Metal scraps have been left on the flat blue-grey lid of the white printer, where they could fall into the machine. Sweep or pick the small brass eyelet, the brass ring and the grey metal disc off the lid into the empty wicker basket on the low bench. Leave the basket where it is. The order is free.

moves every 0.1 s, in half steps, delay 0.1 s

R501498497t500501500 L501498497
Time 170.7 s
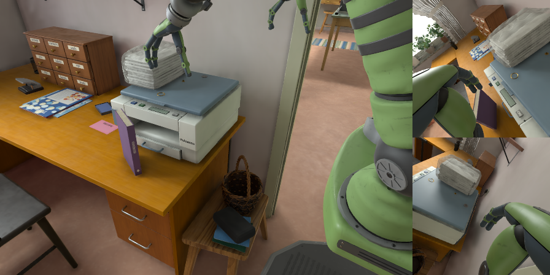C533 R577548512500600500418500557118t515472641i523610644m506610644e673464446 L473565448500600500582500443118t515527641i523390644m506390644e540472358

R488506503t500506502i500494500m500494500 L493498485
R468518512t500511502i500488500m500488500 L479498466
R440534524499498498500t500511504i500488500m500488500 L461498439
R416546534498496497500t500512501i500488500m500488500 L446498418
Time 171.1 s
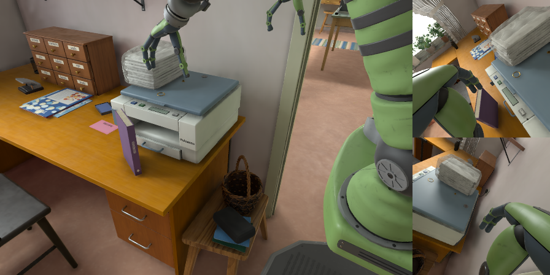C533 R572551514500600499418501557102t515482644i523599644m506599644e668464451 L470565443500600500582500443118t515527641i523390644m506390644e539471354

R401556541497496495500t500509499i500488500m500488500 L440498408
R394560545498496497500t500505498i500488500m500488500 L444498410
R394560545498494497500t500505500i500488500m500488500 L455500425
R394560545498494497500t500506501i500488500m500488500 L465498442
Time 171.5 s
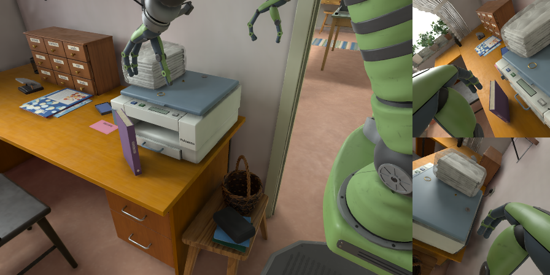C533 R553562523504600497416505554079t515490646i523583644m506584644e652469471 L459565428500600500582500443118t515527641i523390644m506390644e536471345

R392560546499494494500i500488500m500488500 L477498462
R392562546499494494500t500507499i500489500m500488500
R392560546498494497500t500507501i500495500m500495500
R395560547498496497500t500510502i500497500m500496500
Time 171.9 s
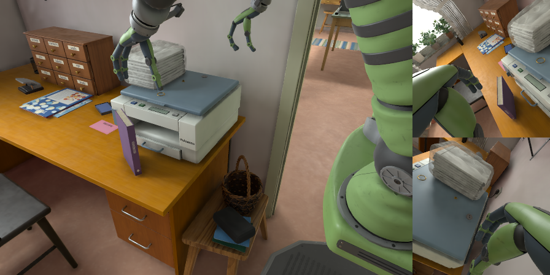C533 R534574532508600495414509551056t515499645i523570644m506570644e633480486 L456565423500600500582500443118t515527641i523390644m506390644e535471342

R395560547499496498500t500512502
R394560545501496497500t500511501m500499500
R400558544t500506501i499494499m500497499
R411552538500498500500t499500500i500499500m500500499
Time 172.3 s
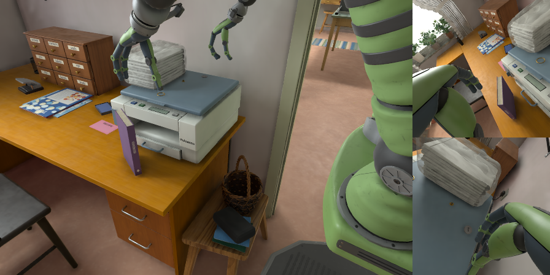C533 R514585541510599494414512549040t515512647i523567644m506568644e614495496 L456565424500600500582500443118t515527641i523390644m506390644e535471342

R430540531t500502500i500499500m500499500
R446528523t500513501i500494498m500497499
R468516512t500501499i500502500m500501500
R484506505t500498500m500502501
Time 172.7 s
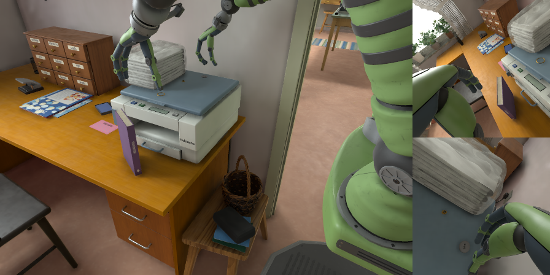C533 R503592546510599494413512548031t515519647i523563643m506566643e603506499 L456565424500600500582500443118t515527641i523390644m506390644e535471342

Rt500495499
hold
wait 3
R503496498 L502496496
hold
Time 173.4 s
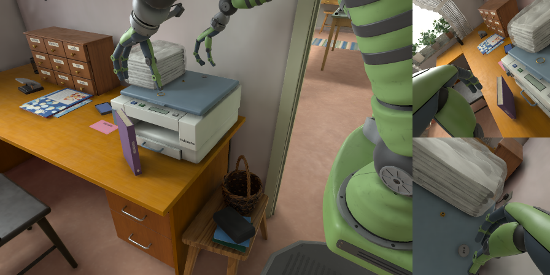C533 R503592546510599494413512548039t515514646i523568644m506568644e603506499 L456565424500600500582500443118t515527641i523390644m506390644e535471342

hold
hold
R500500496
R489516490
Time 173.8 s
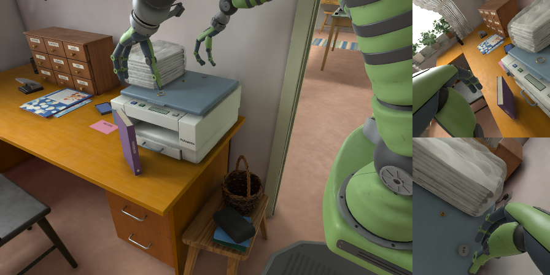C533 R503592546510599494413512548039t515514646i523568644m506568644e603506499 L456565423500600500582500443118t515527641i523390644m506390644e535471342

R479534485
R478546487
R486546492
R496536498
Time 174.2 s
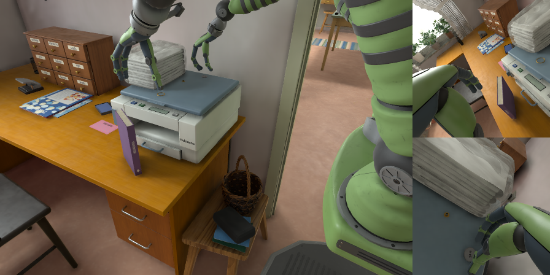C533 R499599544510599494413512548039t515514646i523568644m506568644e599509499 L456565423500600500582500443118t515527641i523390644m506390644e535471342

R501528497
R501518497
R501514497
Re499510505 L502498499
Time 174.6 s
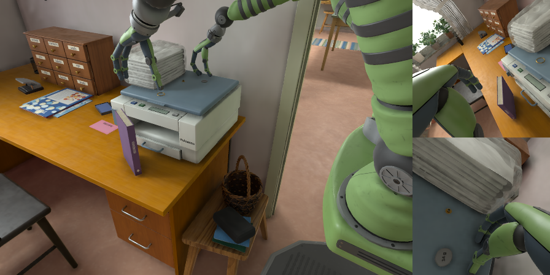C533 R499604544510599494413512548039t515514646i523568644m506568644e598511499 L456565423500600500582500443118t515527641i523390644m506390644e535471341

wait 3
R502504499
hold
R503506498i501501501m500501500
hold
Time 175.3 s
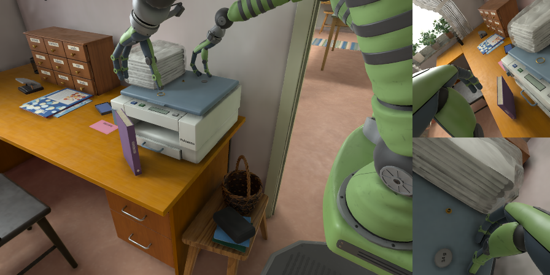C533 R499604544509599495413511548038t515514646i523567643m506568644e598512500 L456565423500600500582500443118t515527641i523390644m506390644e535471342

hold
hold
R505480492
R507456484i500502501
R514440461
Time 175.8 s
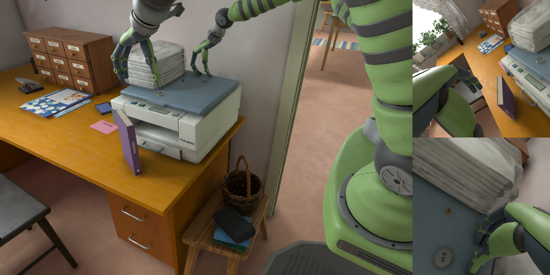C533 R499603544510599494413511548040t515514646i524568644m506569644e599510499 L456565423500600500582500443118t515527641i523390644m506390644e535471342

R522444440
R522460435i500499499
R517472447
R509486469
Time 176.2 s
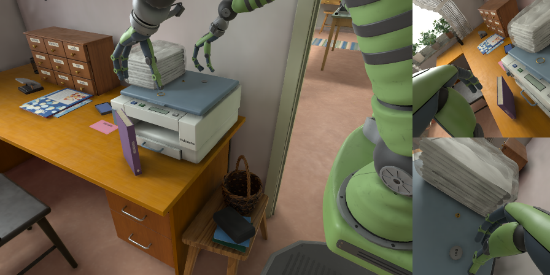C533 R502594534510599494413511548039t515514646i523568644m506569644e603500494 L456565423500600500582500443118t515527641i523390644m506390644e535471342

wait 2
R502498499
hold
R501500497
R490516492
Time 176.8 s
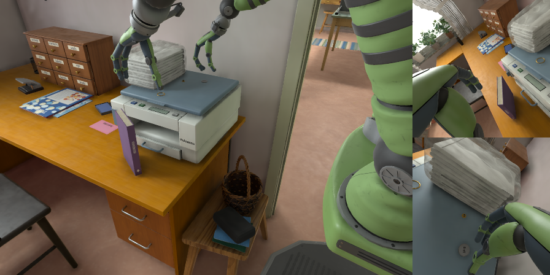C533 R503593532510599494413512548039t515514646i523568643m506569644e604498493 L456565423500600500582500443118t515527641i523390644m506390644e535471342

R481536488
R481550488
R488552491
R498538497
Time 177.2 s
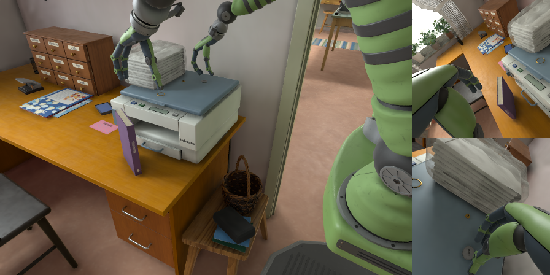C533 R500599530510599494413512548039t515514646i523568643m506569644e599502493 L456565423500600500582500443118t515527641i523390644m506390644e535471342

R501524497
R502508499
hold
hold
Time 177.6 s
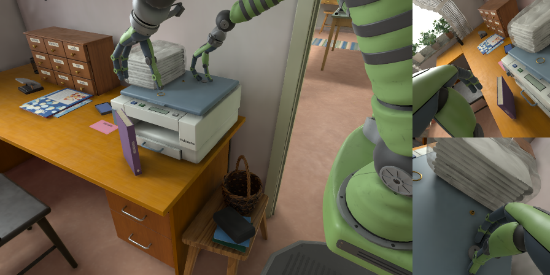C533 R499604530510599494413511548039t515514646i523567644m506569644e598503493 L456565423500600500582500443118t515527641i523390644m506390644e535471342

Ri500501501
Rt500501500i500499501m500498500
R505500497t500504501i500499500m500499500
R509500495499500498500t500509501i499496499m500497499
R522500489t499500500i500499500m500499500
R534500482t500497499
R549498473i501502501
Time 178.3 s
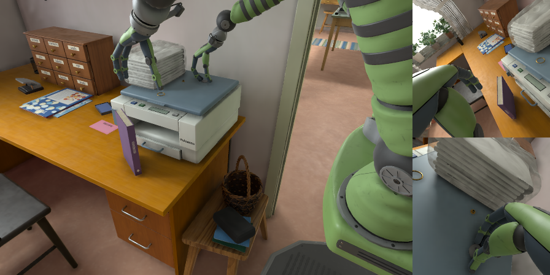C533 R501604529510599494413512548032t515518647i523565643m506566643e600501493 L456565423500600500582500443118t515527641i523390644m506390644e535471342

R561500466e536460490
R572500461
R578500460i500501500
R576500459
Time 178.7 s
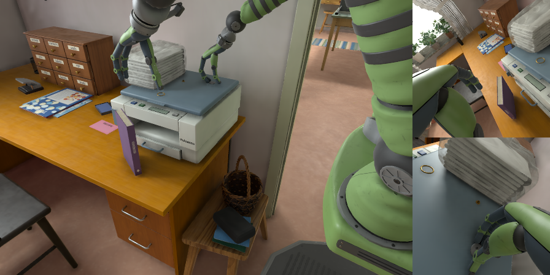C533 R512604523510599494413512548035t515516646i524567644m506567644e607492489 L456565423500600500582500443118t515527641i523390644m506390644e535471342

R570500460
R558500468
R546500475
R532502483503500501500
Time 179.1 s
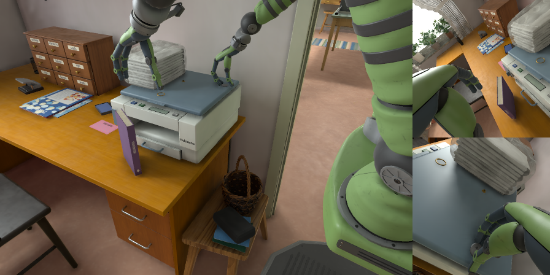C533 R524604516510599494413512548036t515516646i523567644m506567644e613485485 L456565423500600500582500443118t515527641i523390644m506390644e535471342

R521502488503500505500i499500501
R513502494506500510500
R509502495507500512500e485484463
R506506494507500512500i500499500e465482442
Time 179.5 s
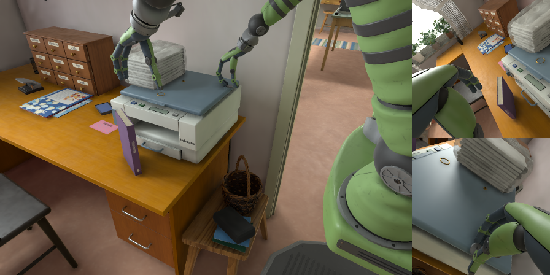C533 R527604515506600497413506549036t515516646i523567644m506567644e612481479 L456565423500600500582500443118t515527641i523390644m506390644e535471342

R504504495507500512500e446482423
R503506493507500515500
R504504495510498517500
R502502496511500519500
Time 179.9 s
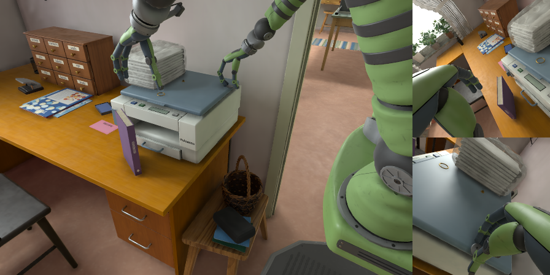C533 R527605514496600501413496549035t515516646i523566644m506567644e602478463 L456565423500600500582500443118t515527641i523390644m506390644e535471342

R503504498512500521500
R503508498514500524500i501500500
R504508500513500522500e444526445
Re462520467
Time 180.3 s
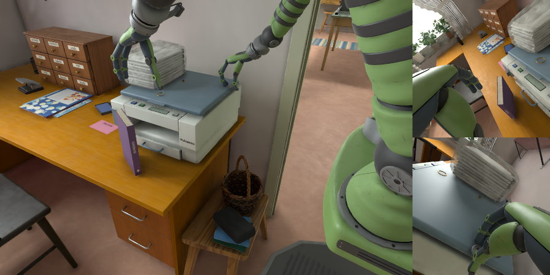C533 R527606514483598509414481548035t515516646i523566644m506567644e590481451 L456565423500600500582500443118t515527641i523390644m506390644e535471342

hold
Ri500501500
hold
Rt500501500i499499500m500499500
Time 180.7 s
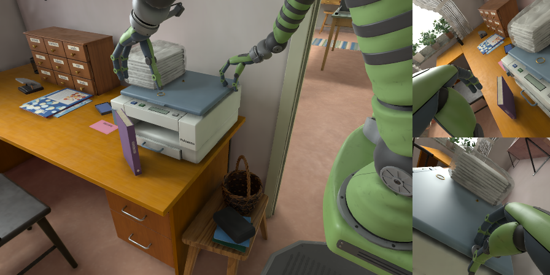C533 R527606514479597511415476547035t515516646i523566644m506566644e588482449 L456565423500600500582500443118t515527641i523390644m506390644e535471342

Rt500505500i500495500m500495500
Rt500505500
Rt500505500i500495500m500495500
Rt500505500i500495500m500495500
Rt499500500i500494500m500499500
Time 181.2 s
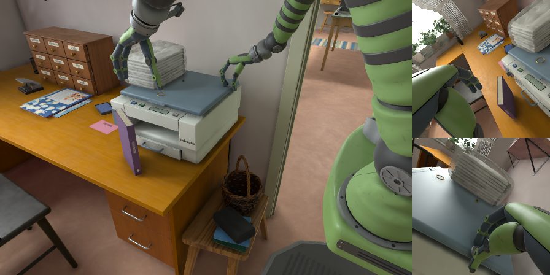C533 R527606514479597511415476547026t515521647i524562644m506562644e589482449 L456565423500600500582500443118t515527641i523390644m506390644e535471342

Rt500499500i499497500
Rt500505500i499497498m500498499
Rt501508500i499496498
hold
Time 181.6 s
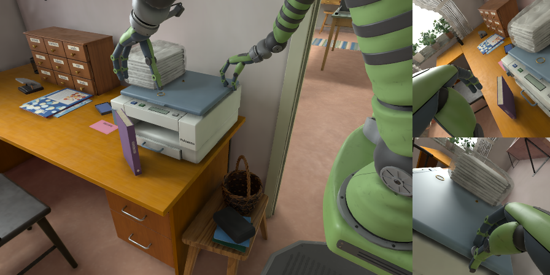C533 R527606514479597511415476547024t515522647i523561644m506561644e589482449 L456565423500600500582500443118t515527641i523390644m506390644e535471342

Rm500497499
R503500501
R503496501
R503484501
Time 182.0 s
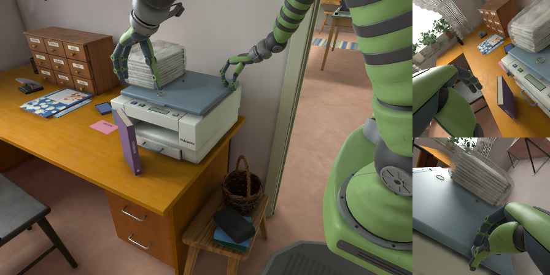C533 R527605514479597511415476547023t515523647i523561644m506561644e589482449 L456565423500600500582500443118t515527641i523390644m506390644e535471342

R502470499
R502468499t500506501i500497500m500495499
hold
Rt500508500i499496499m500494498
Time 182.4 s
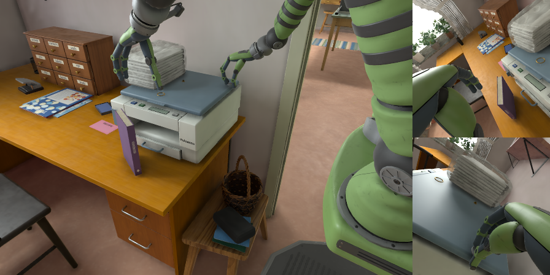C533 R527601514479597511415476547020t515525647i523558644m506562644e593479449 L456565423500600500582500443118t515527641i523390644m506390644e535471342

hold
Rt500510499i499496498m500493497
Rt500511500i499495498
R516494488
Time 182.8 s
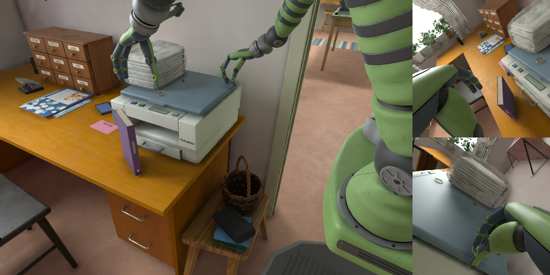C533 R527601514479597511415477547019t515525647i523558643m506561645e593479449 L456565423500600500582500443118t515527641i523390644m506390644e535471342

R534492475500502500500
R562492456497504499500t501509500
R582498442497504499500t501507500i500496499e532472464
R584526438495506499500e507490465
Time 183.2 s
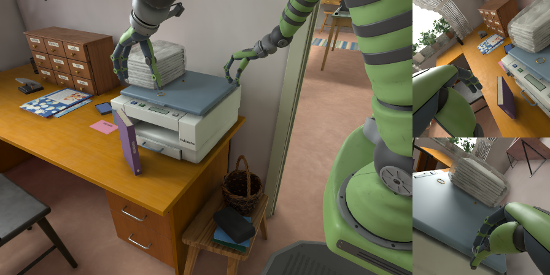C533 R534600509480597511416477549019t515525647i523558643m506561645e598474445 L456565423500600500582500443118t515527641i523390644m506390644e535471342

R574562444495508499500t501509500e463518473
R557594454492510498500t501510500e424550490
R542610465492510498500e401572502
R531620470492510498500m500492497e392590511
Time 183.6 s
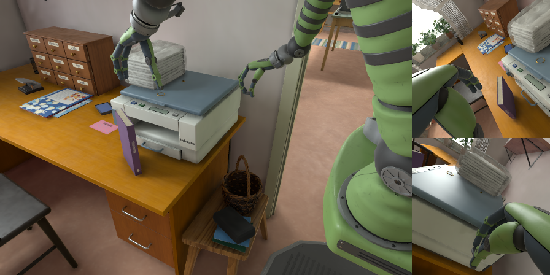C533 R546612499480598508418479554019t515525647i523557644m506561645e587481442 L456565423500600500582500443118t515527641i523390644m506390644e535471342

R525622476490510499500e395602519
R523622477490510499500e404610523
R522622478490510499500e412616525
R523622477492510498500e423620523
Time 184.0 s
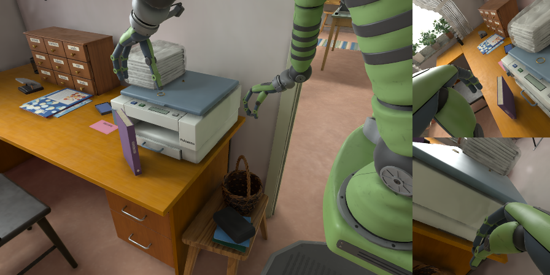C533 R551634494482598504422483560019t515525647i524557644m506561645e569500446 L456565423500600500582500443118t515527641i523390644m506390644e535471342

R523622477492510498500e431624525
R523622477493510500500e440626524
R522622478493510500500e449628524
R522624478493508500500e457630521
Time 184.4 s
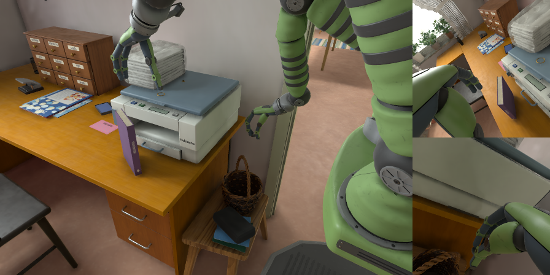C533 R554657490483598500425487565019t515525647i524557644m506561645e558523450 L456565423500600500582500443118t515527641i523390644m506390644e535471342

R520622479493508500500e466630518
R517622478493506500500e473628514
R513622478496506500500e481626511
R504624479e487624506
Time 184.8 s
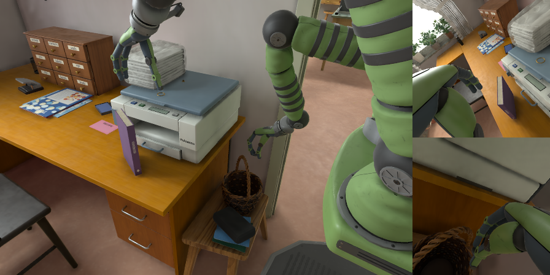C533 R557680486483598496429491569019t515525647i524557644m506561645e552546453 L456565423500600500582500443118t515527641i523390644m506390644e535471342

R498624480t501511500m499491496e494622501 Le496502500
R487624482t501512500i499496499e500618496
R481622484e505612492
R473618486e509604492
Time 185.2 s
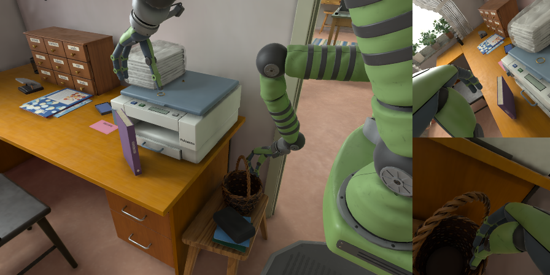C533 R556703482483598496429491570019t515526647i523557644m505561645e552568453 L456565423500600500582500443118t515527641i523390644m506390644e534471341

R471614487i499495498e514598492
R469604488m500491495e516588492
R472596489e518582491
R479578492e520566506
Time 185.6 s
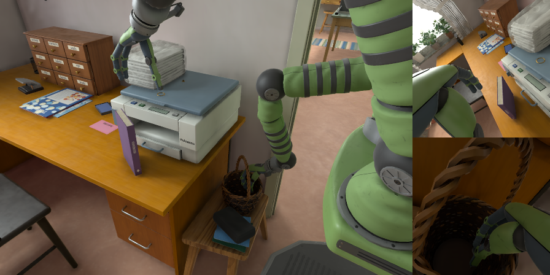C533 R551724480483598496429491570018t515526647i523557644m505561645e555585451 L456565423500600500582500443118t515527641i523390644m506390644e534471341

R482560494e522548524
R489536497e518526529
Re510512520
hold
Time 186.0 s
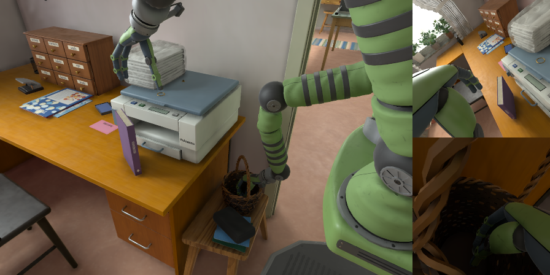C533 R548734479483598496429491570019t515526647i523557644m505561644e558592455 L456565423500600500582500443118t515527641i523390644m506390644e534471341

R502498499
hold
Rt501511500i499496499m500492496
Rt500505500i500498499m500496498
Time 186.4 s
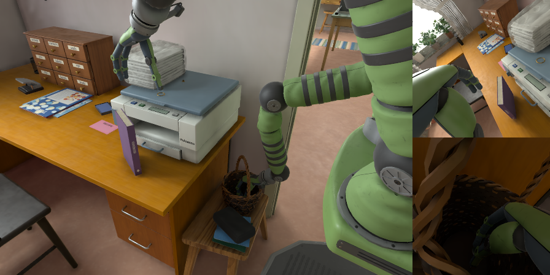C533 R548735479483598496429491570019t515526647i523557644m505561644e558592455 L456565423500600500582500443118t515527641i523390644m506390644e534471341

R500500500t500499500i500501500m500501500
R505484501
R512460504t500498500i500502500m500502500
R520428506t500497500i500502500m500502500
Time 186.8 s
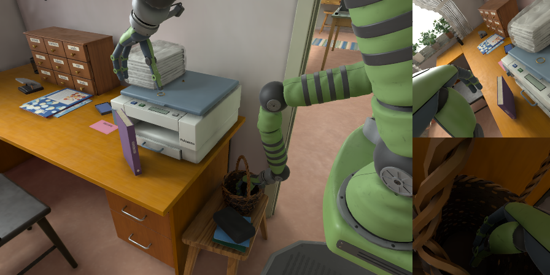C533 R549732479483598496429491570021t515524647i523559644m505563645e557589456 L456565423500600500582500443118t515527641i523390644m506390644e534471341

R527406510t500495500i500505500m500504500
R534392510t500490500i500510500m500508500e481410507
R535382512t500485499i500514500m501512499
R535378512t500482498i500516500m501515499
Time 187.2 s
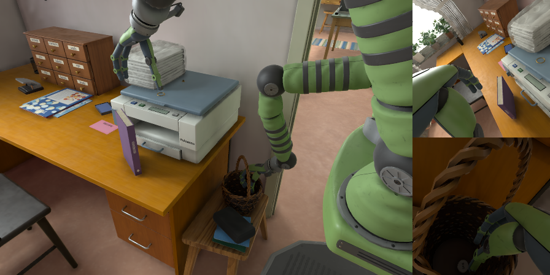C533 R554714481483598496429490570042t515514647i523570644m505572644e554574457 L456565423500600500582500443118t515527641i523390644m506390644e534471341

R536376513t500482498i500516500m501516500
R533376513499500498500t500481497i500516500m500517500e500390507
R526374512t500483500i500517500m500517500e503382501
R514372512500500496500t500485500i500517500m500517500e509372492
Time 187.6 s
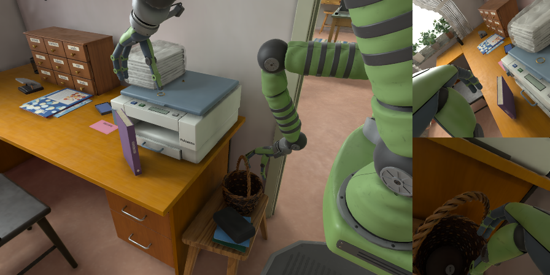C533 R560691483483598496429491570087t515491645i523592644m506594644e554553459 L456565423500600500582500443118t515527641i523390644m506390644e534471341

R507372512500500496500t500486498i500514500m500513500e518364491
R498372513501500495500m500506500e528354488
R489372513500498496500e537352480
R479372515500498493500
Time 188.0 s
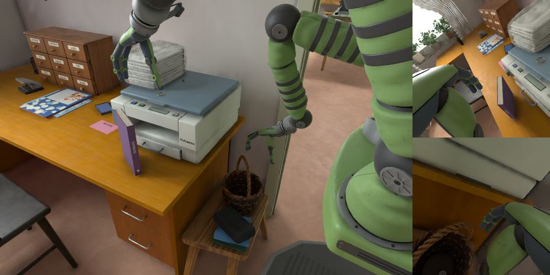C533 R560668486486599496429493570113t515478643i523605644m506606644e558528457 L456565423500600500582500443118t515527641i523390644m506390644e534471341

R473376514500500493500
R468376512500500493500
R466376513500500493500e583362464
R464374514500500493500e592370463
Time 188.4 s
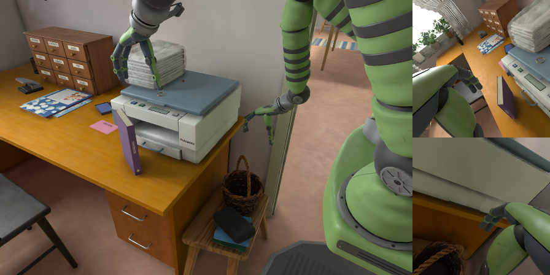C533 R554645488490599496429496570113t515477643i523605644m506606644e571501451 L456565423500600500582500443118t515527641i523390644m506390644e534471341

R466374513499500491500e597382463
R466374513500500493500e603394469
R466376513502500492500
R464376514502498492500
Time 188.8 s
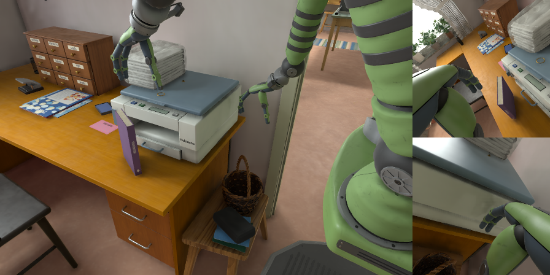C533 R548622491495600496428499570113t515477643i523605644m506606644e589480444 L456565423500600500582500443118t515527641i523390644m506390644e534471341

R463376515500498493500
R454382521500500493500
R444390527500500493500
R426408535500500493500
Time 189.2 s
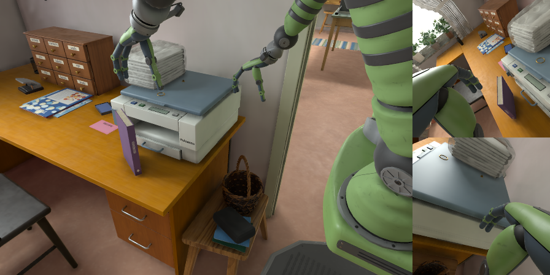C533 R540601495500600496428503570113t515477643i523605644m506606644e605470442 L456565423500600500582500443118t515527641i523390644m506390644e534471341

R411428546500500493500
R399458554
R392482558501500497500
R396498556
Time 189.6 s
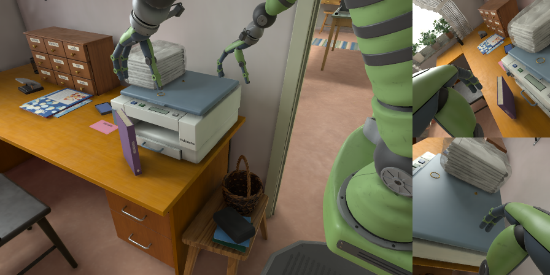C533 R523591504504600496428505569113t515477643i523605644m506606644e601474448 L456565423500600500582500443118t515527641i523390644m506390644e534471341

R407504551
R424504541
R444504531
R466502518
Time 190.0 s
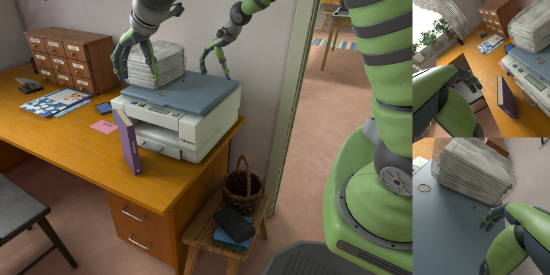C533 R508592513504600496428506569113t515477643i523605644m506606644e592482455 L456565423500600500582500443118t515527641i523390644m506390644e535471341

R486500508
hold
hold
R483504503501506502500
R463508508503514501500
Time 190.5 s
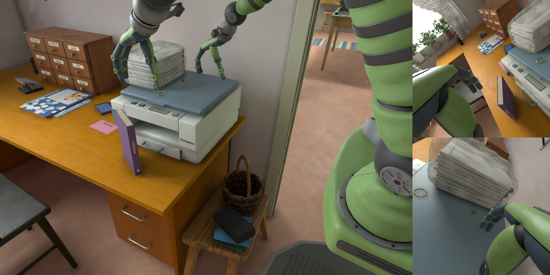C533 R505593514504600496428505570113t515477643i523605644m506606644e590483456 L456565423500600500582500443118t515527641i523390644m506390644e535471341

R443514513503526501500
R435516516503532501500
R432516515504532502500
R437516515504526502500
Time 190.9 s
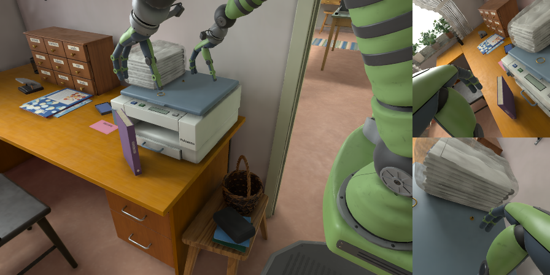C533 R495595517503600497440504580113t515477643i523605644m506606644e577493450 L456565423500600500582500443118t515527641i523390644m506390644e534471341

R446512511502516503500
R461510509501508502500
R480504505
hold
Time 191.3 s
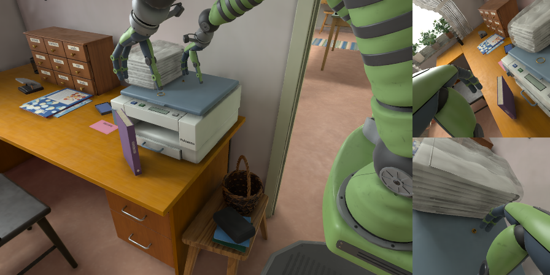C533 R485598519502600498448503586113t515477643i523605644m506606644e570501449 L456565423500600500582500443118t515527641i523390644m506390644e535471341

hold
hold
R496508500
R488518500
R488528500
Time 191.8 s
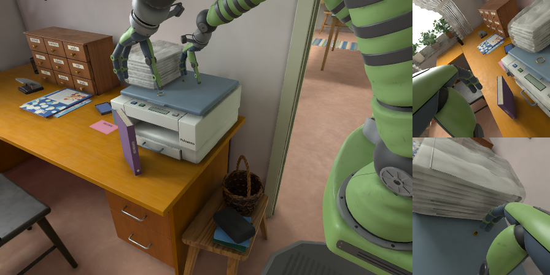C533 R484599519502600498448503586113t515477643i523605644m506606644e569502449 L456565423500600500582500443118t515527641i523390644m506390644e535471341

R493526500
R499520498
R502512499
R502506499
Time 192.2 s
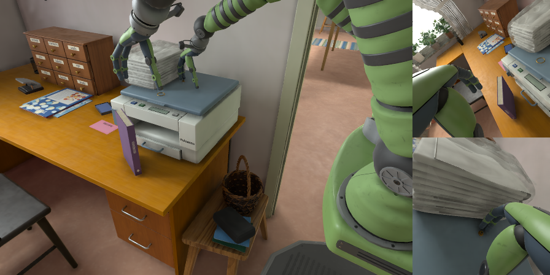C533 R483604519502600498448503586113t515477643i523605644m506606644e567505449 L456565423500600500582500443118t515527641i523390644m506390644e535471341

hold
hold
R507502508496488498500t500506500i500496499m500495499
R511500514493476497500t500509503i500490500m500489500
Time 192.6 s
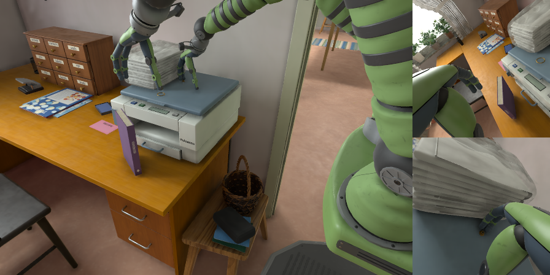C533 R483604519501600498448502586113t515477643i523605644m506605644e567505450 L456565423500600500582500443118t515527641i523390644m506390644e535471341

R523500514493468497500t500510501i500489500m500488500
R532500506495468496500t500512500i500487500m500488500
R545500496495466496500t500505498i500488500m500488500
R552500490494466494500t500503499i499488500m500488500
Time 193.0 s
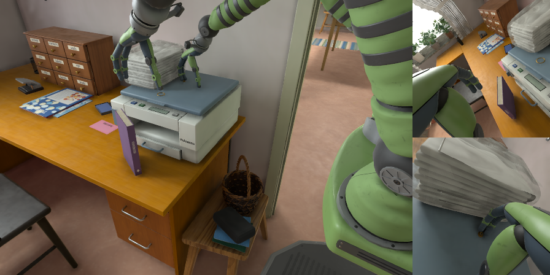C533 R486604521504600496433505574084t515492644i524592644m506590643e574500460 L456565423500600500582500443118t515527641i523390644m506390644e535471341

R556502485494466494500t500505500i499488500m500488500
R555502483494466494500t500506498i500488500m500488500
R552502482496466493500t500508499i500488500m500488500
R552502482496468493500t500508501i500488500m500488500
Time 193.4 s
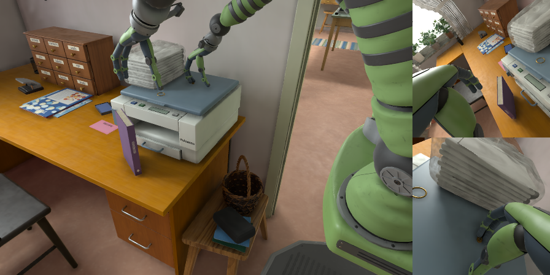C533 R495604519507600495419509558066t515495644i523578643m506574643e585494469 L456565423500600500582500443118t515527641i523390644m506390644e534471341

R550502479495478491500t500512502i500489500m500488500
R549502477494490490500t500512501i500489500m500488500
R546502475494498490500t500512501i500489501m500495500
R548502476495500491500t500512501i500491501m500496500
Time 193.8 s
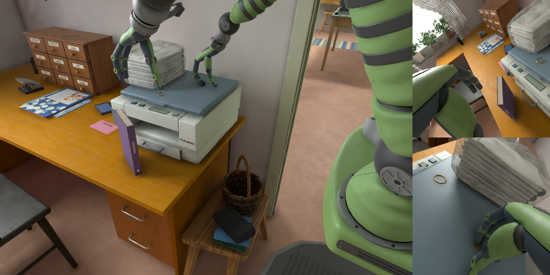C533 R504604515512599494413514548036t515510646i523563643m506559644e591491472 L456565423500600500582500443118t515527641i523390644m506390644e534471341

R553502472496500493500t500512500i500496500
R558502472t500504500m500499500
R557500470t500503500i500497499m500498499
R553500472t500506501i499495499m500496499
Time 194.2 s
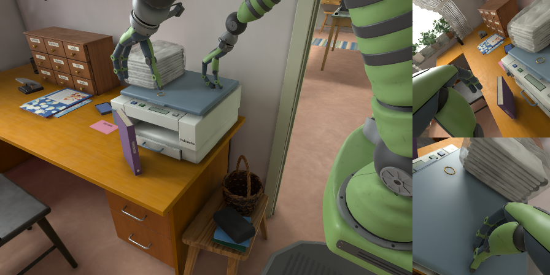C533 R513604510515598492414518547020t515521647i523556643m506557644e596486470 L456565423500600500582500443118t515527641i523390644m506390644e534471341

R546500475t500511500i499493498m500495498
R535498481500500500500t500510500m500497499
R525498487502500503500t500507500
R518498491505500509500t500496500i501507503m500504502
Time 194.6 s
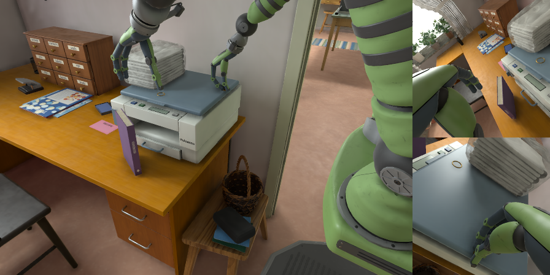C533 R521604506515598491414518547004t515531647i522549641m506552642e600482468 L456565423500600500582500443118t515527641i523390644m506390644e534471341

R512498493511500519500i501507503
R509496495516500530500
R509500495520500537500i501503501m500502501
R510504494519500540500i500501500
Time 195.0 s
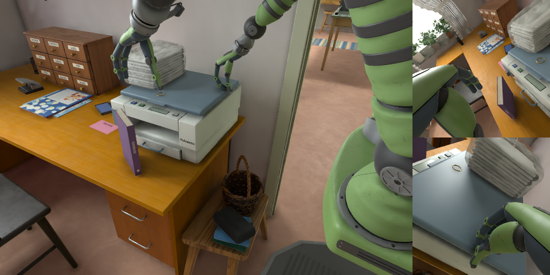C533 R522604505502600499412503548014t515527647i523555644m506555644e602478463 L456565423500600500582500443118t515527641i523390644m506390644e534471341

R510504494521500539500
R510506494520500537500e475504473
R510506494520500537500
R510508494520500537500
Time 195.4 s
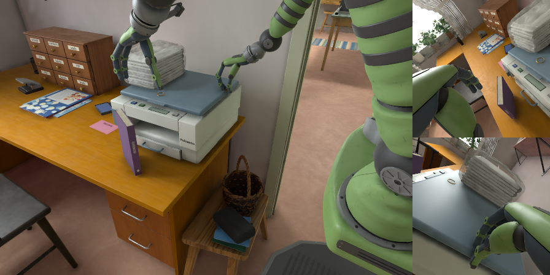C533 R522605505479597512415476547015t515526647i523556644m506556644e599478458 L456565423500600500582500443118t515527641i523390644m506390644e534471341

R511510496521500539500
R511510496520500537500
R511508496513500525500m500499500
R509504495
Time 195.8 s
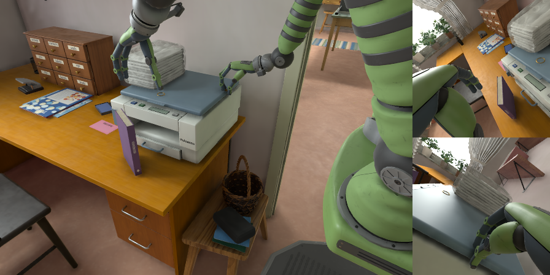C533 R523606505457587524424451542015t515526647i523556644m506557644e592483459 L456565423500600500582500443118t515527641i523390644m506390644e534471341

hold
R503500498500500500500m500498499
hold
hold
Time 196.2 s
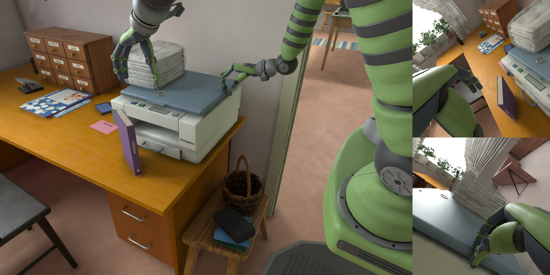C533 R523606504455586525425448541015t515526647i523556644m506557644e591484460 L456565423500600500582500443118t515527641i523390644m506390644e534471341

Rt500499499
Rt500503499i500495500m500499499
R502496499t500504500m500499500
Rt500505500i500500499
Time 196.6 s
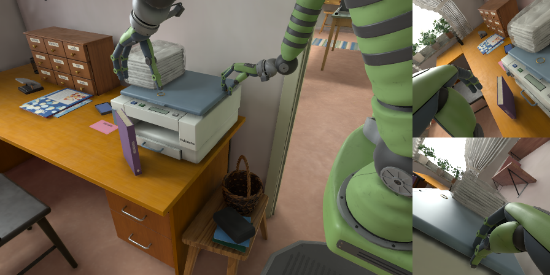C533 R523606504455586525425448541011t515529646i523554645m506556643e592483460 L456565423500600500582500443118t515527641i523390644m506390644e534471341

Rt500505499i500501499
R500498500t500504499
Rt500504500
Rt500501500i500499500m500499500
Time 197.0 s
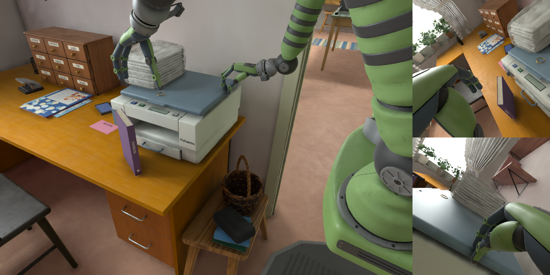C533 R523606504455586525425449541006t515534646i523556644m506556644e592483460 L456565423500600500582500443118t515527641i523390644m506390644e534471341

Rt500506500i499496499m500497499
Rt500510499i499494498m500496498
R502496499t500512499i499494498m500496498
R502494499t501512499i499494498m500495498
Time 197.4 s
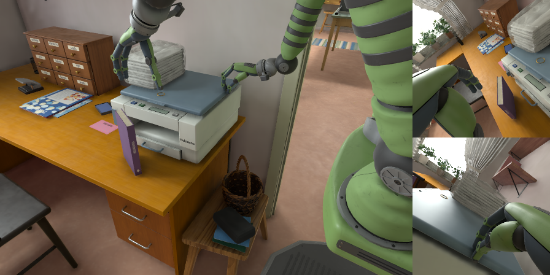C533 R523606504455586525425449541002t515536646i523553643m506555644e592483460 L456565423500600500582500443118t515527641i523390644m506390644e534471341

R502488499
R502476499t501507499i499498499m500495498
R502466499t501504500i500499500m500496499
R502472499
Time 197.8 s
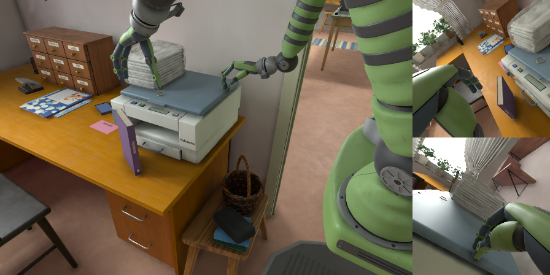C533 R523603504455586525425449541002t515537646i523553643m506555644e595481459 L456565423500600500582500443118t515527641i523390644m506390644e534471341

hold
Rt500506499i499497499
hold
Rt500508499i499496498m500496498
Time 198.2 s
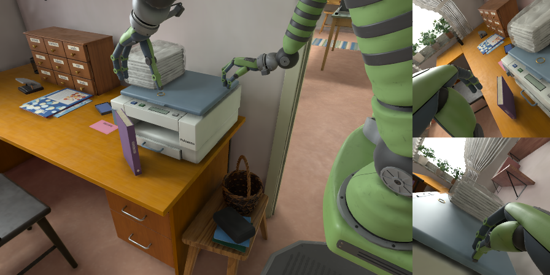C533 R523601504455586525425449541002t515537646i523553643m506554644e596480459 L456565423500600500582500443118t515527641i523390644m506390644e534471341

R505498497t500510499i499494498m500495498
R523494488499500498500
R544490476495502496500t501512499i498493498e526480489
R571494462492504491500
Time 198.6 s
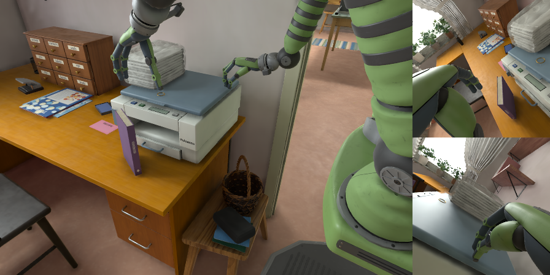C533 R527600502456586524424450542000t515538645i523552643m506554644e599478458 L456565423500600500582500443118t515527641i523390644m506390644e534471341

R587508455488506488500t500505499i499497499m500496498
R588540456486506485500
R577574465484508484500
R559602474482508483500
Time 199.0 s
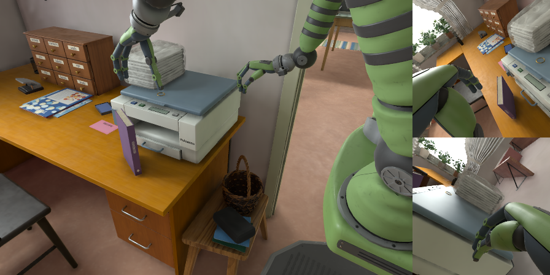C533 R542607494464591519423460549000t515538645i523552643m506554644e602476458 L456565423500600500582500443118t515527641i523390644m506390644e534471341

R547612481484510484500
R540616485485510486500e408580525
R538618486484510489500e405592529
R537620487485510490500
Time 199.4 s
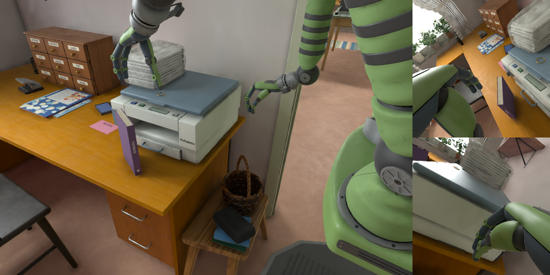C533 R550628491473596511423472557000t515538645i523552643m506554644e586489463 L456565423500600500582500443118t515527641i523390644m506390644e534471341

R537620487486510492500
R537620487489510493500
R537618487487510494500
R534620487487508494500e444622536
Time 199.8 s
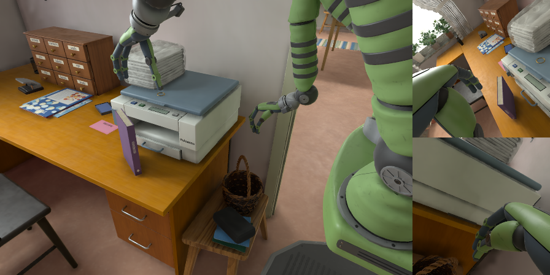C533 R557651488478598504426481564000t515538645i523552643m506554644e573510471 L456565423500600500582500443118t515527641i523390644m506390644e534471341

R531620486488508496500
R524622486490508495500
R515622486491508496500
R503624486492506495500
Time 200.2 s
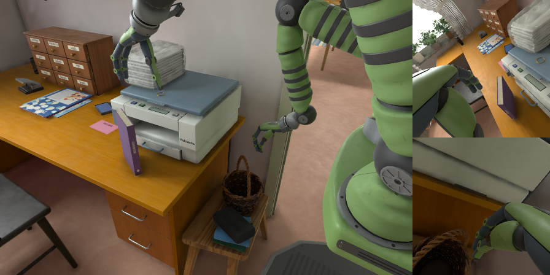C533 R561673485482598498428488569000t515538645i523552643m506554644e565533477 L456565423500600500582500443118t515527641i523390644m506390644e534471341

R494624487e475622506
R483624487e478622495
R476622487e482620490
R471620487500500500500e490614487
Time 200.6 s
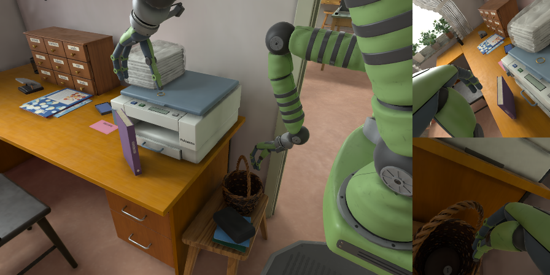C533 R559696483483598496429491570000t515538645i523552643m506554644e562555477 L456565423500600500582500443118t515527641i523390644m506390644e534471341

R468620486e494610483
R467616487e500608481
R468610489e505600481
R470602490e509594480
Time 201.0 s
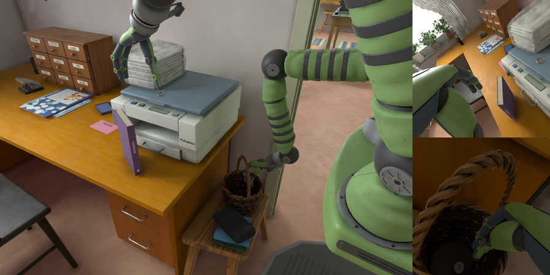C533 R553718481483598496429491570000t515538645i523552643m506554644e561575474 L456565423500600500582500443118t515527641i523390644m506390644e534471341

R473592490e510586478
R479574492
R484554493
R491528496
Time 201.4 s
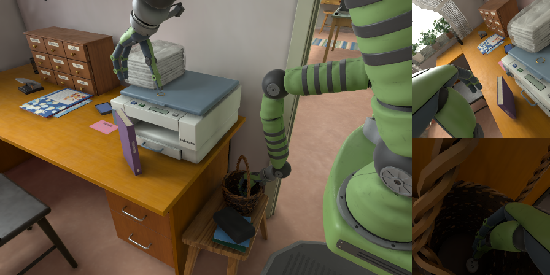C533 R548733479483598496429491570000t515538645i523552643m506554644e563589470 L456565423500600500582500443118t515527641i523390644m506390644e534471341

hold
R500500500
hold
hold
R500500500t500499501i500502500m501502500
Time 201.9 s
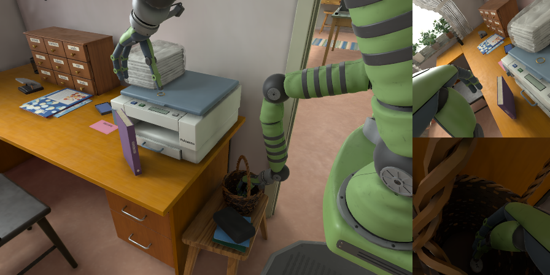C533 R548735479483598496429491570000t515538645i523552643m506554644e563590470 L456565423500600500582500443118t515527641i523390644m506390644e534471341

R503496501t500473504i503524504m501518503
R508478502t499446500i504544504m501545502
R515450505t501447496i500549499m500547499
R521422508i497533496m499531497
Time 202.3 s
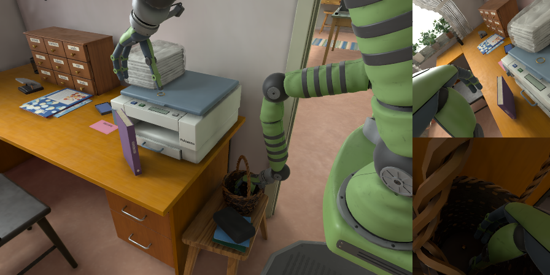C533 R548731480483598496429490570086t515494648i526595647m507595647e563587471 L456565423500600500582500443118t515527641i523390644m506390644e534471341

R530404507t500476492m499515497
R535390512t499481493m499511498
R537384511m500508498e491394517
R538378512t500488495m500508498e497392514
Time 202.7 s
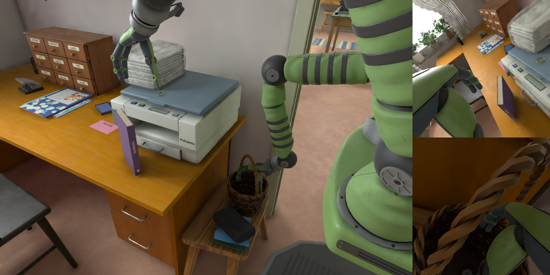C533 R554713481483598496429490570118t515472641i523610644m506610644e561570475 L456565423500600500582500443118t515527641i523390644m506390644e534471341

R535378512t500494498 Le500500504
R538378512
R534376510t500497499m499500500
R530372510499500498500m500499500
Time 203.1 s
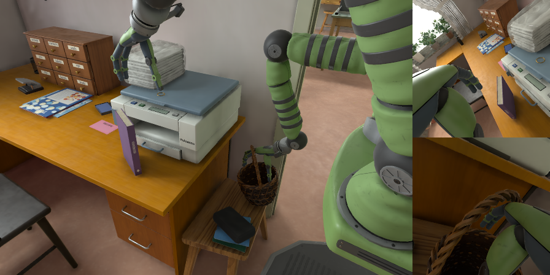C533 R561691483483598496429491570118t515471640i523610644m506613643e562550477 L456565423500600500582500443118t515527641i523390644m506390644e535471342

R520372506500500496500m500499500
R508372502499500494500t500498499m500499500e530356480
R499372498500500493500t500499499m500499500e535350465
R485372495500500493500e544346453
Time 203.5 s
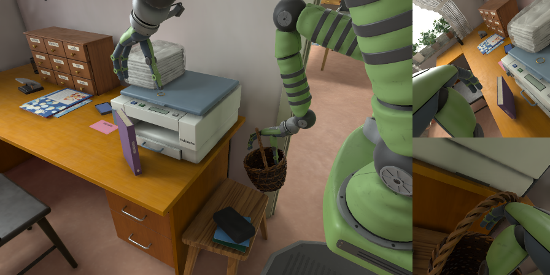C533 R563668484485599496429493570118t515472640i523610644m506611643e567525475 L456565423500600500582500443118t515527641i523390644m506390644e535471342

R474374492500500493500t500499499e555348444
R462376488500498493500
R456378485500498493500t500498500
R452380482500500493500m500500501
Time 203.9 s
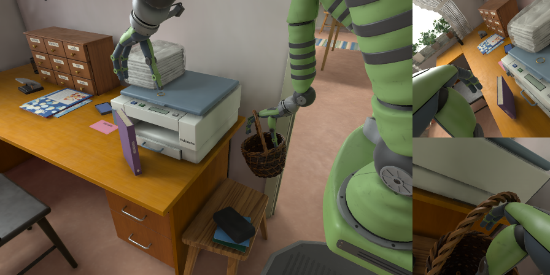C533 R557645482490599496428496570118t515473641i523610644m506610643e578498464 L456565423500600500582500443118t515527641i523390644m506390644e535471342

R449380482500500493500
R447382483502500492500i500500499m500499500
R447382483502500492500
R447382483502500492500t499496498
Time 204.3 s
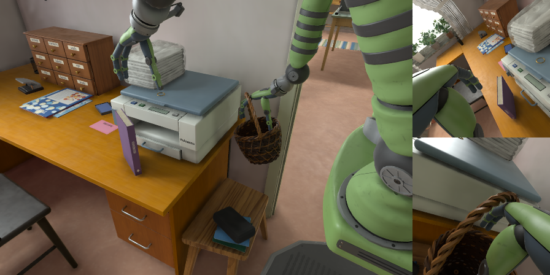C533 R548624480494600496428499570118t516474642i523609643m506609644e593479449 L456565423500600500582500443118t515527641i523390644m506390644e535471342

R447382483500500493500
R442384486500498493500i500501500m499501500
R433390489500498493500t499496498m499502500
R419402497500500493500t500495498
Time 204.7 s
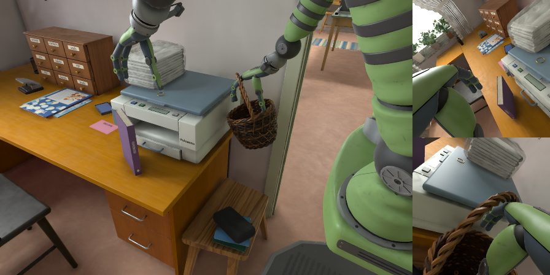C533 R537604477499600496428502569118t515473641i523610643m506609644e603470432 L456565423500600500582500443118t515527641i523390644m506390644e535471342

R407416505501500495500t500494497i500500501
R394438517501500495500t500493497
R385460527501500495500t500496498m500502499
R382482536502500496500t500503501
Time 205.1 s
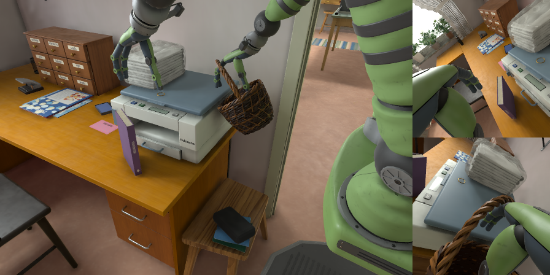C533 R519592480503600496428505569118t515467638i523610644m506609644e596474421 L456565423500600500582500443118t515527641i523390644m506390644e535471342

R382496541t500505503i501500500
R390502538
R402502535t500503502m500504499
R425502527m501503499
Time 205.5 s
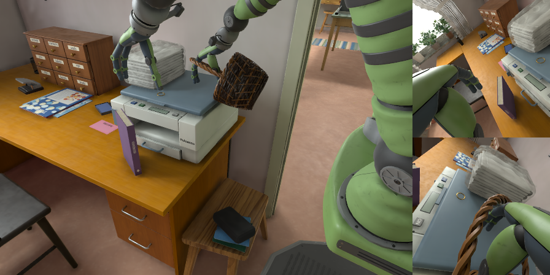C533 R499592486504600496428506569118t515472641i524610644m506611643e581485423 L456565423500600500582500443118t515527641i523390644m506390644e535471342

R447502520i499500500
R472500512500500500500m500499501
R490500506
Ri500499499m499499500
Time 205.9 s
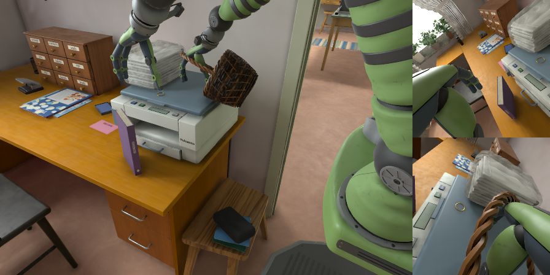C533 R491593489504600496428505569118t515473641i523610644m506610644e577489426 L456565423500600500582500443118t515527641i523390644m506390644e535471342

hold
hold
R489502481500504500500
R474508460501510502500i500501500
R446516441503516501500
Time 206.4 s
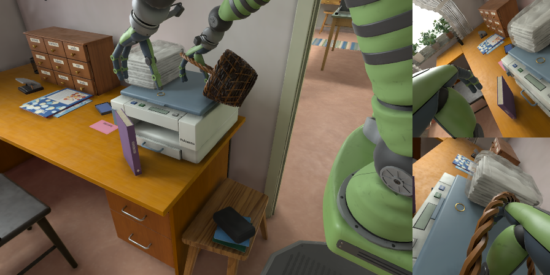C533 R490593488503600496429505570118t515473641i523609643m506610644e575491423 L456565423500600500582500443118t515527641i523390644m506390644e535471342

R425518442503524501500
R403520470504530502500t503500500i500500501
R394518503504530502500
R404522527504524502500
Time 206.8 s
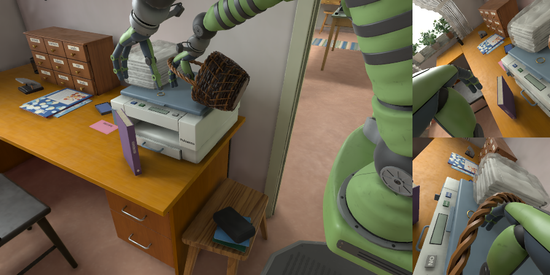C533 R476596480502600498440503580118t515473641i523610644m506610644e563508412 L456565423500600500582500443118t515527641i523390644m506390644e535471342

R424530532501516502500
R453536523501508502500t499500500
R479534512i501500500
R496524505m501500500
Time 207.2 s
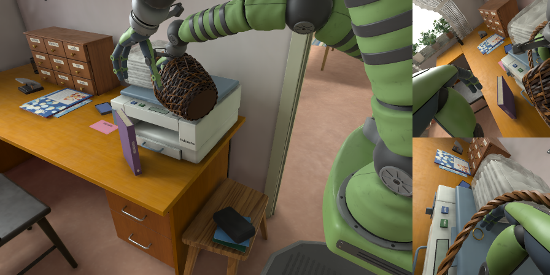C533 R462602485502600499449502586118t515472641i523610644m506610644e556522416 L456565423500600500582500443118t515527641i523390644m506390644e535471342

hold
Rt503501501i500501499
hold
Rt504502501
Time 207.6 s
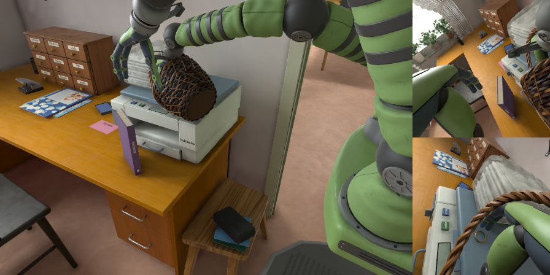C533 R461601485502600503449499586118t513471640i523609644m506610644e555524415 L456565423500600500582500443118t515527641i523390644m506390644e534471342

Rt505503501 L501498502
hold
Rt505503502
Rt505503502
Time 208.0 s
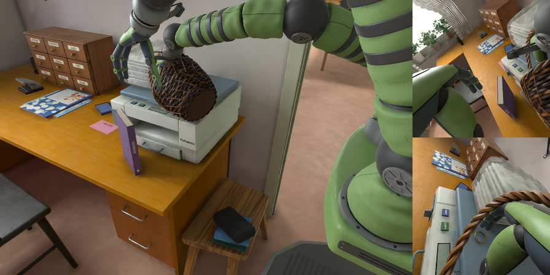C533 R461601484502600504449497586118t513472640i523609644m506610644e555524414 L456565423500600500582500443118t515527641i523390644m506390644e534471342

Rt506503502
Rt506504502i501501500 L500498504
hold
R509524511t506505502
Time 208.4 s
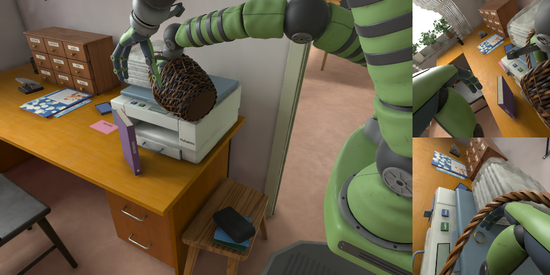C533 R461601485501600505449497586118t514471640i523609644m506610644e555524414 L456565423500600500582500443118t515527641i523390644m506390644e534471342

R511518510487496501500i501501499
R513510511488494503500
R516498507489492502500t506505502
R518486506490490503500t504505502i500501500
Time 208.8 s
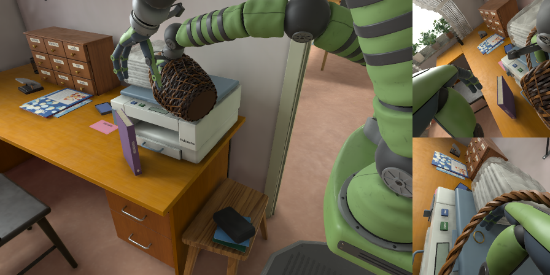C533 R462601485501600504449497586118t517472641i524610643m506610644e556522414 L456565423500600500582500443118t515527641i523390644m506390644e534471342

R518476503493488504500
R519466505497484507500t499503501
R522466505501482506500t497500500i499499501
R526470520503478505500t496497499 L504498500
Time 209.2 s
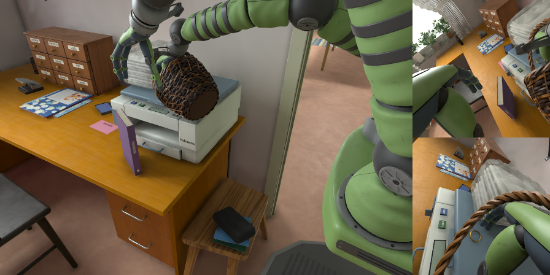C533 R465597485499600503442498582118t519476642i524611643m506610644e560513415 L456565423500600500582500443118t515527641i523390644m506390644e535471342

R529476529503476505500
R533474539504474507500t498498499
R534474545505474509500
R531472547507476508500 L503500501
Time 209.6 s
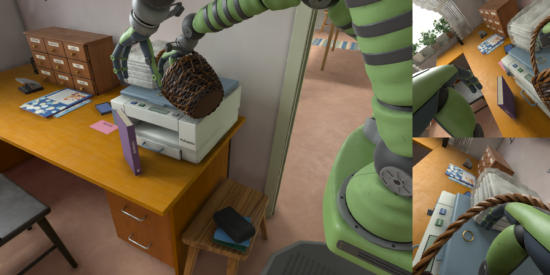C533 R470593490495600506431493572118t516473641i523610644m506610644e566502421 L456564423500600500582500443118t515527641i523390644m506390644e535471342

R530474542507476508500
R527480533506478510500
R525480527506482510500
R520482521506486510500
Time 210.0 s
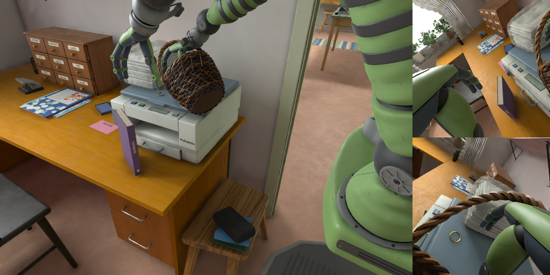C533 R474589497488599509422485560118t515473641i523610644m506610644e574492434 L456565423500600500582500443118t515527641i523390644m506390644e535471342

R515484517505488509500
R511488510
hold
hold
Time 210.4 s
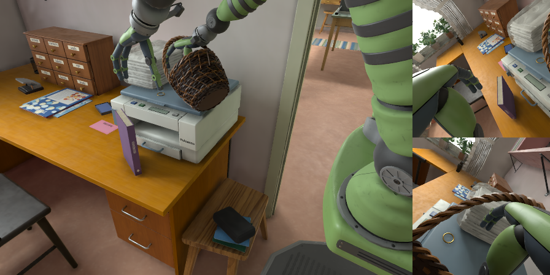C533 R477587500483598512419479555118t515473641i523610644m506610644e578488439 L456565423500600500582500443118t515527641i523390644m506390644e535471342

hold
R505494504501496502500
R510490508503494505500
R515486514503490510500
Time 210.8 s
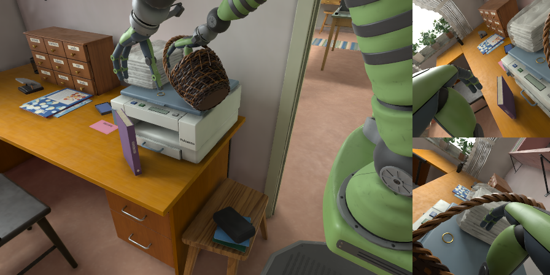C533 R477586500482598512418478554118t515473641i523610644m506610644e580487441 L456565423500600500582500443118t515527641i523390644m506390644e535471342

R516480516504488511500
R519474519506484513500
R519470519507482515500
R520468518508482516500
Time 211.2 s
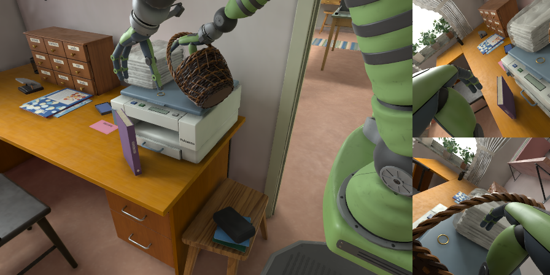C533 R479583503474596514416471546118t515473641i523610644m506610644e588483453 L456565423500600500582500443118t515527641i523390644m506390644e535471342

R521470515508482516500
R517468513506480517500
R514468512506480517500
R512468509506480517500
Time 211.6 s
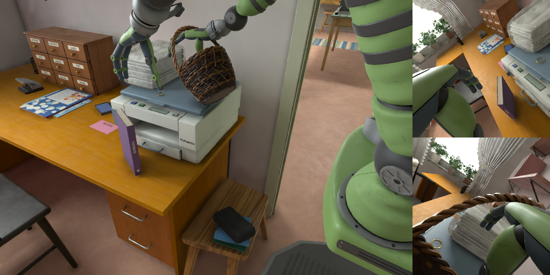C533 R481578506463591516415459534118t515473641i523610644m506610644e599481467 L456565423500600500582500443118t515527641i523390644m506390644e535471342

R512470504504480519500
R510470501504480519500
R508468502502480520500
R506466499503480521500
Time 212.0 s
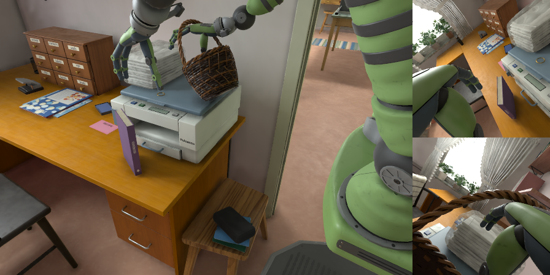C533 R482572507451586514417449522118t515473641i523610644m506610644e609483479 L456565423500600500582500443118t515527641i523390644m506390644e535471342

R507468496503480521500e543524560
R505468490502480522500
R505466485501480521500
R506468482500482519500
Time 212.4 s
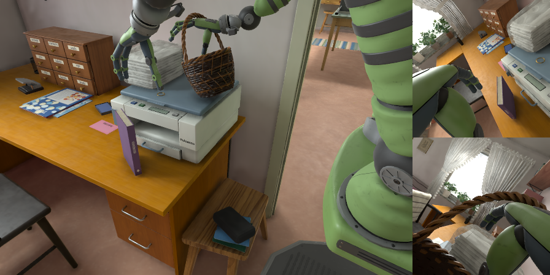C533 R483566506438578510423437511118t515473641i523610644m506610644e616486488 L456565423500600500582500443118t515527641i523390644m506390644e535471342

R508470481501484518500
R507474484499488514500
R505480485499490510500
R504486491499494505500
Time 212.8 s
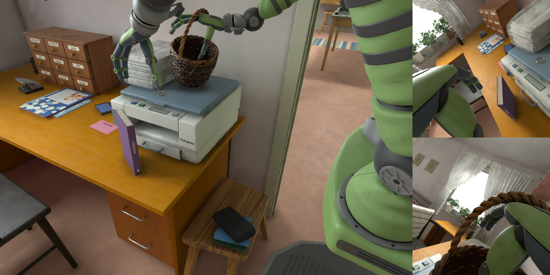C533 R483561503429571504430429504118t515473641i523610644m506610644e619488491 L456565423500600500582500443118t515527641i523390644m506390644e535471342

hold
hold
hold
hold
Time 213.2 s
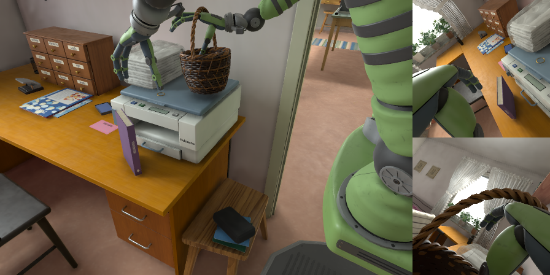C533 R483560503428569502431428503118t515473641i523610644m506610644e620488492 L456565423500600500582500443118t515527641i523390644m506390644e535471342

hold
hold
R501498497
hold
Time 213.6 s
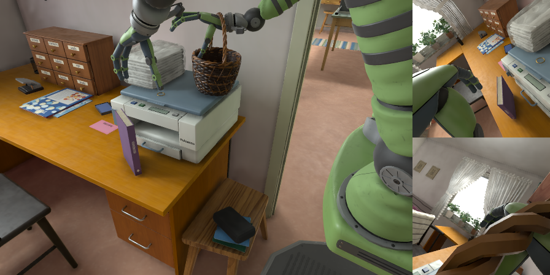C533 R483560503428569502431428503118t515473641i523610644m506610644e620488492 L456565423500600500582500443118t515527641i523390644m506390644e535471342

hold
hold
hold
hold
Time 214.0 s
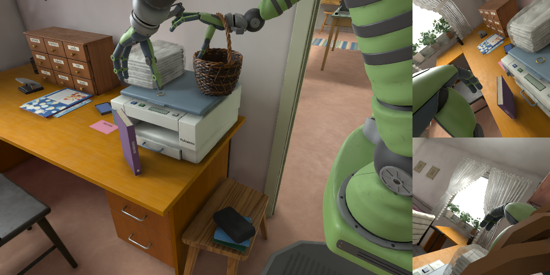C533 R483560503427569502431427503118t515473641i523610644m506610644e620489492 L456565423500600500582500443118t515527641i523390644m506390644e535471342

hold
hold
hold
hold
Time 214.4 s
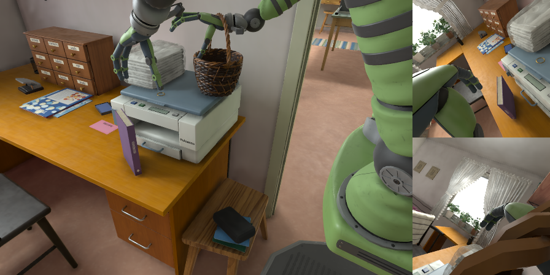C533 R483560503427569502431427503118t515473641i523610644m506610644e620489492 L456565423500600500582500443118t515527641i523390644m506390644e535471342

Ri500499500m500497500
Ri501492501m500492500
Ri503492501
Ri503492501m502495501
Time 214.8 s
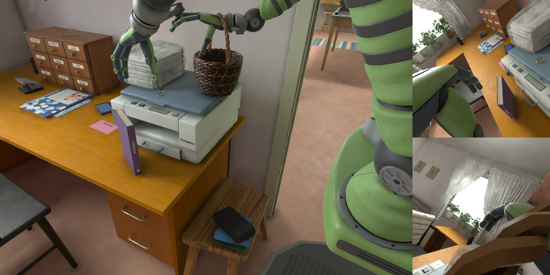C533 R483560503427569502431427503117t515473641i524605645m506604644e620489492 L456565423500600500582500443118t515527641i523390644m506390644e535471342

Ri503492501m501492500
Ri502492501
Ri502492501m500493500
Ri502492500m500493499
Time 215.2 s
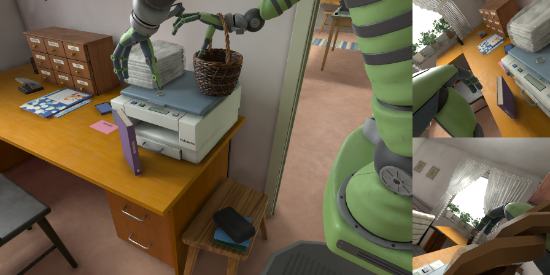C533 R483560503427569502431427503107t515473641i527595646m508596644e620489492 L456565423500600500582500443118t515527641i523390644m506390644e535471342

Ri502492500m500493499
Ri501492500m499493499
Ri500492500m499493499
Ri499492500m500493499
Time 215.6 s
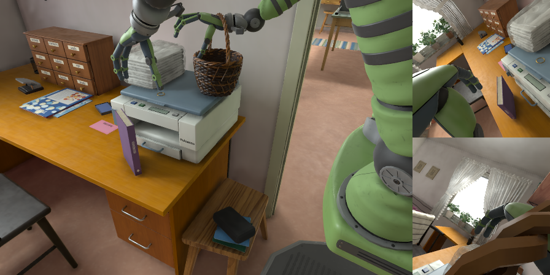C533 R483560503427569502431427503098t515473641i529584646m507587643e620489492 L456565423500600500582500443118t515527641i523390644m506390644e535471342

Ri499493499m500493498
Ri499493499m500493498
R503492498i499493499m500494499
R503488498i498493498m500495499
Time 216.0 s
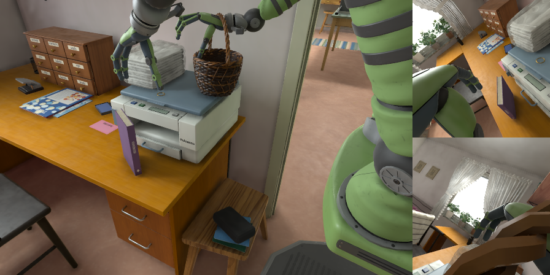C533 R483560503427569502431427503088t515473641i528574645m507577640e620489492 L456565423500600500582500443118t515527641i523390644m506390644e535471342

R502482499i498493498m500495499
R502478499i498493498m500495499
R501474497i499493498m500495500
R502472496i499493498m500496500
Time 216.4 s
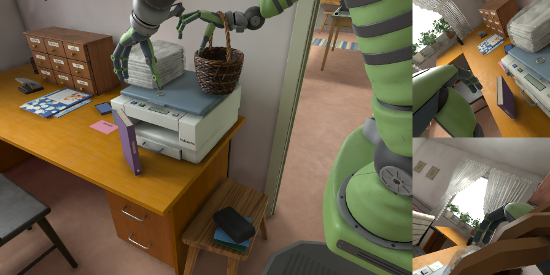C533 R483557503427569502431427503080t515473641i526565643m507571639e621487491 L456565423500600500582500443118t515527641i523390644m506390644e535471342

R502474496i499493498m499496500
R503476498i499493497m499495499
R502482499i498493497m500495499
R502486499i498494497m500495499
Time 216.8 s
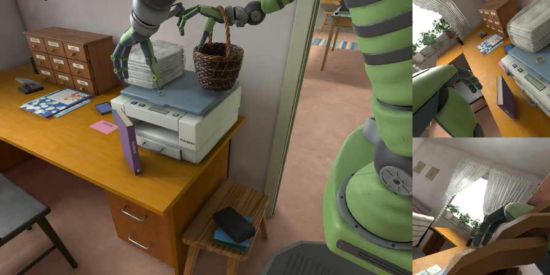C533 R483553503427569502431427503072t515473641i524556639m506565639e622486490 L456565423500600500582500443118t515527641i523390644m506390644e535471342

Ri498494497m500495499
Ri499494497m500495499
Ri499495498m500495499
Ri499496499m500495499
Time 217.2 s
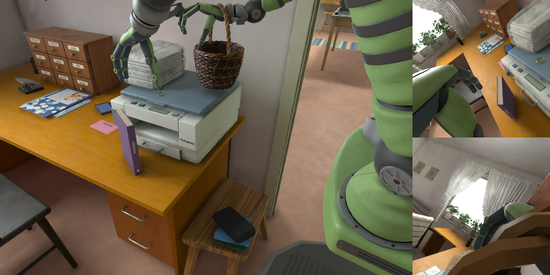C533 R483552503427569502431427503065t515473641i522548636m506558638e622486490 L456565423500600500582500443118t515527641i523390644m506390644e535471342

Ri499496499m500495499
Ri499496499m500495499
Ri499495498m500495499
Ri499495498m499495499
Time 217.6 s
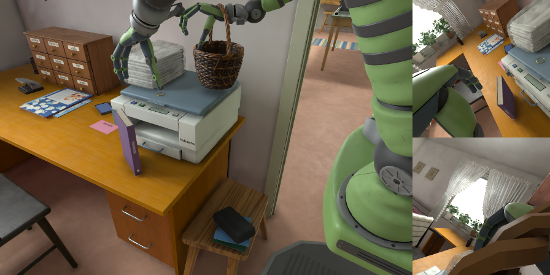C533 R483552503427569502431427503059t515473641i521542634m506552636e622486490 L456565423500600500582500443118t515527641i523390644m506390644e535471342

Ri499495498m499495498
Ri499495498m500495498
Ri499496498m500495498
R505496497m500495498
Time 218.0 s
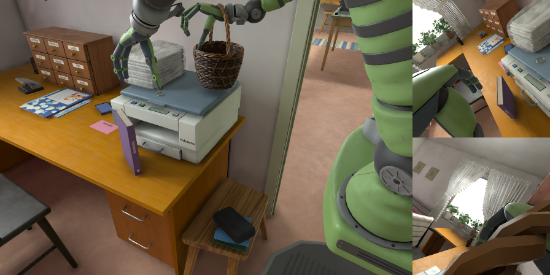C533 R483552503427569502431427503053t515473641i519536631m506545634e622486490 L456565423500600500582500443118t515527641i523390644m506390644e535471342

R509496495m500495498
R514496489m500495498
R520498486501502497500m500495498
R525496480m499495498
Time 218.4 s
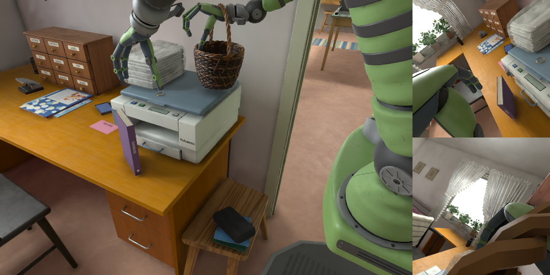C533 R484552502427569502431427503049t515473641i519534631m506539631e623485489 L456565423500600500582500443118t515527641i523390644m506390644e535471342

R531496474501504497500
R536496471501504497500m500498499
R540498466501504497500
R544496464501504497500
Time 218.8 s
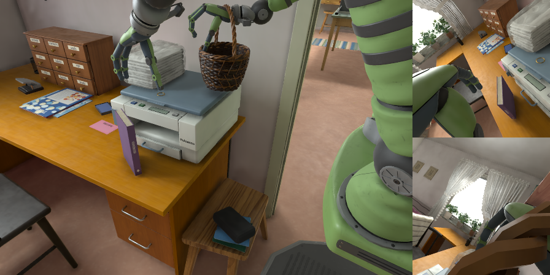C533 R489552498427568504432427504047t515473641i519534630m505535630e627481485 L456565423500600500582500443118t515527641i523390644m506390644e535471342

R547496462501504497500
R551496460501506497500
R552496459
R554498458500506496500
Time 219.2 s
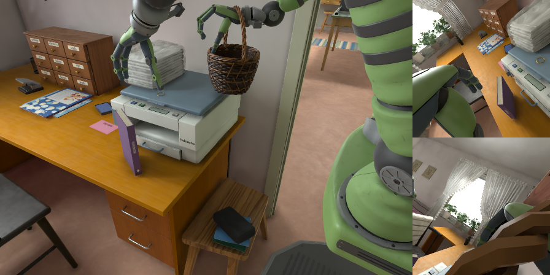C533 R498552491427568506432427506046t515473641i519534630m505534630e632476480 L456565423500600500582500443118t515527641i523390644m506390644e535471342

R554498458500506496500
R554502458500506496500
R554508458501506497500
R551522460
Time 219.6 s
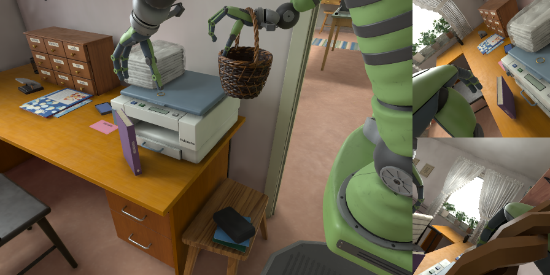C533 R507553483428569509432427509046t515473641i519534630m505534630e638472475 L456565423500600500582500443118t515527641i523390644m506390644e535471342

R549534461501504497500
R546548463500504496500
R543560467500506496500
R538576470500506496500
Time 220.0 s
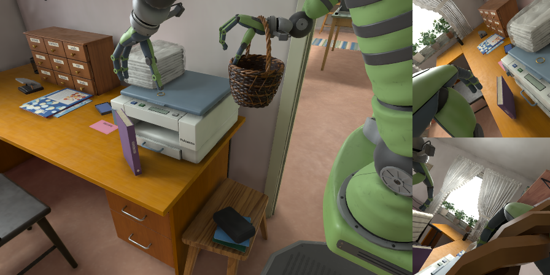C533 R516560477428569511432427511046t515473641i519534630m505534630e637472474 L456565423500600500582500443118t515527641i523390644m506390644e535471342

R533588473501506497500
R526602477
R522610482501504497500
R516618488
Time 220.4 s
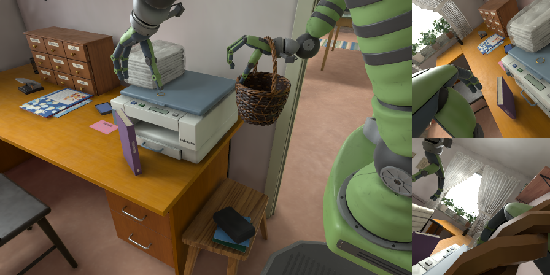C533 R521577472428568514433427513046t515473641i519534630m505534630e624480483 L456565423500600500582500443118t515527641i523390644m506390644e535471342

R509618492
R505620497499502498500
R502620499
R503620501
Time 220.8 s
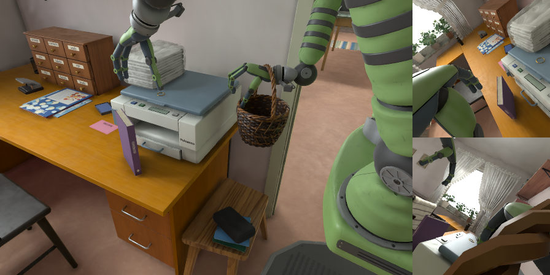C533 R522599471428568515433427514046t515473641i519534630m505534630e606498494 L456565423500600500582500443118t515527641i523390644m506390644e535471342

R502620499500500496500
R504618500
R505618501
R506618506
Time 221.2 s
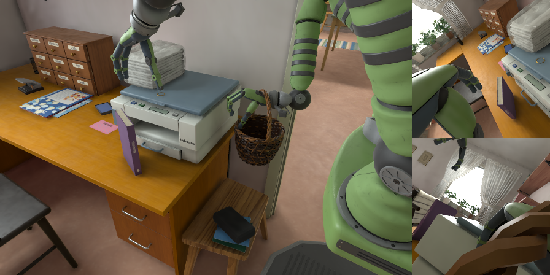C533 R522622472429569515433427514046t515473641i519534630m505534630e593520501 L456565423500600500582500443118t515527641i523390644m506390644e535471342

R507620508
R509620511
R509618511
R509618511
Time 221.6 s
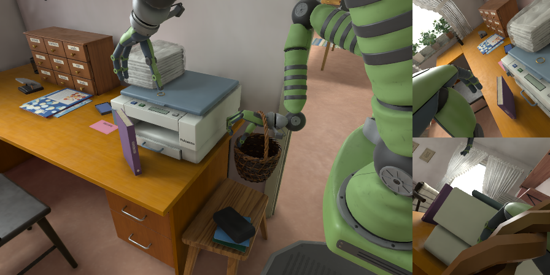C533 R523644473429569515433427514046t515473641i519534630m505534630e587543505 L456565423500600500582500443118t515527641i523390644m506390644e535471342

R509618511
R509618511
R507616512
R504608511
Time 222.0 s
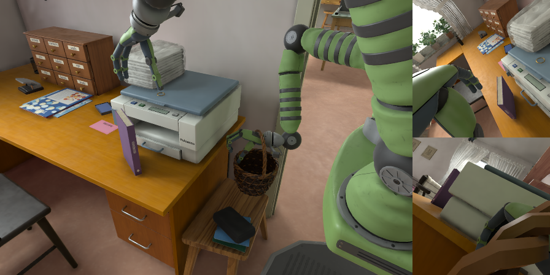C533 R525666475429568515433427514046t515473641i519534630m505534630e585564505 L456565423500600500582500443118t515527641i523390644m506390644e535471342

R501600513
R496586512
R491574512
R488558512
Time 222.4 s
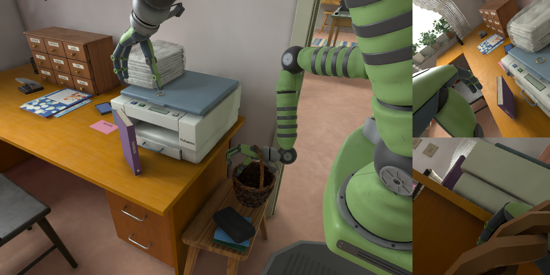C533 R524685478428568515433427514046t515473641i519534630m505534630e586580503 L456565423500600500582500443118t515527641i523390644m506390644e535471342

R489546509
R490532506
R492522502
hold
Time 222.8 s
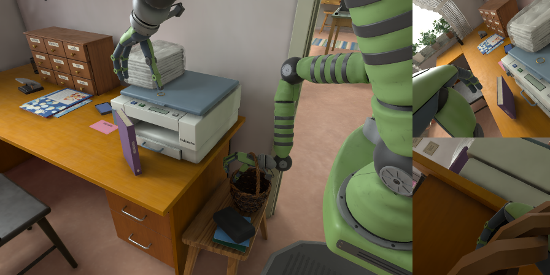C533 R522694480429569515433427514046t515473641i519534630m505534630e586586501 L456565423500600500582500443118t515527641i523390644m506390644e535471342

hold
hold
hold
hold
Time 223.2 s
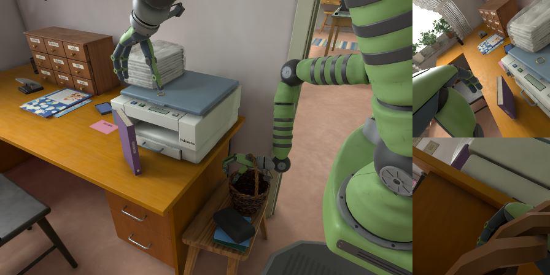C533 R521695480429569515433427514046t515473641i519534630m505534630e586587500 L456565423500600500582500443118t515527641i523390644m506390644e535471342

hold
hold
hold
hold
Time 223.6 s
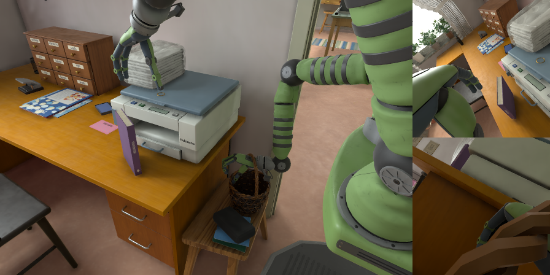C533 R521695480429569515433427514046t515473641i519534630m505534630e586587500 L456565423500600500582500443118t515527641i523390644m506390644e535471342

hold
hold
hold
R498498501
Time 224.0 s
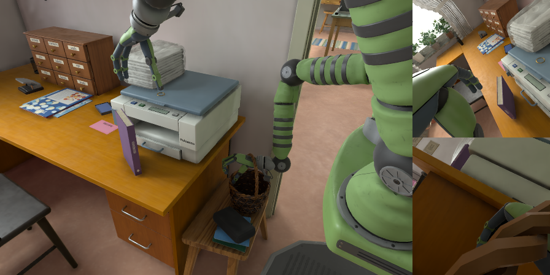C533 R521695480429569515433427514046t515473641i519534630m505534630e586587500 L456565423500600500582500443118t515527641i523390644m506390644e535471342

R496498500
R490498503
R488498503
R481500504
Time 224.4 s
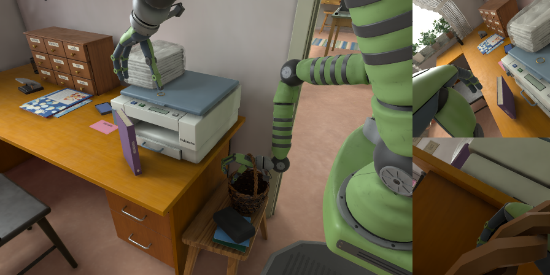C533 R520695480429569515433427514046t515473641i519534630m505534630e586587500 L456565423500600500582500443118t515527641i523390644m506390644e535471342

R480502505
R480504505
R480504505
R481506504
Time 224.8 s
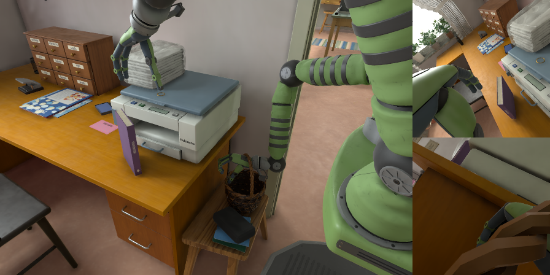C533 R516696481429569515433427514046t515473641i519534630m505534630e585587499 L456565423500600500582500443118t515527641i523390644m506390644e535471342

R484508505
R489508502
R494510501
R497510499
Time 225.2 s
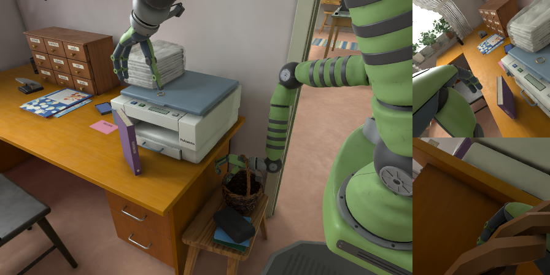C533 R513698482429569515433427514046t515473641i519534630m505534630e584589498 L456565423500600500582500443118t515527641i523390644m506390644e535471342

R500510500
R502508499
R502508499
R502510499
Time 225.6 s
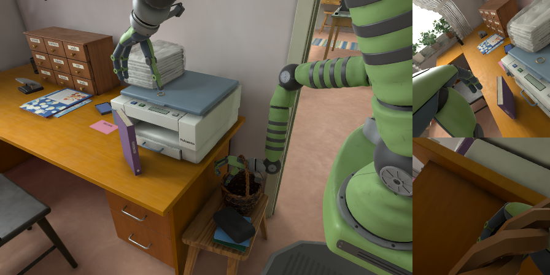C533 R513700482430569515432428514046t515473641i519534630m505534630e584590497 L456565423500600500582500443118t515527641i523390644m506390644e535471342

R503512501
R506514499
R511516498
R517518494
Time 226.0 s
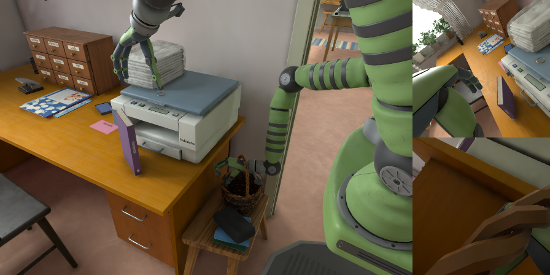C533 R514703482430570515432428514046t515473641i519534630m505534630e585593497 L456565423500600500582500443118t515527641i523390644m506390644e535471342

R523518496
R527518495
R532518495
R535516493
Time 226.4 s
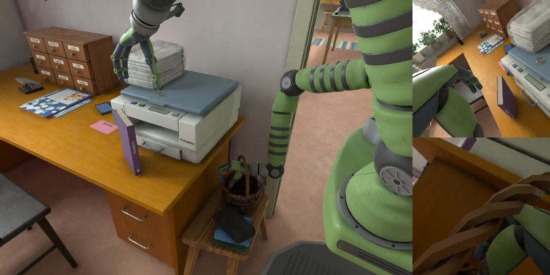C533 R518707481430570515432428514046t515473641i519534630m505534630e587596496 L456565423500600500582500443118t515527641i523390644m506390644e535471342

R535512493
R531506493
R525502494
R517500497
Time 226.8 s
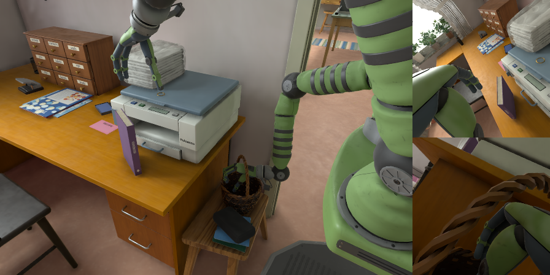C533 R524708480430570515432428514046t515473641i519534630m505534630e588598497 L456565423500600500582500443118t515527641i523390644m506390644e535471342

hold
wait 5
R500500500
hold
hold
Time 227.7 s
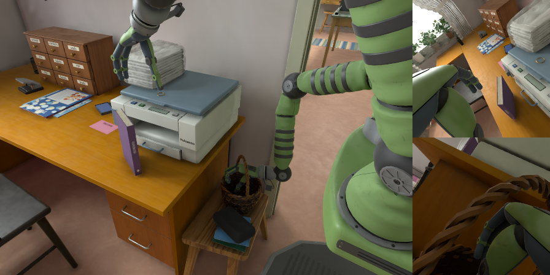C533 R525709480430570515432428514046t515473641i519534630m505534630e589599497 L456565423500600500582500443118t515527641i523390644m506390644e535471342

hold
Rt500502501
Rt500502500
Rt500502500
hold
Rt500502500
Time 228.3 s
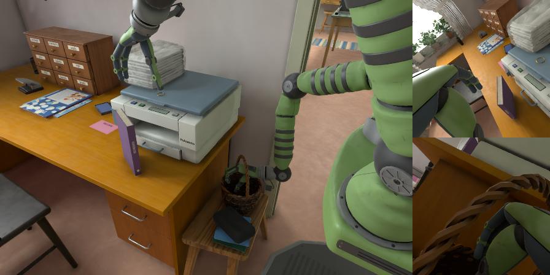C533 R525709480430570515432428514045t515475641i519534630m505534630e589599497 L456565423500600500582500443118t515527641i523390644m506390644e535471342

Rt500502500
hold
Rt500502500
hold
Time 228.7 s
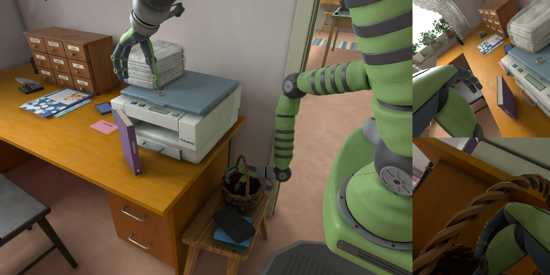C533 R525709480430570515432428514042t516477641i519534630m505534630e589599497 L456565423500600500582500443118t515527641i523390644m506390644e535471342

Rt500502500
hold
Rt500502500
Rt501503500
R502498499t501503500
R510498497t501504501
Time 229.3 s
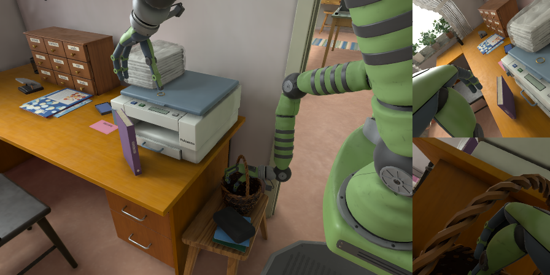C533 R525709480430570515432428514038t516481641i519534630m505534630e589599497 L456565423500600500582500443118t515527641i523390644m506390644e535471342

R522500494t501505501
R537506492500498500500t500506501
R548510490500496500500t500506501
R558508488500494500500t501507502
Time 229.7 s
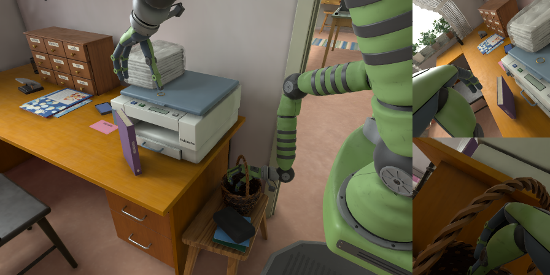C533 R530710479430570514432428514031t517488642i519534630m505534630e591600498 L456565423500600500582500443118t515527641i523390644m506390644e535471342

R563502488t501507502
R567494488501494502500t501507502
R566488486t501507501
R563478485500494500500t501507501e507488512
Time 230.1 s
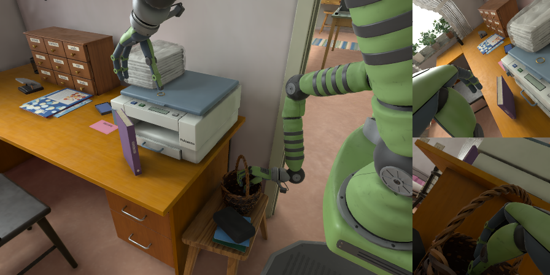C533 R542709476429569512432428511023t518497645i519534630m505534630e594601500 L456565423500600500582500443118t515527641i523390644m506390644e535471342

R558468484500494496500t501507501e498474513
R552454485499494491500t501508501e491456517
R546442487498494489500t501508501e489442521
R536428486499494487500t501508501
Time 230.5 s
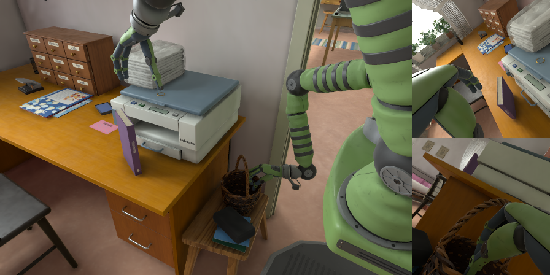C533 R552702473432573509428431509012t519507646i519534630m505534630e593594503 L456565423500600500582500443118t515527641i523390644m506390644e535471342

R523418484499494482500t501508501
R509406480497494476500t501508501
R494398478497496472500t501506500
R480388475497496467500
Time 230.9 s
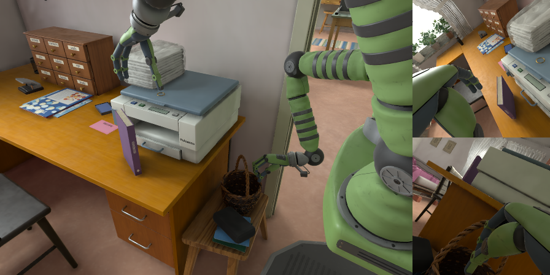C533 R555687470442581505419442508006t520514647i519536631m505534630e588574506 L456565423500600500582500443118t515527641i523390644m506390644e535471342

R467386473497498464500i500498499e453312468
R456384473498498462500e461296451
R449386473498500462500
R446392476498500462500
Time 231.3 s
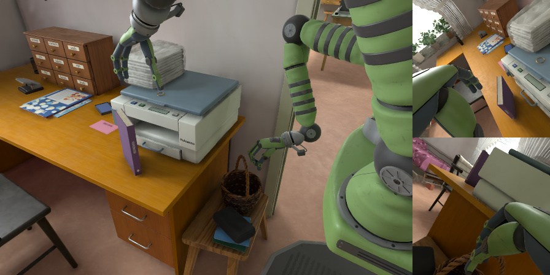C533 R549667465463593503408463508005t521515647i519536632m505534630e581538498 L456565423500600500582500443118t515527641i523390644m506390644e535471342

R445404479498500466500t500502500
R453422484498500473500
R468442489498500480500
R482466494497500488500
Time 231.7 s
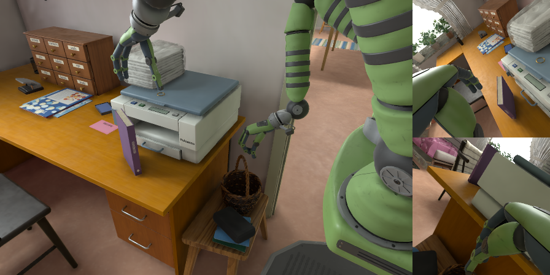C533 R541652462480598502402480508005t520515647i519536632m505534630e583512486 L456565423500600500582500443118t515527641i523390644m506390644e535471342

hold
hold
hold
R500484500t494503500i503522511m501523512
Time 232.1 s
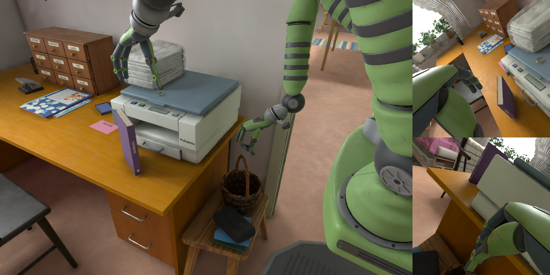C533 R540651462483599501402483508005t520515647i519536632m505534630e584509485 L456565423500600500582500443118t515527641i523390644m506390644e535471342

R500468500t494497499i503530511m501530513
R498448501t496491499i503532509m501531510
R498436501t499485498i501525502m500525503
R495422503t500482498i501521501m500520502
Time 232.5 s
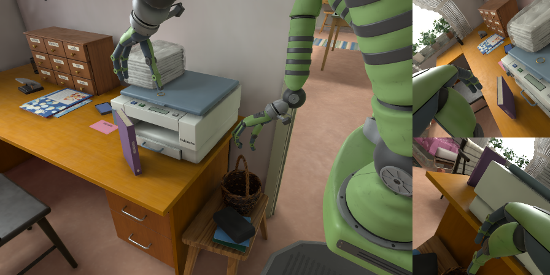C533 R540643462483598501402483508049t515509646i523573644m506572643e588501483 L456565423500600500582500443118t515527641i523390644m506390644e535471342

R494414501t500482497i500518500m500520500
R494410501t500483500i500517500m500519500
R494410501t500485500i500517500m500518500
R496410500t500482497i500517500m500517500
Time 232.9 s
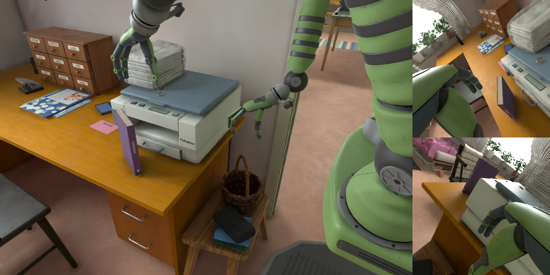C533 R538627463483598501402483508095t515488646i523597644m506597644e600487478 L456565423500600500582500443118t515527641i523390644m506390644e535471342

R494410501t500485496i500512500m500513500
R489410502
R486412504
R477414504
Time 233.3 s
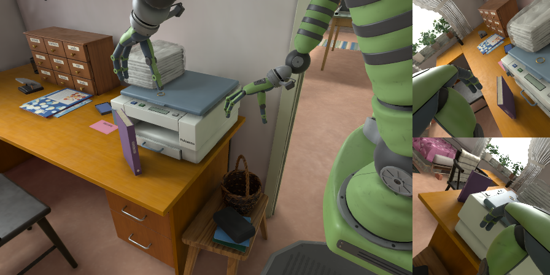C533 R536611463483598501402483508118t515473641i523609644m506610644e614476472 L456565423500600500582500443118t515527641i523390644m506390644e535471342

R467418508
R452428510500504500500
R444438512499508498500
R437454512499516498500
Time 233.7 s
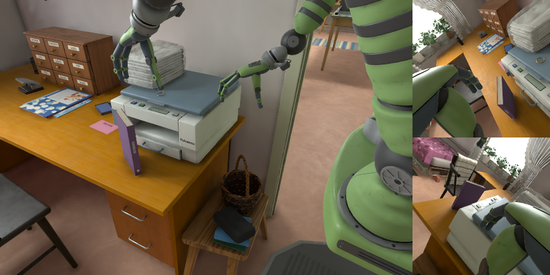C533 R529598465483599501402483510118t515473641i523609644m506610644e621471466 L456565423500600500582500443118t515527641i523390644m506390644e535471342

R436466513500524496500
R439480511499528494500
R442486512497530495500
R446494511497530495500
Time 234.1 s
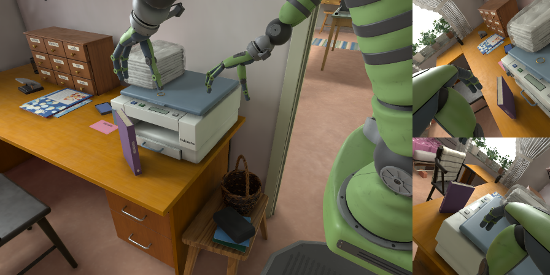C533 R517593468487599502404487526118t515473641i523609644m506610644e612470455 L456565423500600500582500443118t515527641i523390644m506390644e535471342

R448498510498530497500
R450500509500528496500
R452502510500528496500
R452504510499530494500
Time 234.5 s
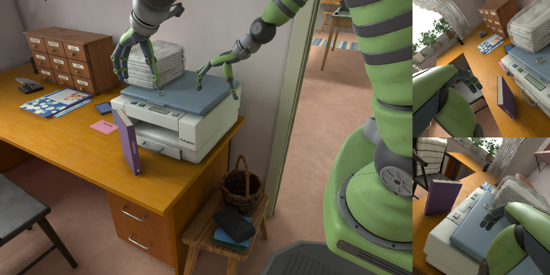C533 R508593470490600502410491544118t515473641i523609644m506610644e600472439 L456565423500600500582500443118t515527641i523390644m506390644e535471342

R454504509497530495500
R454504509498530497500
R453502512498528497500
R453504512500528496500
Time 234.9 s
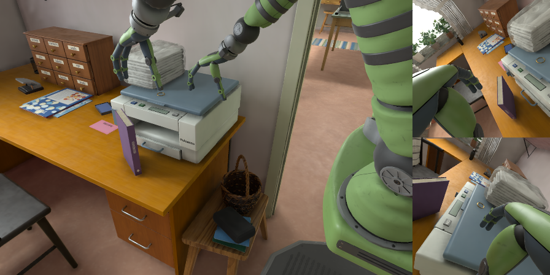C533 R499595472494600501420494560118t515473641i523609644m506610644e587480419 L456565423500600500582500443118t515527641i523390644m506390644e535471342

R452502513499528494500
R452504513499530494500
R448502515498530497500
R447504516498530497500
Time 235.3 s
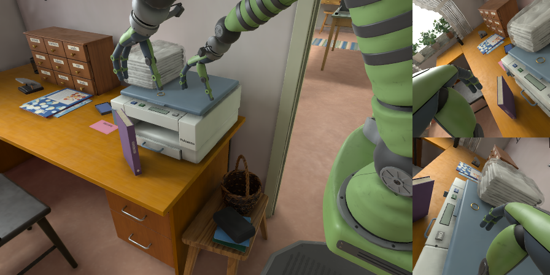C533 R490595474498600500432498574118t515473641i523609644m506610644e575496402 L456565423500600500582500443118t515527641i523390644m506390644e535471342

R441504519498528497500
R436508522497526495500
R432508527498524497500
R432508531
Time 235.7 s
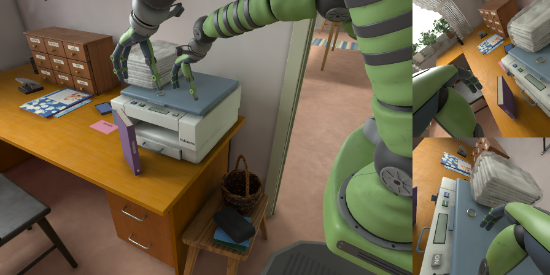C533 R478597478501600499446502584118t515473641i523609644m506610644e564514399 L456565423500600500582500443118t515527641i523390644m506390644e535471342

R437506531
R448504529500502500500
R456504524e471544541
R467502520
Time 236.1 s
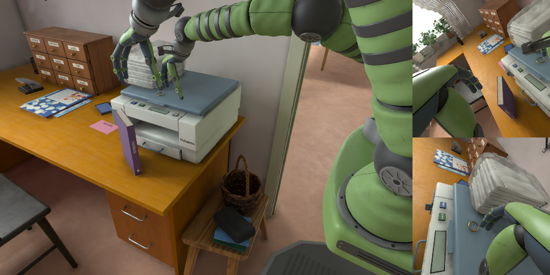C533 R468598484502600498449502586118t515473641i523609644m506610644e557523407 L456565423500600500582500443118t515527641i523390644m506390644e535471342

R476502514
R489498509
R496498505
hold
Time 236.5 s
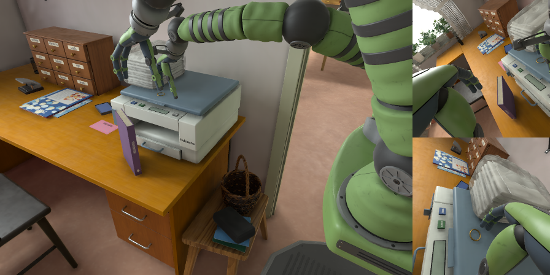C533 R464598486501600498449502586118t515473641i523609644m506610644e555526410 L456565423500600500582500443118t515527641i523390644m506390644e535471342

hold
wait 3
R505498501
hold
hold
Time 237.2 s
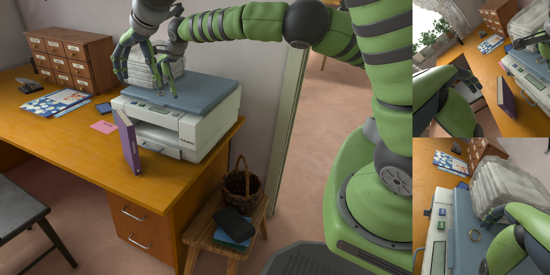C533 R464598486501600499449502586118t515473641i523609644m506610644e555526410 L456565423500600500582500443118t515527641i523390644m506390644e535471342

hold
R496508500
R490518499
R490526499
R496524500
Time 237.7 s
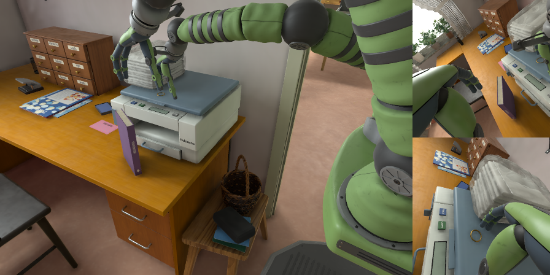C533 R463601485501600499449502586118t515473641i523609644m506610644e554528411 L456565423500600500582500443118t515527641i523390644m506390644e535471342

R500520500
R502514499
R503508501
hold
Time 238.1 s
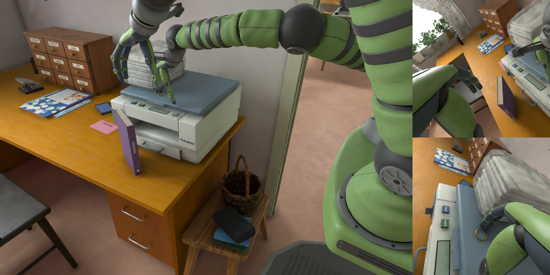C533 R462604485501600499449502586118t515473641i523609644m506610644e554530411 L456565423500600500582500443118t515527641i523390644m506390644e535471342

hold
R507500508497488499500t500505502i500498500m500497500
R514498515495476496500t500511502i500493500m500492500
R524498513493468497500t500512504i500489500m500488500
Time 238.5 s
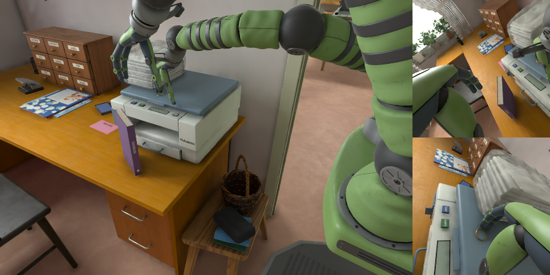C533 R462604486501600499445501584117t515476642i523608644m506608644e554527413 L456565423500600500582500443118t515527641i523390644m506390644e535471342

R537498503493466497500t500515501i500489499m500487500
R550500491495466496500t500517501i500488500m500488500
R558500484495466496500i500487500m500488500e533428520
R561500482495468496500t500506498i500487501m500488501e535428523
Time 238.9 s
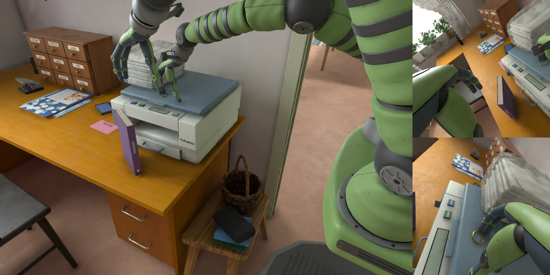C533 R469604486504600497429505570082t515497648i523594643m506593643e560514417 L456565423500600500582500443118t515527641i523390644m506390644e535471342

R562500479494468494500t500498497i500487500m500488500
R561500477496468493500t500500497i500488500m500488500
R560502476496468493500t500504498i500488500m500488500
R559502474496478493500t500507501i500488500m500490500
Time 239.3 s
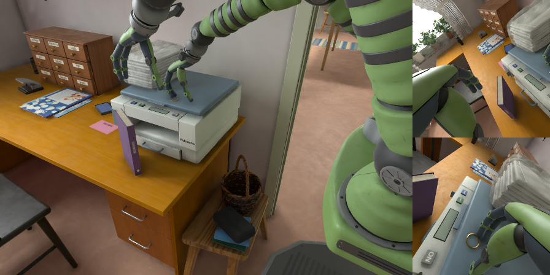C533 R479604482507600496416508554066t515497645i523579644m506577644e567500423 L456565423500600500582500443118t515527641i523390644m506390644e535471342

R561502473t500511501i500495500m500495500
R565502468497498495500t500512501i500495500m500497500
R568502466t500501500i500499500
R568502466t500502501i499494500m500497500
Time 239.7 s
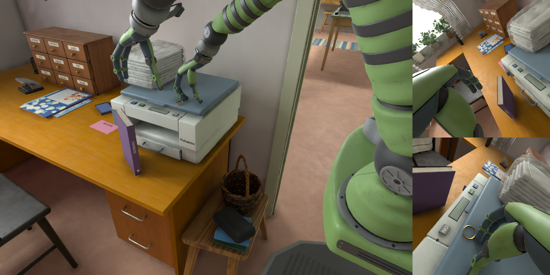C533 R490604477509599495413511548044t515510646i523570643m506569644e574492423 L456565423500600500582500443118t515527641i523390644m506390644e535471342

R563502469t500507501i499492499m500496499
R552500474t500512502i499491499m500496499
R541500480t500510501
R529498487502500503500t500498499i501506501m500504501
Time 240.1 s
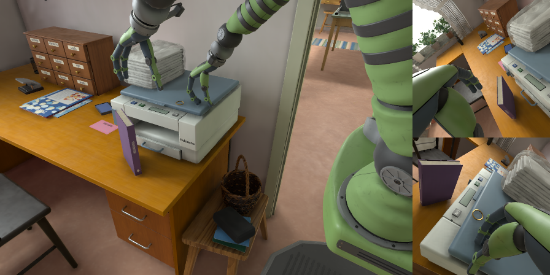C533 R500604471510599494413511548030t515517648i522561642m506564643e580486422 L456565423500600500582500443118t515527641i523390644m506390644e535471342

R521500492504500507500
R514500496508500516500
R510504497513500525500i500503501
R508506498516500530500i500503501
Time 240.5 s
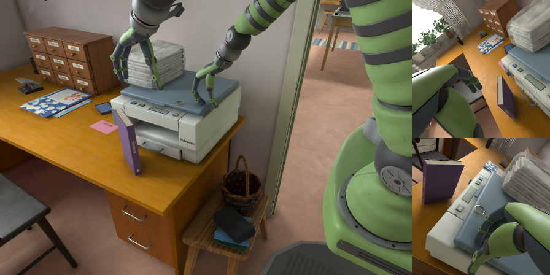C533 R503604470503600498413504548039t515514646i523567643m506568644e586481430 L456565423500600500582500443118t515527641i523390644m506390644e535471342

R507508500520500533500
R506510499519500535500e522504615
R505512497518500534500i500502501e509516588
R504508495510500524500e499516552
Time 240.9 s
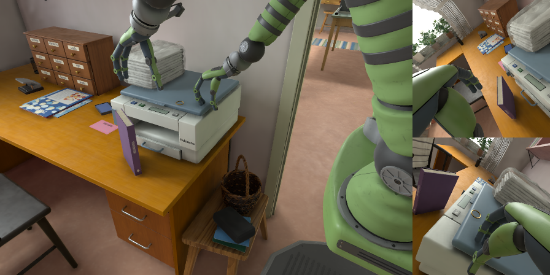C533 R503606470483598510414480547040t515514646i523569644m506569644e592480449 L456565423500600500582500443118t515527641i523390644m506390644e535471342

hold
hold
R502500499500500500500i500499500
Rm500499500
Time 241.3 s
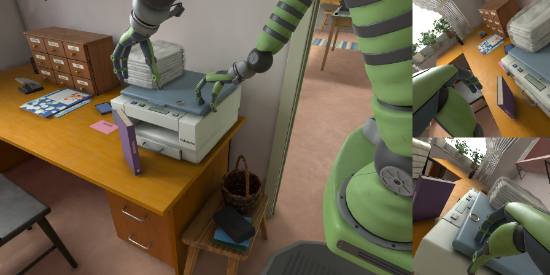C533 R503606470475596514416472546040t515514646i523570644m506569644e591481452 L456565423500600500582500443118t515527641i523390644m506390644e535471342

Rt500503500i500496499m500497500
Rt500505500i500493499m500495500
Rt500505500m500495500
Rt500505500i500495500m500495500
Rt500505500i500495500m500495500
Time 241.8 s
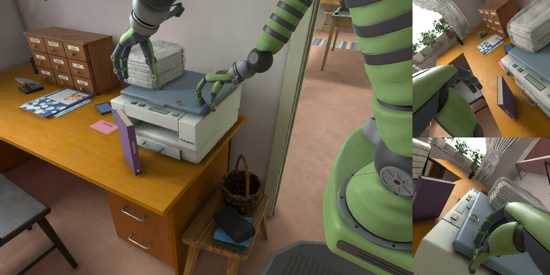C533 R502606470475596514416471546029t515520647i523563644m506564644e591480452 L456565423500600500582500443118t515527641i523390644m506390644e535471342

Rt500505500i500495500m500495500
Rt500505500i500495500m500495500
Rt500505500i500494500m500495500
Rt500505500i500494500m500494500
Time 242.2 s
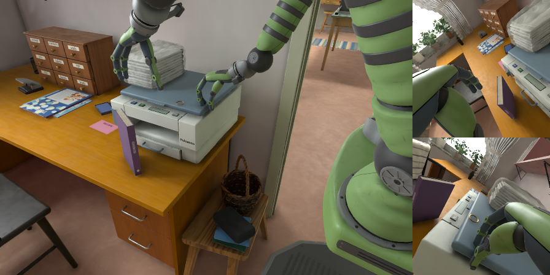C533 R502606470475596514416471546018t515526647i524560644m506559644e592480452 L456565423500600500582500443118t515527641i523390644m506390644e535471342

Rt500504499i500493499m500494499
Rt500504500i499492499m500494500
Rt500504500i499492499m500495500
Rt500505499i499492499m500495500
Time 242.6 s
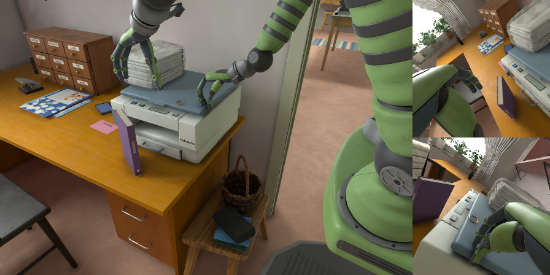C533 R502605470474596514416471546009t515531646i524555645m506553644e592480452 L456565423500600500582500443118t515527641i523390644m506390644e535471342

Rt500499500i499492499m500494500
Ri499492499m500494500
Ri499491499m500494500
Rt500503500i499496498m500499499
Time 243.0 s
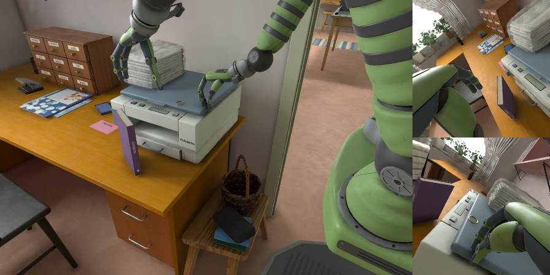C533 R502605470474596514416471546005t515529646i524551645m506548644e592480452 L456565423500600500582500443118t515527641i523390644m506390644e535471342

Rt500509499i498494496m500499498
Rt500512499i498492495m500499498
Ri498493497
Rt501510500i499494499m500498500
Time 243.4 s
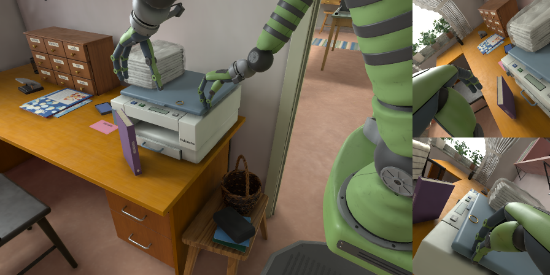C533 R502605469475596514416471546000t514534646i522547642m506547642e592480452 L456565423500600500582500443118t515527641i523390644m506390644e535471342

Rt501507500i500496500
Rt501505500i500497500m500499501
R503506501
R503500501
R503488501
R503474501
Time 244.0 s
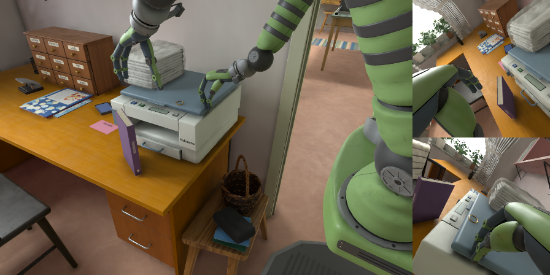C533 R503605470475596514416472546000t515534646i523546643m506546643e592480451 L456565423500600500582500443118t515527641i523390644m506390644e535471342

R500472500
R502482499t500506500i499497499m500499500
Rt501506499i499496498m500498499
Rt501507499i499495498
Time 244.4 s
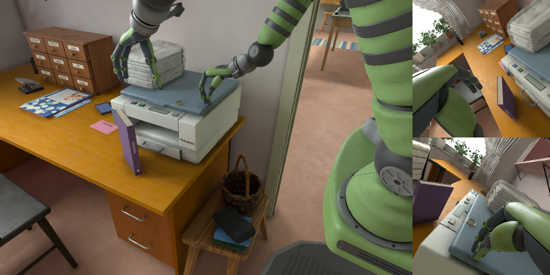C533 R503601470476596514416472546000t515536646i523546643m506546643e595478450 L456565423500600500582500443118t515527641i523390644m506390644e535471342

Rt501508499m500497499
Rt501510499i499494498m500497499
Rt501509499
Rt500503500i499497500m500499500
R495496503498500497500t500501500i499499500m499500500
R477490509496496489500t500493501i501507500m500508501
R459484518493494481500t500482501i503520501m500517501
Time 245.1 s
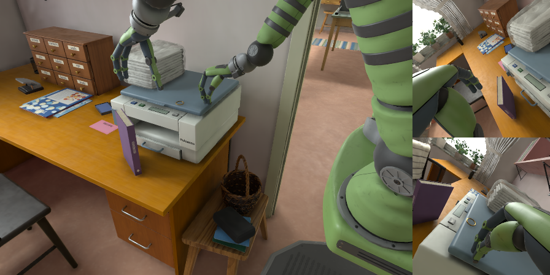C533 R501601470478597512415475546000t514534646i523547644m506548644e594478449 L456565423500600500582500443118t515527641i523390644m506390644e535471342

R447482520489490474500t500478500i501521500m500521500
R442478521485488472500t500483500i499516500m500516500
R439474518484486470500i498507499e424546373
R436468518484486470500m500503500e417564389
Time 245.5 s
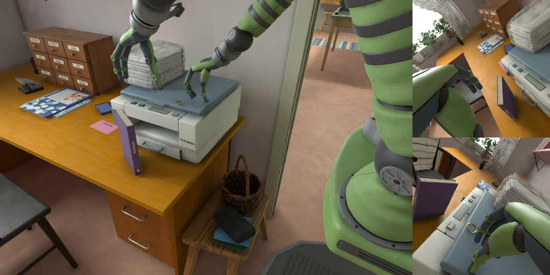C533 R492598474494600503409494541042t515512646i523569644m506569644e585482434 L456565423500600500582500443118t515527641i523390644m506390644e535471342

R437470519487488471500
R445476521490492476500
R457482519
R472486512
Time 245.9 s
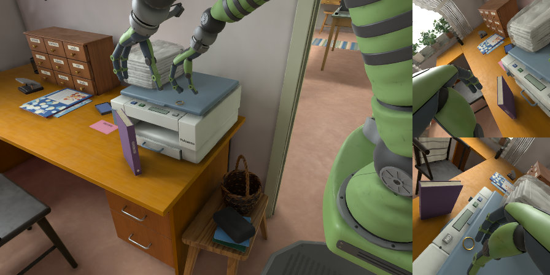C533 R482594477510599496407511536044t514511647i523570644m506570644e572494425 L456565423500600500582500443118t515527641i523390644m506390644e535471342

R487492506500500500500
hold
hold
R503498501
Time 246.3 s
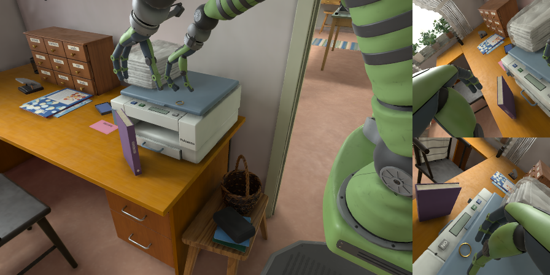C533 R480593478510599496407511536044t514511647i523570644m506570644e571495426 L456565423500600500582500443118t515527641i523390644m506390644e535471342

hold
R499504498
R490524492
R485542486
R487554487
R493548492
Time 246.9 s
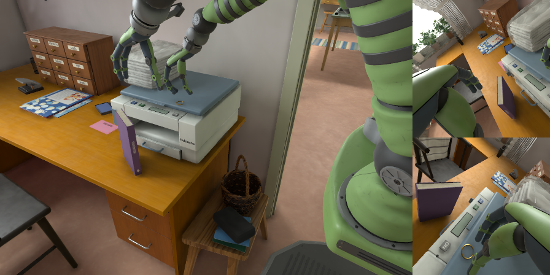C533 R478598476511599496407511536044t514511647i523570644m506570644e568499426 L456565423500600500582500443118t515527641i523390644m506390644e535471342

R499534498
R502518499
hold
hold
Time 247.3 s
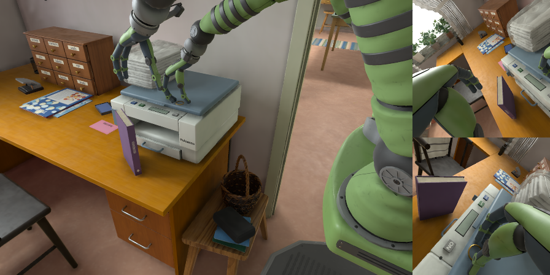C533 R477604476510599496407511536043t514511647i523570643m506570644e567500427 L456565423500600500582500443118t515527641i523390644m506390644e535471342

R504502500t500501500i500499501m500498500
R509502499499500498500t500502500i500499500m500499500
R520502495t501506500i500497499m500498499
R534502491t501511501i500494499m500496499
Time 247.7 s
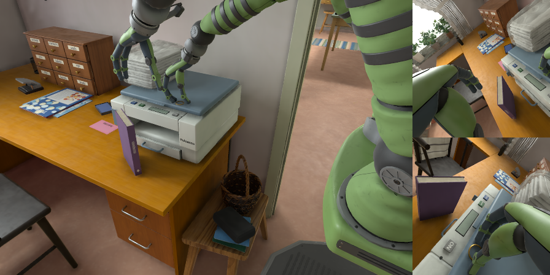C533 R478604476510599496407511536039t515514647i523568643m506568643e568500427 L456565423500600500582500443118t515527641i523390644m506390644e535471342

R547500486t501511501i499493499m500496499e521474492
R557500482t500496500i500502502m500501501e527466491
R565498480i501506502e534460494
R571498478t499492499i501507502e538456498
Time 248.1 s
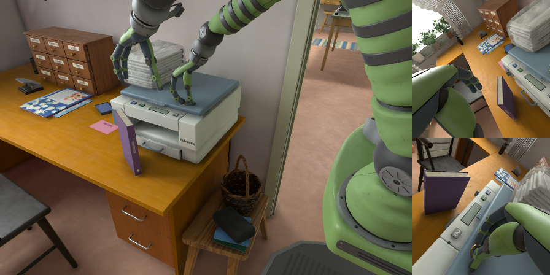C533 R486604473510599496407511536036t515516647i523567644m506567644e573493425 L456565423500600500582500443118t515527641i523390644m506390644e535471342

R571502478
R565502480
R555504483
R545504485
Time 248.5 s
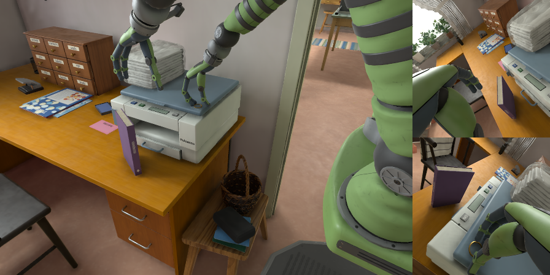C533 R498603469510599496407511536041t515513646i523571644m506568644e580486426 L456565423500600500582500443118t515527641i523390644m506390644e535471342

R532504488501498502500i500499500
R522506489501498506500
R515506493505500516500i500498500
R512508497508500521500
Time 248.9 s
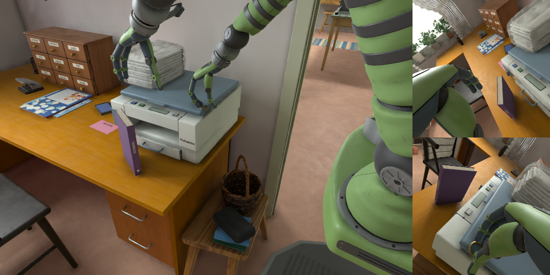C533 R501604467505600498407506536040t515513646i523570644m506568644e586481432 L456565423500600500582500443118t515527641i523390644m506390644e535471342

R512508500511500526500i500498500e547486640
R510508501513500529500e543502645
R507510500512500532500
R506512499512500535500i500499500
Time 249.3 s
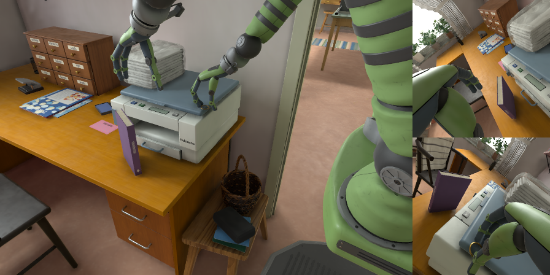C533 R502605467487599506407486535039t515513646i523568644m506568644e594480456 L456565423500600500582500443118t515527641i523390644m506390644e535471342

R503510498509500530500
R502506496505500520500
hold
Ri499501500
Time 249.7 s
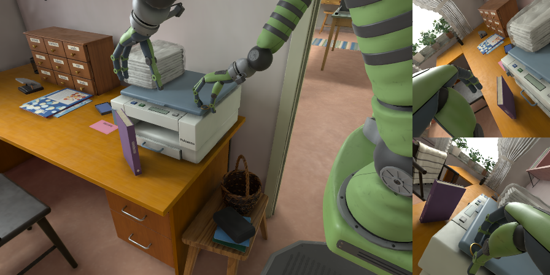C533 R501606467473596510411471534039t515513646i523567644m506568644e595483464 L456565423500600500582500443118t515527641i523390644m506390644e535471342

hold
hold
Rt500505500i500495500m500495500
Ri501495500
Rt500505500i501495500m500495500
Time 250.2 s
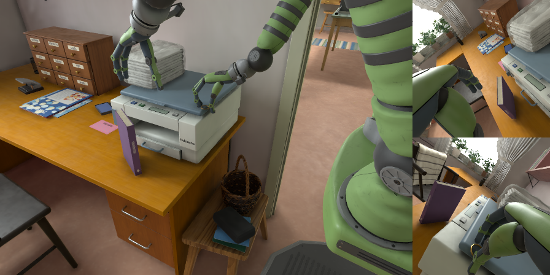C533 R501606467473596510411471534033t515517647i523565644m506565644e595483464 L456565423500600500582500443118t515527641i523390644m506390644e535471342

R503502501t500505500i500495500m500495500
Rt500505500i500494500m500495500
Rt500499500i500499500m500494500
Rt500501500i499497499m500499499
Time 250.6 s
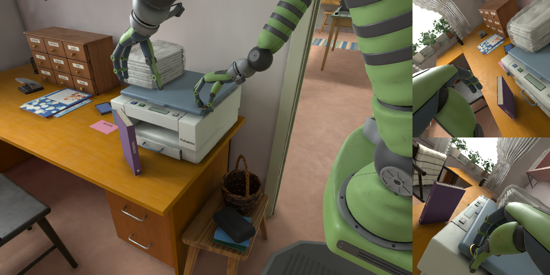C533 R501606467473596510411471534027t515520647i524563645m506562644e595483464 L456565423500600500582500443118t515527641i523390644m506390644e535471342

Rt500506500i499495498m500498499
Rt501508500
hold
R504502500
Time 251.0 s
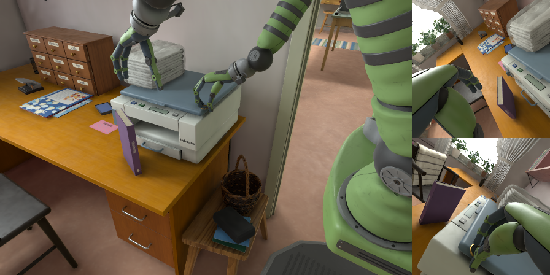C533 R501606467473596510411471534024t515522647i523561644m506562644e595483464 L456565423500600500582500443118t515527641i523390644m506390644e535471342

R502498499
R502488499m500497499
R502474499
R502470499
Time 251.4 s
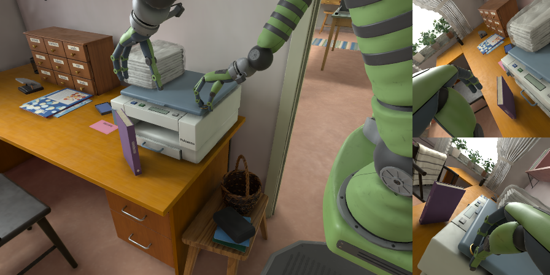C533 R501604467474596510411472535023t515523647i523561644m506562644e596482464 L456565423500600500582500443118t515527641i523390644m506390644e535471342

R502476499t499507500i499494499m500495498
Rt499508500
hold
Ri499494498
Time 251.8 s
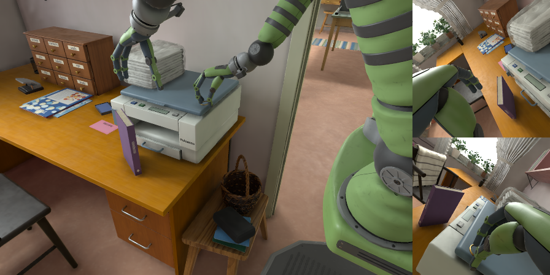C533 R501601467474596510410472534022t514524646i523560644m506561644e598480463 L456565423500600500582500443118t515527641i523390644m506390644e535471342

hold
R516496500
R537494499499500498500
R567492499497504499500
R595490499496506498500
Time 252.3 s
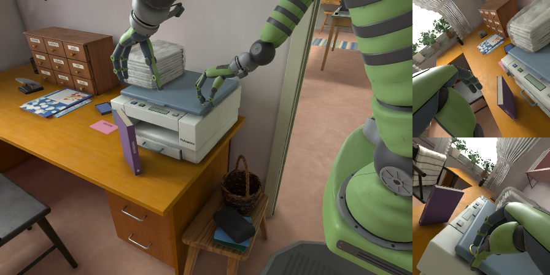C533 R505601467474596510410472535022t514524646i523560644m506561644e602478463 L456565423500600500582500443118t515527641i523390644m506390644e535471342

R610506504495510499500
R610532508493510497500
R599564517493512497500t501509500i499493497
R583586522492512495500t501508501i499494498
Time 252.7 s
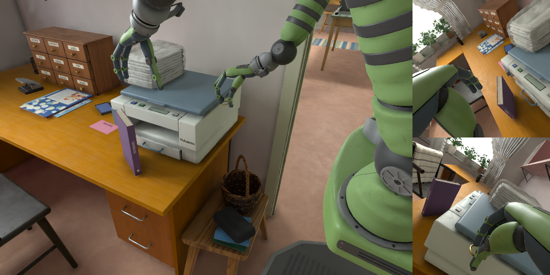C533 R524604468475597508412474541022t514524646i523560644m506561644e609476468 L456565423500600500582500443118t515527641i523390644m506390644e535471342

R572598527491514496500
R563604527491516496500t501508500
R559608528491516496500
R556610527491516496500
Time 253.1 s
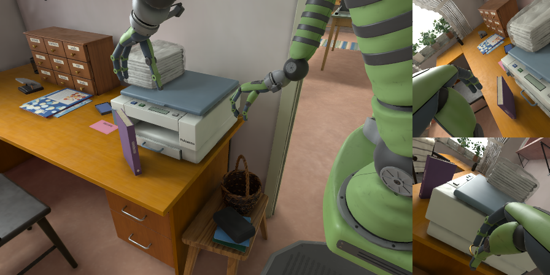C533 R537622472478597505416479550022t515523647i523560644m506561644e600487478 L456565423500600500582500443118t515527641i523390644m506390644e535471342

R554610528492514498500e451596569
R554610528492514498500e456602571
R554610528492514498500e464606568
R557608529491516496500e470608562
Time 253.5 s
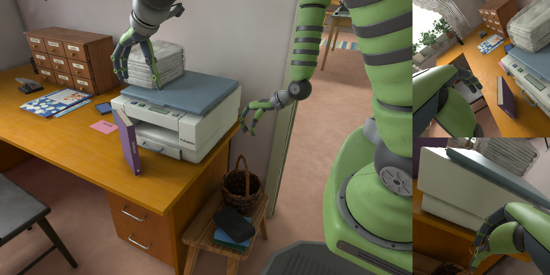C533 R547642477480598501421483558022t515524647i523560644m506561644e592505490 L456565423500600500582500443118t515527641i523390644m506390644e535471342

R554610528492514495500e478612560
R550610526493514497500e482614555
R542616524493512497500
R535618519495512499500
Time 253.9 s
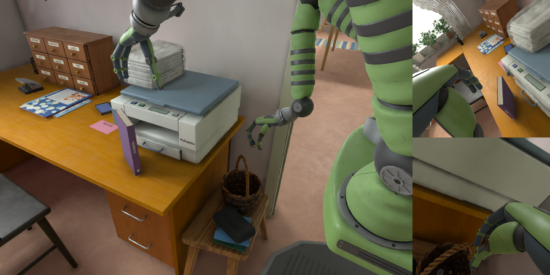C533 R556663482482598498426488566022t515524647i523560644m506561644e589526500 L456565423500600500582500443118t515527641i523390644m506390644e535471342

R522620513495508499500
R509622507
R496622500
R484622493500502500500t499509500
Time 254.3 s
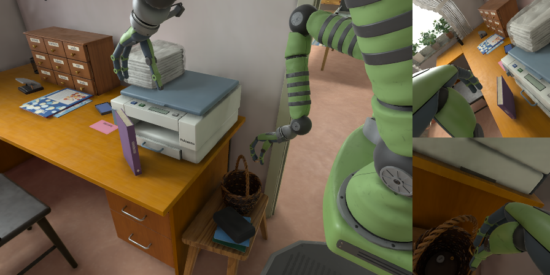C533 R560685484483598495429491570022t515524647i523560644m506561644e586549505 L456565423500600500582500443118t515527641i523390644m506390644e535471342

R473620490t499511500i499493497
R468620489t500512500i499492497m500495498
R468616489
R467612487m500494498
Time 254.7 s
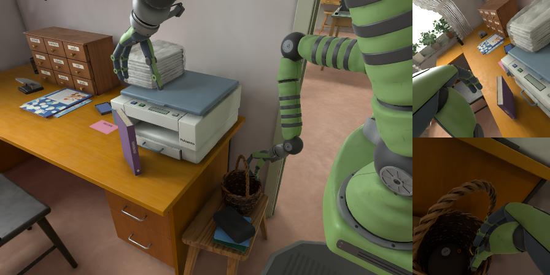C533 R555708482483598495429491570021t514524646i523560644m506561644e582571501 L456565423500600500582500443118t515527641i523390644m506390644e535471342

R469604488
R470596490
R476582491
R481564492
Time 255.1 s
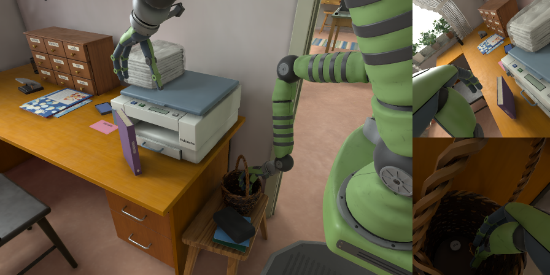C533 R549727481483598495429491570021t514524646i523560644m506561644e581588495 L456565423500600500582500443118t515527641i523390644m506390644e535471342

R487540494
R493518497
hold
hold
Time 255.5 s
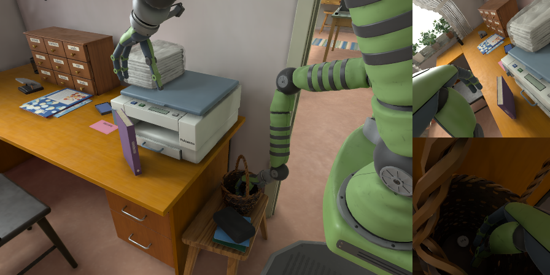C533 R547735480483598495429491570021t514524646i523560644m506561644e581593493 L456565423500600500582500443118t515527641i523390644m506390644e535471342

hold
hold
hold
R500500500t502512500
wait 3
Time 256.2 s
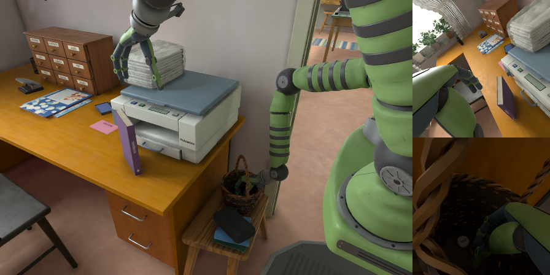C533 R547735480483598496430491570021t514524646i523560644m506561644e581593493 L456565423500600500582500443118t515527641i523390644m506390644e535471342

Rt501509500i499494497m500496498
R501500497t500503500i500498499m500499499
Rt500499500i500501500m500501500
R502496499t500498500i500501500m500501500
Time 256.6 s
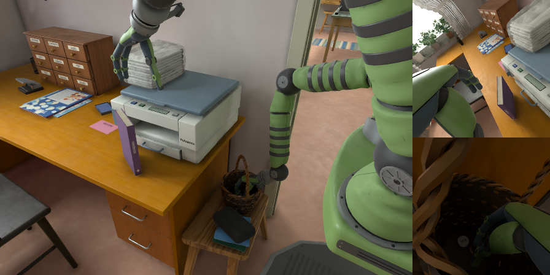C533 R547735480483598496430491570023t514524646i524561644m506562644e581593493 L456565423500600500582500443118t515527641i523390644m506390644e535471342

R507474503t500498500i500502500m500502500
R515448505t500497500i500502500m500502500
R524418509t500493500i500505500m500505500
R531400509t500492500i500505500
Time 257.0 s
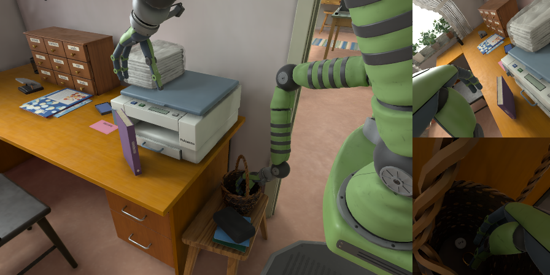C533 R549727480483598496430491570030t514520647i524564644m506565644e581586496 L456565423500600500582500443118t515527641i523390644m506390644e535471342

R535384512
R537378511
R537374511
R537374511i499500500
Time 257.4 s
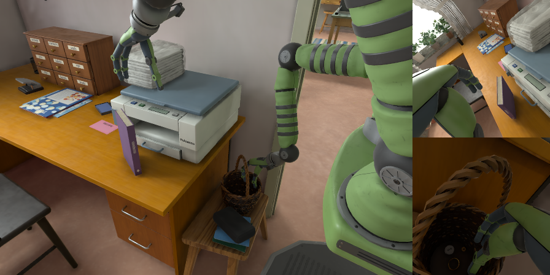C533 R555706482483598496430491570039t514514647i524568644m506568644e582566502 L456565423500600500582500443118t515527641i523390644m506390644e535471342

R536374509
R534374505m500500499
R527382498
R521394492
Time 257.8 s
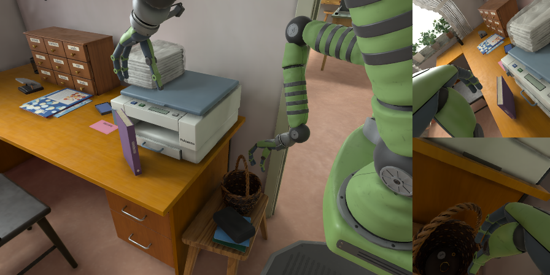C533 R561683484483598496430491570039t514514647i523568644m506568644e587544505 L456565423500600500582500443118t515527641i523390644m506390644e535471342

R515418491
R512438493
R507466496
R502484496
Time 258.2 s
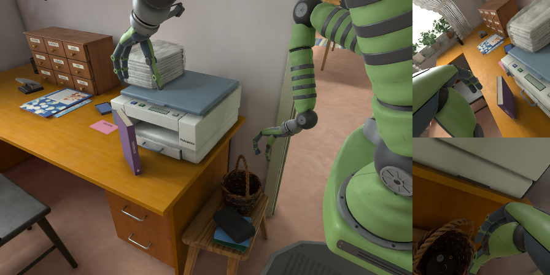C533 R563671482483598496430491570039t514514647i523568644m506568643e590532503 L456565423500600500582500443118t515527641i523390644m506390644e535471342

hold
R500498500
hold
hold
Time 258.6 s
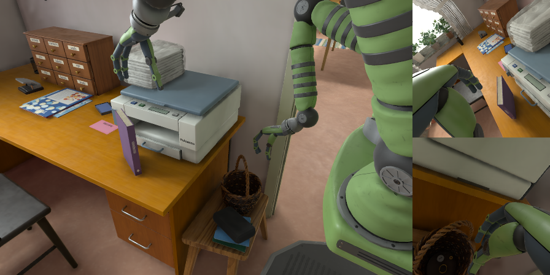C533 R563670482483598496429491570039t514514647i523568644m506568643e590531503 L456565423500600500582500443118t515527641i523390644m506390644e535471342

hold
hold
hold
hold
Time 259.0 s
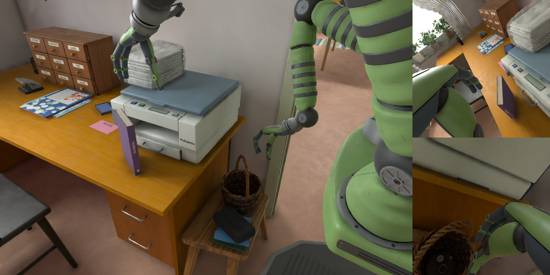C533 R563670482483598496430491570039t514514647i523568644m506568643e590531503 L456565423500600500582500443118t515527641i523390644m506390644e535471342

hold
hold
hold
hold
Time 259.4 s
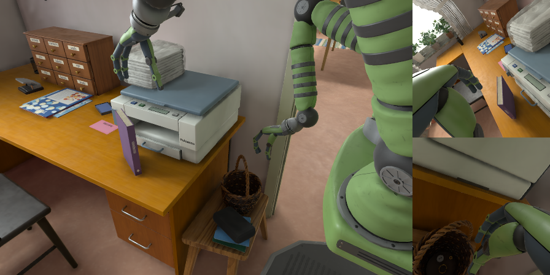C533 R563670482483598496430491570039t514514647i523568644m506568643e590531503 L456565423500600500582500443118t515527641i523390644m506390644e535471342

done
